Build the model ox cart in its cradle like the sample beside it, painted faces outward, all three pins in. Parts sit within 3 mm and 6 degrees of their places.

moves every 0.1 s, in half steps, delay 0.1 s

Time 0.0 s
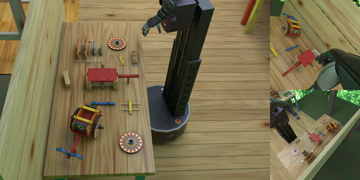C552 R535806604500600500405500468081t513490603i518589604m503590605r489590602l476588586e527721657

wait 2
Ri501500500r500491501l500498501
Rm501500500r500464495l502480506
Ri502500500m502500500r502447473l505455497
Rr502457456l506449473
Rl503468461
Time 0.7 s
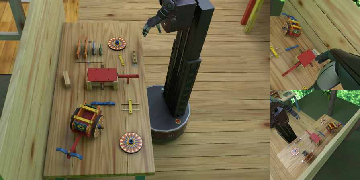C552 R535806604500600500405500468081t513490603i519589604m505590605r490542587l479553589e527721657

Rl502490471
Rl500500486
Rr500501496l501501495
B498498504
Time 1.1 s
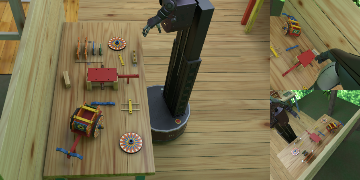C552 R535806604500600500405500468081t513489603i520589604m505590605r491533559l482532552e527721657

B493494515
Rr500500499 B486488530
B479482544
B473477556
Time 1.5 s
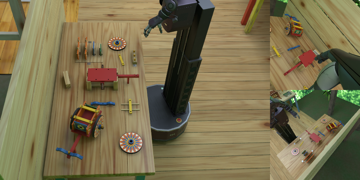C552 R538807604500600500407500464081t513489603i520589604m505590605r491534556l482533550e529721657

B470473565
B467470572
B466468575
B465468575
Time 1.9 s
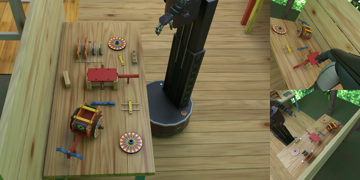C552 R559806614500600500416500446081t513489603i520589604m505590605r491534556l482533550e539721663

B467469572
B470472566
B475477555
B480483543
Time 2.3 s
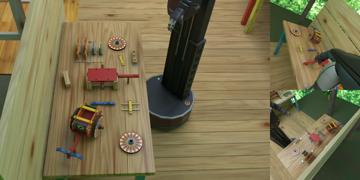C552 R575806626500600500429500430081t513489603i520589604m505590605r491534556l482533550e545721670

B487489529
B494494514
hold
hold
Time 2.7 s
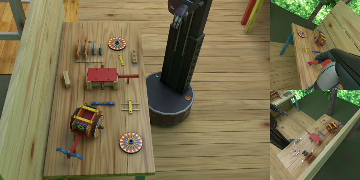C552 R580806631500600500434500425081t513489603i520589604m505590605r491534556l482533550e547721672

hold
hold
hold
hold
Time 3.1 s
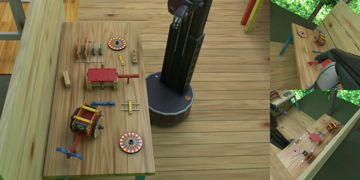C552 R579807630500600500434500425081t513489603i520589604m505590605r491534556l482533550e547721672

hold
R500500498
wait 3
R500500500500502498500
R500500502503506494500
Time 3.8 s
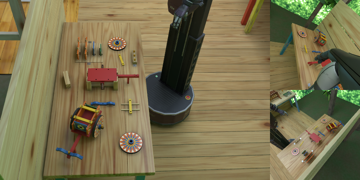C552 R580806630500600500434500425081t513489603i520589604m505590605r491534556l482533550e547721672

R501502506504512486500
R501502510507522477500e479500505
R502502512510530469500e471500508
R506498515513540459500e460504511
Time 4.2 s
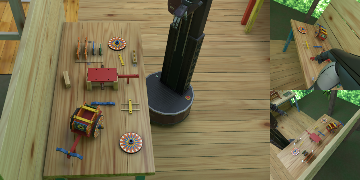C552 R580807632515599503425513435081t513489603i520589604m505590605r491534556l482533550e542721673

R510496515514548451500e450508512
R512490514517558444500e442510515
R515484510522566436500e433514516
R520472504525576427500e425518519
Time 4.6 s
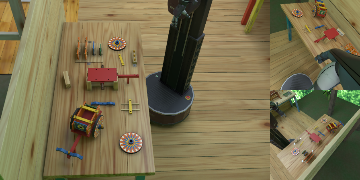C552 R583805635546589503418544464081t513489603i520589604m505590605r491534556l482533550e535723674

R519462494528582421500e421524522
R514448484533590417500e418530528
R504436468540598410500e415538534
R488426454544604405500e413544537
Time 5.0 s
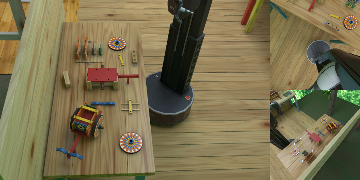C552 R587795633582553478451585520081t513489603i520589604m505590605r491534556l482533550e520727679

R463422439551608402500e412552541
R435420425557612396500e413560548
R402428417562614391500e419566554
R368444415569616388500e424570561
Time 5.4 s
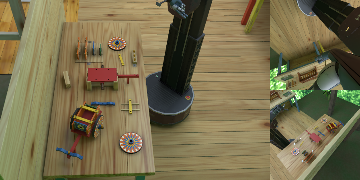C552 R575777616562513423554564554081t513489603i520589604m505590605r491534556l482533550e499740690

R334468423573614382500e431574566
R307498435576612379500e439578569
R275534445579616373500e447582570
R227580445579630371500e457582557
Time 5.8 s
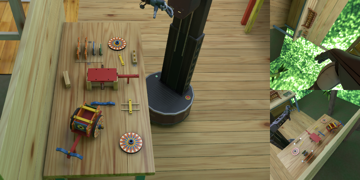C552 R541774602512529405599486509081t513489603i520589604m505590605r491534556l482533550e489751699

R194620447572640394500
R191636459562640427500
R219628489552630456500e488544464
R247620524546624468500
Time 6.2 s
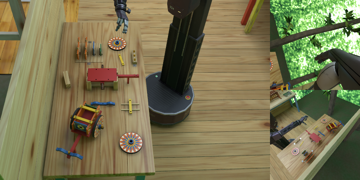C552 R474803595466578447527454415081t513489603i520589604m505590605r491534556l482533550e482766703

R275606560539618475500
R307596589535614478500
R339582609530608484500
R375562613524602487500
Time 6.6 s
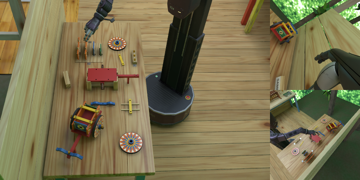C552 R436822609461592495457477413081t513489603i520589604m505590605r491534556l482533550e481772697

R406538609517592490500
R433514596511582489500
R455498581507570489500
R471488567503560490500e507500475
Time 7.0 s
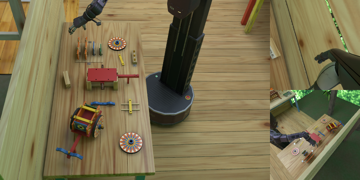C552 R417830634480594527410493458081t513489603i520589604m505590605r491534556l482533550e482778690

R483484554501550492500e507496479
R492484543501542494500e506496483
R498488534501534494500
R501492524499524494500
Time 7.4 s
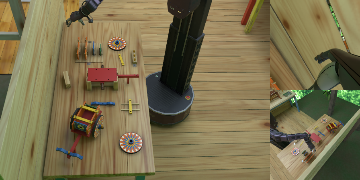C552 R415828643493595531401498485081t513489603i520589604m505590605r491534556l482533550e482777687

R502494514499514496500
hold
hold
hold
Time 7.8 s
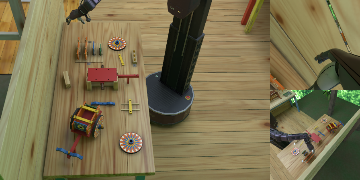C552 R415827646498595531400500494081t513489603i520589604m505590605r491534556l482533550e483778686

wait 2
R506496501
hold
R506496501
hold
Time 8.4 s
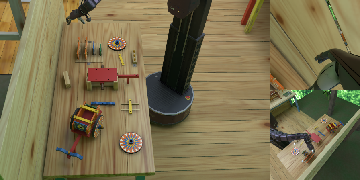C552 R415827646498595531400500493081t513489603i520589604m505590605r491534556l482533550e483777686

hold
R504500502t500501500i500499500m500499500
R507518505t500512501i500485501m500488500
R511540509t500511501
R516570514t500514501i500487500m500488500
R520588519t500512500i500489500m500488500
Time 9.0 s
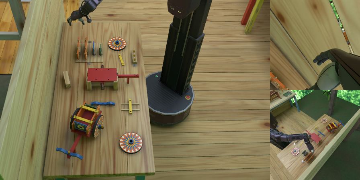C552 R416832647498595531400500493065t513500604i520575605m505579605r491534556l482533550e482780689

R522600521t500513500i500488500m500488500e494532519
R524600521500502500500t500513500i500488500m500488500
R524600521t500511500i500495500m500488500
R523602523t500505500i500495500m500495500
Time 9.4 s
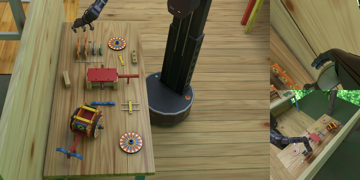C552 R419850650498595531400500494039t513513605i520563605m505566605r491534556l482533550e481785692

R521602523t500503500m500495500
R522600521t500501499m500498499
R520594519500500502500t500508498i500496499m500495498r500500498l500500499
R518586516t500503500i500498500m500499500r500500499
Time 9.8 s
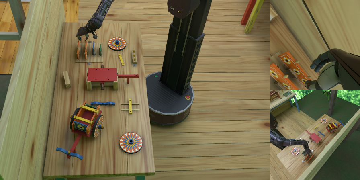C552 R423871655498595531400500494026t513519605i520558605m505558605r491534556l482533550e481795693

R513562510t500507499i500496499m500497499r500500498l500500499
R507536505t500497501i500502500m500501501r500500501l500500501
R504514501r500500501
Rt500496501m500502501
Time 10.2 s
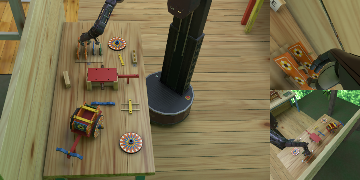C552 R425885657498595531400499494020t513524604i520556605m505556605r491533555l482533550e482804691

hold
hold
R504502501
R504510501
R504518501
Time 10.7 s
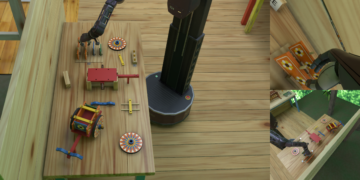C552 R425885657498595531400499494024t513521605i520558605m505558605r491534556l482533550e483805691

R504522501
R504524501
R502522500500500500500
R502518500
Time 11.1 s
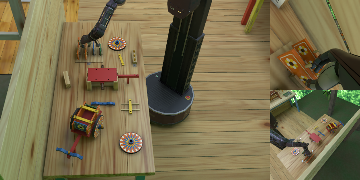C552 R425890657498595531400500494024t513521605i520558605m505558605r491534556l482533550e484809689

R502512500
hold
hold
hold
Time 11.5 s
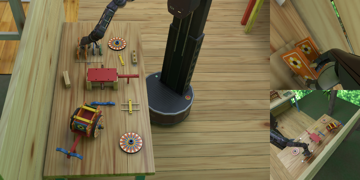C552 R425893657498595531400500494024t513521605i520558605m505558605r491534556l482533550e485811688

Rt501507500i498497500m498496500
Rt501510499i499494499m498493497
Rt501511499i499493499m499493497
Rt501511498i500493498m500493497
Rt501511498i499494498m500494498
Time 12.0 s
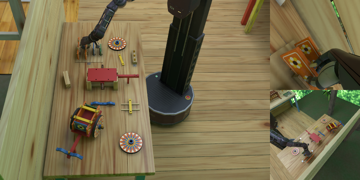C552 R425893657498595531400500494010t514529604i519553604m503551603r491534556l482533550e485811688

Rt501512497i499494498m500494498
Rt501514495i499494498m500493496
Rt501516494i499494498
hold
Ri500494498
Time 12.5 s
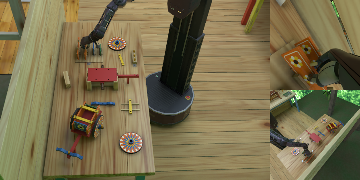C552 R425893657498595531400500494003t514533604i518550603m503549602r491534556l482533550e485811688

hold
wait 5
R502488502
R502478502
R502464500500498500500
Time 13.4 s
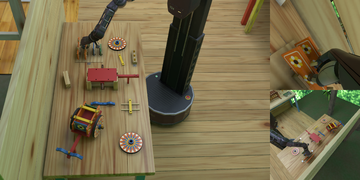C552 R425892657498595531400500494003t514534604i518550604m503549602r491534556l482533550e485810688

R505456495500496500500
R514452484500486500500
R522452472502474500500
R527450465502466498500
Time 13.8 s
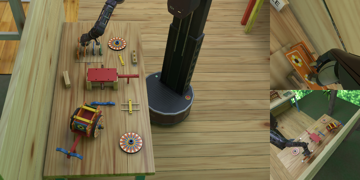C552 R426885656497595531400500490003t514534604i518550604m503549602r491534556l482533550e482804692

R527450463502462498500
R527452461502460498500
R529452461502460498500
R529452461502460498500e495460509
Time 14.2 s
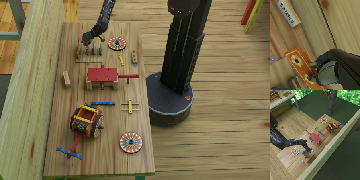C552 R430875649490595531406501466003t514534604i518550604m503549602r491534556l482533550e480797697

R531454460502460496500e497468512
R532462458502460496500e498488516
R532470456502460498500e499494510
R534484452502460498500
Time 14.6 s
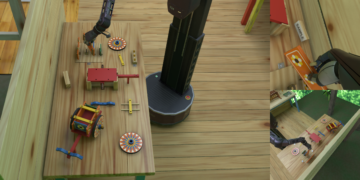C552 R436866640483594529419503441003t514534604i518550604m503549602r491534556l482533550e479791699

R537492446502460498500
R539498444502460498500
R539498446502462498500
R539498446500462498500
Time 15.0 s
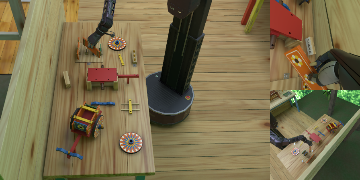C552 R442864630476594524439505421003t514534604i518550604m503549602r491534556l482533550e479790697

R537498446500460498500
R537498446502460498500
R537498446502460498500e508492467
R539498444502460498500
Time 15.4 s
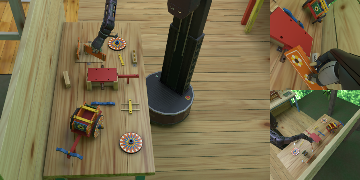C552 R450865618471594518466508406003t514534604i518550604m503549602r491534556l482533550e481790690

R539498444502460498500
R539498446502460498500
R537498448500460498500
R534502452500464498500
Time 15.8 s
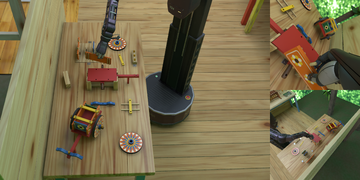C552 R457864608469594512490509401003t514534604i518550604m503549602r491534556l482533550e483790684

R530506457500468498500
R522512472502478500500
R512514487
R504510497
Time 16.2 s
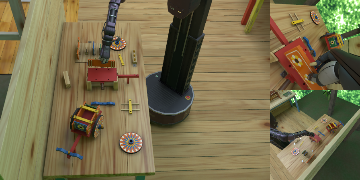C552 R462866599468595506512510401003t514534604i518550604m503549602r491534556l482533550e485794678

hold
hold
hold
R504502502498498498500
R501504504499496494500
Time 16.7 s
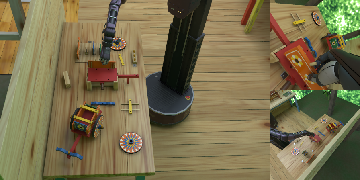C552 R462867599468595506512510401003t514534604i518550604m503549602r491534556l482533550e486795678

R501508504499496494500
R502512502499498494500
R504514501
R504516501
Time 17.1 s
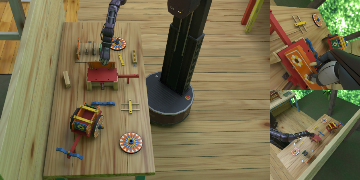C552 R462869599472596504515509401003t514534604i518550604m503549602r491534556l482533550e486797678

R504516502
R502510500
hold
hold
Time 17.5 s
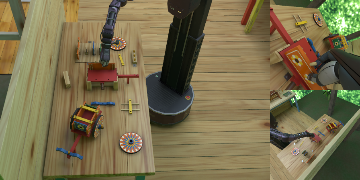C552 R462872599472596504515508401003t514534604i518550604m503548601r491534556l482533550e486800678

Rt500511496i500495498m500496498
Rt500504499i500498500m500498500
Rt500499500i500501500m500501500
Rt500497500i500503500m500503500
Rt500496500i500504500m500504500
hold
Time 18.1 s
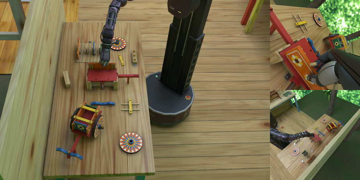C552 R462872599472596504515508401008t514531605i518552604m502550602r491534556l482533550e486800678

Rt500493500m501502501
Rt499494500i501499501m502501502
Ri501500501m502501503
Rm501502502
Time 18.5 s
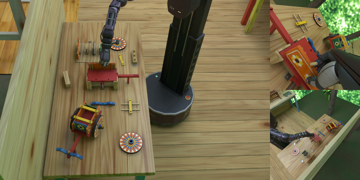C552 R462872599472596504515508401016t514525605i519555604m503553603r491534556l482533550e486800678

Rt499499500i501501500m501502501
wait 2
R502486498t500488500i500512500m500512500
R504472501i500513500
R505448505500502500500t500490500e490458515
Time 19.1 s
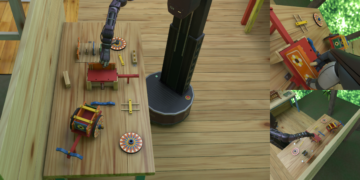C552 R462871599472596504515508401031t513518605i520561605m505561605r491534556l482533550e486798678

R506432515498504498500e484446528
R509426537499510496500e478438550
R517434561497514494500e475442569
R521460585497518494500e477452588
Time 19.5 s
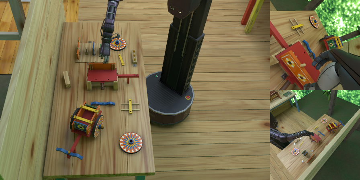C552 R463860602474596504512507401044t513511605i520568605m505567605r491534556l482533550e483790684

R523484602497518492500e481470602
R526498610497518492500e486490611
R526498610497516492500e493496616
R528500610497516492500e501504617
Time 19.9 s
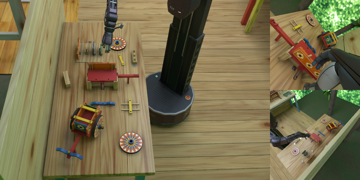C552 R467855624480598504498504400044t513511605i520568605m505567605r491534556l482533550e479783709

R528500612497518492500e510510616
R528500612497518492500
R526502612497518492500
R525512606497518492500
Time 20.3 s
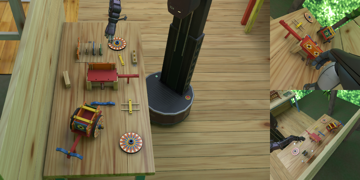C552 R472855643485599503488501401044t513511605i520568605m505567605r491534556l482533550e480784726

R524524598497516492500
R520550583499516494500
R517574571499518494500
R514590564497518492500
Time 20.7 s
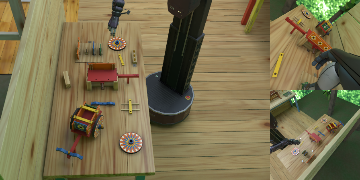C552 R476862665491600502475500403044t513511605i520568605m505567605r491534556l482533550e488791748

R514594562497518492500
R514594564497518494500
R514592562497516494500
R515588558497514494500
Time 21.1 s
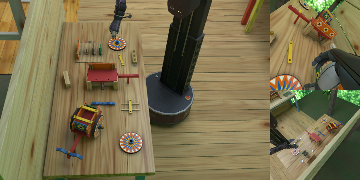C552 R479880678496600501463499407044t513511605i520568605m505567605r491534556l482533550e491795751

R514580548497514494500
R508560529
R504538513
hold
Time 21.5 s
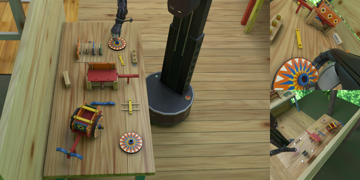C552 R481894686500600499456499410044t513511605i520568605m505567605r491534556l482533550e491799751

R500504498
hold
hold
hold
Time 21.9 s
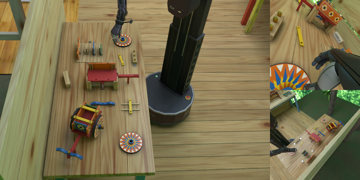C552 R481896687500600499456499410044t513511605i520568605m505567605r491534556l482533550e490800750

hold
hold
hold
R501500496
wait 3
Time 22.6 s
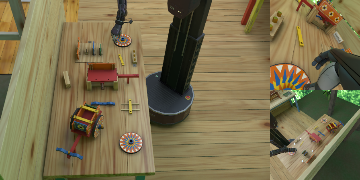C552 R481896686500600499456499410044t513511605i520568605m505567605r491534556l482533550e490800749

R513498510
R524498519
R540498533502502498500
R545498540
R544498538
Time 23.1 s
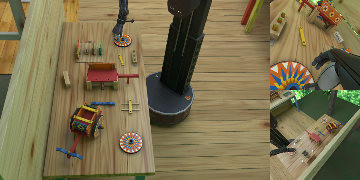C552 R485896690500600500456500410044t513511605i520568605m505567605r491534556l482533550e492799752

R533498528
R518500514
R508500503
hold
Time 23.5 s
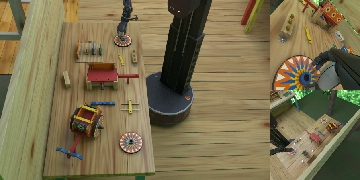C552 R491896696500600500455500411044t513511605i520568605m505567605r491534556l482533550e494798756

hold
hold
R502506498
R502516498
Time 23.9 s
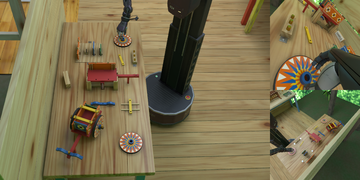C552 R491896696500600500455500411044t513511605i520568605m505567605r491534556l482533550e494798755

R500526498
R500530498
R500526498
R500518498
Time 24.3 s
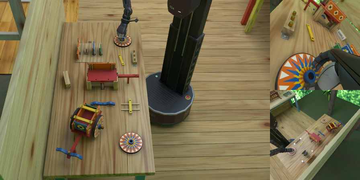C552 R491901696501600500455500410044t513511605i520568605m505567605r491534556l482533550e493801753

R500508498
hold
hold
Rt501507500i497496501m498495501
Rt500509501i499497501m498496501
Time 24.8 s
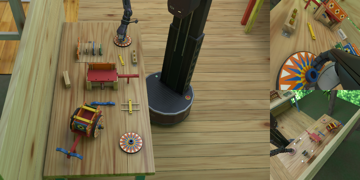C552 R491903696500600500455500411044t513511605i520568605m505567605r491534556l482533550e492802752

Rt501512500i500493500m498493499
Rt501512499i501492499m500492498
Rt502515498i500492499m500493498
Rt501515497i499493499m500493498
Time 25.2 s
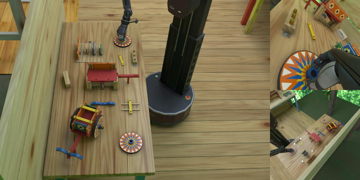C552 R491903696500600500455500411024t514523605i519560605m503559605r491534556l482533550e492802752

Rt500515496i499493498m500493497
Rt499515496
Rt498515496
Rt498515496m501493498
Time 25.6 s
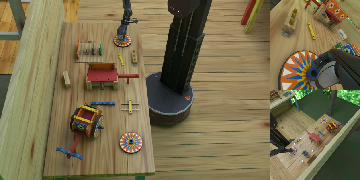C552 R491903696500600500455500411022t514525605i519559605m502559604r491534556l482533550e492802752

hold
hold
R502490498
R502478498
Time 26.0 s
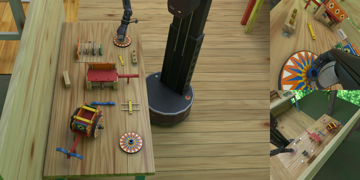C552 R491903696500600500455500411022t512525605i519559605m503560604r491534556l482533550e492802752

R499462496498502498500
R495450489495506493500
R490438481490514487500
R486432470484520480500
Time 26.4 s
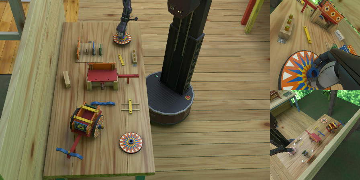C552 R491895695503600498453500412022t511525605i519559605m503560605r491534556l482533550e494798755

R480428463481524475500
R478428463481524473500
R480428463481524473500
R480428463481524475500
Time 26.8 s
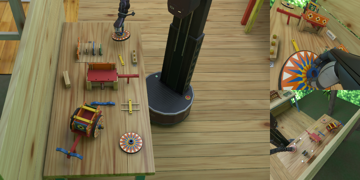C552 R487879687521596482438499422022t511525605i519559605m503560605r491534556l482533550e497791761

R480428463479526473500
R480430465479526473500
R480430465479526473500
R480432463481526473500
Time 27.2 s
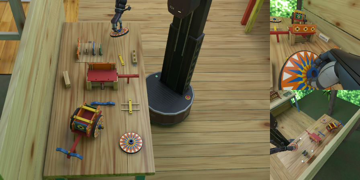C552 R483865680533588465425501434022t511525605i519559605m503560605r491534556l482533550e499787763

R479444457481526473500
R476460449481526473500
R472480438479526475500
R468492431479524475500
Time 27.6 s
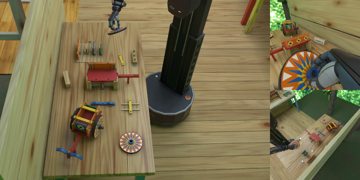C552 R479856671539577450416508446022t511525605i519559605m503560605r491534556l482533550e498786762

R467502427479524473500
R465502427481526473500
R467504427481526475500
R467502429481526475500
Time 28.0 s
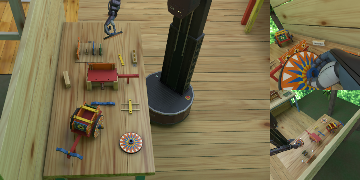C552 R472856656542561433410517459022t511525605i519559605m503560605r491534556l482533550e492795754

R467502427481526475500
R467502427481526475500
R467504427481526475500e486550450
R469504430481526473500
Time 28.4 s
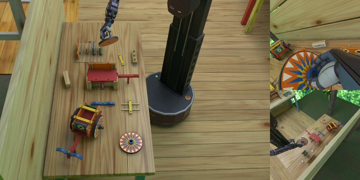C552 R465856641539544419408529472022t511525605i519559605m503560605r491534556l482533550e488805744

R470508434479526473500
R475518440479526475500
R485542458481526475500
R493564475481524475500
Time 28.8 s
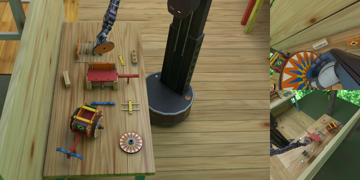C552 R459858628530526408411542482022t511525605i519559605m503560605r491534556l482533550e488816734

R497580490481526475500
R501584492481526475500
R501586492481526473500
R501582490481524475500
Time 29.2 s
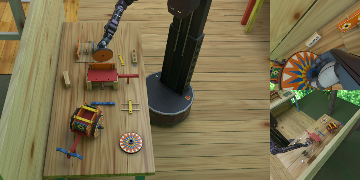C552 R458875625516507401419558492022t511525605i519559605m503560605r491534556l482533550e499838727

R503574488486518482500
R504560486493512491500
R503542488
R501526490
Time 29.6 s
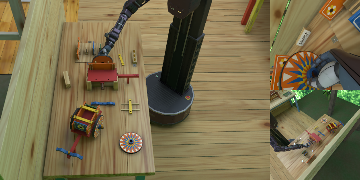C552 R458888623507500400424564495022t511525605i519559605m503560605r491534556l482533550e506847719

R503512494500500500500
hold
hold
R502498500
hold
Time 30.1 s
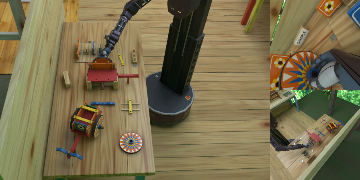C552 R458890622507500400424564495022t511525605i519559605m503560605r491534556l482533550e506847717

R500498498498500500500
R501498496496500499500
R503496492496500499500
R504496486496500501500
R503498480
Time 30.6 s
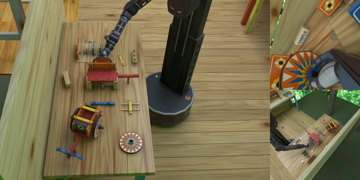C552 R458890621507498400424565493022t511525605i519559605m503560605r491534556l482533550e506847717

R503498474
R504498470
R504500468
R504498466
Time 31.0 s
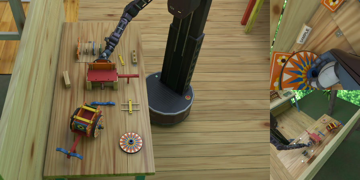C552 R458889616507497400423564493022t511525605i519559605m503560605r491534556l482533550e506848712

R504498470
R503498474
R502500484
R503498490
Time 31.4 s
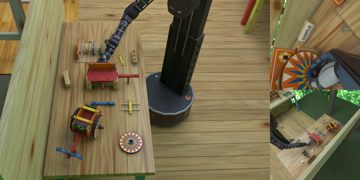C552 R458890611507497400423564493022t511525605i519559605m503560605r491534556l482533550e506848707

hold
hold
hold
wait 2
R504500502
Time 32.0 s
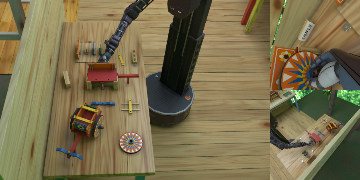C552 R458890610507497400423564493022t511525605i519559605m503560605r491534556l482533550e506848705

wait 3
Rt500508498i500497499m500496499
Rt500501500i499500500m500499500
Rt500498500i500502500m500502500
Rt500496500i500504500m500504500
Rt500485499i500511500m500511500
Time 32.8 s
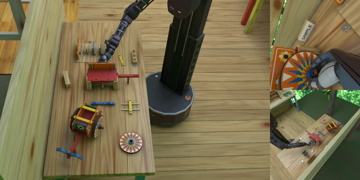C552 R458890610507497400423564493024t511523606i519560605m503561605r491534556l482533550e506848706

Rt501487499i500510501m501509501
Rt501492499i501504500m502503500
Rt501499499i501497500m502497500
hold
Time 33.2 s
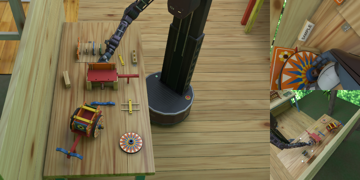C552 R458890610507497400423564493046t512511605i520569605m504569605r491534556l482533550e507848706

Rt501501500
hold
hold
hold
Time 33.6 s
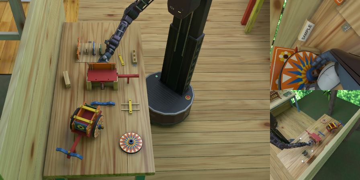C552 R458890610507497400423564493042t512512604i520566605m505567605r491534556l482533550e506848706

hold
hold
hold
R502498500
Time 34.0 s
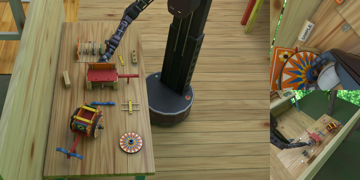C552 R458890610507497400423564493042t513512604i520566605m505567605r491534556l482533550e506848706

R501500506
R500500514
R498498528
R497492540
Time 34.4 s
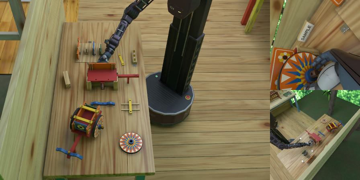C552 R458890613507497400423564493042t513512604i520566605m505567605r491534556l482533550e506848708

R500478548
R506460547
R515436540
R520416531
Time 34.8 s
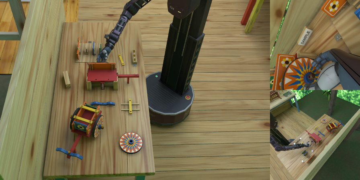C552 R458885621507497400424564493042t513512604i520566605m505567605r491534556l482533550e506847717

R523406525e498480562
R523406523
R524404521
R524408521
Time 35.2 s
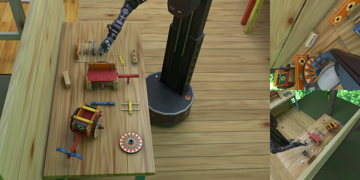C552 R462864627506497400423564493042t513512604i520566605m505567605r491534556l482533550e506843732

R520424517e498486532
R517444512e499490522
R509470505e500494512
Re499496506
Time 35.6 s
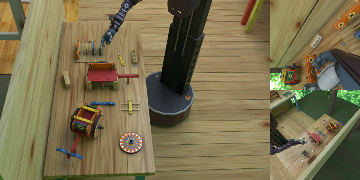C552 R465852630507497400423564493042t513512604i520566605m505567605r491534556l482533550e506841737

R502498498
hold
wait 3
R500502498
hold
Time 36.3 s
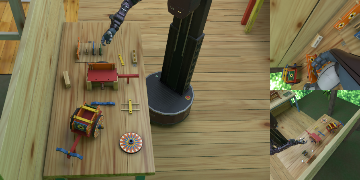C552 R465852630507497400423564493042t513512604i520566605m505567605r491534556l482533550e506841737

hold
R502498498
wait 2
B500500505
B500501518
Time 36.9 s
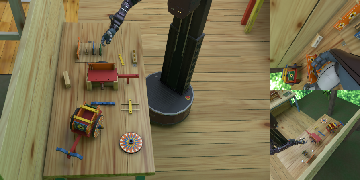C552 R465852630507497400423564492042t513512604i520566605m505567605r491534556l482533550e506841737

B500501537
B500501553
B501502561
B501502561
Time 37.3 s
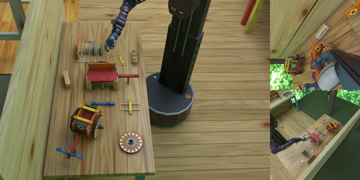C552 R476852612521497402425564482042t513512604i520566605m505567605r491534556l482533550e501841723

B500502553
B500501539
B500501520
hold
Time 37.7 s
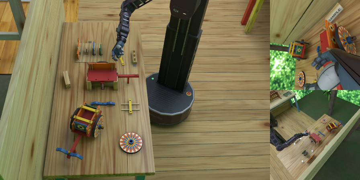C552 R487852597532497405428564473042t513512604i520566605m505567605r491534556l482533550e499841711

hold
hold
hold
hold
R486504512505500505500t500505500i500495500m500495500
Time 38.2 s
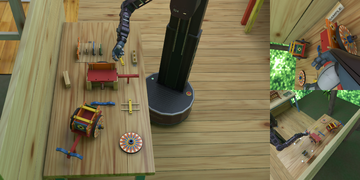C552 R487852598532497405428564474042t513512604i520566605m505567605r491534556l482533550e499841712

R468510530513498512500
R445518552520496517500i500495500m500495500
R429524566526496521500t500504500i500496500m500495500
R422526573529496524500t500504500i500497500
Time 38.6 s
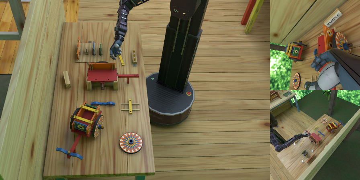C552 R481854603533506406424561477032t513516605i520561605m505562605r491534556l482533550e495835716

R423524571531496526500t500501500i499500500m501500500
R423524571531496526500t500506499i499497500m500498499r500500499l500500499
R423526569531496526500t500501500i500501500m501500500
R421526571531496526500t500506499i500497500m500497500
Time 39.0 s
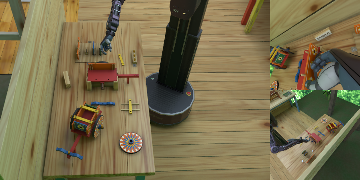C552 R465860618532530410415551486026t513520604i519559605m505559605r491534556l482533550e487818722

R423526571529494526500t500499500i501500500m500501500
R423526571531494526500t500505499i500497499m500498499
R425526569531496524500t500498500i500501500m500500501r500500501l501500501
R423526571531496526500t500498501m500500501
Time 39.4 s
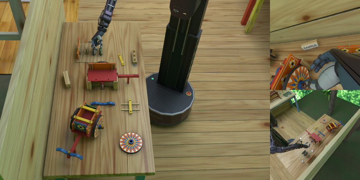C552 R449867632528553420407537492022t513523604i520557605m505558604r492533555l482533549e484806724

R425528569529496526500
R423528569531496526500
R425528569531496526500
R425528569531496526500
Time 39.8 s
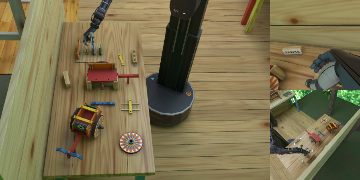C552 R432873646519572433402521495024t513521605i520558605m505558605r492533556l482533550e483804723

R425528567529496526500
R432530562529496524500e497524475
R441530555526496521500
R462526533516498514500
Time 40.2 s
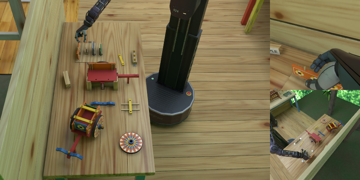C552 R417879661507586450400506495024t513521605i520558605m505558605r492533556l482533550e483807720

R484522514507500507500
R500512502
R502504500
hold
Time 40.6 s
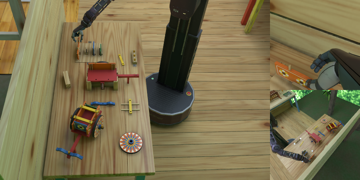C552 R411884665502590456400499494024t513521605i520558605m505558605r492533556l482533550e483812717

hold
hold
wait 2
R506496497
hold
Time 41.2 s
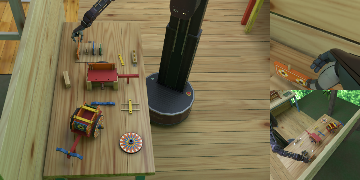C552 R411884665502590456400499494024t513521605i520558605m505558605r492533556l482533550e483812717

R506496499
hold
hold
hold
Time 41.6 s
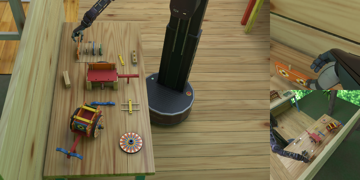C552 R411884665502590456400499494024t513521605i520558605m505558605r492533556l482533550e483811717

R506504499
R506510499
R506520499
R504524499
R504526499
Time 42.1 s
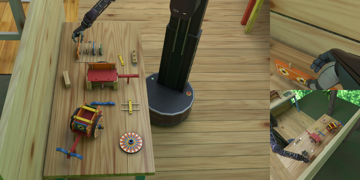C552 R411886665502590456400500494024t513521605i520558605m505558605r492533556l482533550e483813716

R504524499
R504518499
R504512501
R504504499500500500500
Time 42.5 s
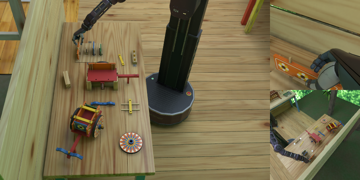C552 R411891665502590456400500494024t513521605i520558605m505558605r492533556l482533550e484818714

hold
hold
hold
Rt500509500i499497500m498496501
Rt501511499i499493498m498493497
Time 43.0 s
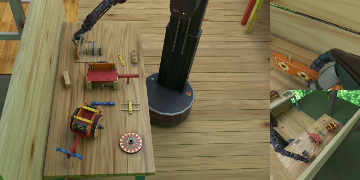C552 R411892665502590456400500494022t513523605i519557605m505557606r492533556l482533550e485819713

Rt501512498i499493498m498493497
Rt502513497i499493498m500493497
Rt502510497i499495499m500493497
Rt502512496i499495499m500493496
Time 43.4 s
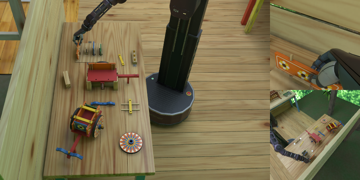C552 R411892665502590456400500494005t514533604i518551603m503550603r492533556l482533550e485819713

Rt501514495
Rt501515494i500495498m501493496
Rm501493497
hold
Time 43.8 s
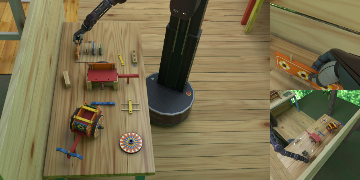C552 R411892665502590456400500494003t514534604i518550604m503550603r492533556l482533550e485819713

hold
R504488499
R504478499
R504466499
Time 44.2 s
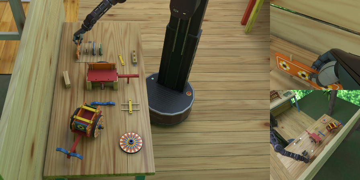C552 R411891665502590456400500494003t514534604i518551604m503550603r492533556l482533550e484818713

R504454499
R506436501
R506420501
R506410499
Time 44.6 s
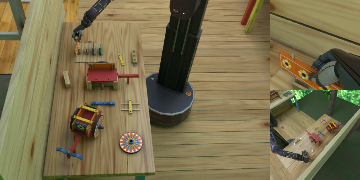C552 R411879666502590456400499494003t515534604i518551604m503549603r492533556l482533550e482808720

R504404497
R506402499
R506400499
R504398499
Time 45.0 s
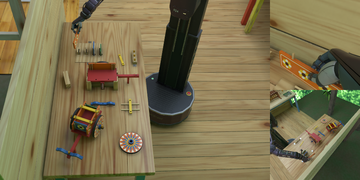C552 R411860665502590456400499494003t515534604i518551604m503549603r492533556l482533550e482795726

R504404499
R504420499
R504442499
R502468498
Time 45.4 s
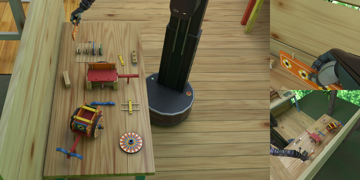C552 R412844665502590456400500494003t515534604i518551604m503549603r492533556l482533550e484787729

hold
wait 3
R504498499
hold
B501502499
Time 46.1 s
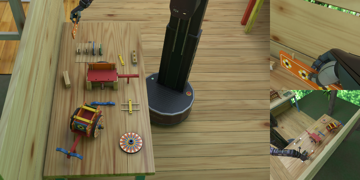C552 R411842665502590456400500494003t515534604i518551604m503549603r492533556l482533550e484786729

B504505497
B507509495
B511513493
B514518490
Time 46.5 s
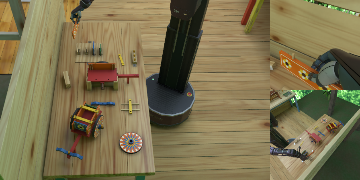C552 R412842665502590456400500495003t515534604i518551604m503549603r492533556l482533550e485786728

B517521488
B519525486
B522528485
B525532482
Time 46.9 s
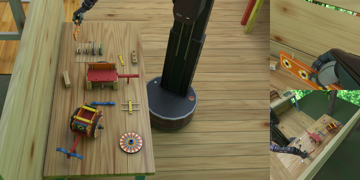C552 R417842660500590456400500499003t515534604i518551604m503549603r492533556l482533550e493786720

B528534481
B530538479
B533541477
B535544475
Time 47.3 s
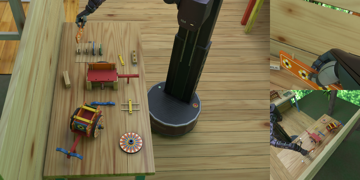C552 R423842653497590456400500505003t515534604i518551604m503549603r492533556l482533550e502786708

B537546474
B539549473
B542551471
B543553470
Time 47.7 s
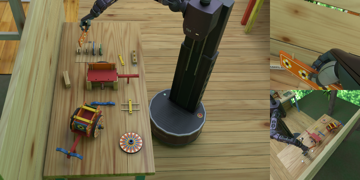C552 R431842643494590457401500513003t515534604i518551604m503549603r492533556l482533550e514786692

B544554469
B546556468
B547557467
B548558467
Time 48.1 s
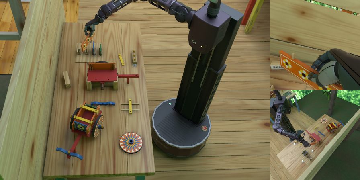C552 R437842633490590457402500521003t515534604i518551604m503549603r492533556l482533550e523786677

B548559467
B550561466
B550561465
B550561465
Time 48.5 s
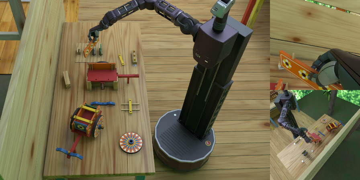C552 R445842618486590458405500532003t515534604i518551604m503549603r492533556l482533550e536786649

B549560466
B549560467
B549559466
B548558467
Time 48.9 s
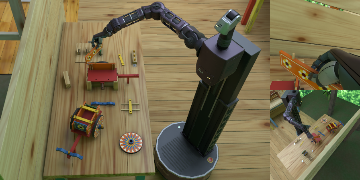C552 R450842605482590460408500540003t515534604i518551604m503549603r492533556l482533550e542786632

B547558467
B546557468
B544555469
B543553470
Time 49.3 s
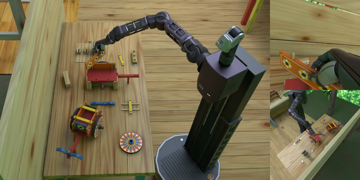C552 R455842589478590462413500549003t515534604i518551604m503549603r492533556l482533550e550786603

B542551471
B540549472
B537546474
B536544475
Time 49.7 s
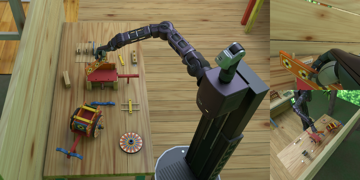C552 R457843576475590464417500556003t515534604i518551604m503549603r492533556l482533550e553786583

B533541477
B531539478
B528536480
B526532482
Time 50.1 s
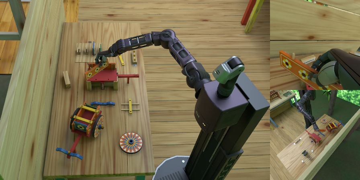C552 R458842567473590466421500562003t515534604i518551604m503549603r492533556l482533550e554786567

B523528484
B520525486
B517522488
B514518490
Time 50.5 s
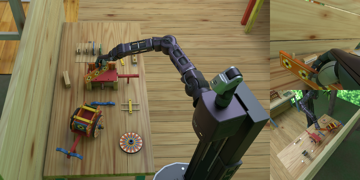C552 R458843560472590467424500565003t515534604i518551604m503549603r492533556l482533550e554787556

B511514492
B508510494
B504506497
hold
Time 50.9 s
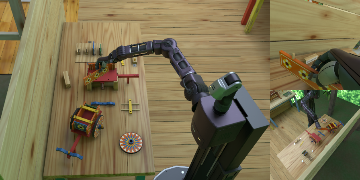C552 R458842557471590468425500566003t515534604i518551604m503549603r492533556l482533550e554787552

hold
R504500501
R506506503500508500500
R507514509502516502500
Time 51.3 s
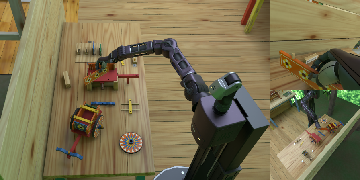C552 R459843558471590467425500566003t515534604i518551604m503549603r492533556l482533550e555786552

R512526518501526504500
R517536526501532504500
R520540531501536504500
R518540533501536504500
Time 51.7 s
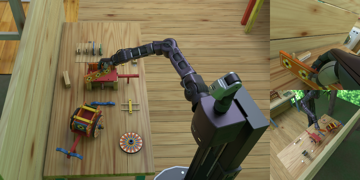C552 R461849563462589475441497581003t515534604i518551604m503549603r492533556l482533550e555787552

R518540531501538504500
R516540530501538504500
R516540530503538506500
R516538530503536506500
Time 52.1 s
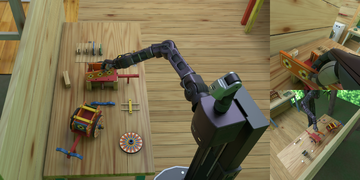C552 R464857570456588485460495592003t515534604i518551604m503549603r492533556l482533550e554789552

R515540526501534504500
R515540524502530502500
R510534513502520502500
R505524505
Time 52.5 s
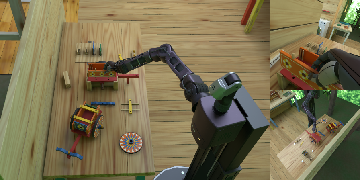C552 R466865576451587497481493598003t515534604i518551604m503549603r492533556l482533550e552795550

R502512500
R500504498
hold
hold
hold
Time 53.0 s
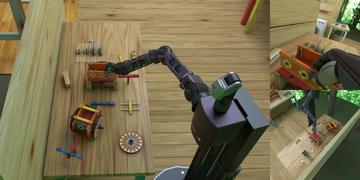C552 R466867576451587498483493598003t515534604i518551604m503549603r492533556l482533550e551798550

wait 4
R500498500500498500500
R500498500500494498500
R500498500500492498500
R500498498500492498500
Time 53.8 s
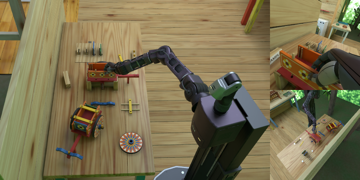C552 R466867576451587497481493598003t515534604i518551604m503549603r492533556l482533550e551798550

R500498498
hold
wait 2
R501500496
R501504496502500500500
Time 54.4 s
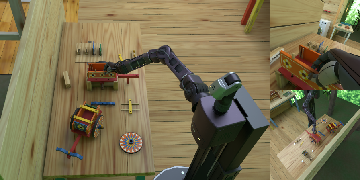C552 R466867577452588495478493597003t515534604i518551604m503549603r492533556l482533550e551798550

R501508496
R502512496
R502514496
R502514496
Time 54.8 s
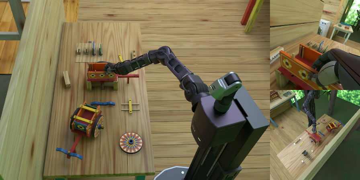C552 R466869576452588496478492597003t515534604i518551604m503549603r492533556l482533550e551799549

R500512498
R500508498
R500504498
hold
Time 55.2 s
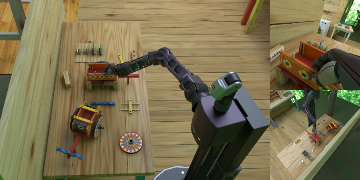C552 R466872576452588496478492597003t515534604i518551604m503549603r492533556l482533550e550801549

hold
hold
hold
hold
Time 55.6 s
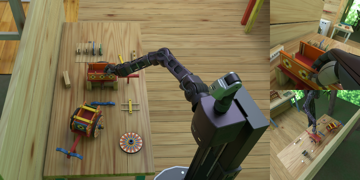C552 R466872576452588496478492597003t515534604i518551604m503549602r492533556l482533550e550801549

hold
hold
hold
hold
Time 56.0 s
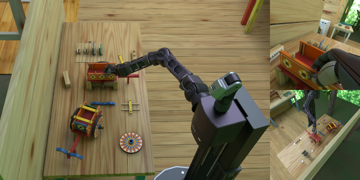C552 R466872576452588496478492597003t515534604i518551604m503549602r492533556l482533550e550801549

Rt500512495i500495498m500495497
Rt500505498i500498499m500498499
Rt500499500i500501500m500501500
Rt500497500i500503500m500503500
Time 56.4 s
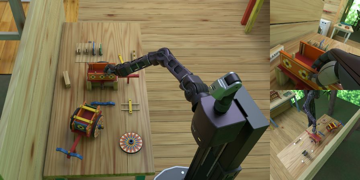C552 R466872576452588496478492597004t515534604i519552604m503549602r492533556l482533550e550801549

Rt500497500i500503500m500503500
hold
Ri500499500m500499500
Rt500499500i500496500
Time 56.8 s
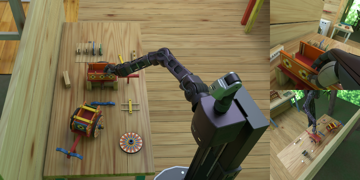C552 R466872576452588496478492597010t515531604i519555604m503552603r492533556l482533550e550801549

hold
hold
Ri500498500
R502498498t500492500i500503500m500505501
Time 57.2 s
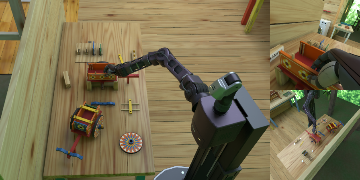C552 R466872576452588496478492597008t515530604i519551604m503550602r492533556l482533550e550801549

R502486498t499488501i500509501m501509502
R500470498i501510501m502509502
R501444494500502498500t498493500
R504430484499504496500m501503501
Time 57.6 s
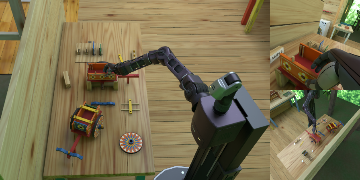C552 R466868576452588496478492597027t514519605i519560605m504559604r492533556l482533550e551799549

R513432459495510493500
R519454432493514489500
R521500416494516485500m500501500
R519544410494516485500
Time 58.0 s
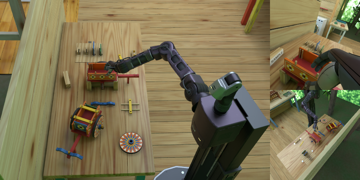C552 R469857567457590497485496599031t513517604i520561605m505561605r492533556l482533550e553791551

R519578416496514487500
R515592425497510492500
R514602437499508494500
R512604449501506494500
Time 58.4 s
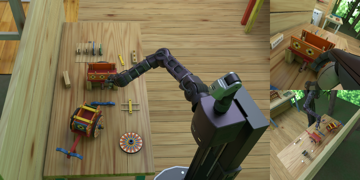C552 R472873552464593498494500600032t513517604i520561605m505562605r492533556l482533550e549801548

R511606461501504496500
R508598471500504498500e480566463
R504574480e487544472
R501542490
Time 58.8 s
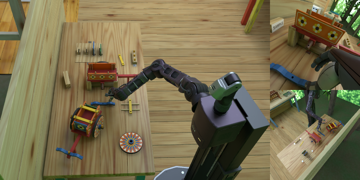C552 R474893545466594499497500600032t513517604i520561605m505562605r492533556l482533550e545816541

R502518496
hold
hold
hold
R500506498
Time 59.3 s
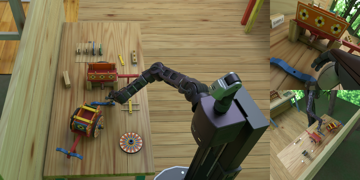C552 R474897544466594499497500600032t513517604i520561605m505562605r492533556l482533550e543819539

R500514500
R500526498
R500530498
R502524498
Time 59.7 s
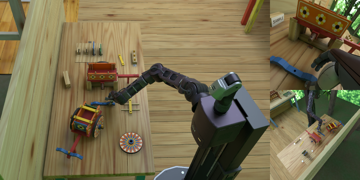C552 R474900544466594499497500600032t513517604i520561605m505562605r492533556l482533550e543821538

R502516498
hold
R500502498
hold
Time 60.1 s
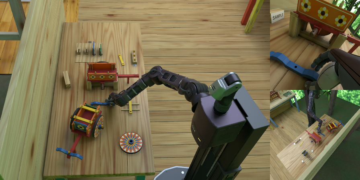C552 R474904544466594499497500600032t513517604i520561605m505562605r492533556l482533550e543824536

R500498498500498500500
hold
hold
Rt501508501i499497501m498496501
Rt500509500i499494499m498493498
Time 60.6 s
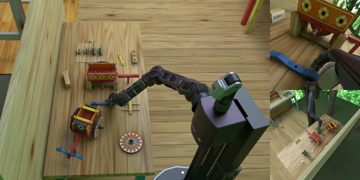C552 R474904544466594499496500600030t513518604i520561605m504561605r492533556l482533550e543824536

Rt501510500i499494499m499493498
Rt501511498i499493498m500493497
Rt502511498i500495499m500494498
Rt501511498i500495499m500494498
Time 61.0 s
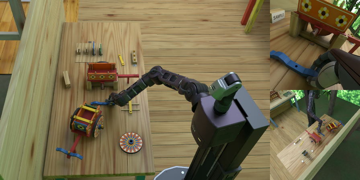C552 R474904544466594499496500600013t514528604i518554604m503554603r492533556l482533550e543824536

Rt501513497m500494498
Rt500515495m501494497
Rt499515495
Rt498515495
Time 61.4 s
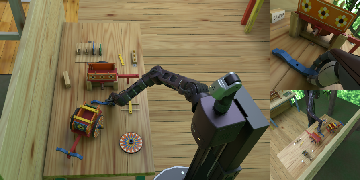C552 R474904544466594499496500600011t514530605i519555604m504553603r492533556l482533550e543824536

Ri500494499
hold
hold
R502490498
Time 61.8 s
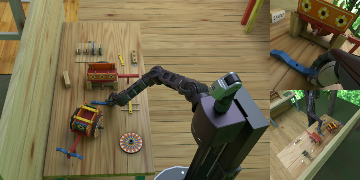C552 R474904544466594499496500600011t513530605i519554605m504554603r492533556l482533550e543824536

R502478498
R506454501
R512432503
R520412504
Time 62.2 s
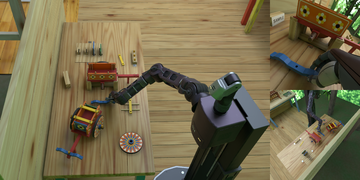C552 R475896545466594499497500600011t513530605i519554605m504554603r492533556l482533550e544818540

R524404505
R524400505
R524400505
R523398507
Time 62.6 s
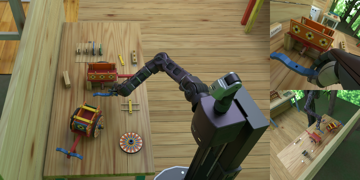C552 R479877546466594499497500600011t513530605i519554605m504554603r492533556l482533550e549803548

R525398507
R523400507
R524404505
R520420503
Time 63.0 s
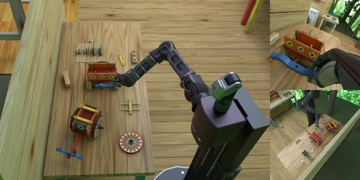C552 R484859548466594499496500600011t513530605i519554605m504554603r492533556l482533550e553791551

R514438502
R506468501
hold
R500498498
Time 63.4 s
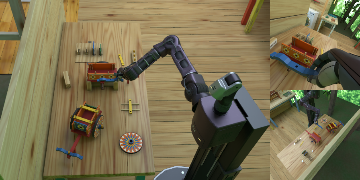C552 R486849548466594499496500600011t513530605i519554605m504554603r492533556l482533550e557781552

hold
hold
B499499500
B495495502
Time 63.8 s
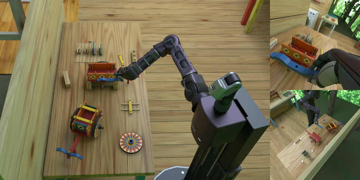C552 R486849548466594499496500600011t513530605i519554605m504554603r492533556l482533550e557781553

B490489504
B484482507
R503500504500500500500 B478476509
R504500502 B473470511
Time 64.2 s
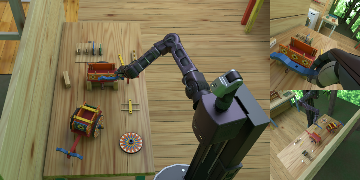C552 R487849553466594499495500600011t513530605i519554605m504554603r492533556l482533550e558781557

B469465513
B465460515
B461456517
B458452518
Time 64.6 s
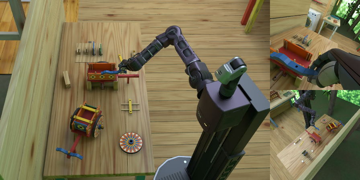C552 R491849567466594497491500600011t513530605i519554605m504554603r492533556l482533550e562781572

B455449519
B453447519
B452445520
B451444521
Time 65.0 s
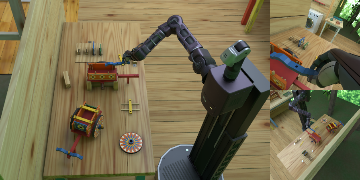C552 R496849589467594495485500599011t513530605i519554605m504554603r492533556l482533550e567781601

B451444521
B452445520
B454446520
B455449519
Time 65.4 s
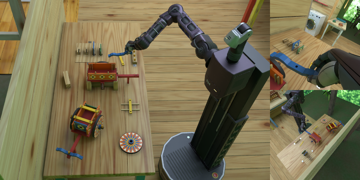C552 R500849611467594493479500598011t513530605i519554605m504554603r492533556l482533550e569781627

B458452518
B460455517
B464460515
B468465513
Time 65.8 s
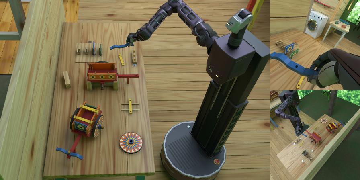C552 R501849626467594492475500597011t513530605i519554605m504554603r492533556l482533550e570781643

B473469512
B478474510
B483481507
B488487505
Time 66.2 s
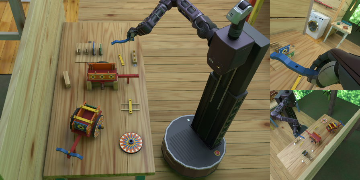C552 R502849639468594490471500596011t513530605i519554605m504554603r492533556l482533550e570781660

B494493502
hold
hold
hold
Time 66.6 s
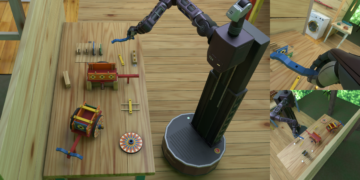C552 R502849640468594490471500596011t513530605i519554605m504554603r492533556l482533550e570781662

hold
hold
hold
hold
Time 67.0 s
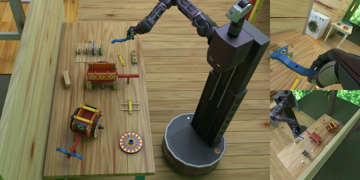C552 R502849640468594491471500596011t513530605i519554605m504554603r492533556l482533550e570781662

hold
R500482498500492500500
R502466498500484500500
R505450491498474502500
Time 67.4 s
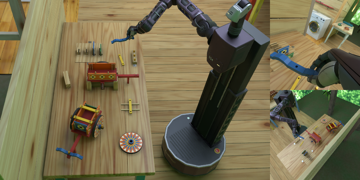C552 R502847640468594489468500595011t513530605i519554605m504554603r492533556l482533550e570780662

R509448477498466502500
R516462454498460502500
R522484434498460500500
R526498423496462499500
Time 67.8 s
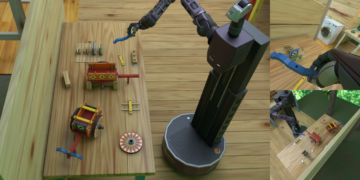C552 R505839632471594480444501583011t513530605i519554605m504554603r492533556l482533550e576771664

R524500420496462501500
R526500419496460501500
R526498419498460502500
R528498419498460500500
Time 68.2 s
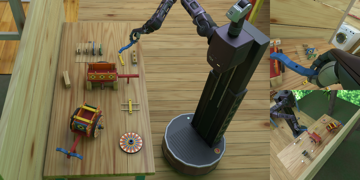C552 R510839618477593472426502567011t513530605i519554605m504554603r492533556l482533550e576771664

R526502423496460499500
R520520436496460499500
R514538453496460501500
R507560477498462502500
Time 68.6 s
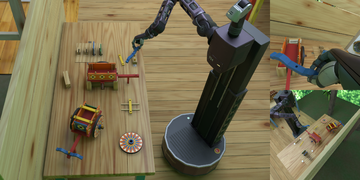C552 R514841604485593465411503545011t513530605i519554605m504554603r492533556l482533550e574774663

R501574492498462502500
R498582498498460500500
R500582500496460499500
R500584500498462502500
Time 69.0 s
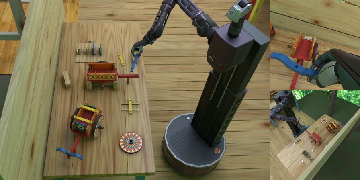C552 R515856602495592461402503519011t513530605i519554605m504554603r492533556l482533550e572778663

R500584498498462502500
R500580498498464500500
R500572498498468500500
R500554498498480502500
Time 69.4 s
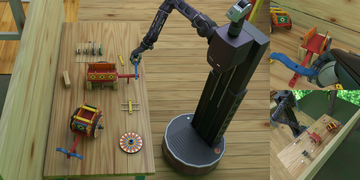C552 R515873602505591459400503493011t513530605i519554605m504554603r492533556l482533550e569787662

R500534498500492502500
R500514498
R500504498
hold
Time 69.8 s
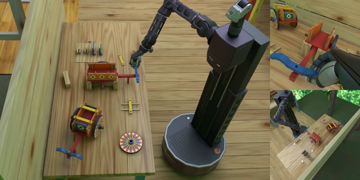C552 R515879602507591459401502487011t513530605i519554605m504554603r492533556l482533550e567793660

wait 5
R500502500500502500500
R500504500502504500500
R502508498502506500500
R504508499502506500500
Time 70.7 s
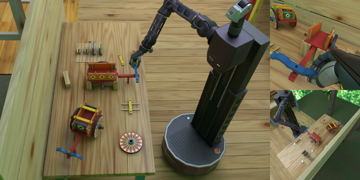C552 R515880603506591459401502489011t513530605i519554605m504554603r492533556l482533550e567794660

R504510499502504498500
R502510498
R500510498
hold
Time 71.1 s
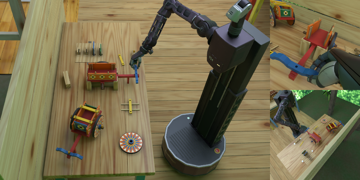C552 R515882603506592460400503491011t513530605i519554605m504554603r492533556l482533550e567795660

R502504498
hold
hold
R500498498
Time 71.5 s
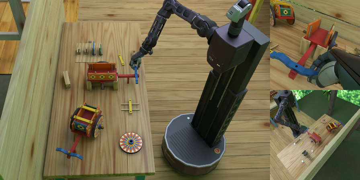C552 R515883603506592460400503491011t513530605i519554605m504554603r492533556l482533550e567796660

hold
hold
Rt500507498i500497500m500496499
Rt501500500i500500501m500499500
Rt500498500i500502500m500502500
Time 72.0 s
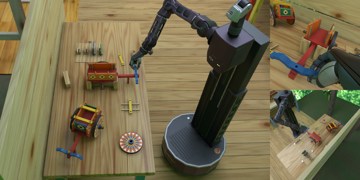C552 R515882603506592460400503491012t513530605i519554605m504554603r492533556l482533550e567796660

Rt500496500i500504500m500504500
Rt499490499i500507499m500508500
Ri500505500m501507501
Rt500494499i501500500m501502501
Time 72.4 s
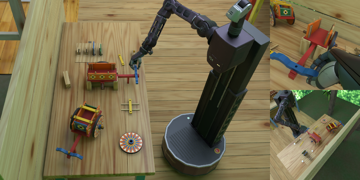C552 R515882603506592460400503491021t513525605i519559605m504558603r492533556l482533550e567796660

Rt500498500i500498500m501497501
Rm501497501
hold
hold
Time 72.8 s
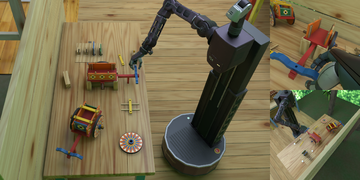C552 R515882603506592460400503491028t513519604i520559605m505559605r492533556l482533550e567796660

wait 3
R500486498t500503500m500499500r500500499
R498474502t501507499i500498500m500497499r500500498l500500498
R497468526506504501500t500501500i501500500m500499500r500500499l500499500
R495470554514506502500m500501500
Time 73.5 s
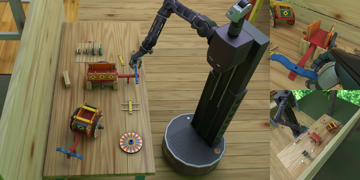C552 R515880603506592460400503491024t513522604i520558605m505558605r492533555l482533550e567794660

R497480584520510501500i500501500r500500501l500500501
R499492603524510501500t500498500
R500500613526512501500
R500504611528512502500
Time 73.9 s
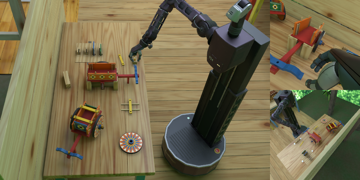C552 R514876618503596471400503497026t513521604i520559605m505559605r492533555l482533550e570785662

R501522603526514501500
R500542593526514501500
R500560581524512501500
R499566568524510501500
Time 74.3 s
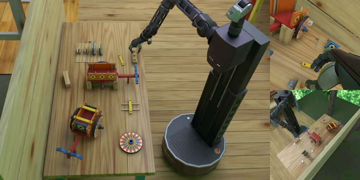C552 R513882642500600490400501507026t513520604i520559605m505559605r492533556l482533550e571785663

R501554542516506500500
R502536518
R502518502
hold
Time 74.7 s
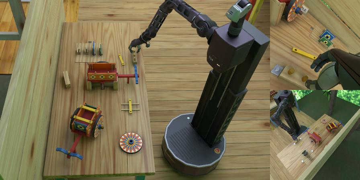C552 R513892651500600499401500511026t513520604i520559605m505559605r492533556l482533550e569791662

hold
R500498498
hold
R500502498
R500508498
R500518498
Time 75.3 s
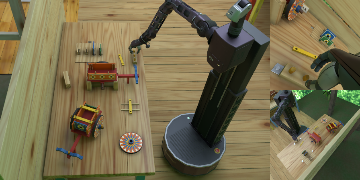C552 R513893651500600499401500511026t513520604i520559605m505559605r492533556l482533550e569792662

R500528498
R500528498
R500520498
R500512498
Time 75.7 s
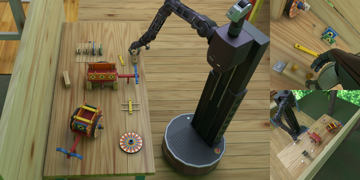C552 R513898651500600499401500511026t513520604i520559605m505559605r492533556l482533550e568796661

hold
hold
hold
Rt500507501i499496501m498496501
Rt501511499i499493498m498492497
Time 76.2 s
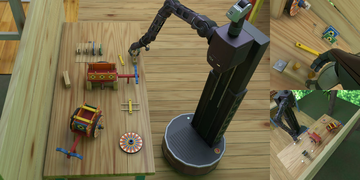C552 R513899651500600499401500511026t513520604i520559605m505559605r492533556l482533550e568797660

Rt501512499i499492498m498492497
Rt502514497i499492497m500492496
Rt502513497i499494499m500493498
R500498498t501515496i499494499m500494498
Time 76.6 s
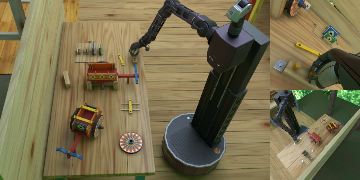C552 R513899651500600499401500511007t514531604i519551603m503549602r492533556l482533550e568797660

Rt501516495m500494498
Rt500517494i499493498
Rt500517493
hold
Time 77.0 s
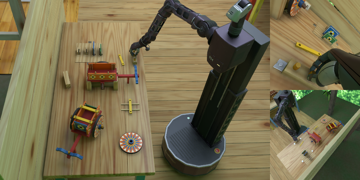C552 R513899651500600499401500511004t514532605i518551604m503548602r492533556l482533550e568797660

hold
R500490498
R500478498
R499462492
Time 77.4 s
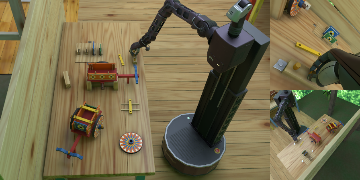C552 R513898651500600499401500511004t514533604i518552605m503548602r492533556l482533550e568795661

R500448482500496498500
R497434459502486498500
R492426433502476496500
R491430410501466496500
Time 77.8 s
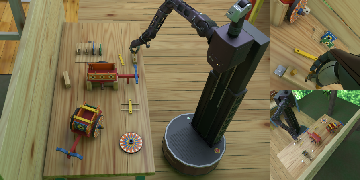C552 R513889647501600500400501508004t515533604i518552605m503548602r492533556l482533550e569789662

R493440398501462496500
R497450397500458498500
R499458399500458498500
R502464404498456500500
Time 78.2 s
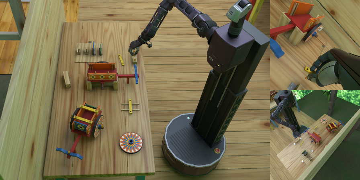C552 R512876626503600502402503480004t515533604i518552605m503548602r492533556l482533550e569784662

R506468408498456500500
R509472414498458502500
R511476417498458504500
R514484423497458506500
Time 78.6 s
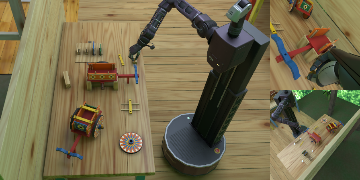C552 R513870611502600501411503455004t515533604i518552605m503548602r492533556l482533550e568785661

R515492427495458507500
R514508435495462509500
R513520445495468509500
R511526463497478506500
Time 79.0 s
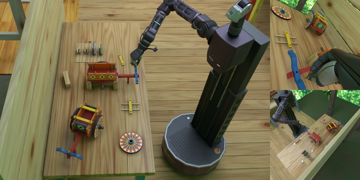C552 R515868596497600499427497432004t515533604i518552605m503548602r492533556l482533550e566791660

R506524483
R503516494500496500500
hold
hold
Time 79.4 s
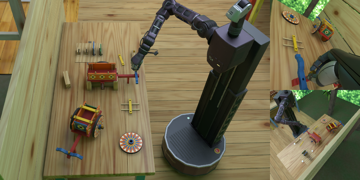C552 R516873591495600497434495425004t515533604i518552605m503548602r492533556l482533550e565798659

hold
R502500498498500502500
R502502500496500501500
R502506500492500501500
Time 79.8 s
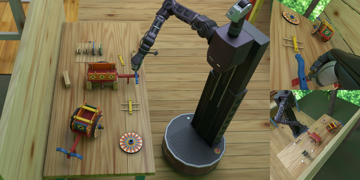C552 R516873591495600496434493425004t515533604i518552605m503548602r492533556l482533550e565797659

R502508502490502503500
R504508502492500503500
R504506501494500501500
hold
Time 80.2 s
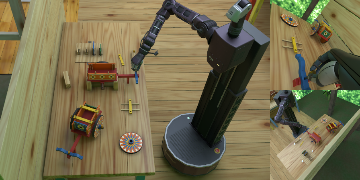C552 R516875592493599490434488425004t515533604i518552605m503548602r492533556l482533550e566797659

R502500498
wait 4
R502500498
hold
hold
R504500499498500500500
R504502499
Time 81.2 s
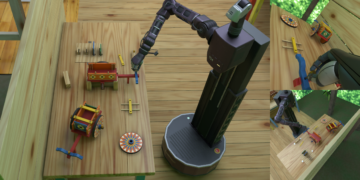C552 R516875592494599489434487426004t515533604i518552605m503548602r492533556l482533550e566797659

R502504498
R500506498
hold
R502504498
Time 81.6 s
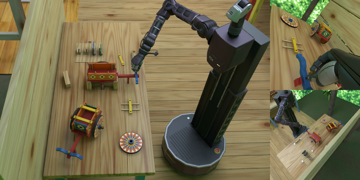C552 R516876592494599488434487426004t515533604i518552605m503548602r492533556l482533550e566798659

hold
hold
hold
R502502498
R502506498
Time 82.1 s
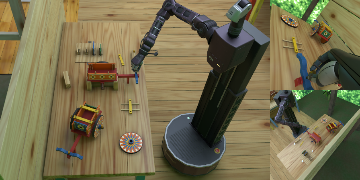C552 R516877592494599488434487426004t515533604i518552605m503548602r492533556l482533550e566798659

R502510498
R502512498
R502512498
R500508498
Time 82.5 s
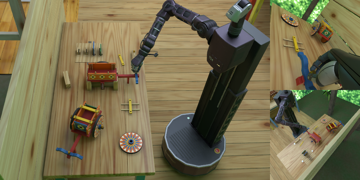C552 R517879592494599488434487426004t515533604i518552605m503548602r492533556l482533550e566800659

R500504498
hold
hold
hold
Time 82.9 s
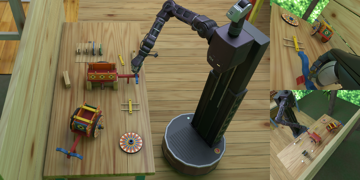C552 R516880592494599488434487426004t515533604i518552605m503548602r492533556l482533550e566801658

Rt500508497i500496499m500497499
Rt500499500i500499500m500499500
Rt500498500i500502500m500502500
Rt500496500i499504500m500505500
Rt499488500i500509500m500510501
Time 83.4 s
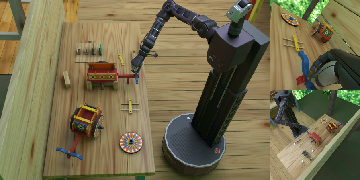C552 R516880592494599488434487426008t515531604i518553605m503549602r492533556l482533550e566801658

R502500498t499488500i501509500m501511502
Rt499492500i502503500m502505502
Rt499497500i502498500
Rm502499501
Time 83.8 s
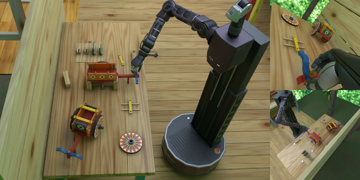C552 R516880592494599488434487426027t514520604i519561605m504559605r492533556l482533550e566801658

Ri500499500
hold
hold
R500490498
R501480496
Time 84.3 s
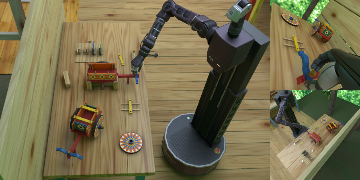C552 R516879592494599488434487426027t513520605i520559605m505558605r492533556l482533550e566800659

R499466494
R499456494
R499454496
R501462496
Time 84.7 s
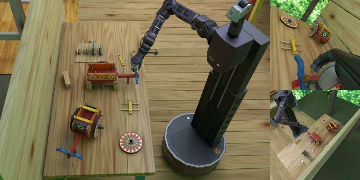C552 R516872591494599488434487426027t513520605i520559605m505558605r492533556l482533550e566795659

R502478496
hold
R502498498
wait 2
B502498497
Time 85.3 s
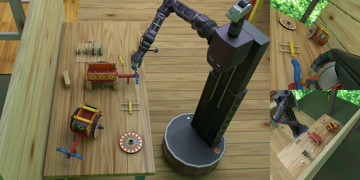C552 R516869591494599488434487426027t513520605i520559605m505558605r492533556l482533550e566793660

B507494486
B513486472
B520478456
B526472445
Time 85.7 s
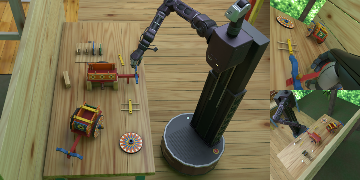C552 R514868597493599489431487428027t513520605i520559605m505558605r492533556l482533550e566793664

B531467435
B533463427
B534461424
B534462425
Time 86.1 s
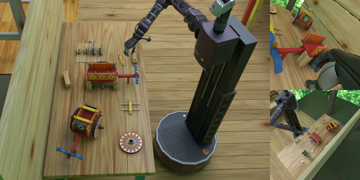C552 R501869631491599490418487444027t513520605i520559605m505558605r492533556l482533550e567793688

R504498497500500502500 B533463428
B530467434
B525472445
B520479456
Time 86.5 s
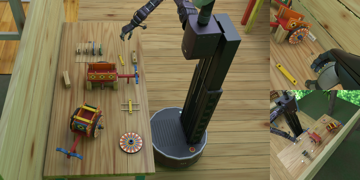C552 R496869663489599492409486460027t513520605i520559605m505558605r492533556l482533550e571793704

B513486471
R505496495 B506494486
hold
hold
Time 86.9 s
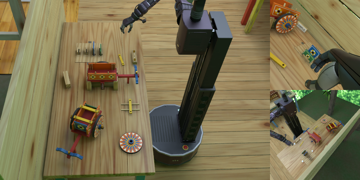C552 R497869679488599493406486469027t513520605i520559605m505558605r492533556l482533550e575793713

hold
hold
hold
hold
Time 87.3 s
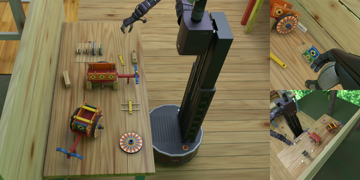C552 R497869678488599493406486469027t513520605i520559605m505558605r492533556l482533550e575793712

hold
hold
R510512487498502498500
R519526476497502494500
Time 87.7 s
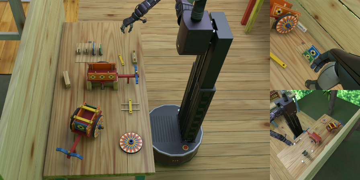C552 R497869678488599493406486469027t513520605i520559605m505558605r492533556l482533550e575793712

R533544462493504489500
R540556453492506487500
R547564445492508485500
R547564445492508485500
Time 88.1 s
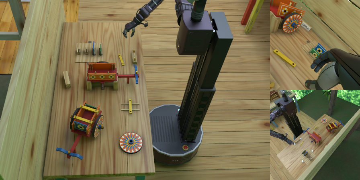C552 R504878671495599489404492472027t513520605i520559605m505558605r492533556l482533550e575800712

R542560451492506485500
R535554460494504487500
R521542476
R509528489
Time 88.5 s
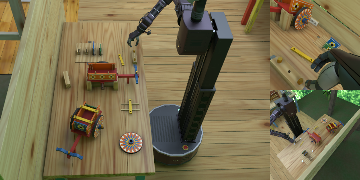C552 R512889663503599484403499476027t513520605i520559605m505558605r492533556l482533550e575808710

R501512496
hold
hold
R500500498
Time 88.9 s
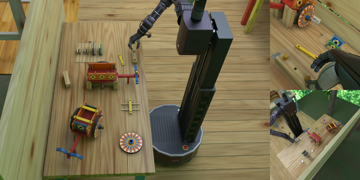C552 R513893661504599484403500476027t513520605i520559605m505558605r492533556l482533550e575811709

hold
R500504498
R500510498
R501518496498502500500
R501526496
R500526498
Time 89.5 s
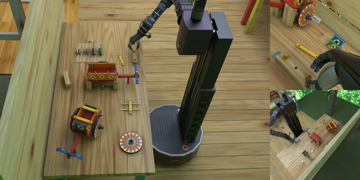C552 R513894661504598483403500477027t513520605i520559605m505558605r492533556l482533550e576812709

R500520498
R500512498
hold
hold
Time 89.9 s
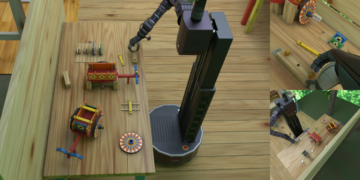C552 R513899661504598483403500477027t513520605i520559605m505558605r492533556l482533550e576816708

hold
Rt500508501i499496501m498496501
Rt500512499i499493499m498492497
Rt501513498i499492498m498492497
Rt502515497i499491498m500492497
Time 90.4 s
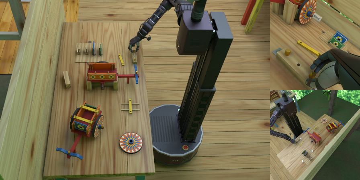C552 R513899661504598483403500477013t513528605i519554605m504553604r492533556l482533550e576816708

Rt502513497i499493498m500493497
Rt501514496i499493498m501492496
Rt501517494i499492497
Rt500518493
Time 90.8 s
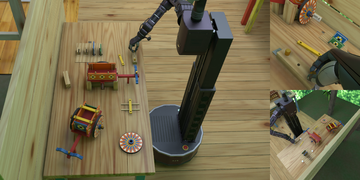C552 R513899661504598483403500477005t515533605i518550604m503550603r492533556l482533550e576816708

Rm500493496
hold
Rt499517493
hold
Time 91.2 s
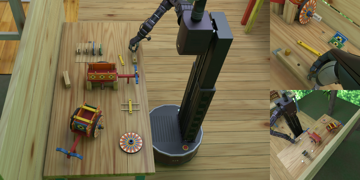C552 R513899661504598483403500477004t515533604i518550604m503550603r492533556l482533550e576816708

hold
hold
R500490498
R498480498
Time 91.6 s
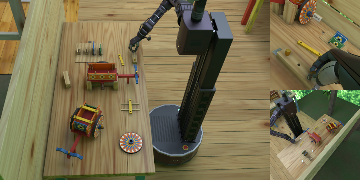C552 R513899661504598483403500477004t515533604i518550604m503550603r492533556l482533550e576816708

R497468496
R491462489
R470462470502502502500
R446468447502506502500
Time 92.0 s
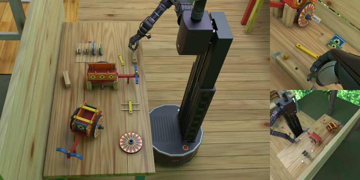C552 R512892660504598483403500477004t514533604i518550604m503550603r492533556l482533550e575813709

R428472432501506504500
R422474428503506504500
R421474425503506504500
R423472426503508504500
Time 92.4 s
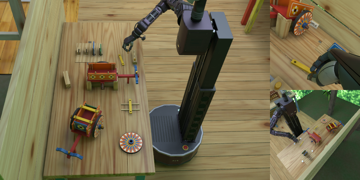C552 R500888649501599484402498481004t514534604i518550604m503551603r492533556l482533550e569822704

R421472425503508504500
R421474425503508504500
R421474425503506504500e426534432
R421472425501506504500
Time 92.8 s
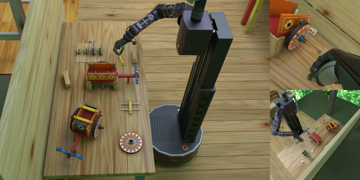C552 R482882632498599487401496487004t514534604i518550604m503551603r492533556l482533550e552836688

R421472425503506504500
R423474426503508504500
R428478430503508506500
R439486440
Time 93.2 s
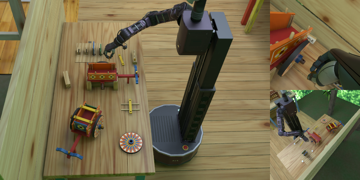C552 R468877620495599489401494490004t514534604i518550604m503551603r492533556l482533550e541838676

R463500461
R484508482500502502500
R498508498
R502504500
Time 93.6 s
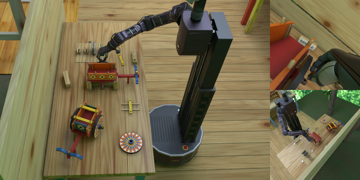C552 R459877611493599489401492493004t514534604i518550604m503551603r492533556l482533550e534839665

hold
hold
hold
hold
hold
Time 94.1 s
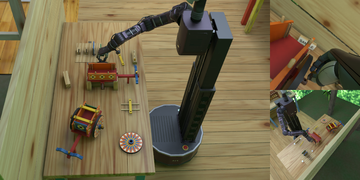C552 R459877612493599489401492493004t514534604i518550604m503551603r492533556l482533550e534839665

R504498499
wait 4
R502502498498500500500
R500504498496500501500
R500506498496500501500
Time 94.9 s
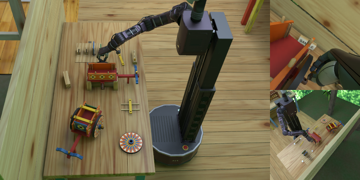C552 R459878611493599488401492493004t514534604i518550604m503551603r492533556l482533550e535840665

R502506498496500501500
R502506498
hold
hold
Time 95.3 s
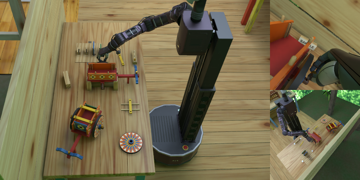C552 R459879611492599486401491494004t514534604i518550604m503551603r492533556l482533550e535840666

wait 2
R502500498
R502502498
R502504498
R502506498
R502506498
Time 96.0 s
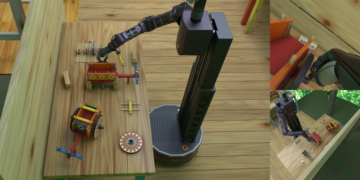C552 R459880611492599486401491493004t514534604i518550604m503551603r492533556l482533550e536840666

R502504498
R502504498
hold
R500504498
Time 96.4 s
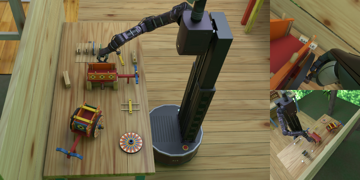C552 R459880611492599486401491493004t514534604i518550604m503551603r492533556l482533550e536841665

hold
hold
hold
Rt500508497i500496499m500496498
Rt499500500i500499500m500499500
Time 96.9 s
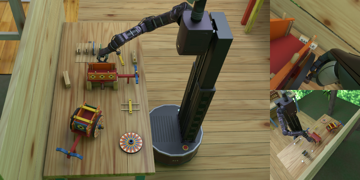C552 R459880611492599486401491493004t514534604i518550604m503551603r492533556l482533550e536841665

Rt500498500i500502500m500502500
Rt500496500i499504500m500505500
Rt499488500i500509501m500509501
Rt499487500i501510501m501510502
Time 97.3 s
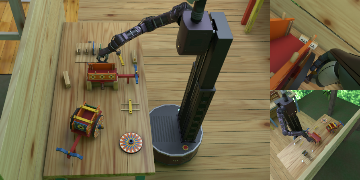C552 R459881612492599486401491494011t514530605i518553604m503554603r492533556l482533550e536841665

Rt499491500i502504501m502504502
Rt499499499m503502501
R500492498t499502500i501496500m502496501
R498480500500500502500t500504500i500499500m501500500
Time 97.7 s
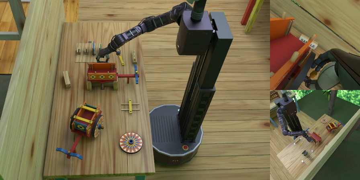C552 R459881611492599486401491494027t513521604i520559605m505561605r492533556l482533550e536841665

R494478517502500500500t501510498i500497499m500497499r500501499l500500499
R490486545504500499500t500503499m500498499
R488500575506500497500t500507498i500495499m500495499r500500498l500500498e505474543
R488514597507500495500t499498500i500501500m500500501r500500501l501500500
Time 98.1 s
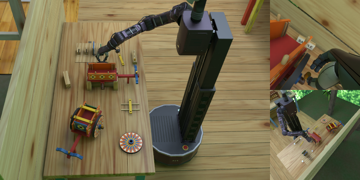C552 R457878615492599487401491493017t513527603i520556605m505558604r492534555l482533550e535839668

R488522607509500495500t500503500i500499500m500499500r500500499l501500499
R488522609509500495500t500493502i500502501m500501501r500500501l500500501
R488522607509500495500
R486522607509502495500
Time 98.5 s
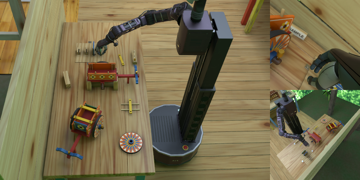C552 R455882636495600492400495493016t513528604i520555605m505556605r492534554l482533549e538834677

R487524601508502497500
R490526594508500497500
R493526568506500497500
R497524538504500499500
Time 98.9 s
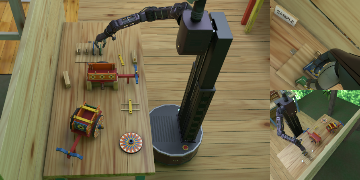C552 R452887659499600498400498493022t513522605i520557605m505557605r492534555l482533550e538830681

R501516510
hold
hold
hold
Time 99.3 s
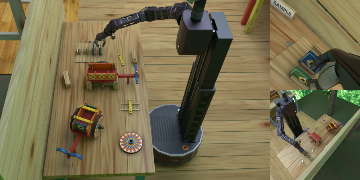C552 R451890662499600499400499493022t513522605i520557605m505557605r492534555l482533550e538831681

R500504498502502500500
R501510496
R502518496
R502524496
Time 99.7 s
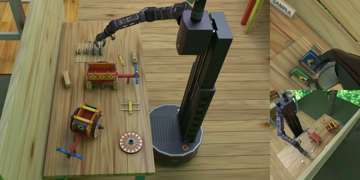C552 R451892662499600500400499494022t513522605i520557605m505557605r492534555l482533550e538832680

R502526498
R502522498
R502516498502502498500
R501510496
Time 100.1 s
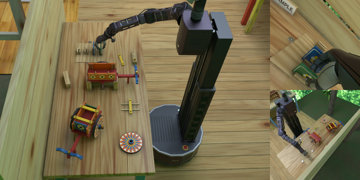C552 R451897662499600500400499494022t513522605i520557605m505557605r492534555l482533550e538833678

R500504498500500500500
hold
hold
hold
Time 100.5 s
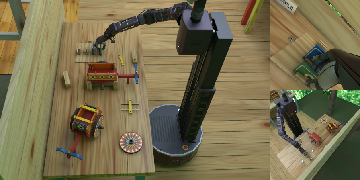C552 R451898662499600500400499494022t513522605i520557605m505557605r492534555l482533550e537834677

hold
Rt501511499i499496500m498496501
Rt501512499i498492498m498492497
Rt501512498i499492498m498492497
Rt501512497i499492497m500492496
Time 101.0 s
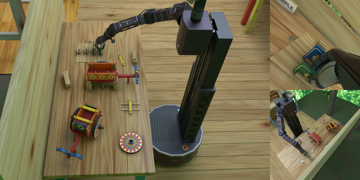C552 R451898662499600500400499494005t514533604i518550604m503550603r492534555l482533550e537834677

Rt501510497i499492497m500492496
Rt502514496i499492497m501492496
Rt501516494i499492497m501492496
Rt501517493m501493496
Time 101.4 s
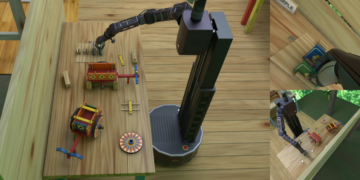C552 R451898662500600500400500494001t514534604i518548603m504548602r492534555l482533550e537834677

hold
hold
R502488498
R502478496
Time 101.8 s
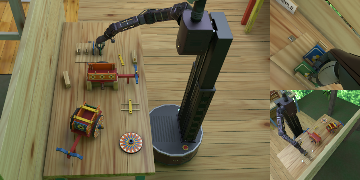C552 R451898662500600500400500494001t514534604i517548603m504548602r492534555l482533550e537834677

R499460492
R496444483e496478520
R490424466498500500500
R486412448494498497500
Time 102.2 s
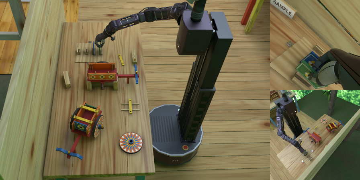C552 R450887659499600500400499494001t514534604i517548604m504547602r492534555l482533550e537830681

R482408431492498497500
R482410423493496495500
R481416415493496495500
R479424409493496495500
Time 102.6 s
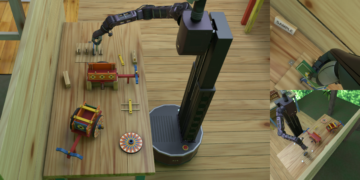C552 R447870645502600495400502492001t514534604i517548604m504547602r492534555l482533550e530825677

R480430403492496497500
R481434399492496497500
R485438399495496495500
R487442394497494496500
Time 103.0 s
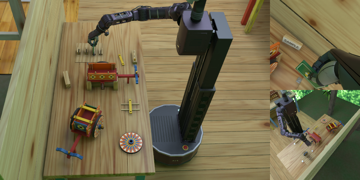C552 R443858627505599490401504490001t514534604i517548604m504547602r492534555l482533550e524822669

R489448392498494498500
R492456388500494500500e462462433
R496472385502494500500e466458433
R500492387504494501500
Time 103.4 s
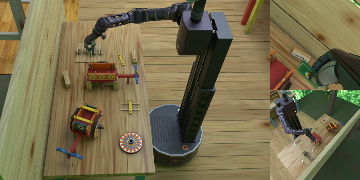C552 R441848603507599490401506485001t514534604i517548604m504547602r492534555l482533550e514814652

R504524402504496501500
R506548422504496501500
R506550452504498501500
R505534478
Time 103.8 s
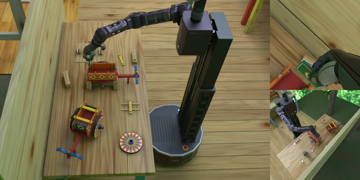C552 R441855587508599493402506483001t514534604i517548604m504547602r492534555l482533550e512815639

R503516492
hold
hold
hold
R502500500496498501500
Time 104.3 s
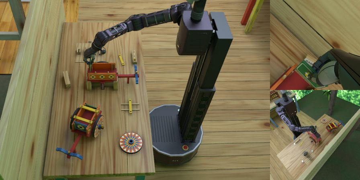C552 R442857586507600494402506483001t514534604i517548604m504547602r492534555l482533550e512816638

R502500502492496501500
R502498502490496499500
R502498502492496499500
R502498498494498499500
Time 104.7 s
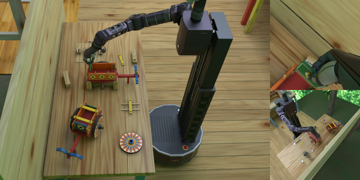C552 R441857587508599488402505480001t514534604i517548604m504547602r492534555l482533550e513817640

hold
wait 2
R502500498
R502504498
R502506498
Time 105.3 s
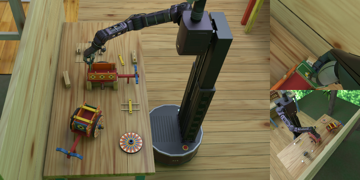C552 R441858587508599487402505480001t514534604i517548604m504547602r492534555l482533550e513817640

R504508499
R504506499
R502506500
R502504500
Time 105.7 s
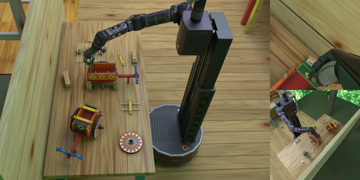C552 R442859587508599487402505480001t514534604i517548604m504547602r492534555l482533550e513818640

R502506498502500500500
hold
R502504496504500501500
R503504494506500501500
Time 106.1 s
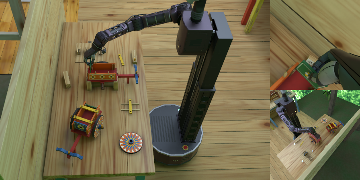C552 R442860587508599488402505480001t514534604i517548604m504547602r492534555l482533550e514818640

R503506494508500501500
R503506494508500501500
R502504496508500501500
R502502496
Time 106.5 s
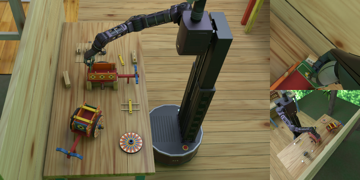C552 R442862587508599492402506480001t514534604i517548604m504547602r492534555l482533550e513818638

hold
hold
hold
R502502498
R502508498
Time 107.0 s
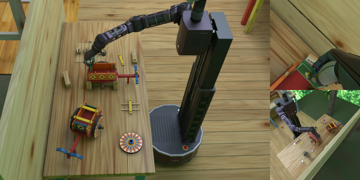C552 R442862586507600494402506480001t514534604i517548604m504547602r492534555l482533550e513818637

R502518496
R502526496
R502534498
R502538500
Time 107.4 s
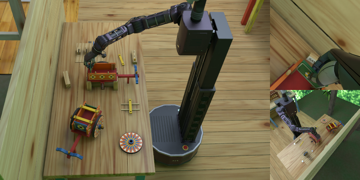C552 R442866586508600494402506480001t514534604i517548604m504547602r492534555l482533550e514819636

R502538498
R502534498
R502522498
R502512498
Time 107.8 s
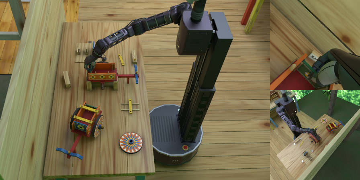C552 R442874586508600494402506480001t514534604i517548604m504547602r492534555l482533550e515822634

hold
hold
Rt500512495i500494498m500495498
Rt500504498i500498499m500498499
Rt500499500i500501500m500501500
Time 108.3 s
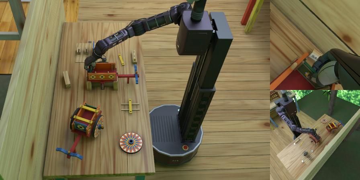C552 R442875586507600494402506480001t514534604i517548604m504547602r492534555l482533550e515823634

Rt500497500i500503500m500503500
Ri500503500m500504500
R502500498t500498500
Rt499494500i500502501m500501501
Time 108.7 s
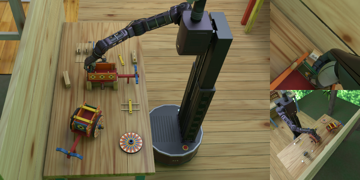C552 R442875586507600494402506480007t514531604i517551604m504550602r492534555l482533550e515823634

Ri501500501m500501502
Rt499495500i502501501m501502502
Rm501502502
Rt499499500
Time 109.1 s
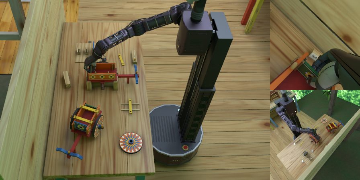C552 R442875586507600494402506480015t513525604i519553605m505553605r492534555l482533550e515823634

Ri501501500m500501501
hold
Rm500501500
R502492498t500497500i500503500m500503500
R502480498
R502462500
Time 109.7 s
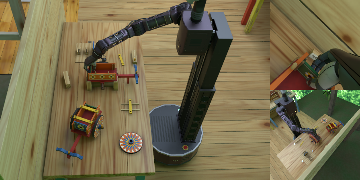C552 R442874586507600494402506480019t513524604i520555605m505555605r492534555l482533550e515823634

R502446500
R500436512e489474527
R500436534502502500500e491474541
R500450566502504502500e498482564
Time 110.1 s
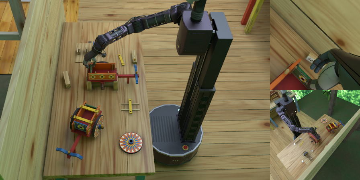C552 R441864588507600494402506480022t513522604i520556605m505556605r492534555l482533550e514820637

R500472593502506502500
R500490609502506502500
R500498613504504502500
R500500611504504502500
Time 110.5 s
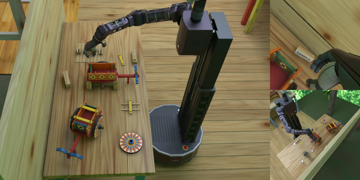C552 R441859607505600495401504484022t513522604i520556605m505556605r492534555l482533550e515818652

R500498609504506502500
R500502609
R500504609502504502500
R499518603502506502500
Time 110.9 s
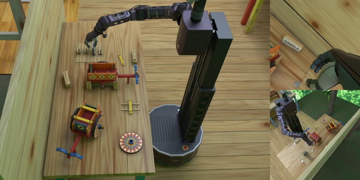C552 R440859629504600497401503487022t513522604i520556605m505556605r492534555l482533550e520818666

R500542593504506502500
R499562585504506502500
R500574581504506502500e520516517
R501576575502506502500
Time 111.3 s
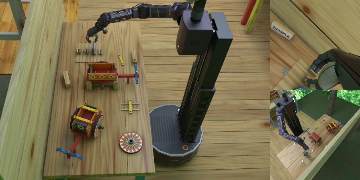C552 R439868648502600498400502491022t513522604i520556605m505556605r492534555l482533550e525820673

R501576569502504502500
R502562551502504502500
R503544527
R501522506
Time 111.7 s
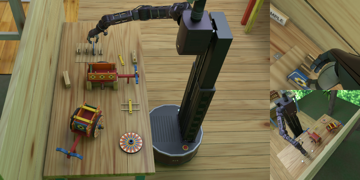C552 R439882661501600499400501494022t513522604i520556605m505556605r492534555l482533550e527823673

R502508500
hold
hold
R502504498502500502500
R502510496
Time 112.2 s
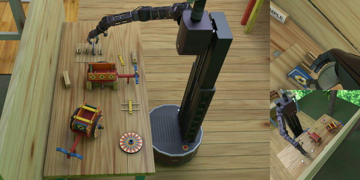C552 R439884662501600500400501494022t513522604i520556605m505556605r492534555l482533550e527825672

R502518496
R502522496
R502522498
R502520498
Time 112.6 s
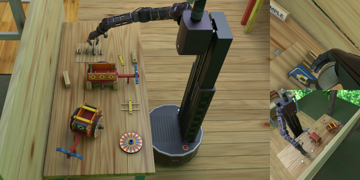C552 R439888661500600500400500494022t513522604i520556605m505556605r492534555l482533550e526826670

R502516498
R502510496
R502504498
hold
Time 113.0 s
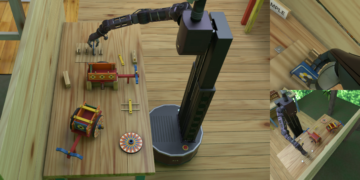C552 R439891661500600500400500494022t513522604i520556605m505556605r492534555l482533550e526827668

hold
hold
Rt500507501i498496500m498495500
Rt501510500i498493499m498492497
Rt501512498i499493498m499492496
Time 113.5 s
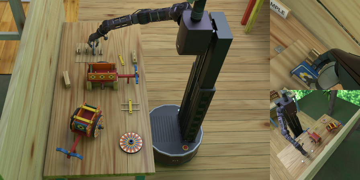C552 R439892661500600500400500494017t513525605i519554605m504554605r492534555l482533550e526827668

Rt502514496i499492497m500492496
Rt502510497i500493498m500493497
Rt502513496
Rt501513496i500494498m500493496
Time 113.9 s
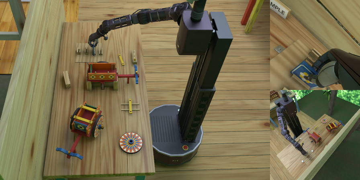C552 R439892661500600500400500494002t514533604i518548603m503547602r492534555l482533550e526827668

Rt501515495m501493496
hold
hold
R502490498
R502478498
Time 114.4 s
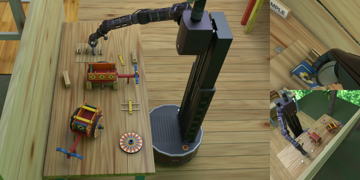C552 R439892661500600500400500494001t514534604i519548603m504547602r492534555l482533550e526827668

R498462498
R492448497
R478428497
R466416496
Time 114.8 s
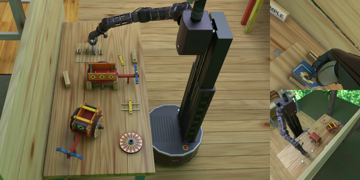C552 R438884661500600500400500494001t514534604i519548603m504547601r492534555l482533550e525823671

R458408495
R458410495
R464422495
R474444497
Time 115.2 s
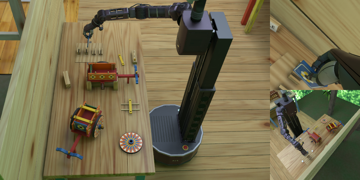C552 R429866661500600500400500494001t515534604i519548603m504547601r492534555l482533550e518814666

R486470496
R496486498
hold
hold
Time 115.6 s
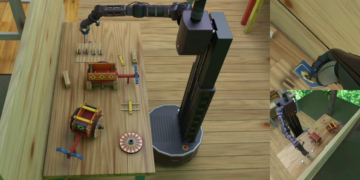C552 R426861660500600500400500494001t515534604i519548603m504547601r492534555l482533550e516811664

hold
B500502500
B500509500
B500519500
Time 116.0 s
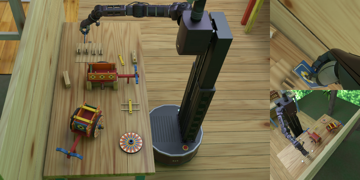C552 R427861660500600500400500494001t515534604i519548603m504547601r492534555l482533550e516811662

B500530500
B500539501
B501548501
B501554501
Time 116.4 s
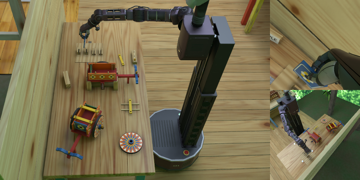C552 R427861644500600500400500494001t515534604i519548603m504547601r492534555l482533550e517811647

B501560501
B500566501
B500569501
B500572501
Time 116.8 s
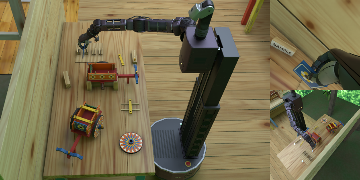C552 R428861617500600500400500494001t515534604i519548603m504547601r492534555l482533550e518811620

B501570501
B501570501
B501567500
B501564500
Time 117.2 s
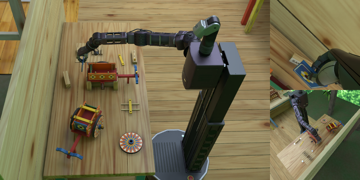C552 R429861587500600500400500493001t515534604i519548603m504547601r492534555l482533550e519811591

B501558501
B500550501
B500542501
B500534500
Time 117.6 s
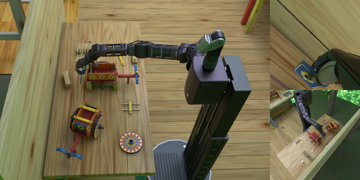C552 R431861564500600500400500493001t515534604i519548603m504547601r492534555l482533550e520811569

B500524500
B500514500
hold
hold
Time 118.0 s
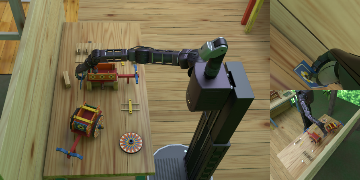C552 R431861557500600500400500493001t515534604i519548603m504547601r492534555l482533550e521811562

hold
hold
hold
R506474497
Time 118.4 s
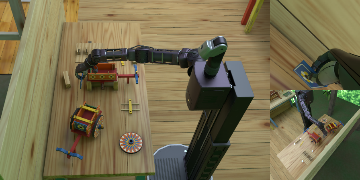C552 R431861558500600500400500493001t515534604i519548603m504547601r492534555l482533550e521811562

R510450501502498498500
R515422508502496498500
R525412513502494498500
R549428526502494496500
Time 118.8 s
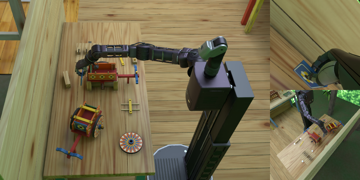C552 R433851559501600501400501491001t515534604i519548603m504547601r492534555l482533550e522809566

R574458540504494497500
R592484552504494497500
R600494557502494496500
R601500559502494496500
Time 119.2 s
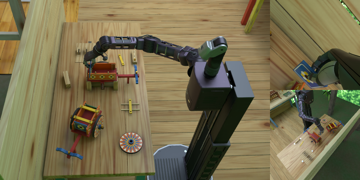C552 R447843568502600504401503488001t515534604i519548603m504547601r492534555l482533550e531808582

R602500557503494494500e589484580
R600500557503494494500
R600504557503496494500
R585520547502496496500
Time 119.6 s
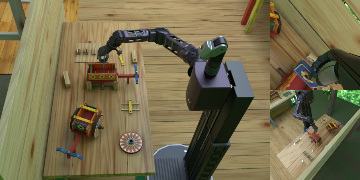C552 R469843581505600507402506484001t515534604i519548603m504547601r492534555l482533550e553805601

R568538537502496496500
R540542521
R517532508500498498500
R502518498
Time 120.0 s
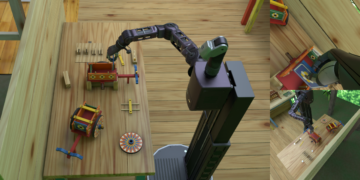C552 R478850587506599508402507482001t515534604i519548603m504547601r492534555l482533550e562803606

R500506498
hold
hold
hold
R498498498498500498500
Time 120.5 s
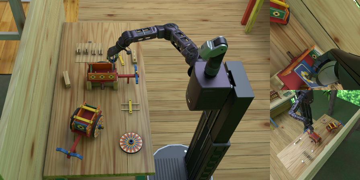C552 R478851587506599508402508481001t515534604i519548603m504547601r492534555l482533550e562803605

R498498500495500495500
R498500502493500493500
R498500502493500493500
hold
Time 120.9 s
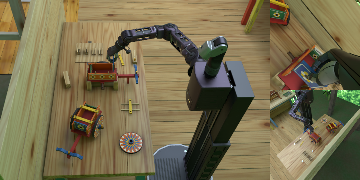C552 R478851587509599505402510481001t515534604i519548603m504547601r492534555l482533550e561804605

R500498498
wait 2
R502500498
R502504498500502498500
R500506498
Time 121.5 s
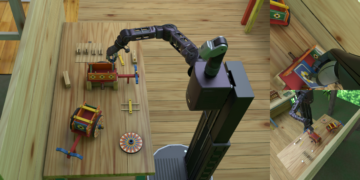C552 R477851588511599503402511481001t515534604i519548603m504547601r492534555l482533550e560804604

R500508498
R500506498
R502506498
R502506496
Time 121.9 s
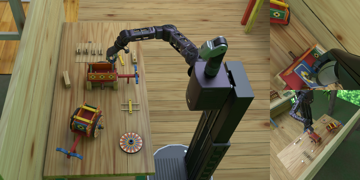C552 R477853588512599503402512482001t515534604i519548603m504547601r492534555l482533550e560805604

hold
R500504498
R500504500496500499500
R500506502494500501500
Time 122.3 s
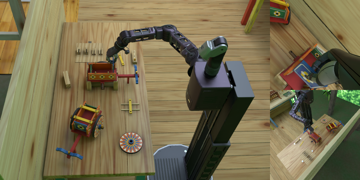C552 R477854588512599503402512482001t515534604i519548603m504547601r492534555l482533550e560805604

R501504504492500501500
R501504504492500499500
R502504502494500499500
R500502500
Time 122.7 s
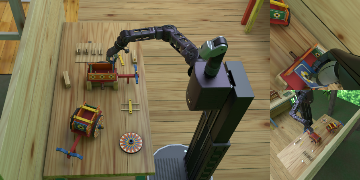C552 R477855589512599497403512481001t515534604i519548603m504547601r492534555l482533550e560806604

hold
hold
hold
R502502498
R502508498
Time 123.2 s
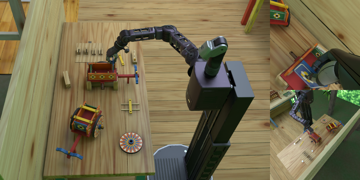C552 R477856589512599497402511481001t515534604i519548603m504547601r492534555l482533550e560806604

R502518498
R501528496
R501536496
R502538498
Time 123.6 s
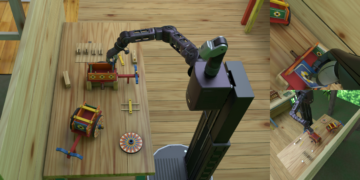C552 R477859589512599497402511481001t515534604i519548603m504547601r492534555l482533550e560807604

R502536498
R502532498
R500522498
R500512498
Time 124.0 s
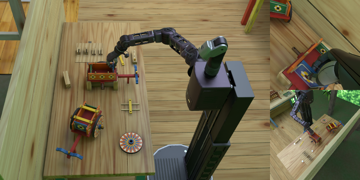C552 R477867589512599497402511481001t515534604i519548603m504547601r492534555l482533550e560810603

hold
R502502498
hold
hold
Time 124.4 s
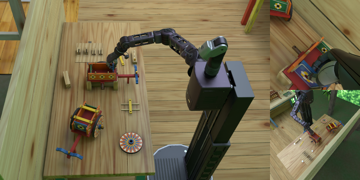C552 R477868589512599497402511481001t515534604i519548603m504546601r492534555l482533550e560811602

Rt500507498i500497499m500497499
Rt500501500i500500501m500499500
Rt500498500i500502500m500502500
Rt500497500i500504500m500504500
hold
Rm500502500
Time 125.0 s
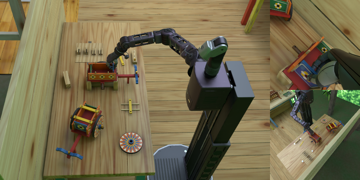C552 R477868589512599497402511481007t515531605i519551604m504549601r492534555l482533550e560811602

R501498496t499494500i500500501m501501502
Ri501500501m501502503
Rt499496500i501501501m501502503
Rt499498500m501502502
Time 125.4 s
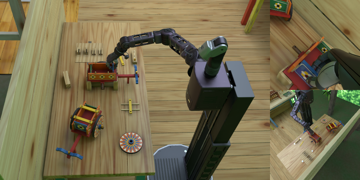C552 R477868589512599497402511481014t514526605i519552605m505552604r492534555l482533550e560811602

Rm500502501
hold
Rm500501500
R502496498t499495500i500506500m500506500
R500486498t499493500i500507501m500507500
R503472494i500506500
R510454483t500497500
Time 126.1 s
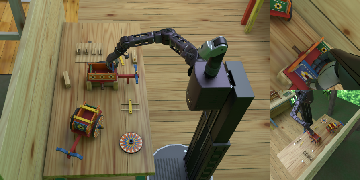C552 R477868589512599497402511481025t513521605i520558605m505558605r492534555l482533550e560810603

R520442466502502502500i500501500
R536454442501504504500
R550474420501504504500
R558492405501504504500
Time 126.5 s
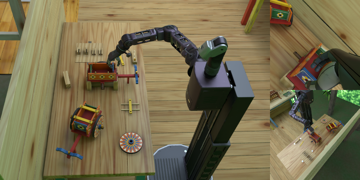C552 R482858581510599498402510483030t512518605i520561605m505561605r492534555l482533550e565805606

R561498401501504504500
R561502401499506504500
R558508405499506504500
R549532417499506504500
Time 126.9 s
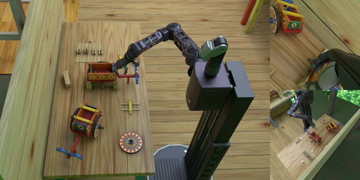C552 R494858562507600498401506486030t512518605i520561605m505561605r492534555l482533550e567805607

R539560434499504504500
R531584447501504504500e492548483
R528598455501504504500
R526602457501504504500
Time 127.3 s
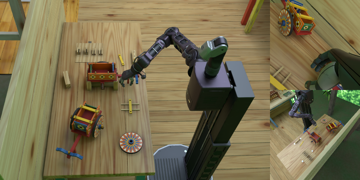C552 R502870550503600499401503490030t512518605i520561605m505561605r492534555l482533550e566815603

R526604457501506504500
R523598461501506504500
R520588466501504504500
R515564478
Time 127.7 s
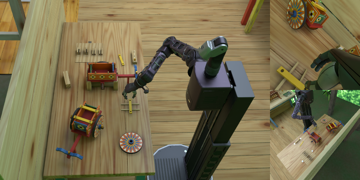C552 R506888543501600499400501493030t512518605i520561605m505561605r492534555l482533550e567826598

R507540489
R502518498
R500506498
hold
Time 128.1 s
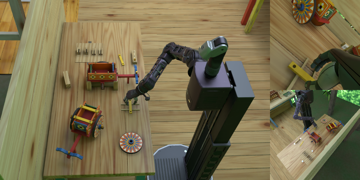C552 R508898540500600500400500494030t512518605i520561605m505561605r492534555l482533550e568832595

hold
hold
hold
R498500500
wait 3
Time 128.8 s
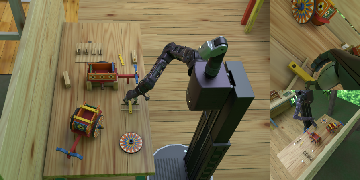C552 R507898540500600500400500494030t512518605i520561605m505561605r492534555l482533550e568832595

R500506498
R498514498
R498524498
R500528498
R500524498
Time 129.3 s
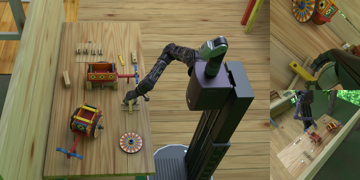C552 R507901540500600500400500494030t512518605i520561605m505561605r492534555l482533550e568834594

R500516498502502500500
R500508498
hold
hold
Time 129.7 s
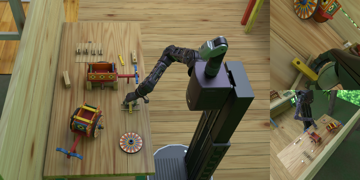C552 R507904540500600500400500494030t512518605i520561605m505561605r492534555l482533550e568836592

hold
Rt501508501i498497501m498496501
Rt501511499i499493498m498493497
Rt501512499i499492499m499493498
Rt502514497i500492498m500493497
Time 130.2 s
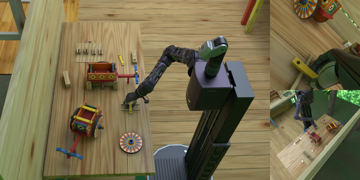C552 R507904540500600500400500495017t513526605i519556605m503556604r492534555l482533550e568836592

Rt502512497i499493498m500494498
Rt501514496i499493498m500493497
Rt500514496
Rt499515496
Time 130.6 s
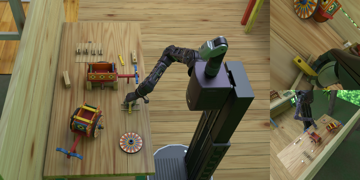C552 R507904540500600500400500495011t514529605i518554605m503553603r492534555l482533550e568836592

Rt499515495i500493498
Rt499515495
hold
hold
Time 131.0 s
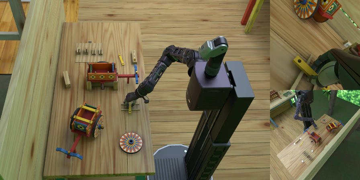C552 R507904540500600500400500495011t513530605i519554605m503553603r492534555l482533550e568836592

hold
hold
R500502498
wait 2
R500490500
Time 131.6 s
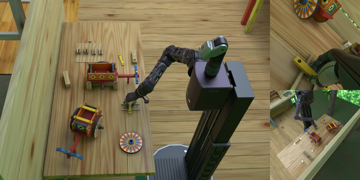C552 R507904540500600500400500495011t513530605i519554605m503553603r492534555l482533550e568836592

R498476502
R491446511
R483420520500498500500e486446532
R476402527
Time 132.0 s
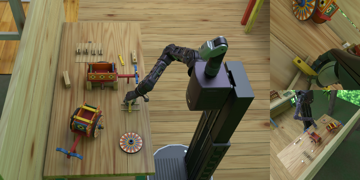C552 R506897542500600500400500494011t513530605i519554605m503553603r492534555l482533550e567830596

R472396533500498498500
R472394533500498498500
R471392535
R473394535500498500500
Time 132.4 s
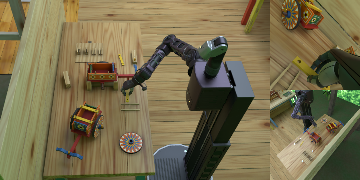C552 R501880548501600500400501493011t513530605i519554605m503553603r492534555l482533550e565820601

R469400538500498498500
R459426551500496498500
R445458568
R435482581500498500500
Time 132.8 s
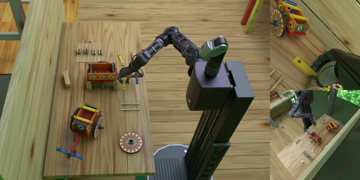C552 R495861556501600500400501491011t513530605i519554605m503553603r492534555l482533550e565809605

R431494586500498500500
R430500590502498500500
R432500588502498500500
R437502583502498500500
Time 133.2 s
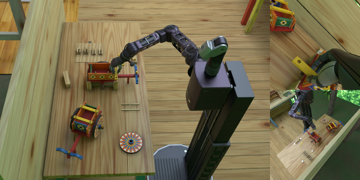C552 R481859573502600500401502490011t513530605i519554605m503553603r492534555l482533550e563807605

R445508572
R464514546
R483516520
R498510504
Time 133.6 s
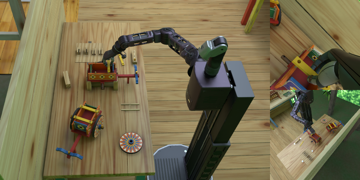C552 R470861588502600500401502489011t513530605i519554605m503553603r492534555l482533550e557810601

R502504498
hold
hold
hold
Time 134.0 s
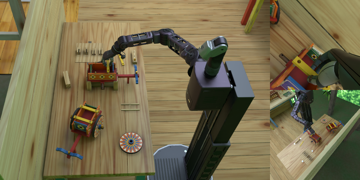C552 R469862588502600501401502489011t513530605i519554605m503553603r492534555l482533550e557810601

hold
hold
R502496496
hold
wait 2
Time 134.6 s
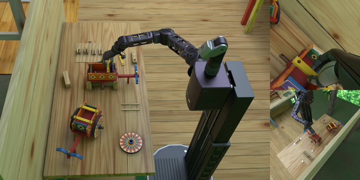C552 R470861588502600501401502489011t513530605i519554605m503553603r492534555l482533550e557810601

R502502498498500498500
R502504498497500496500
R500508498497502496500
R500512498
R500518498500502498500
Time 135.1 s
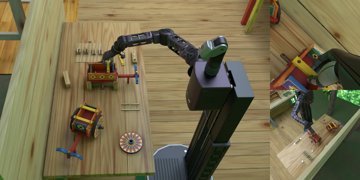C552 R470863588504600499401504489011t513530605i519554605m503553603r492534555l482533550e556811601

R502520498
R502516498
R502512498
hold
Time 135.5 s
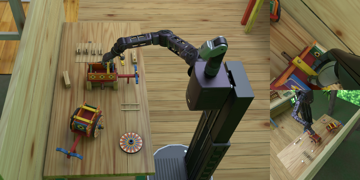C552 R470866588505600499401505490011t513530605i519554605m503553603r492534555l482533550e556812600

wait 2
R500500498t500508498i500496499m500497499
Rt501500500i500499500m500499500
Rt500498500i500502500m500502500
Rt500496500i500505500m500504500
Rm500504500
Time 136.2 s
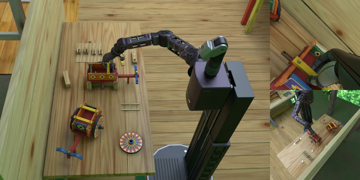C552 R470867588505600499401505490015t513527605i519555605m503554603r492534555l482533550e556812600

Rt500496499i500502500
Rt500495499i500498500m501500501
Ri501498500m502499501
Rm502499501
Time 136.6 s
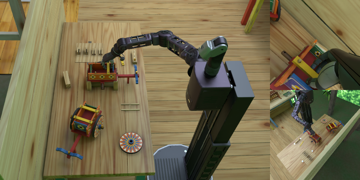C552 R470867588505600499401505490022t513523605i519557605m503557604r492534555l482533550e556812600

Ri501500500
hold
Rt499500500
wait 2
R502490498
R500480498
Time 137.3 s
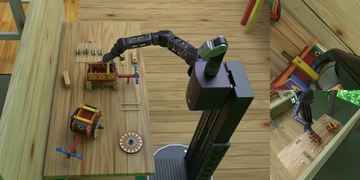C552 R470867588505600499401505490023t512521604i520557605m505557605r492534555l482533550e556812600

R498462498
R498452498
R500450498
R502460498e499482506
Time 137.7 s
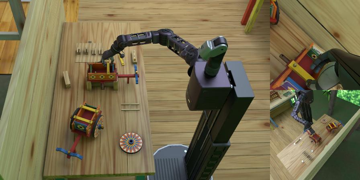C552 R469859588505600499401505490023t512521604i520557605m505557605r492534555l482533550e556809601

R502476496e499486504
Re500494502
hold
hold
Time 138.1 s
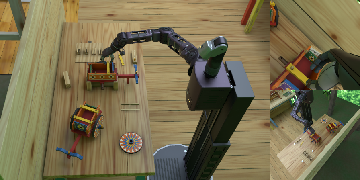C552 R469856588505600499401505490023t512521604i520557605m505557605r492534555l482533550e556808602

hold
Rt500499500i499502501
Rt500492501i499510502m500493495
Rt500481502i497521502m499483482
Rt500473500i496527499m500481468
Rt500476498i495522497m501490468
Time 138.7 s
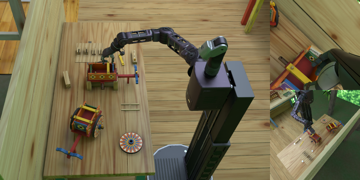C552 R469856588505600499401505490037t512509606i518573608m504544592r492534555l482533550e556808602

Ri495511497m501497477
Ri497504498m500500490
Rm500499496
hold
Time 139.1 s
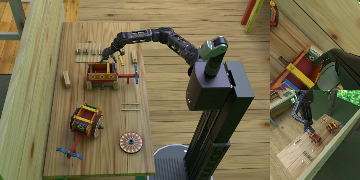C552 R469856588505600499401505490060t512490603i513588604m505537564r492534555l482533550e556808602

hold
B500497498
B501489492
B502478484
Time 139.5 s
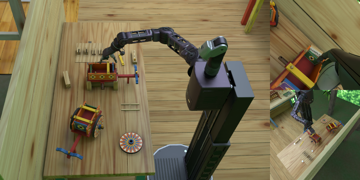C552 R470856589505600499401505490060t512490603i513589603m505536563r492534555l482533550e556808602

B504468477
B504459471
B505452466
B505447462
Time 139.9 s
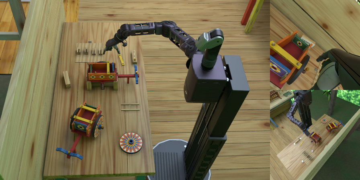C552 R474856613505600499400505498060t512490603i513589603m505536563r492534555l482533550e561808617

R502498498 B505446461
B504447461
B504450463
B504456467
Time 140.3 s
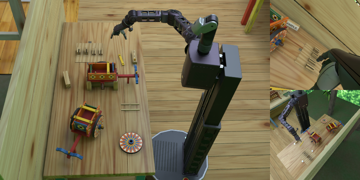C552 R485856650505600498401505509060t512490603i513589603m505536563r492534555l482533550e572808644

B503463473
B502472480
B502483488
B501493495
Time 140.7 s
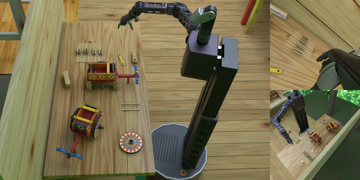C552 R495856673505600498401505516060t512490603i513589603m505536563r492534555l482533550e582808662

hold
hold
hold
hold
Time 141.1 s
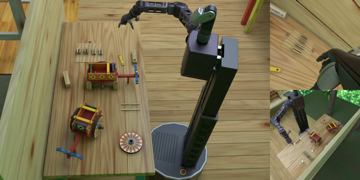C552 R496855673505600498401505516060t512490603i513589603m505536563r492534555l482533550e583808664

hold
hold
hold
hold
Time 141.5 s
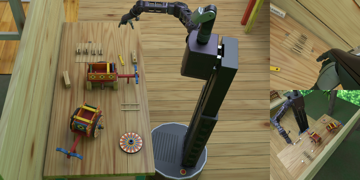C552 R496856674505600498401505516060t512490603i513589603m505536563r492534555l482533550e583808664

hold
hold
hold
R498518486500494500500t501507501i500492500
R496542469500488502500t501513497i500483492
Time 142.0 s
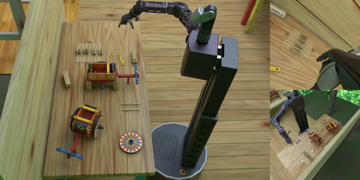C552 R496856674505600498401505516060t512490603i513589604m505536563r492534555l482533550e583808664

R490570450500480502500t500515490i500483487
R488588438501472504500t500513487i500488488
R486598432501470504500t500510490i501490495
R486600432501470504500t501511495i501491499
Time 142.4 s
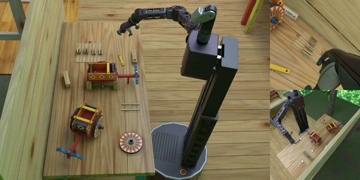C552 R493873663503600499400503498030t513509592i513566591m505536563r492534555l482533550e581816661

R487602430501470504500t501509498i501495500
R488600432501468504500t500503499i500499499
R488594436499472504500t500503499i500497499m500500498r500500499l501500499
R489586444499476504500t500501500i500499500m500500499r500500501l501500500
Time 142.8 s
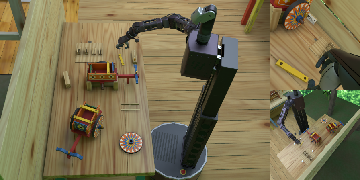C552 R491893650500600500403500478019t513517590i514561591m505536562r492534555l482533550e575827654

R493568463502484502500t500500501
R498542482502492502500t500502500i500497500r500500499
R501518494t500501500i500500501m500500501r500500499
R502504496500500500500r499500500
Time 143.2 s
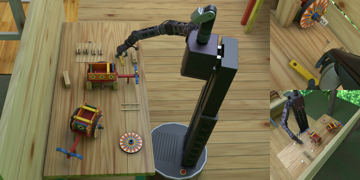C552 R490903645499600500404499470016t514518591i514559591m505536562r492534555l483533550e572832649

Ri500502500r500500501
hold
hold
R500504498
R500512498
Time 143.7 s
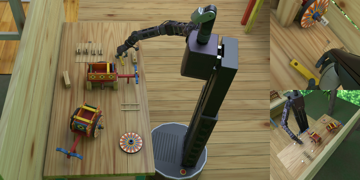C552 R490903645499600500404500470017t514519590i514560591m505536562r492534556l482533550e572833649

R500524498
R500528498
R500524498
R500516498
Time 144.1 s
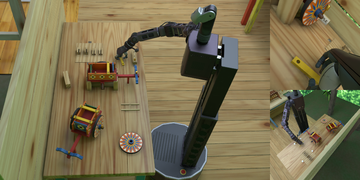C552 R490907645500600500404500470017t514519590i514560591m505536562r492534556l482533550e571835647

R500506498500500500500
hold
hold
Rt501505500i500495500
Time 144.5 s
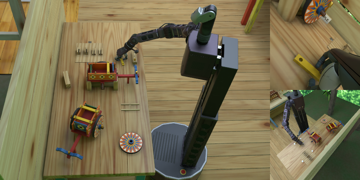C552 R490910645500600500405500470017t514519590i514560591m505536562r492534556l482533550e570836645

hold
hold
Ri500495500
Rt500501500
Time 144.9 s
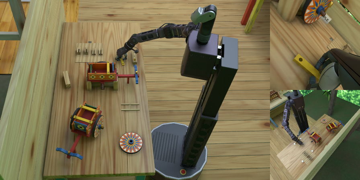C552 R490910645500600500405500470009t514524590i514555591m505536562r492534556l482533550e570836645

Rt500501500i501495500
Rt500503500i501495500
Rt500503500i500495500
Rt500500499i500499499
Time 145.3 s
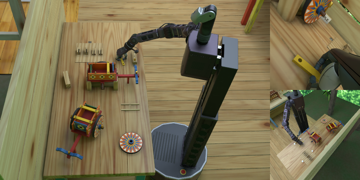C552 R490910645500600500404500470006t514525591i515550592m505536562r492534556l482533550e570836645

Rt501503498i501497498m500500498r500500498l500500499
Rt501507496i501494496m500500497l500500498
Rt501508496i501493496r500500497
Rt500508497i501492496m500500497l501500498
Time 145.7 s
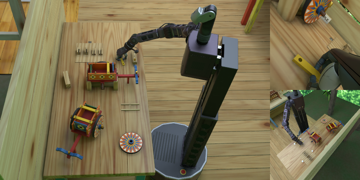C552 R490910645500600500404500470005t515526590i515550591m505536560r492534554l482533549e570836645

Rr500500498l501500498
Rm500500497r500500498
Rt501508497r500500498l500500498
hold
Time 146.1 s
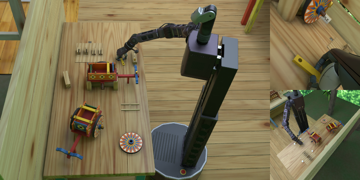C552 R490910645500600500405500470005t514526590i515550591m505536557r492534551l483533546e570836645

Rm500500498r500500498l500500498
Rm500500498l501499500
hold
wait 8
R501488496
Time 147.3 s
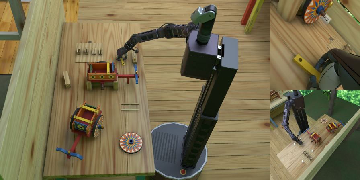C552 R490910645500600500405500470005t515526590i515550591m505536554r492533550l483532545e570836645

R499474494
R490448485500502500500
R483424474500504500500e504462531
R478404465500506500500
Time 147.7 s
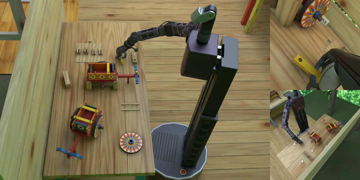C552 R488901643500600500404500472005t515526590i515550591m505536554r492533550l483532545e571831649

R475398461500508500500
R473396456500508500500
R471396456500508500500
R471394458500508502500
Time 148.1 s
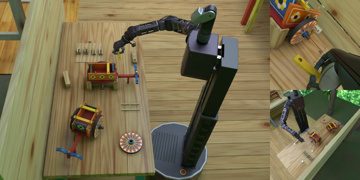C552 R482880635499600500403499477005t515526590i515550591m505536554r492533550l483532545e569824653

R471396456500508502500
R466414447500508500500
R458436436500508500500
R445464423500508500500
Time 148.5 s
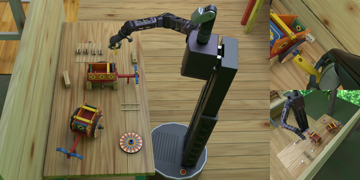C552 R475863625499600500402499483005t515526590i515550591m505536554r492533550l483532545e562821651

R439486412500508500500
R435498405500508500500
R434500403500508500500
R434500403502506502500
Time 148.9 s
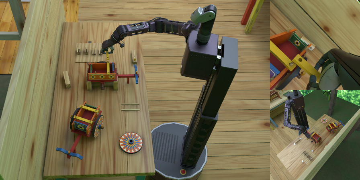C552 R464861610499600500401499487005t515526590i515550591m505536554r492533550l483532545e551823642

R436500403502506502500e432492419
R443502412502508502500
R449504423500508502500
R468512450
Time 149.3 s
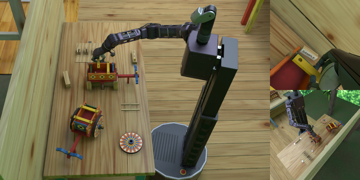C552 R451862590499600501400499493005t515526590i515550591m505536554r492533550l483532545e535821622

R487516476
R499512494
hold
hold
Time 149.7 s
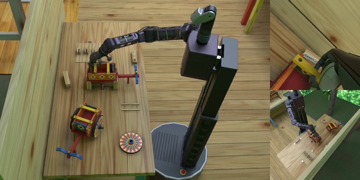C552 R449864587498600500400498493005t515526590i515550591m505536554r492533550l483532545e534822618

hold
R502502498502500500500
R502504498
R502508498502500500500
R502512498
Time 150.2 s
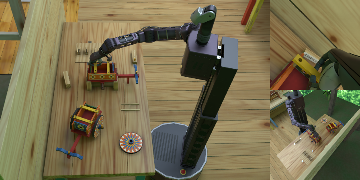C552 R449865587498600501400498493005t515526590i515550591m505536554r492533550l483532545e534822618

R502516498
R502518496
R502516496
R502512496502502500500
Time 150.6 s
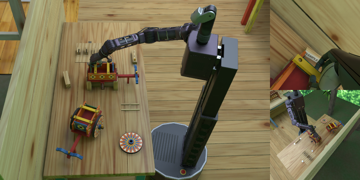C552 R449869587498600501400498493005t515526590i515550591m505536554r492533550l483532545e534824617

R500506498
hold
hold
hold
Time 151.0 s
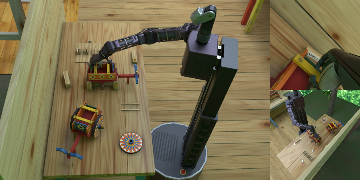C552 R449870587498600502400498494005t515526590i515550591m505536554r492533550l483532545e534824616

Rt501504498i501496498
Rt501500500i500499500
Rt500498500i500502500
Rt499495500i499504500
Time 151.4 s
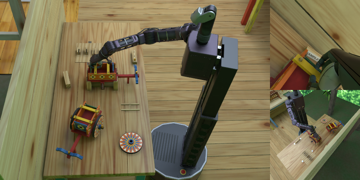C552 R449870587498600502400498494006t515525590i515551592m505536554r492533550l483532545e534824616

Rt499493500i499508500m500500502r500500501l500500501
Rt499495500i499507500m500500505r500500502
Rt500499500m500500505r500501504l499501503
Ri500501500m500500505l500500503
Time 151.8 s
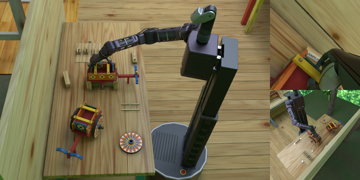C552 R449870587498600502400498494016t514519590i514559592m505536559r492533552l482532547e534824616

Rr499500503
Rm500500502
Rr500500502l500500501
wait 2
R502488498
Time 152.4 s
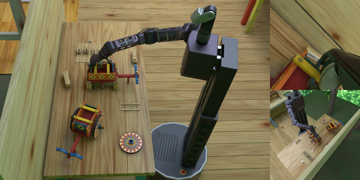C552 R449870587498600502400498494015t514520590i514559592m505536562r492534556l482532550e534824616

R502474498
R502452498
R502438498
R502438498
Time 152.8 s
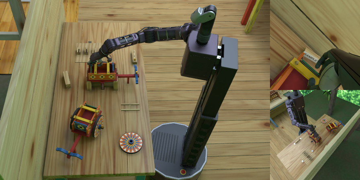C552 R449862587498600502400498494015t514520590i514559592m505536562r492534556l482532550e533821618

R502450498
R501470496
hold
R502498496
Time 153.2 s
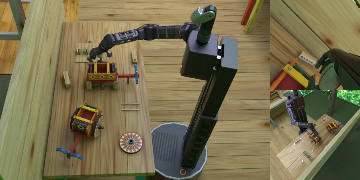C552 R449856587498600502400498494015t514520590i514559592m505536562r492534556l482532550e533819619

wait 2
Rt500500501i500501501m500500501
Rt500495507i500507508m499501510
Rt500484513i501519513m499512529
Rt499475512i503526511m499537540
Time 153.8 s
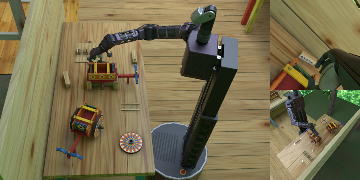C552 R449856587498600502400498494017t514519592i514561595m505536565r492534556l482532550e533819619

Rt499476506i505521504m501549531
Rt499485500i503508500m501537513
Rt499493499i503503499m501522501
hold
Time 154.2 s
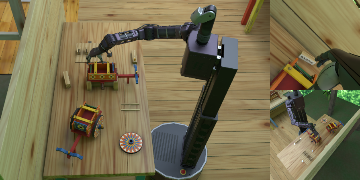C552 R449856587498600502400498494080t513492604i518588605m505581606r492534556l482532550e533819619

hold
hold
B500503505
B500511516
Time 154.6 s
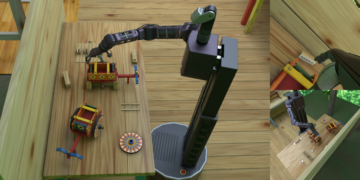C552 R449856587498600502400498494081t513489603i519587605m505589605r492534556l482532550e532819619

B499522531
B499532546
B498540558
B498546567
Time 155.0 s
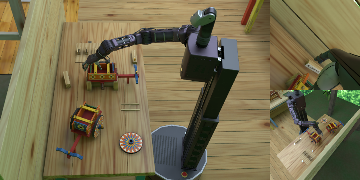C552 R445856567498600502401498486081t513489603i519587605m505590605r492534556l482532550e526819605

R502498500 B497551573
B497552576
B496552576
B497548570
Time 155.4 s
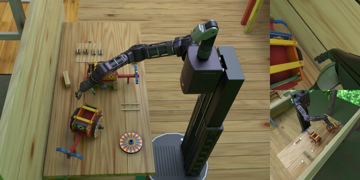C552 R442856513498600502406498466081t513489603i519587605m505590605r492534556l482532550e513819567

B497544564
B498537554
B499528542
B500518527
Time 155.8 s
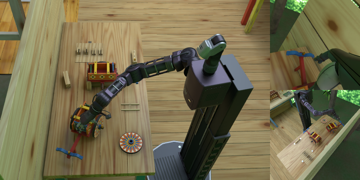C552 R450856463497600502414498449081t513489603i519587605m505590605r492534556l482532550e509819531

B500508513
hold
hold
hold
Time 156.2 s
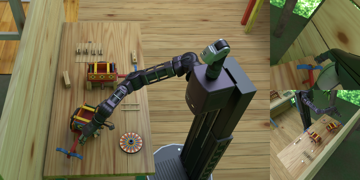C552 R453856451497600501417498445081t513489603i519587605m505590605r492534556l482532550e509819521

hold
hold
hold
hold
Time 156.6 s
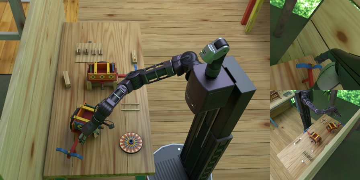C552 R453856451497600501417498445081t513489603i519587605m505590605r492534556l482532550e509819521

hold
hold
hold
R506500499t500502501i501500500m500498500
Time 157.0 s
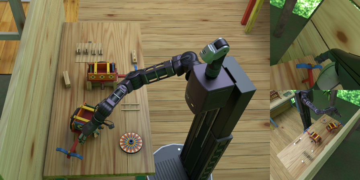C552 R453856451497600501417498445081t513489603i519587605m505590605r492534556l482532550e509819521

R520510504500496500500t500517501i500489500m500487500
R539524513500490500500t500516501i500489500
R563540524500484500500t500510500i500491499m500488500
R581550532500478498500t500504500i500490499m500488500
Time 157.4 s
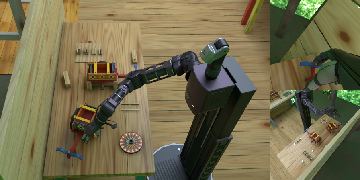C552 R460860454497600501420498440060t512504606i520576605m505577605r492534556l482532550e511823527

R590556536500476498500t500503498i500495500m500495500
R592558534500476498500t500502498i500494500m500495500
R590558534500476498500t500497499i500498500
R590558534500476498500t500504500i500495500m500494499r500500499l500501500
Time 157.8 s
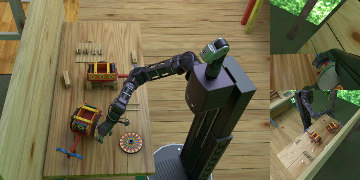C552 R477871461498600500431499428050t513506604i520568605m505569605r492534556l482532550e517832541

R590558536500476498500t500505500i500499500m500499500r499500500e532522563
R590558534500476498500t500508500i500497500m500498500
R590560536501476496500t500503500i500501500m500501500
R589558533501478496500m500501500
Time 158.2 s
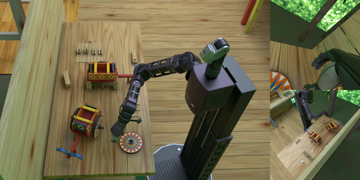C552 R495883469499600500444499417042t513512604i520566605m505566605r491534555l482533550e524836553

R583558531500478498500t500499500
R571554525500482498500r501500500
R546544518500488498500
R523530507
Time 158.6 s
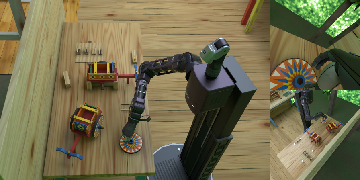C552 R508893474500600500454500411044t513511604i520567605m505568605r492534555l482533550e530839559

R506516501500498500500
hold
hold
hold
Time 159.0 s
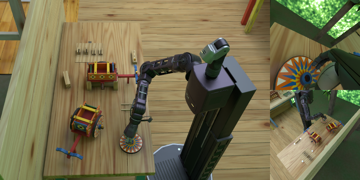C552 R509896474500600500455500411044t513511604i520567605m505568605r492534555l482533550e532840560

hold
hold
hold
R498500498
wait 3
R502506500
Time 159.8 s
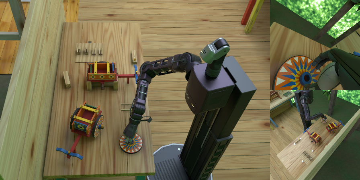C552 R509896474500600500455500411044t513511604i520567605m505568605r492534555l482533550e531840560

R502516500
R504526501
R502530500
R502526500
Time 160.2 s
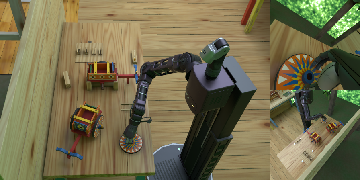C552 R509900475500600500455500411044t513511604i520567605m505568605r492534555l482533550e533842560

R502516498
R502508498
hold
hold
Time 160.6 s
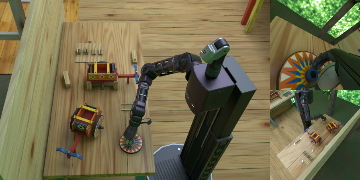C552 R509903475500600500455500411044t513511604i520567605m505568605r492534555l482533550e533843559

hold
Rt501511500i499497500m498496501
Ri500495500m498495500
Rt501511500i500493499m498493498
Rt501511499i500493499m499493498
Rt501512499i499494500m500494499
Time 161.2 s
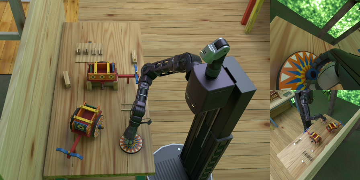C552 R509903475500600500455500411029t514521605i519562605m503563605r492534555l482533550e533843559

Rt500514497i499495500m500495499
Rt500515497i499495500m501494499
Rt499515497i500493499
Rt498515496
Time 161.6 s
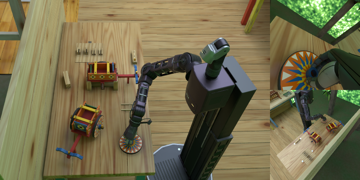C552 R509903475500600500455500411022t514526605i519560605m503560604r492534555l482533550e533843559

Rt498515496
hold
hold
R502494498
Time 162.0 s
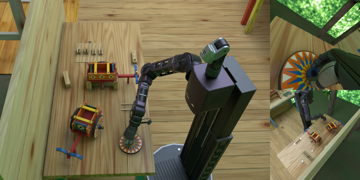C552 R509902475500600500455500411021t512526605i520559606m503561605r492534555l482533550e533843559

R502484498
R500472498
R500462498
R500460498
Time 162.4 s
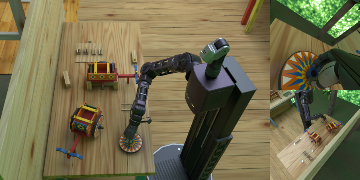C552 R509899475500600500455500411021t511526605i520559605m503561605r492534555l482533550e533842560

R500464500
R502478500
R502490498
hold
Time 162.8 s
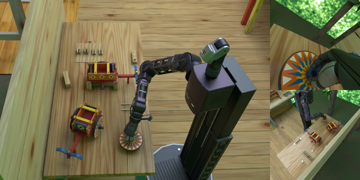C552 R509893475500600500455500411021t511526605i520559605m503561605r492534555l482533550e531840561

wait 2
B501502503
B505508514
B510518529
B514527544
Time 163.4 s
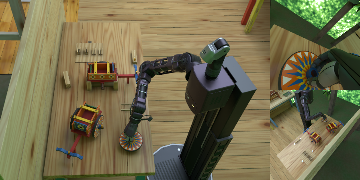C552 R509893473500600500456500410021t511526605i520559605m503561605r492534555l482533550e530840559

B518536556
B521542566
B522546571
B523547575
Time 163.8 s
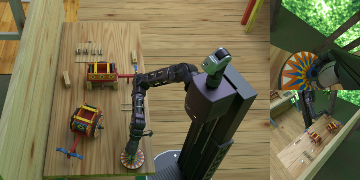C552 R512893442500600500471500404021t511526605i520559605m503561605r492534555l482533550e520840530

B523547575
B522545572
B519540564
B517534554
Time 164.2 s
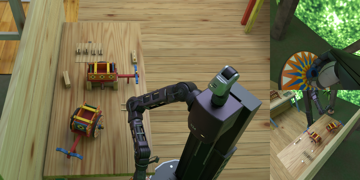C552 R526893396500600500494500400021t511526605i520559605m503561605r492534555l482533550e512840480

B513525541
B508516526
B503507511
hold
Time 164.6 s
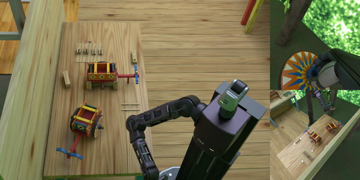C552 R536893377500600500505500400021t511526605i520559605m503561605r492534555l482533550e513839464

hold
hold
hold
hold
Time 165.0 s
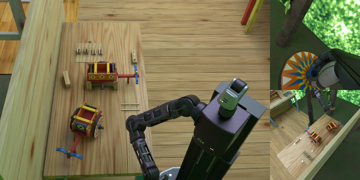C552 R536893378500600500505500400021t511526605i520559605m503561605r492534555l482533550e513839464

hold
hold
hold
R496484516
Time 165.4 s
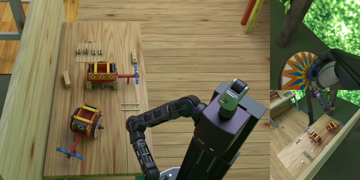C552 R536893378500600500505500400021t511526605i520559605m503561605r492534555l482533550e513840463

R488468535
R476446561
R470434579
R467424589
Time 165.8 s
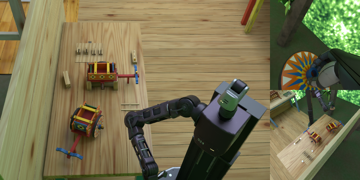C552 R532886386500600500505500400021t511526605i520559605m503561605r492534555l482533550e508831474

R467424587
R465424586
R467424587
R465422588
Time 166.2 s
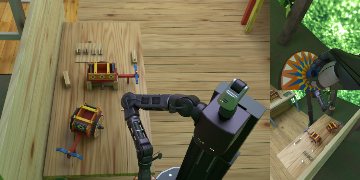C552 R525871403500600500505500400021t511526605i520559605m503561605r492534555l482533550e505813492

R467424587
R465424586
R465426586
R462438590506502503500
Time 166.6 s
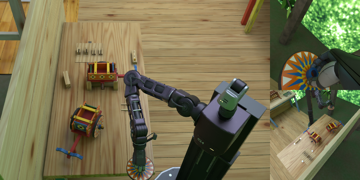C552 R518856421500600500505500400021t511526605i520559605m503561605r492534555l482533550e511788509

R462456596511506505500
R461478600519508508500e562412538
R456492605523510511500
R456500605525512513500
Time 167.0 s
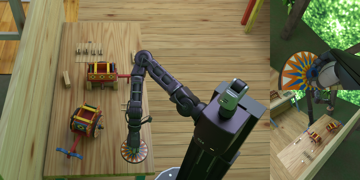C552 R509848441495600508501508400021t511526605i520559605m503561605r492534555l482533550e524769517

R456502605527512513500
R458500606527512513500
R456500607527512513500
R456500605527512513500
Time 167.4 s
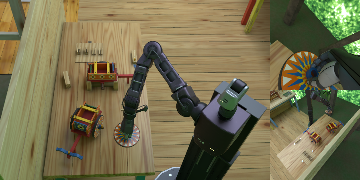C552 R500848463488596525491524403021t511526605i520559605m503561605r492534555l482533550e532758519

R456500607527512513500
R456500605527510513500
R456500605527510513500
R456500607527512513500e508494501
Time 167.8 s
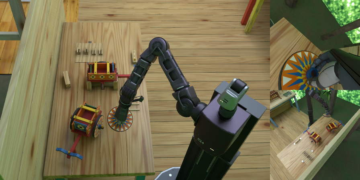C552 R492849483483590541482538409021t511526605i520559605m503561605r492534555l482533550e536754519

R456500607527512513500e504500502
R454502605527512513500
R454502605527512513500
R455502603527512513500
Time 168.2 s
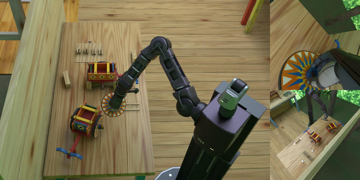C552 R481849508479578559470552420021t511526605i520559605m503561605r492534555l482533550e537753519

R454500605526512515500
R454502605526510515500
R457504603527510513500
R460516590527512513500
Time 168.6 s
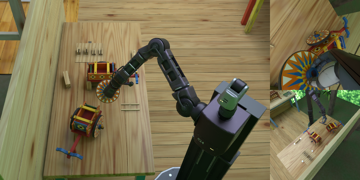C552 R472849530477564573458561433021t511526605i520559605m503561605r492534555l482533550e534757519

R469530573528514516500
R478552546532514518500
R487568525534516518500
R489578509534516518500
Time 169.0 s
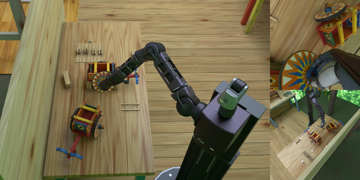C552 R467854544479549585448568448021t511526605i520559605m503561605r492534555l482533550e531766522

R489580507536516521500
R487582506536514521500
R489580507536514519500
R489580507534514518500
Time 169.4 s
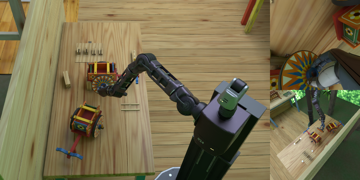C552 R465869548484525596434570471021t511526605i520559605m503561605r492534555l482533550e520783518

R491578507532514518500
R493570507524510515500
R497560508515506510500
R499546506
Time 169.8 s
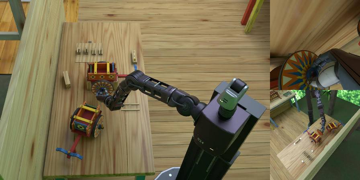C552 R463884552492501600424565494021t511526605i520559605m503561605r492534555l482533550e509807502

R502532502
R502516500
hold
hold
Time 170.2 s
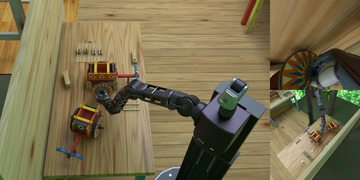C552 R463890553493500600424564495021t511526605i520559605m503561605r492534555l482533550e509813499

R502498496
hold
R502498498502500500500
R502498502504498501500
R503500506506496501500
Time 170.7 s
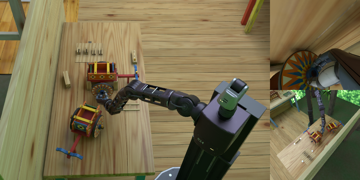C552 R463890553493500600424564495021t511526605i520559605m503561605r492534555l482533550e509813499

R503500510506496501500
R502500514
R501498520
R501498526
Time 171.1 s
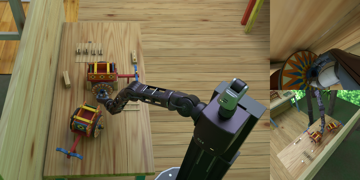C552 R463891556491496599424564495021t511526605i520559605m503561605r492534555l482533550e510815499

R500498532
R498498530
R499498526
R499498520
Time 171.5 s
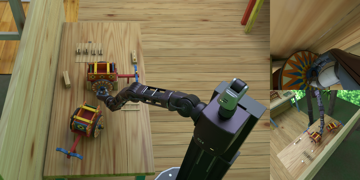C552 R462891562491496599423564495021t511526605i520559605m503561605r492534555l482533550e511818499

R502498514
R501498508
hold
hold
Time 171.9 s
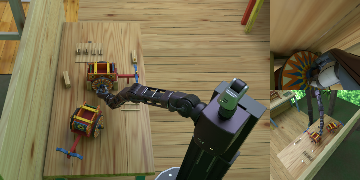C552 R462891565491496599423564495021t510526605i520559605m503561605r492534555l482533550e512820499

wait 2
Rt501511497i499495499m500494498
Rt500504500i500498500m500498500
Rt500499500i500501500m500501500
Rt500497500i500503500m500503500
Rt500495499i500505500m500505500
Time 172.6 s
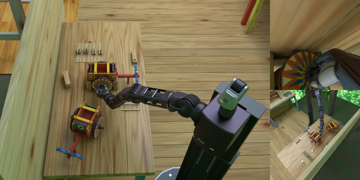C552 R462891565491496599423564495025t510524606i520560606m503562605r492534555l482533550e512820499

Rt501483498i500512500m501512500
Rt502487499i500507500m501507500
Rt502492500i500502500m502501500
Rt501499500m501496500
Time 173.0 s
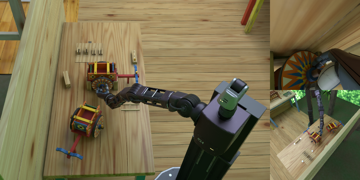C552 R462891565491496599423564495047t512510605i520569606m504571605r492534555l482533550e512820499

Rm501496500
Rt500501500
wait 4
R504496497
hold
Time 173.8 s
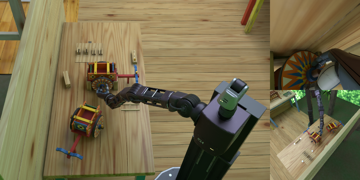C552 R462891565491496599423564495043t512511605i520568606m505567605r492534555l482533550e512820499

hold
hold
R501498490
R501500480
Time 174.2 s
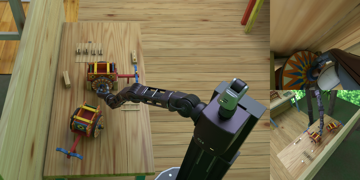C552 R462891565491496599423564495043t512511605i520568606m505567605r492534555l482533550e512819499

R501496464
R502488454
R504466454
R505444462
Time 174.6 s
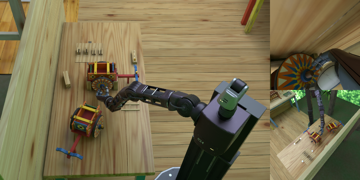C552 R462890558491496599424564495043t512511605i520568606m505567605r492534555l482533550e511816499

R503418478
R503402492
R502394500
R502392500
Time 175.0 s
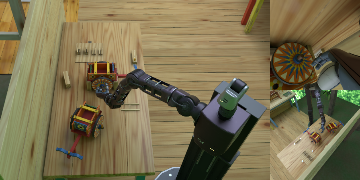C552 R463871554491497599423564495043t512511605i520568606m505567605r492534555l482533550e513795510

R502394500
R502396500
R500414498
R500436498
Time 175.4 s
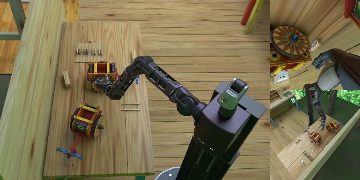C552 R463853555490497599423564495043t512511605i520568606m505567605r492534555l482533550e519783517

R500464498e519484512
hold
hold
hold
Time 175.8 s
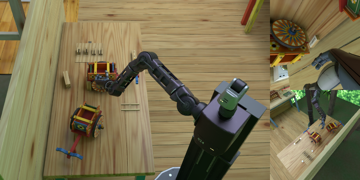C552 R463847555491496599423564495043t512511605i520568606m505567605r492534555l482533550e524779520

hold
hold
R500500498
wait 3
B499499499
B495497492
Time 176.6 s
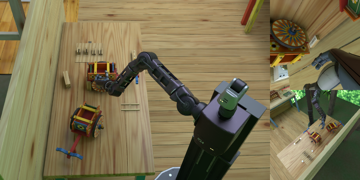C552 R462847555491496599423564495043t512511605i520568606m505567605r492534555l482533550e524779520

B488491480
B478485464
B469479451
B461475439
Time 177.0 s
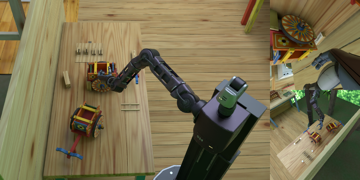C552 R469847567496496600423564500043t512511605i520568606m505567605r492534555l482533550e528779530

B456471430
B453470426
B452470425
B453471426
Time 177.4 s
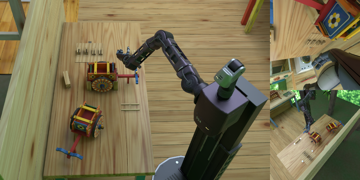C552 R504847621518496598425564516043t512511605i520568606m505567605r492534555l482533550e558779575

B457473432
B462476440
B470480452
R495498491 B479486465
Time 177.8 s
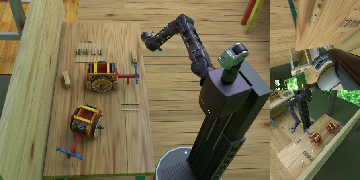C552 R545847659536497593429564530043t512511605i520568606m505567605r492534555l482533550e586779601

B488492480
hold
hold
hold
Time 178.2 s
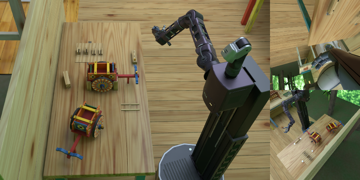C552 R556847666541496591431564534043t512511605i520568606m505567605r492534555l482533550e591779606

hold
hold
hold
hold
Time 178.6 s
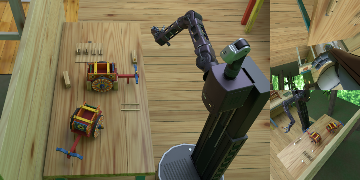C552 R555847666541496591431564534043t512511605i520568606m505567605r492534555l482533550e591779606

hold
R489504491495502505500t500504500i500495500m500495500
R480514485490506513500
R468524480483508520500t500505500i500494500m500495500
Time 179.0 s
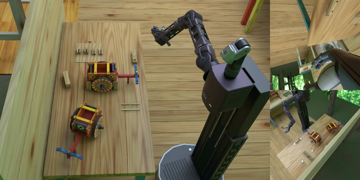C552 R555847666541498591430564533042t512512605i520567606m505566605r492534555l482533550e591779606

R459530475481512526500t500505500i500495500m500495500
R453532470478512531500t500505500
R453532470476512531500t500504499i500497499
R455532470476512531500t501509498i499494499m500495499r500500498l500500499
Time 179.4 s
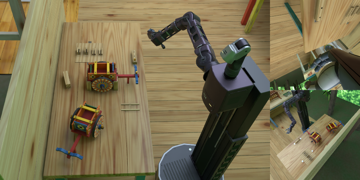C552 R548854661547516587423555531029t512518605i520560606m505559605r492534555l482533550e588782606

R455532470476514529500t500501500i500499500m501500500r499500500l500499500
R455534470476514531500i500501500m500501500
R457532472476512531500r500500501l500500501
R457534472476512531500
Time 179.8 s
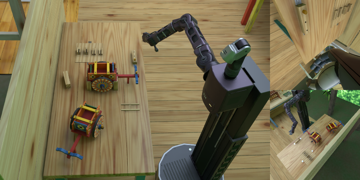C552 R539861655548541578415544530023t513522604i520557605m506558605r491534555l482533550e585785605

R457532472478512529500t500499500
R457534472478512529500
R459534473476512531500
R457534472476512531500
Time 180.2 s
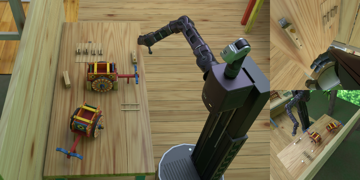C552 R530869650544562565410530532026t512520605i520558605m505558605r492534555l482533550e581789604

R457534472476512531500
R457534472476512531500
R461534473476514531500
R463536475478514529500
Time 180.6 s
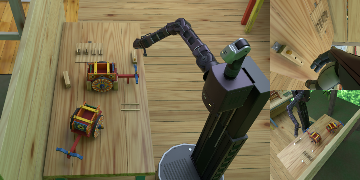C552 R521877644534580549408516536026t512520605i520558605m505559605r492534555l482533550e577792603

R469540478478512529500
R480546485478510529500
R493550493481510526500
R501544496488506517500
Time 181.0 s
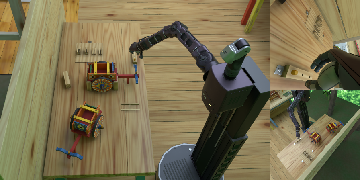C552 R514887640518593532410503543026t512520605i520558605m505559605r492534555l482533550e572798600

R500530498495504507500
R500514498
R502504496500500500500
hold
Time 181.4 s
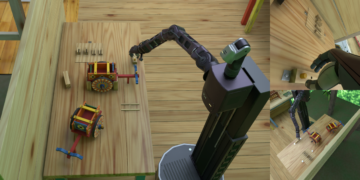C552 R514893640514595527411500545026t512520605i520558605m505559605r492534555l482533550e570801599

R502498498
hold
hold
R500506498
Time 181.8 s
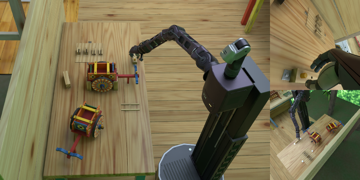C552 R514893640514595527411500545026t512520605i520558605m505559605r492534555l482533550e570801599

R500512498
R501522496
R501528496
R501526496
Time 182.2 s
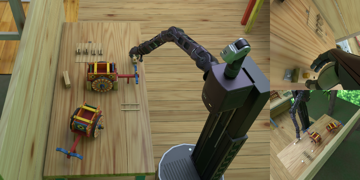C552 R513897640514595527411500545026t512520605i520558605m505559605r492534555l482533550e568804597

R500516498
R500506498
hold
hold
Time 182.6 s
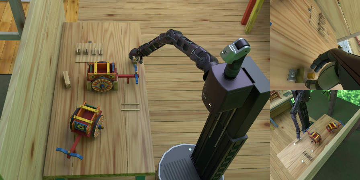C552 R513899640514595527411500545026t512520605i520558605m505559605r492534555l482533550e567806596

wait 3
R502496498
hold
hold
R502500496
hold
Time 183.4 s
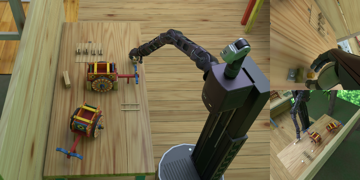C552 R513899640514595527411500545026t512520605i520558605m505559605r492534555l482533550e567806596

hold
Rt500509501i499496501m498496501
Rt501512499i499492498m498492497
Rt502513498i499491498m499492497
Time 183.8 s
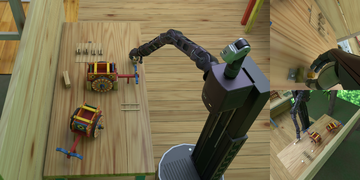C552 R513899640514595527411500545016t513526605i519555605m504555605r492534555l482533550e567806596

Rt502515496i499492497m500492496
Rt502515496i499493498m500493497
Rt502516495i499492497m500493496
Rt501517494m500492496
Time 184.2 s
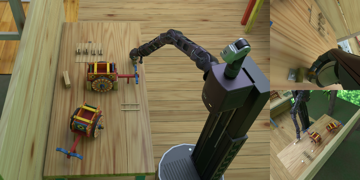C552 R514899640514595527411500545005t514532604i518550604m503549602r492534555l482533550e567806596

R500498498t501518493
Rm501494497
Rm501495498
Rm501496498
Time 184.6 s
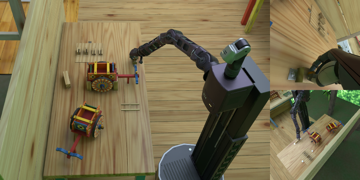C552 R514899640514595527411500545004t514533605i519550604m503548601r492534555l482533550e567806596

hold
hold
R501490496
R501478496
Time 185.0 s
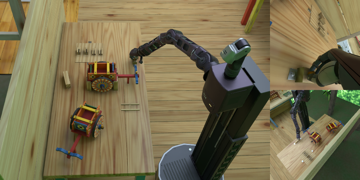C552 R514899640514595527411500545004t514533605i519550604m503548602r492534555l482533550e567806596

R500460498
R502444498
R504420497
R504400497
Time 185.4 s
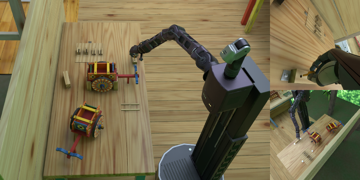C552 R514888640514595527411500545004t514534604i519551604m503549602r492534555l482533550e572797600

R502386498
R502380498e560448522
R502380496e558460517
R501382494
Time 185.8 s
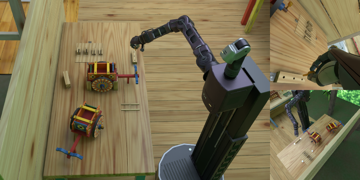C552 R514868640514595528411500545004t514534604i519551604m503549602r492534555l482533550e581788604

R494392487500498500500
R483410474500496500500
R463446445500490500500
R446476421500486500500
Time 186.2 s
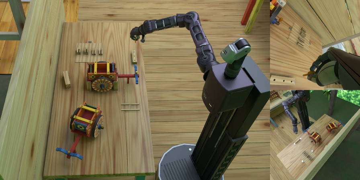C552 R511847635513595528409500542004t514534604i519551604m503549602r492534555l482533550e590782606

R434494403500484500500
R430500398500484502500
R430502396500482502500
R434500399500482502500
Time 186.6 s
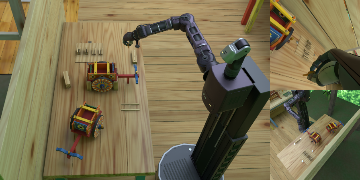C552 R499846618509595529406499533004t514534604i519551604m503549602r492534555l482533550e583785605

R434498399500482502500
R434500399498482502500
R432500399498482502500
R434500401500482502500
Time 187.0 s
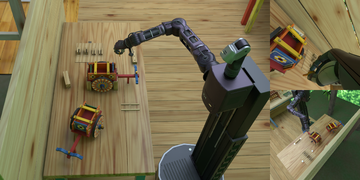C552 R484846596504596529402499519004t514534604i519551604m503549602r492534555l482533550e569792599

R434498401500482502500
R434498401500482502500e433522455
R434498399500482502500e432518449
R436502401500482502500
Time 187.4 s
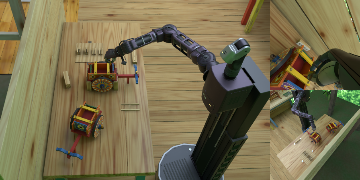C552 R472846579500596529400498509004t514534604i519551604m503549602r492534555l482533550e559796593

R448518417500480502500
R462542437500476502500
R480574465500468502500
R496600487499464504500
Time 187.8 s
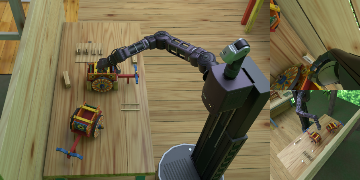C552 R462852563495596528400497494004t514534604i519551604m503549602r492534555l482533550e548800583

R504610501499464504500
R506604501498468504500
R504576499498478504500
R504544499500490502500
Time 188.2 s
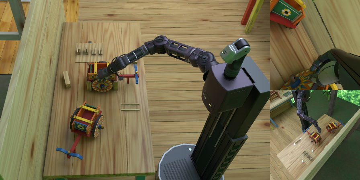C552 R461874563487596525405495469004t514534604i519551604m503549602r492534555l482533550e548809580

R504518499
hold
hold
hold
hold
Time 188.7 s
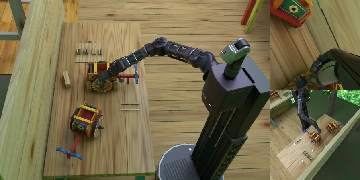C552 R462877563486596525405495468004t514534604i519551604m503549602r492534555l482533550e548810580

R502500498
R502502498502500502500
R504504499501500504500
R506506499501500506500
R506506501501500506500
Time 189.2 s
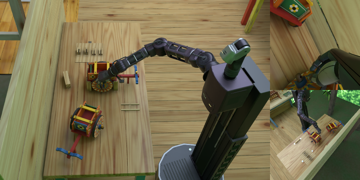C552 R462878563484595526405493468004t514534604i519551604m503549602r492534555l482533550e549811580

R504504501501500504500
hold
hold
R504500499
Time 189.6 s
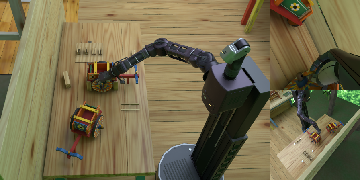C552 R462879563482595526406491468004t514534604i519551604m503549602r492534555l482533550e549812580

hold
R504502499500500502500
R502504498
R502506498
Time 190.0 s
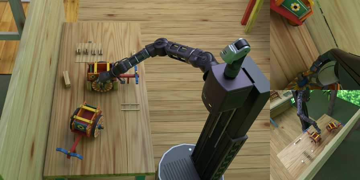C552 R462879563482595526406490468004t514534604i519551604m503549602r492534555l482533550e549812581

R502506498
R502504498
R502504498
hold
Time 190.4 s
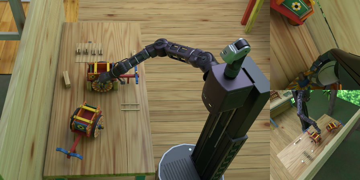C552 R462880563481595526406490468004t514534604i519551604m503549602r492534555l482533550e549813580

hold
hold
Rt500509497i499496499m500497499
Rt501500500i500499500m500499500
Rt500498500i500502500m500502500
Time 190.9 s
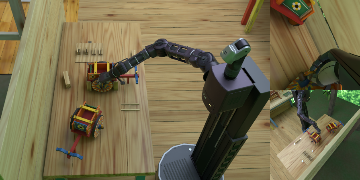C552 R462880563481595526406490468004t514533604i519551604m503549602r492534555l482533550e549813580

Rt500496500i500504500m500504500
Rt499489499i500508500m500509501
Rt499487500i501510501m500512503
Rt499492500i501504501m502508503
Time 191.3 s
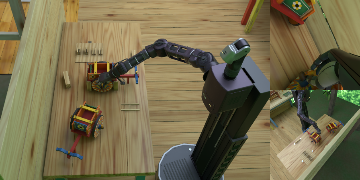C552 R462881563482595526406490468023t514523604i519559605m503558603r492534555l482533550e549813580

R502498498t499497500i501499501m502501502
Rm502497501
hold
hold
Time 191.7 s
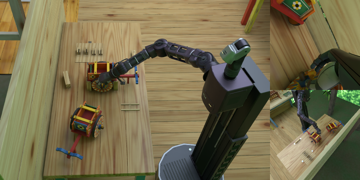C552 R462881563482595526406490468026t513520604i520559606m505559605r492534555l482533550e549813580

R500490498
R501480496e496486503
R499464496
R498454498
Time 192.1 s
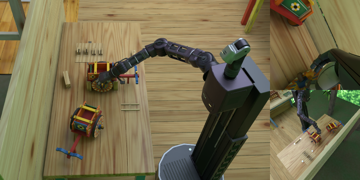C552 R462879563482595526406490468025t513520604i520558606m505558605r492534555l482533550e549812580

R498452498
R500460498
R502476498
hold
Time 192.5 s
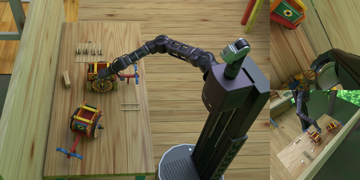C552 R461870563482595526406490468025t513520604i520558606m505558605r492534555l482533550e550807583

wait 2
Rt500499500i500501500
Rt499493501i499509501m499493495
Rt500482501i497520501m499482481
Rt500474499i495525499m500481468
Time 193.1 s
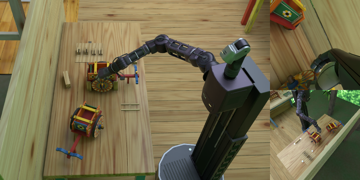C552 R461870563482595526406490468027t513518605i520561606m505556604r492534555l482533550e550807583

Rt500477498i494521497m501489468
Rt500485498m501497480
Rm500498491
Rm500499495
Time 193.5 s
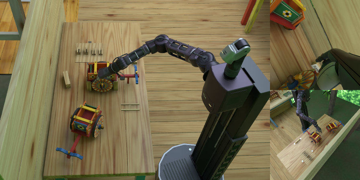C552 R461870563482595526406490468059t512491604i514588604m505538568r492534555l482533550e550807583

hold
R509498493504498499500t500509501i500489501
R520498482508494497500m500500499
R536498470517488494500t500508501i500493501
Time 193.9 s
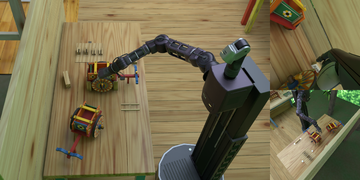C552 R462870562482594527406492467053t513494604i513582605m505537563r492534555l482533550e550807583

R549500460525480493500t500504500
R549502462530476490500t500507501i500493501m500500499l501500499
R534504472532474490500t500502500i500498500m501500500l501500500
R516508484532474490500t500508500i500493500m500500499r500500499l500500499
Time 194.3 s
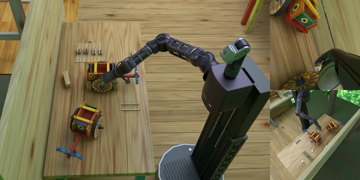C552 R471870556482589541411503454041t513502605i513575606m505537562r492534555l482533550e551806584

R505510491532476490500t500498500i500503500m500500501r499500500l500500501
R503510494532476488500t500498500i500503500
R502508496532476488500r500500501
R505510495532474490500i500501499
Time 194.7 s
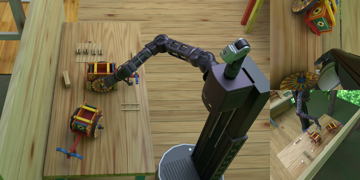C552 R471872555480581555420518443041t513503605i513576606m505537563r491534555l482533550e549807582

R502510496532476490500
R502512496532476490500m500500499l500500499
R502510496532476490500
R504510497532474490500
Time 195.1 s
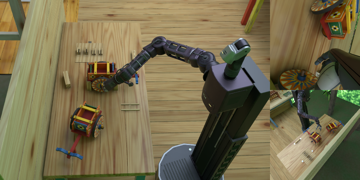C552 R472874555475569567432537437043t513501605i513577605m505537563r492534556l482533550e546807578

R504510497532474490500e484498482
R504510497532474490500
R502510496532476490500
R504512499532476490500
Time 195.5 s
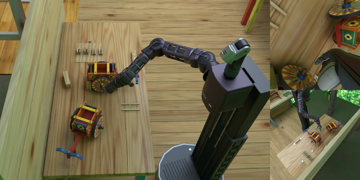C552 R472876555465554577449558436043t513501605i513577605m505537562r492534556l482533550e542808574

R504512497532476490500
R504510499532476490500
R504510499532476490500
R504510499532474490500
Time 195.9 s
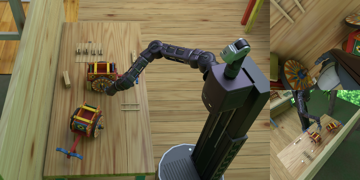C552 R472878555456541580462572442043t513501605i513577605m505537562r492534556l482533550e541809571

R504510499532474490500
R504510499532474490500
R504510499532476490500
R504510499532476490500
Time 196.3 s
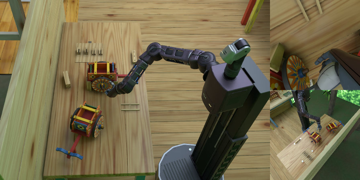C552 R472879555444527579477586454043t513501605i513577605m505537562r492534556l482533550e539810568

R504510499532476490500
R506510501532476490500
R504510501532474490500
R506510501532474488500
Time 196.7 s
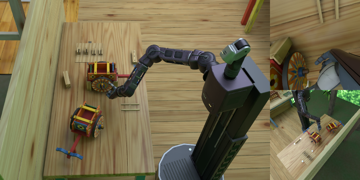C552 R472882555432513572491596474043t513501605i513577605m505537562r492534556l482533550e538812565

R504510501532476490500
R499510504527480491500
R491514509521484493500
R486514514513490496500
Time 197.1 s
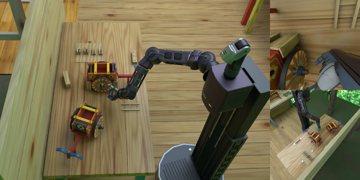C552 R471884556422504562500600493043t513501605i513577605m505537562r492534556l482533550e537814562

R484510514
R489506511
hold
R500500500
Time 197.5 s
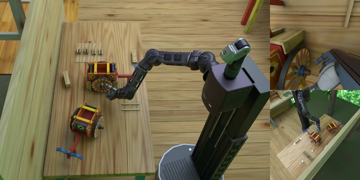C552 R468886558420503560502600497043t513501605i513577605m505537562r492534556l482533550e537815561

hold
hold
R498498502t500499500i500499500
R491498507t500501500
R485498510e495496493
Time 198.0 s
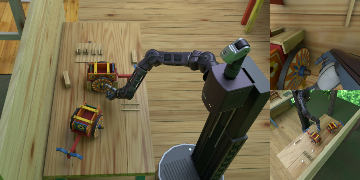C552 R468886558420503560502600497043t513501605i513577605m505537562r492534556l482533550e537815561

R482496514
R482496514
R484498514
R489500509
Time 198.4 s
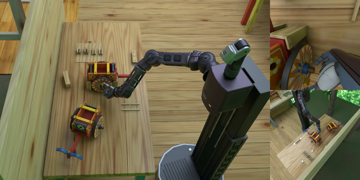C552 R464886561420503560501600497042t513502605i513576605m505537562r492534556l482533550e536815560

R491500507
hold
hold
hold
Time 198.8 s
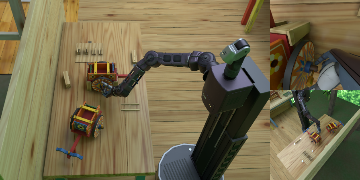C552 R462886563420503560502600497042t513502605i513576605m505537562r492534556l482533550e536815559

hold
hold
hold
R504498501
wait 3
Rt500510500i500487500
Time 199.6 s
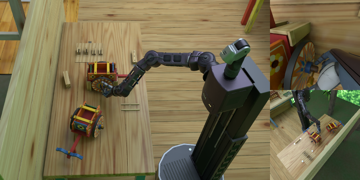C552 R462886563420503560502600497042t513502605i513576605m505537562r492534556l482533550e536815559

hold
Rt500509500i500488500
Rt500508500i500501500
Rt500505499i501491499r500500499
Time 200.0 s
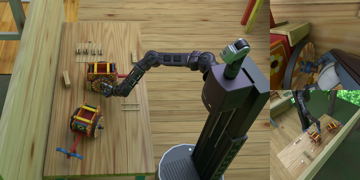C552 R462886563420503560502600497030t513510605i513569605m505537562r492534556l482533550e536815559

Rt501518497i502478496m500500498r500500497l500500498
Rt502530492i504464489m500500497l501500498
Rt503534490i505462487r500500497l501500498
Rt503536487i506461484m500500497r500500498l501501498
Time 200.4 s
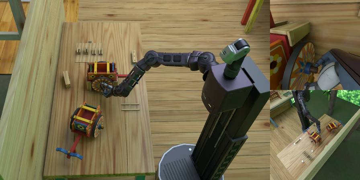C552 R462886563420503560502600496021t513516604i512562605m505537560r492534553l482533548e536815559

Rt502532489i506467487m500500497r500500498
R502496500502500500500t501523493i505474492r500500498l500500498
R502496500t500516496i503481495m500500497r500500498l500500498
Rt499511498i501484497r500500498
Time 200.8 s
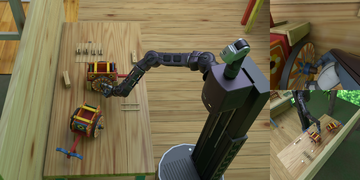C552 R462886562420504559502600497019t514518604i514562605m505537557r492534551l482534546e536815559

Rt498508498i500486497m500500498r500500498l500500498
Rt498507499i501488498m500500498r500501498l500501498
R502498500t499505499i501490498m500501498
R502500500500500500500t500506499i502489498m500501499
Rt500508499i502488498r499501499
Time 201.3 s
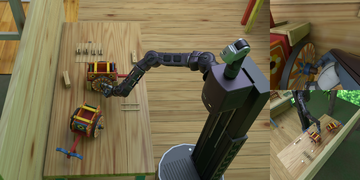C552 R462886563420503560502600497021t513516604i512562605m505537553r492534548l482534543e536815559

R502500500t500510498i502486497
R502500500t500511498i502485497
Rr500501499
hold
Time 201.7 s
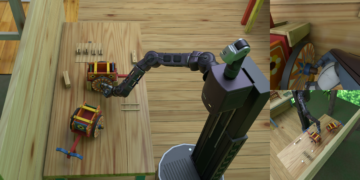C552 R462887563420504559502600497021t512516604i512562605m505538553r491535547l482535543e536816559

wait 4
Rt500505499i501493499
Rt499500500i500499500
Rt500498500i500502500
Rt500495500i500503500
Rt500490500i500509500m500499502r500500501l500500501
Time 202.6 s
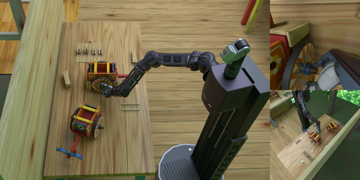C552 R462887563420504560502600497024t512515604i512566605m505538553r491536547l482535543e536816559

Rt500489500i501511500m500500505r500497503l501498502
Rm500500505r500498505l500499504
Ri501503500m500500505r500499503l500499503
Ri500499500m500500504r500500502
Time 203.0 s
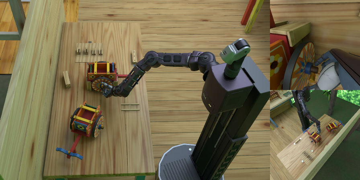C552 R462887563420503560502600497039t512505604i512576605m505537557r492534550l482533545e536816559

Rm500499504r500500502l500500501
Rl500500501
Rm500500501r500500502l500500501
Rr500500502l501500501
Rl501500501
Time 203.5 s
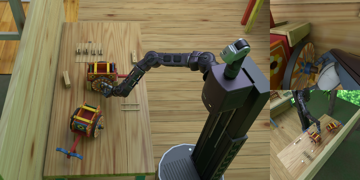C552 R462887563420504559502600497040t512503604i512575605m505537562r492534554l482533548e536816559

R502500498r500500502l500500501
R502504498l500500501
R502506500504500499500l500500501
R502506502512498500500
R501504504518498498500l500500501
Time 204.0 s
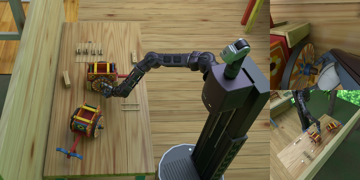C552 R462888563420503559503600499040t512503604i512575605m505537562r492534556l482533549e536817558

R501502504522498499500
R501500504523500497500
R501498504518500498500
R502498502512500500500l501500500
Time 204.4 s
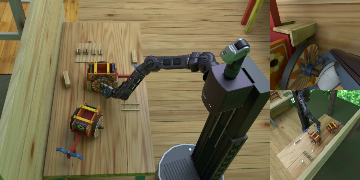C552 R461889564419495558504599513040t512503604i512575605m505537562r492534556l482533550e536820554

hold
hold
hold
Rt500512500i500489500
hold
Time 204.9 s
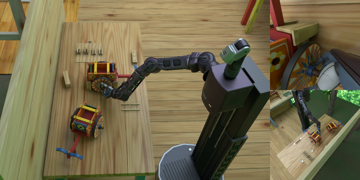C552 R461888565419493558504598517039t512504604i512575605m505537562r492534556l482533550e536821552

Rt500511500i500489500
Rt501502500i501499500
Rt501507499i502490499m500500499r500500499l500500499
Rt502520496i503477495m500500497r500500497l500500498
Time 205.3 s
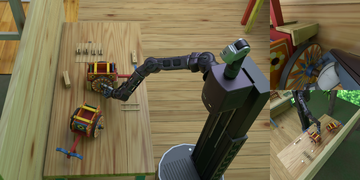C552 R461889565419493558504599517027t512512605i512567606m505537562r492534556l482533550e536821552

Rt502533490i504465488
Rt502535488i504464486m500500497l500500498
Rt501535487i503462484m500500497r500500498l501500498
Rt500532487i501462483r500500498
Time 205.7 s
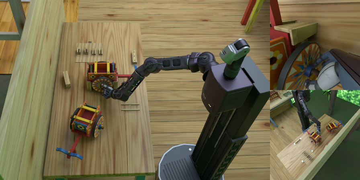C552 R461889564419494558504599516018t516520604i517563605m505537559r492534553l482533547e536821552

Rm500500497r500500498l500500498
Rt501528489i504466487r500500498l500500498
Rt501524491i504469489m500500498r500500498
Rt501520493i504473492m500500498r500500498l500501498
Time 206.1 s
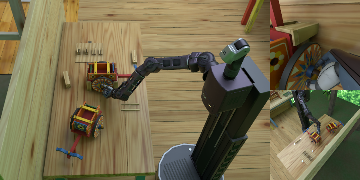C552 R461889565419494558504599516016t514521604i512563605m505537556r492533551l482533545e536821552

Rt499517495i501476493r500501498
Rm500501498
Rt499517495i502477494l500501499
Rt500515496i502479495r500501499
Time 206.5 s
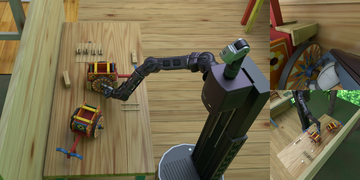C552 R461889565419494558504599516018t514520604i513563605m505537553r492534548l482534543e536821552

R502498498504500501500
R504498499t500517495i503476493
R504500499504500499500t500519495i504475493r499501499
R504500499506500499500t500520494i504474492
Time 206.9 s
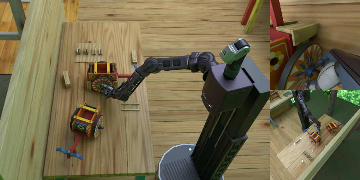C552 R461889565419493558504598518018t514519604i512563605m505538553r492535547l482535543e536821551

hold
Rr500501500
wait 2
Rt499511497i501486497
Rt500501500i500500501
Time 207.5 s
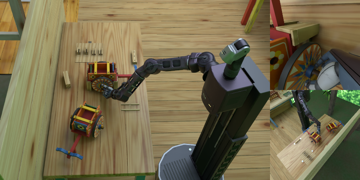C552 R461889565419492558505598520018t514519604i513563605m505538553r491536547l482535543e536822551

Rt500498500i500502500r500499500
R502498498t500496500i501504500
Rt500488500i501508500m500499502r500500501l500500501
Rt499489500i500509500m500499506r500500503l501498502
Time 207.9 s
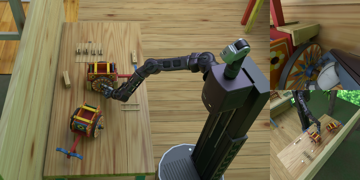C552 R461889565419492558505598520022t514517604i512566605m505538553r492536547l482535543e536822550

Rt499493500i500509499m500498506r500499503l500498504
Rm500499506r500498505l500499503
Rm500500504r500499504
Rm500501503r500500503l500501503
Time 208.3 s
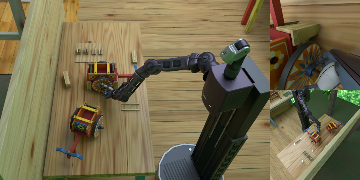C552 R461889565419492558505598520036t513507604i512575605m505536559r492534551l482533546e536822550

Ri501502500r500500502
Ri501501501r500500502l500500501
Rl500500501
R504498499
R511498495i501500500
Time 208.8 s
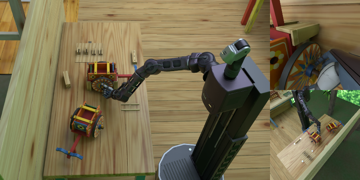C552 R461889565419492558505598520037t513507604i513575605m505537562r492534555l481534549e536822550

R520498488l501499501
R529500479i500499500
R536496472498498500500i499497500
R536478474492492497500
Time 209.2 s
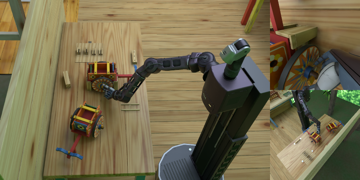C552 R465889562419492558505598520036t513507604i513575605m505537562r492534555l482533550e536821553

R531456480485488494500i500497500
R524438487479482493500e510428578
R522428489475480493500e518424581
R522424489473478493500
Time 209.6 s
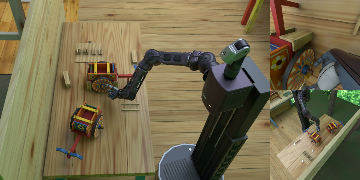C552 R470883558414500552507599511035t513507604i513572605m505537562r492534555l482533550e537812563

R522426487473480493500
R517436490479482493500
R513452492484486496500
R507472495492492497500
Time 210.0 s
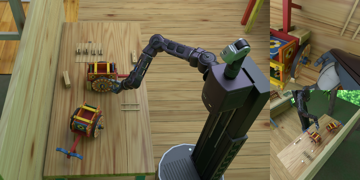C552 R474869556409513539512599495035t513507604i513572605m505537562r492534555l482533550e543800578

hold
R500498498500500500500
hold
hold
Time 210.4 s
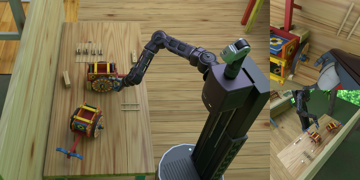C552 R475866555408516535514599492035t513507604i513572605m505537562r492534555l482533550e545798581

B499499501
B495496505
B490490510
B485485516
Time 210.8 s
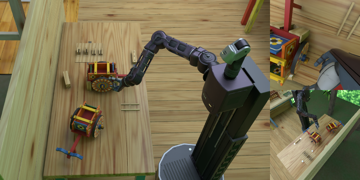C552 R475866555407515534514599492035t513507604i513572605m505537562r492534555l482533550e545798582

B480479520
B475475525
B470470530
B466465536
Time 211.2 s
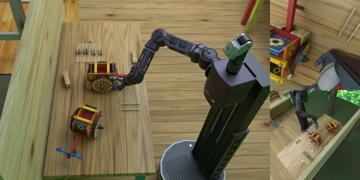C552 R477866557405515528514599493035t513507604i513572605m505537562r492534555l482533550e546798588

B463461539
B459457543
B456455545
B453451549
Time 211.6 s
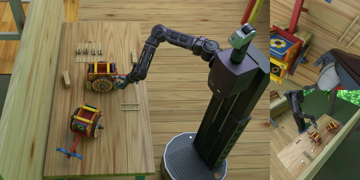C552 R481866559403515517515599495035t513507604i513572605m505537562r492534555l482533550e545798599

B452450550
B450447552
B450446553
B449445554
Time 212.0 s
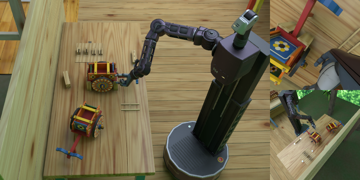C552 R485866563401515502515599497035t513507604i513572605m505537562r492534555l482533550e543798612

B449446554
B448445554
B450447553
B452449551
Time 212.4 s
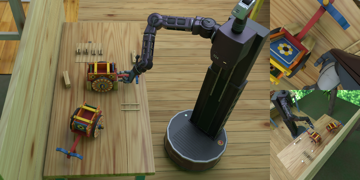C552 R488866568402515489516599499035t513507604i513572605m505537562r492534555l482533550e539798622

B454451549
B456453546
B458456544
B461460540
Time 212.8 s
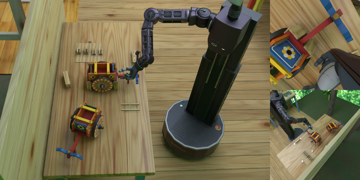C552 R491866572404515475516599501035t513507604i513572605m505537562r492534555l482533550e533798634

B465465536
B469469532
B474473527
B479478522
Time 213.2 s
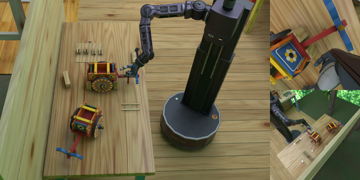C552 R493866577408515463515599503035t513507604i513572605m505537562r492534555l482533550e527798643

B484483517
B488489512
B493494506
hold
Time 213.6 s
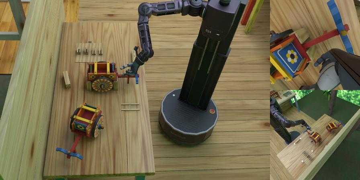C552 R493866578410515459515599504035t513507604i513572605m505537562r492534555l482533550e525798646

hold
hold
hold
hold
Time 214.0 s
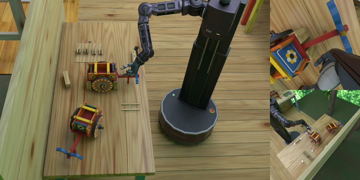C552 R493866578410515459515599504035t513507604i513572605m505537562r492534555l482533550e525798646

hold
hold
hold
R496478501496500503500t500495500i500505500
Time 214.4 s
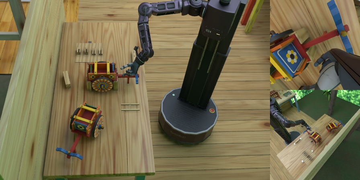C552 R493866578410515459515599504035t513507604i513572605m505537562r492534555l482533550e525798646

R487454504493500505500
R477426507489500509500
R468408510484500512500
R460398511480500516500
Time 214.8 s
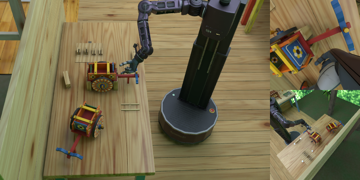C552 R490858579410511459512599500041t513503604i513576605m505537562r492534555l482533550e525795650

R456402517478498517500
R451416524475492519500
R445432535473486521500
R445458550477478521500
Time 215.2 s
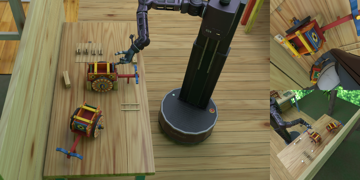C552 R481839582410495457502599485042t513502604i513576605m505537562r492534555l482533550e525792662

R454488563486472518500
R465526572498470512500
R474556577507470505500
R485578575516474500500
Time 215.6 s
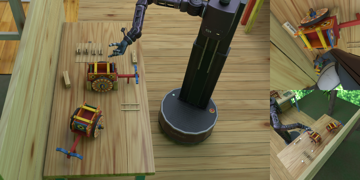C552 R472835593420480443494596474042t513502604i513576605m505537562r492534555l482533550e529792678

R491586569518480498500
R494590566521484497500
R494590560521488497500
R493596554521492497500
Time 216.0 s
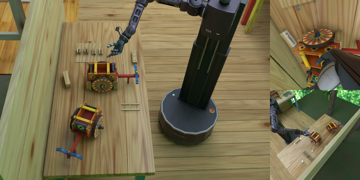C552 R469852607430487430498599484042t513502604i513576605m505537562r492534555l482533550e531793683

R494600546516494498500
R497600540514494498500
R497596536515496496500
R491578521512498498500
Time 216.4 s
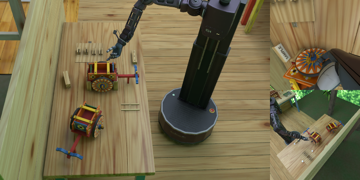C552 R467875618434498425500600498042t513502604i513576605m505537562r492534555l482533550e528799673

R487556504508498499500
R487532490
R488516486
R493504489
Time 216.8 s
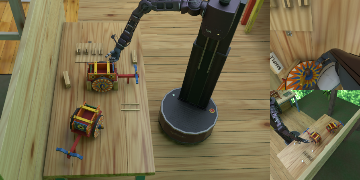C552 R465885620435502424501600502042t513502604i513576605m505537562r492534555l482533550e528804666

hold
hold
hold
R499498496
R495498489502502500500
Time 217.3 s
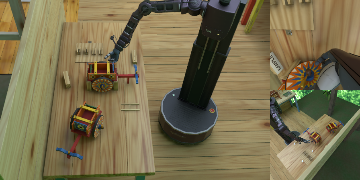C552 R463886618435502424501600502042t513502604i513576605m505537562r492534555l482533550e528806664

R492498483
R488498480
R486498480e503514488
R488498482
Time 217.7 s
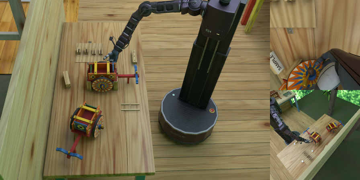C552 R461886616434503425501600503042t513502604i513576605m505537562r492534555l482533550e527806662

R492498487
R495498489
R499498494500502500500
hold
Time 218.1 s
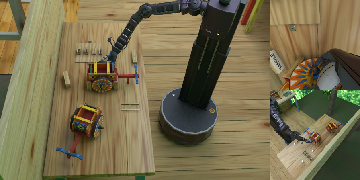C552 R459886613434503425501600503042t513502604i513576605m505537562r492534555l482533550e528809660

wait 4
R504498499
hold
hold
hold
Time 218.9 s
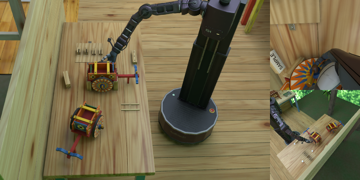C552 R459886613433503425501600503042t513502604i513576605m505537562r492534555l482533550e528809660

Rt500513500i500489500
hold
Rt500512500i500489500
Rt500501500i500497500
Rt500512498i501485498m500500499r500500499l500500499
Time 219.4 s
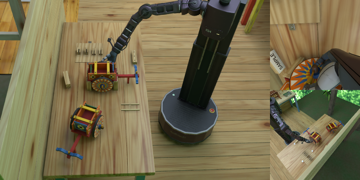C552 R459886613433503425501600503030t513511605i513570606m505537562r492534555l482533550e528809660

Rt502526494i503472494m500500497r500500497l500500498
Rt503536489i504463488l501500498
Rm500500497l501500498
R504496502500500500500t503535487i502462485m500500497r500500498l501500498
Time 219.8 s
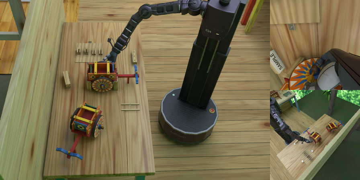C552 R459886612434503425502600503023t513516604i516566606m505537560r492534553l482533548e528809660

Rt505532487i495465484r500500498l500500498
Rt502489503i495519506m500500505r500500502l500500501
Rt503485504i496531510m500500505r500500504
R507506495t504483503i493538510l500499502
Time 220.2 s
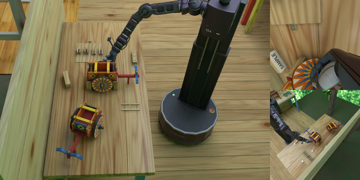C552 R458885614433503426501600503001t511525603i516541600m505536560r492534553l482533547e528808660

Rt501493501i494530503l500500501
Rt499500500i493531502l500500501
Rt499503500i493531501l500500501
Ri494528499l500500501
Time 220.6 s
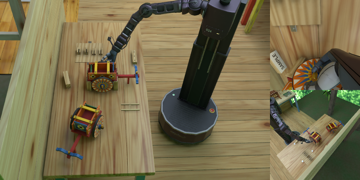C552 R458885614433503426501600503020t513516605i512559606m505537562r492534555l482533549e528808660

hold
hold
hold
Ri496524497
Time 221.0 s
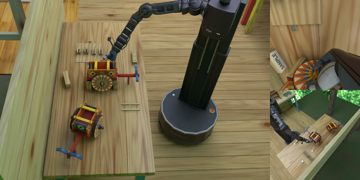C552 R458885614433503426501600503018t513517605i512560606m505537562r492534555l482533550e528808660

Ri497524497
R509512491
hold
R509514493502498498500
hold
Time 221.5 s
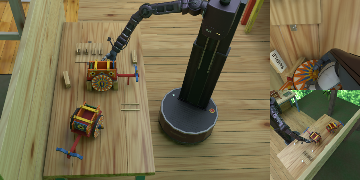C552 R458885613433502426501600502018t512518605i512560605m505537562r492534555l482533550e528808660

R507514493i497525499
R507514493502498496500
Ri497526499
Ri497527499
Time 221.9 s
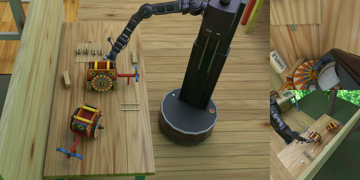C552 R458885613434503425501600503018t512518605i513558605m505537562r492534555l482533550e528809660

hold
Ri497528499
Ri497529498
hold
hold
Ri497530497
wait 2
R507510493i497531497
R507508493
R505506495i496531497
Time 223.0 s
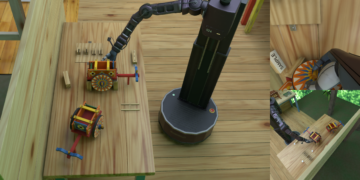C552 R458885613434503425501600503018t512517605i513559605m505537562r492534555l482533550e528809660

R504504497
R504502497
R504502497i497528496
R504502497
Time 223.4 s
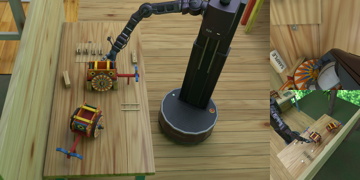C552 R458884614434503425502600503020t512517605i512564606m505537562r492534555l482533550e527807661

R504502499i498524497
R506500499i498522497
R506500499i499519497
R504500501i499516497
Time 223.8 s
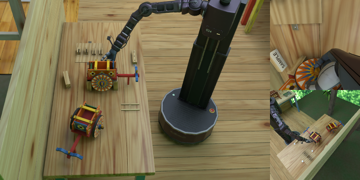C552 R458882614434503425502600503023t512518605i511569606m505537562r492534555l482533550e527806662

R504500501i499513498
R506500503i499511499
Ri499508499
Ri499507500
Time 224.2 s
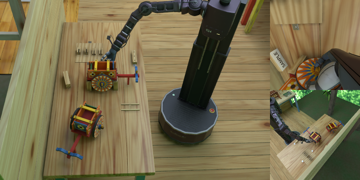C552 R458881614434504425502600503024t512518605i512570606m505537562r492534555l482533550e527805663

R504504499i500506500
Ri500505500
Ri500504500
Ri500503500
Ri500502500
R504502501i500501500
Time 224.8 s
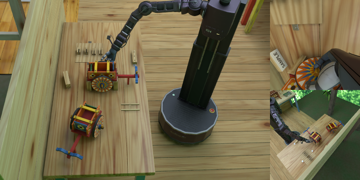C552 R458882614434504425502600504022t512517605i512567606m505537562r492534555l482533550e527805663

Ri500500499
R504500502i500499499
R503498504i500499499
R503496504i500498500
R504494502i500497500
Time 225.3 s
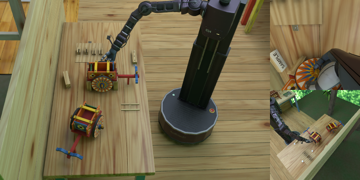C552 R458882615434504425502600504021t512518605i512565605m505537562r492534555l482533550e527805663

R504492501i500496500
R504492501
R504492501
R504492501
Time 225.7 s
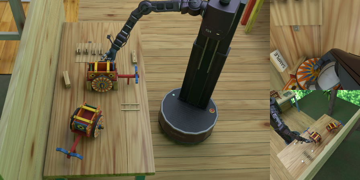C552 R458881615434504425502600504019t512518605i512561605m505537562r492534555l482533550e527804664

R504494501
R504494501
hold
hold
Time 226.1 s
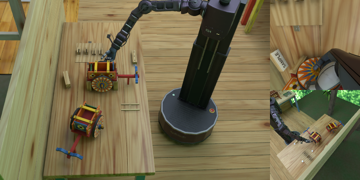C552 R458880615434504425502600504019t512518605i512561605m505537562r492534555l482533550e527803665

hold
R508500503t500493499i500507500
R511504507t500485499i500514500
R516506514
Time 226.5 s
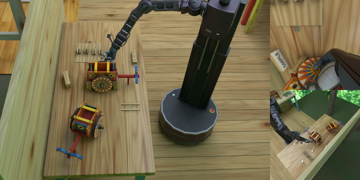C552 R459880616434504425502600504028t512511604i512568605m505537562r492534555l482533550e527803666

R518508516t500491500
R517512512494502499500
R516516504486502498500
R513520496478502497500
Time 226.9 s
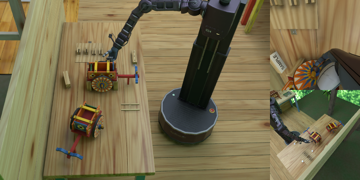C552 R461882618434502425503600499041t512502604i512575605m505537562r492534555l482533550e528805667

R509522491476502497500
R507524489474502497500
R510522487474502499500
R510522487474502499500
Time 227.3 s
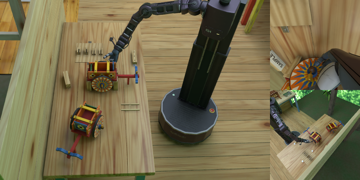C552 R462887617433490427505598482041t512502604i512575605m505537562r492534555l482533550e529812662

R507522489476504497500
R507518491480502497500
R507512493484502498500
R506506497
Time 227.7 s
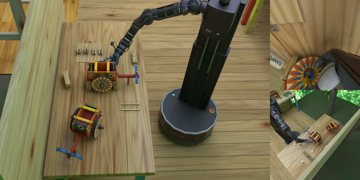C552 R463890615431482430506595469041t512502604i512575605m505537562r492534555l482533550e531819659

hold
hold
hold
R498494500
R494490499
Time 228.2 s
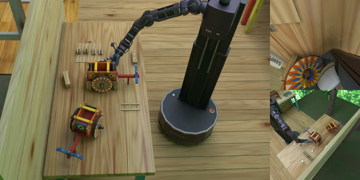C552 R463891615431480430507594467041t512502604i512575605m505537562r492534555l482533550e532821658

R488486500
R486484500502500500500
R488486498
R492490497
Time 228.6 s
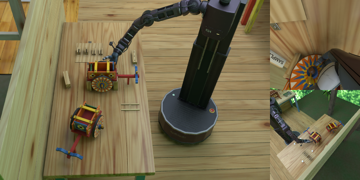C552 R460888615431481430506594468041t512502604i512575605m505537562r492534555l482533550e532821657

R497494494
R497496492
R499498494
R501498496
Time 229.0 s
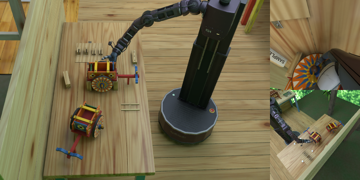C552 R459888614431481430506594468041t512502604i512575605m505537562r492534555l482533550e532821656

Ri500501500
R502498498
hold
hold
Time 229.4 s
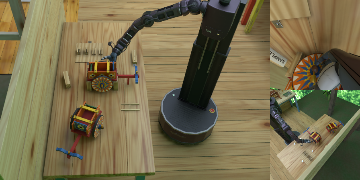C552 R459888614431481430506594468041t512502604i512576605m505537562r492534555l482533550e532821656

R504500499
R504502499
R502504496
R503504494
R503504490
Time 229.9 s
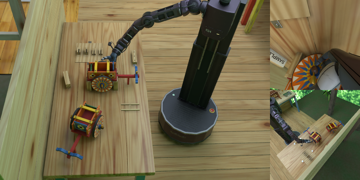C552 R459889613431481430506594468042t512502604i512576605m505537562r492534555l482533550e532823655

R505502489
R505500489
R503498490
hold
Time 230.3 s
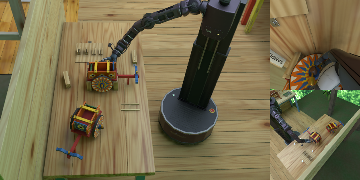C552 R459889611431481430506594468042t512502604i512576605m505537562r492534555l482533550e533824654

hold
hold
Rt500511500i500494500
hold
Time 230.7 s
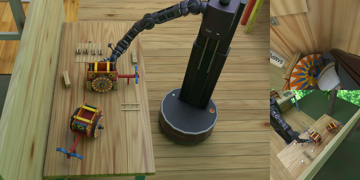C552 R459889611431481430506594468041t512503604i512576605m505537562r492534555l482533550e533824653

Rt500504500i500494500
R504498501t500502500i500495500
Rt501500500i500497500
Rt501505500i501493500m500500499r500500499l500500499
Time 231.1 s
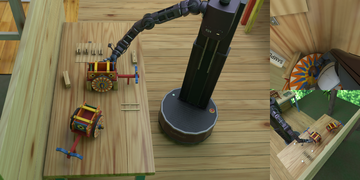C552 R459890611431481430506594468030t512510605i512569605m505537562r492534555l482533550e533824653

Rt501510499i501490499m500500497r500500497l501500498
Rt500511499i501489499
Rt500513498i501487498m500500497l501501498
Rm500500497r500500498l501500498
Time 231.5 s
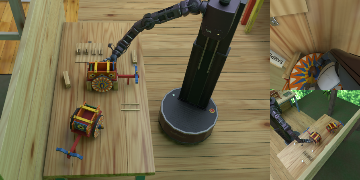C552 R459890611431481430506594468027t513512605i513567605m505537559r492534553l482533548e533824653

Rr500500498l500500498
Rm500500497r500500498l500500498
Rt500501500i500499500m500500505r500500502l500500502
hold
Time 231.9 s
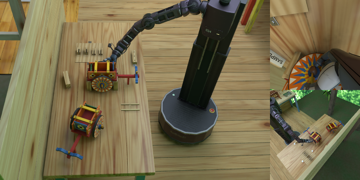C552 R459890611431481430507594468027t513513604i513567605m505537556r492534551l482533546e533824653

Rr500499503
Ri500497500m500500502r500500502l500500502
Rt500503500
R502498500i500496500
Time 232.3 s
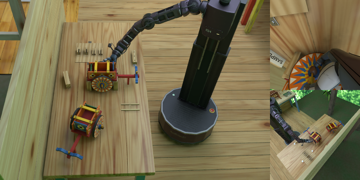C552 R459890611431481430506594468028t513511605i513568605m505537562r492533554l482533549e533824653

R502496502i500495500r500500501l500500501
R501496504502498500500t500504500
R501494504506498501500i500495500
R501492504510498499500i500494500
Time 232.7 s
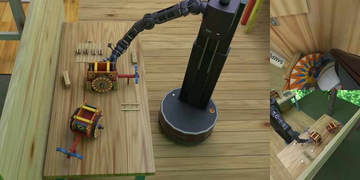C552 R459889611431481430507595468028t513512605i512568605m505537562r492533555l482533550e533824653

R504492502512498500500
R504492502510498501500t500503500
Ri501493500
Rt500504499i501493499
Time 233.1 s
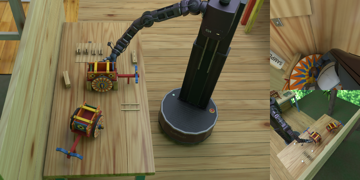C552 R459889612432486428507597475027t513513605i512567606m505537562r492533556l482533550e531820655

hold
Ri501493499
hold
Rt499494500i501503500
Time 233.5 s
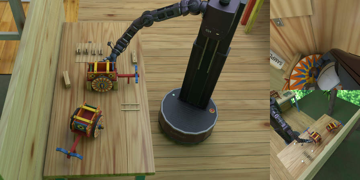C552 R459889612432487428507597476026t513513604i512567605m505537562r492533556l482533550e531820655

Rt499492500i501504500
Rt499491500i501505500
Rt500495500i500503500
Ri500502500
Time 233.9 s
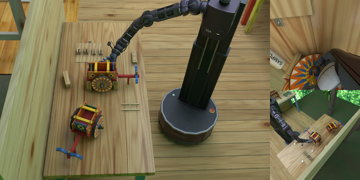C552 R459889612432486428507597476036t512506604i513572605m505537562r492533556l482533550e531820655

hold
Ri499501500
hold
R504498499
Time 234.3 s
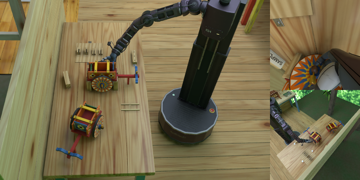C552 R459889612432486428507597476039t512504604i513574605m505537562r492533556l482533550e531820655

R504500497498502500500t500501500
R504500497494502501500
R505502495492502503500
R507504495492502503500
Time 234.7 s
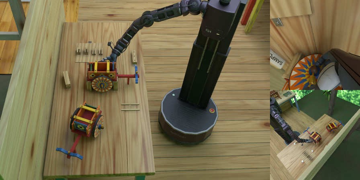C552 R459889611432484429506596473039t513504604i512574605m505537562r492533556l482533550e532821654

R507502495494502503500
R504500499496502501500
R504498499
Ri501501500
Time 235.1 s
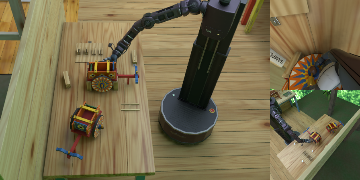C552 R459889611431481430504595469038t513504604i512574605m505537562r492533556l482533550e533824654

hold
hold
Rt500512500i500488500
hold
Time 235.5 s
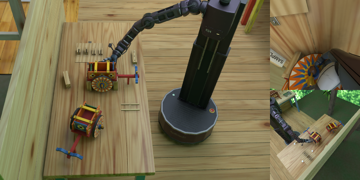C552 R459889611431480430504595469038t513505604i513574605m505537562r492533556l482533550e533823654

Rt500511500i499489500
Rt500501500i500497500
Rt501513498i501485497m500500498r500501498l500500499
Rt503527493i504472492m500500497r500500497l500500498
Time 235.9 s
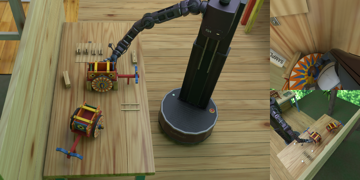C552 R459890611431481430504595469028t512511605i512567606m505537562r492533556l482533550e533823654

Rt504537487i505464486l501500498
Rt504536488i504465487m500500497r500500498l501500498
Rt505538486i504462485m500500497r500500498l501500498
Rr500500498l500500498
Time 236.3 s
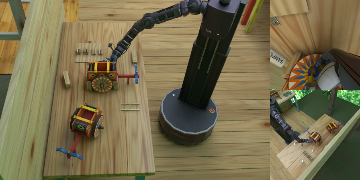C552 R459890611431481430504595469024t511514604i513565605m505537559r492534553l483533548e533823654

Rm500500497r500500498l500500498
Rt505536487i504463486r500500498l500500498
Rt505535487i504464486m500500498r500500498
Rt505534488i503465487m500500498r499501498l500501498
Rt505533489i503466488m500501498
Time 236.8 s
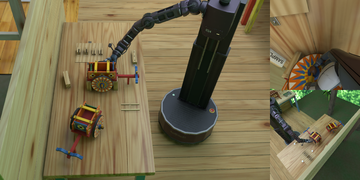C552 R459890611431481430505595469024t512515604i514565605m505537555r492534549l482533545e533823654

Ri502467488
Rt505533489i500466488r500501499l500501499
Rt505534488i501466487
Rr500501499
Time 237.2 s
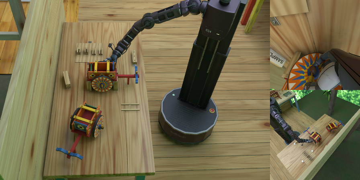C552 R459890611431481430505595469024t512515604i516565605m505538553r491535548l482534543e533823654

Rt506533489i502466488r500501499l500501500
Ri503467488
Rt506532489i504468489
hold
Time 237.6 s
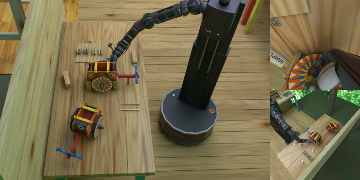C552 R459890611431481430504595469024t513514604i514565605m505538553r492536547l482535543e533823654

Rt504531489
Rt503531490i505470490
Rt502529491i505471491
hold
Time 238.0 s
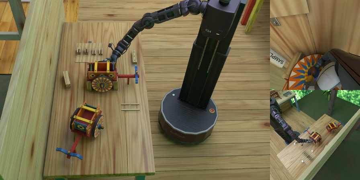C552 R459890611431481430504595470024t514514604i511565605m505538553r492536547l482535543e533823654

Rt502528492i505471492
Ri503471491
Rt501529491i503470490
Rt501530491i504469490
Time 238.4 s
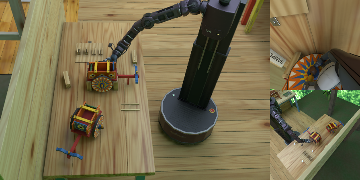C552 R459890611431481430505595469024t514515604i512565605m505538553r492536547l482535543e533823654

hold
Rt502531490i502469489
Rt502534488i498466487
Rt503536486i495464484
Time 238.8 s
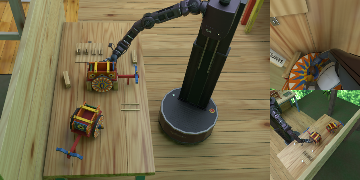C552 R459889611431480430504595469016t513519604i524557605m505538553r492536547l482535543e533823654

Rt503526490i495477490
Rt503519494i498483494
Rt504513497i500488497
Rt505509498i501493498
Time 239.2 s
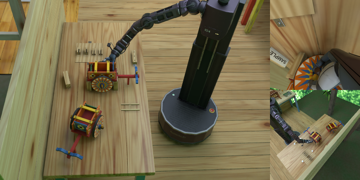C552 R457889612431480431503595469011t509522603i514554604m505538553r492536547l482535543e533824654

Rt503506499i499496499
R517500494498498498500t501503500i498497499
R517502494497498496500t501501500i498498499m500500501r500500501l500499501
R517502494495498495500t501501500i497500500m500500502r500499502
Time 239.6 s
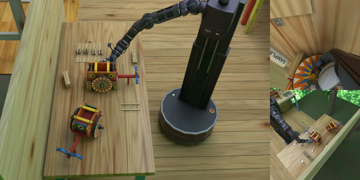C552 R457889611431479431504595468014t511520604i516556605m505538553r492536547l482535543e533824654

R517502494494498497500t501501500i497501500m500499503r500499503l501499502
R517502494494498497500t501500500m500499504r500499503l501499503
Ri497502500r500499503
Rt501500500m500500503r500500503l500499502
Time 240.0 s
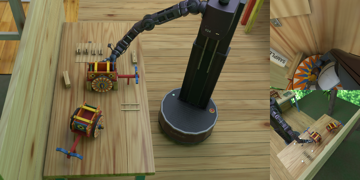C552 R458890612430478432504594465016t511518604i515556605m505537557r492535550l482534546e534826653

Rr500500502l500500502
Rm500500502l500500502
Rt500503499i498499499
Rt500505499i499497499m499500500l501500500
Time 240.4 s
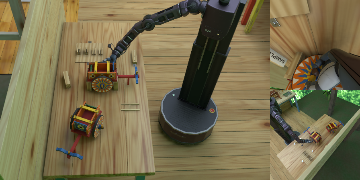C552 R458890611431478431505594465018t512517605i515558605m505537559r492534553l482533548e534826653

Rt499504499m500500499r500500499l500500499
R506498499t500501500i500499500
R504500502t500499500i500501500m501500500r500500501l499500500
R504498502t500496500i500504500r500500501l500500501
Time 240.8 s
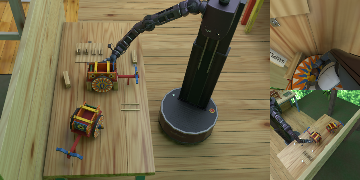C552 R458890611431478431505594465018t512517604i515559605m505537559r492534552l482533547e535828652

Rt500494500i500506500
Rt501490500i499513500m500500502r500500501
Ri498514500l500500501
Rt501496500i498509500m499500502r500500502
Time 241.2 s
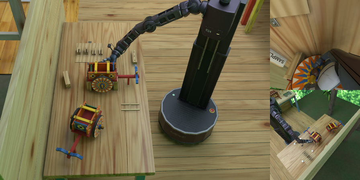C552 R458890612431478431506594465033t512508604i514571605m506537561r492534554l482533549e536829652

Ri498501500m499500502
Ri499498500l501499501
Rm500500501
hold
hold
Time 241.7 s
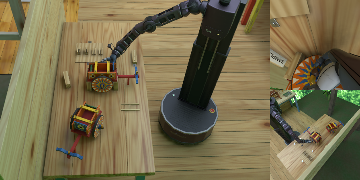C552 R458890612431478431506594465034t513507604i513572605m505537562r492534555l482532550e536829652

R504498499502502502500
R505498495501502504500
R507498491501500506500
R509500489503500506500
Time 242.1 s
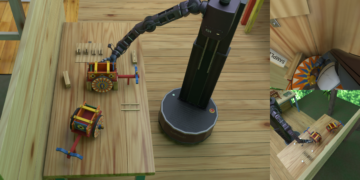C552 R458890611431478431504594466034t513507604i513572605m505537562r492534555l482532550e535828652

R509500489503500506500
R507498493501500506500
R505498495501500504500
hold
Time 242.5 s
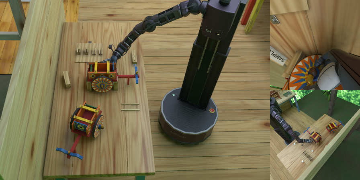C552 R459890610432476431500594467034t513507604i513572605m505537562r492534555l482532550e535828652

hold
hold
R506496501t500512500i500488500
hold
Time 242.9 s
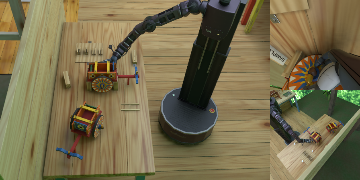C552 R459890609432476431499595468031t513509605i512569605m505537562r492534555l482532550e535828652

Rt500503500i500497500
R504498499t501512498i502488498m500500498r500500499l500501499
Rt502526493i503475493m500500497r500500497l500500498
Rt504535487i505466486
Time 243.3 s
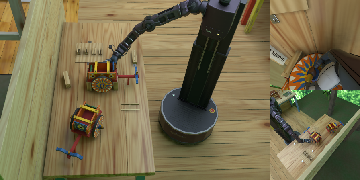C552 R459890609432476431499595468022t513515604i513563605m505537561r492534555l482533549e535827652

Ri504467487m500500497l501500498
R506496501t506535486i505465485m500500497r500500498l501501498
Rt506533488i505468488r500500498
Rt505529490i503471490m500500497r500500498l500500498
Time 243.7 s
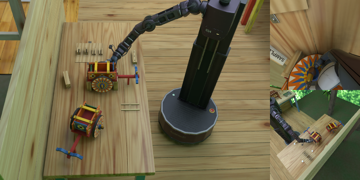C552 R459891609432476431499595468018t511518604i514561605m505537557r492534551l483533547e535827652

Rt505524492i502475492r500500498l500500498
Rt502502500i501498500m500500505r500500504l500500504
Rt503502500i501497500m500499506
Rm500500505l500500504
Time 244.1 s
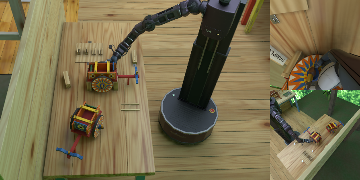C552 R459891609432476431499595468021t512516604i512563605m505536560r492534554l483533549e535827652

Rt502504500i500495500m500501502
Rt502505500i500494500r500500501
Rt502506500i501493500m500500501
R504496501498500500500i501492499
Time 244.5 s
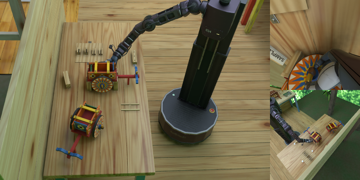C552 R460891609432476431499595468021t512517605i513563606m505537562r492534555l482533550e535827652

R504496502t502506499i500491499
R503498504t502507499
R503498506498500500500i500490498
R503496506t503508499i501489498
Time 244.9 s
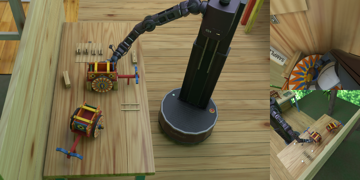C552 R460891610432476431500594467020t512517605i512563606m505536562r492534555l482533550e535828652

R503496506498500500500
Rt503509499i501488498
R503496504t503509498
Rt503510498i501487497
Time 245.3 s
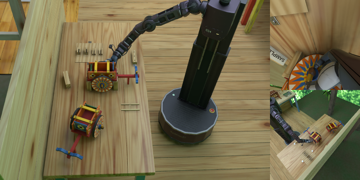C552 R459891611432475431500594466020t512517605i512563606m505536562r492534555l482533550e535828653

hold
Rt504510498i502486497
Rt504511498
Rt504512498i502485497
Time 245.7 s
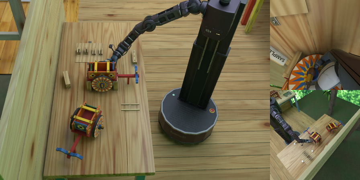C552 R459891611432475431500594466020t512517605i513562606m505536562r492534555l482533550e535828653

hold
R502496502i501484496
Rt504513497
R502496502502500500500i501483496
R504496502504500501500t505516497
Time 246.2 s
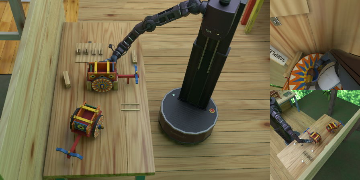C552 R459890611432475431500594467021t511515605i513560605m505536562r492534555l482533550e535828653

R504496502506500501500t505517496
R504494502506498501500t506518496
R504494502506498501500t506519496
R504494502504500499500t506519496i502484496
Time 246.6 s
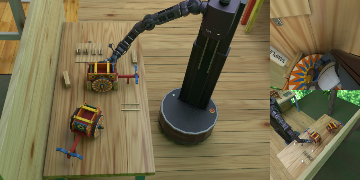C552 R459890611432478430500596471020t511516605i512561605m505536562r492534555l482533550e533825654

R504494502504500501500t506519496
Rt506520496i502483496
Rt506520495
Rt506520495i502482496
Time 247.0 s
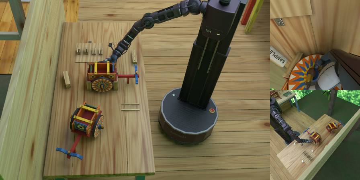C552 R459890612432480429499596474020t512517605i512562605m505536562r492534555l482533550e533823654

Rt506520495
Rt506518496i502483496
Rt506508498i501493498
Rt506506498i501495498
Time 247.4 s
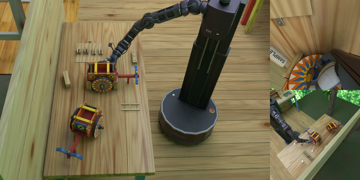C552 R459890612432480429499596474019t512517605i512562606m505536562r492534555l482533550e533823654

Rt506505498i501496498
Rt505503498i501497499
Rt504502499i501498500
Rt502500500i500499501
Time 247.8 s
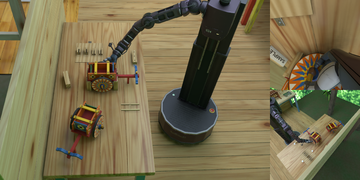C552 R459890612432480429499596473021t515516604i513564604m505536562r492534555l482533550e533823654

Rt501499500i500501500
Rt500498500i500502500
Rt499497501i500503500
Rt498496501i500504501
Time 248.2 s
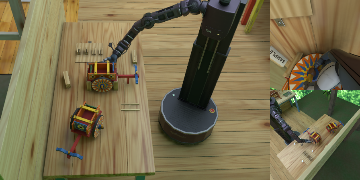C552 R459890612432480429499596473024t517514604i513565605m505536562r492534555l482533550e533823655

Rt497495500i500505500
Rt497496500
hold
hold
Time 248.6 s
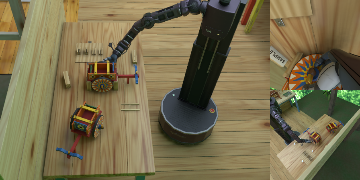C552 R459890612432480429499596473032t514509604i513570605m505536562r492534555l482533550e533823655

hold
R504498501
R511500507t500495500i500505500
R518502516
R529502526
R533494528
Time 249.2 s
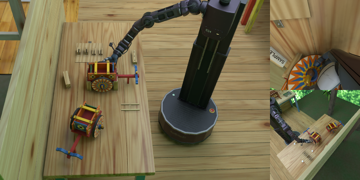C552 R460890613432480429499596473039t513504604i513575605m505536562r492534555l482533550e532822656

R529462524504500501500
R523426513506500499500
R518398502508500499500
R519390496508500499500
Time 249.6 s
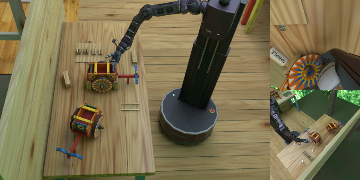C552 R465884618432482429500597475041t513503604i513576605m505536562r492534555l482533550e529811666

R529398492510498501500
R544418485510498499500
R573450477508498499500
R597478468508498499500
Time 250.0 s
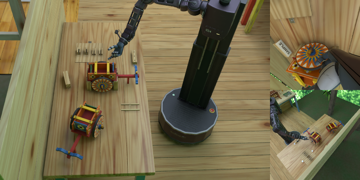C552 R472864617432488428500598483041t513503604i513576605m505536562r492534555l482533550e532793683

R611494466510498501500
R611498466510498501500
R611498466510498499500
R609498465510498499500
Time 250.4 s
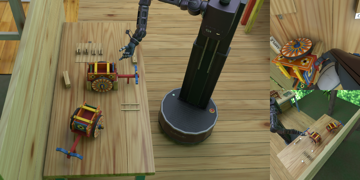C552 R491862611432491427501599488041t513503604i513576605m505536562r492534555l482533550e533791685

R611498466510498499500
R609502467508500501500
R595518470508500501500
R576542475510500499500
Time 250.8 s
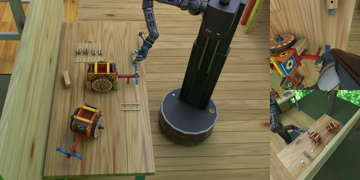C552 R515863604432497426501600495041t513503604i513576605m505536562r492534555l482533550e530796680

R549572482510498499500e486552438
R528592489508500499500
R506582485506500501500
R496562483504500499500
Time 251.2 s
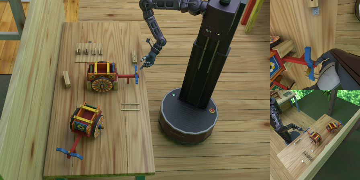C552 R524878601433502426501600501041t513503604i513576605m505536562r492534555l482533550e529807667

R490536481
R490518485
R493506489502500500500
hold
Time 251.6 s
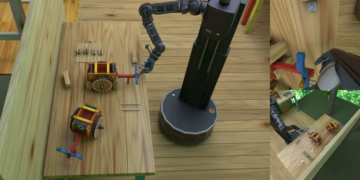C552 R522884598433503426502600502041t513503604i513576605m505536562r492534555l482533550e529810664

R500498498
hold
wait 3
R500500500
R500502500
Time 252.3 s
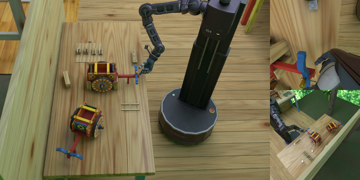C552 R522884598433503426501600503041t513503604i513576605m505536562r492534555l482533550e529810664

hold
hold
hold
R499498494
R495498489500500498500
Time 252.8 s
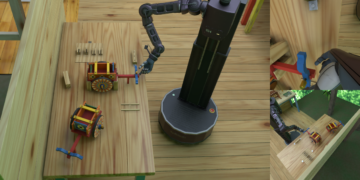C552 R521885597433503426501600503041t513503604i513576605m505536562r492534555l482533550e529810664

R488498482
R484498480501498496500
R484498480
R486500482
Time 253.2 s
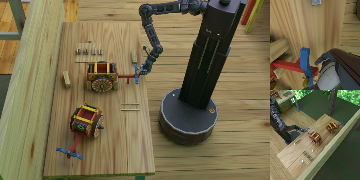C552 R519885594433505426504600503041t513503604i513576605m505536562r492534555l482533550e528810663

R490500485
R493500489
R497500496
hold
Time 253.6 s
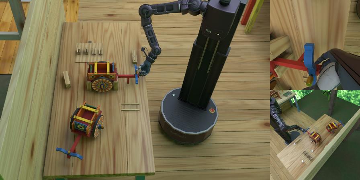C552 R516885592434505425504600503041t513503604i513576605m505536562r492534555l482533550e528810661

hold
hold
Rt500513500i500487500
hold
Rt500512500i500488500
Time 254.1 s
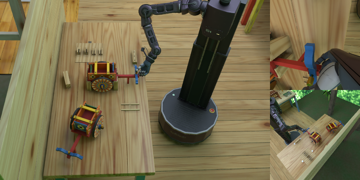C552 R516885592434505425504600503032t513509605i513570605m505536562r492534555l482533550e528810661

Rt500501500i500496500
Rt501513498i502485498m500500498r500500498l500500499
Rt502527494i503471493m500500497l500500498
Rt503537488i504462487r500500497
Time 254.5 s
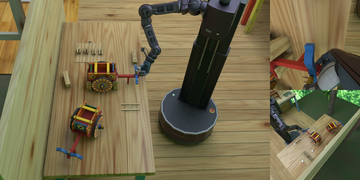C552 R516885592434505425504600503027t513512604i513568605m505536561r492534554l482533549e528810661

Rt503534489m500500497l500500498
Rt503535487i504462485m500500497r499500498l501500498
Rr499500498
Rt501535486m500500497r500500498l500500498
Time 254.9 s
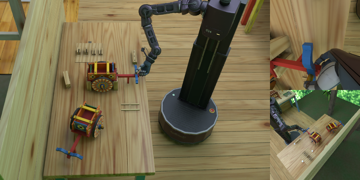C552 R516885592434505425504600503021t515517604i514565605m505536557r492534552l482533547e528810661

Rt502534487i504463486r500500498l500500498
Rt502532488i504465487m500500498r500500498
Rt502530489i504466488m500500498r500500498l500501498
Rt501529490i503468489m500501498r500501498
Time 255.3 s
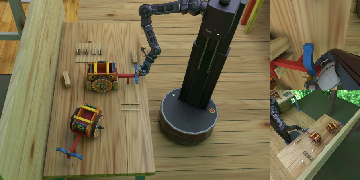C552 R516885592434505425504600503021t514517604i515565605m505536554r492534549l482534545e528810661

Rt500528491i502468490
Rt499529490i499467489m500501499l500501499
Rt499534487i493463485r500501499
R502498500500500502500t503534487i501461484
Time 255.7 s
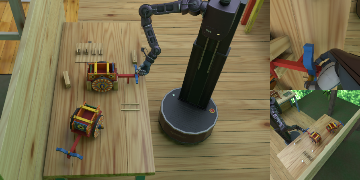C552 R516885592434505425504600503022t512517604i511565605m505538553r492535548l482535543e528810662

Rt505531488i506465487
Rt503529490i504468489r500501500
Rt502527491i503469490
Ri503470490
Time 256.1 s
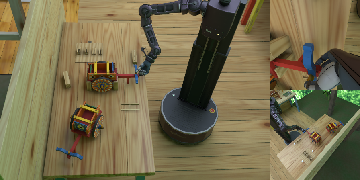C552 R516885592433505426504600503022t513517604i512565605m505538553r492536547l482535543e528810661

Rt503526492i505471491
Rt503525493i505472492
Rt502524493i504473492
Ri503472492
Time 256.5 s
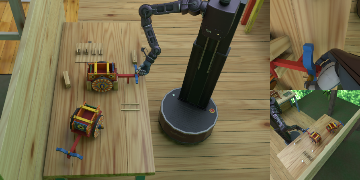C552 R516885592433505426504600503022t513516604i512565605m505538553r492536547l482535543e528810661

Rt501526492i503471491
hold
Rt502527492i504470491
hold
Rt503526492i505471491
Rt501526492
Rt501527491i503470490
Rt501528491i503469490
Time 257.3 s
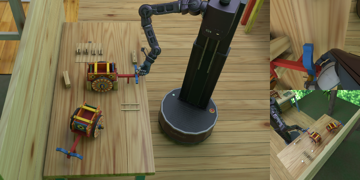C552 R516885592433505425504600503022t514516604i513565605m505538553r492536547l482535543e528810661

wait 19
R502498500
R502500500
hold
R502502500502500500500
hold
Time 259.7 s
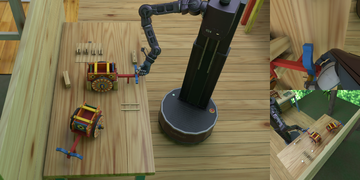C552 R516885592433505426504600503022t514517604i514565605m505538553r492536547l482535543e528810661

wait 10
Rt500518496i501480496
Rt500503500i500496500
Rt500498500i500502500
Rt500496500i501503500
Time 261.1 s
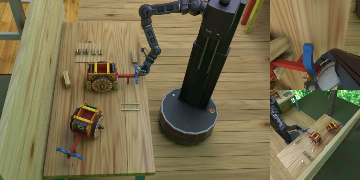C552 R516886592433505426504600503024t514516605i514567606m505538553r492536547l482535543e528810661

Rt500489500i501506500m500500501r500499501l500499501
Ri500508500m500499505r500500503l500500502
Rt499494500i498507500m500498506r500498505l500499503
Ri498500500m500499506r500499503l501498503
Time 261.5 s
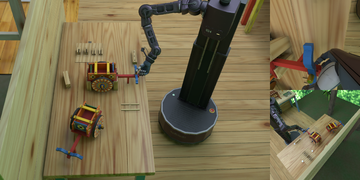C552 R516885592433505426504600503038t514506605i514576606m505536557r492535550l481535545e528810661

Rm500500505l501499504
Ri500497500r500500502
Rl500500503
hold
Rr500500502
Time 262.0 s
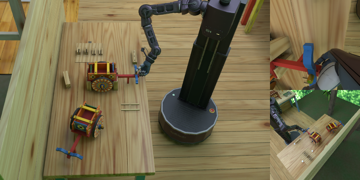C552 R516885592433505426504600503037t513506605i513573606m505536562r492534553l482533549e528810661

Rt500495500i500505500
R507498505t500493500i500508500
R516496514r500499501
R527494528t500496500
R536488537
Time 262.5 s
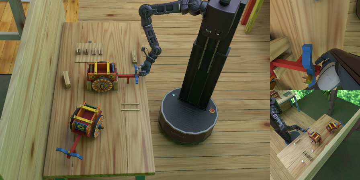C552 R517885593433505426504600504046t513500605i513580606m505536562r492534555l482533550e528810662

R539466541
R537444539
R530438530
R522448521
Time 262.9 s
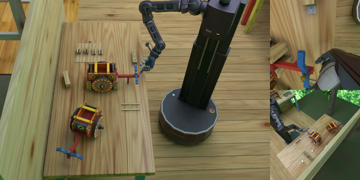C552 R525878602433506426504600504048t513498605i513581606m505536562r492533556l482533550e529805671

R513468512
R505486505
hold
hold
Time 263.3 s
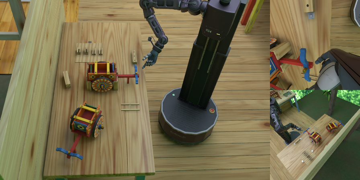C552 R527872604433506426504600504048t513498605i513581606m505536562r492533556l482533550e529802674

hold
hold
hold
hold
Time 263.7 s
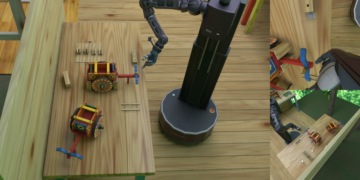C552 R527872604433505426504600503048t513498605i513581606m505536562r492533556l482533550e529802674

hold
hold
hold
hold
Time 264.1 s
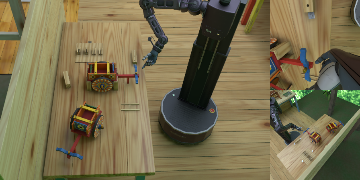C552 R527872604433505426504600503048t513498605i513581606m505536562r492533556l482533550e529802674

done
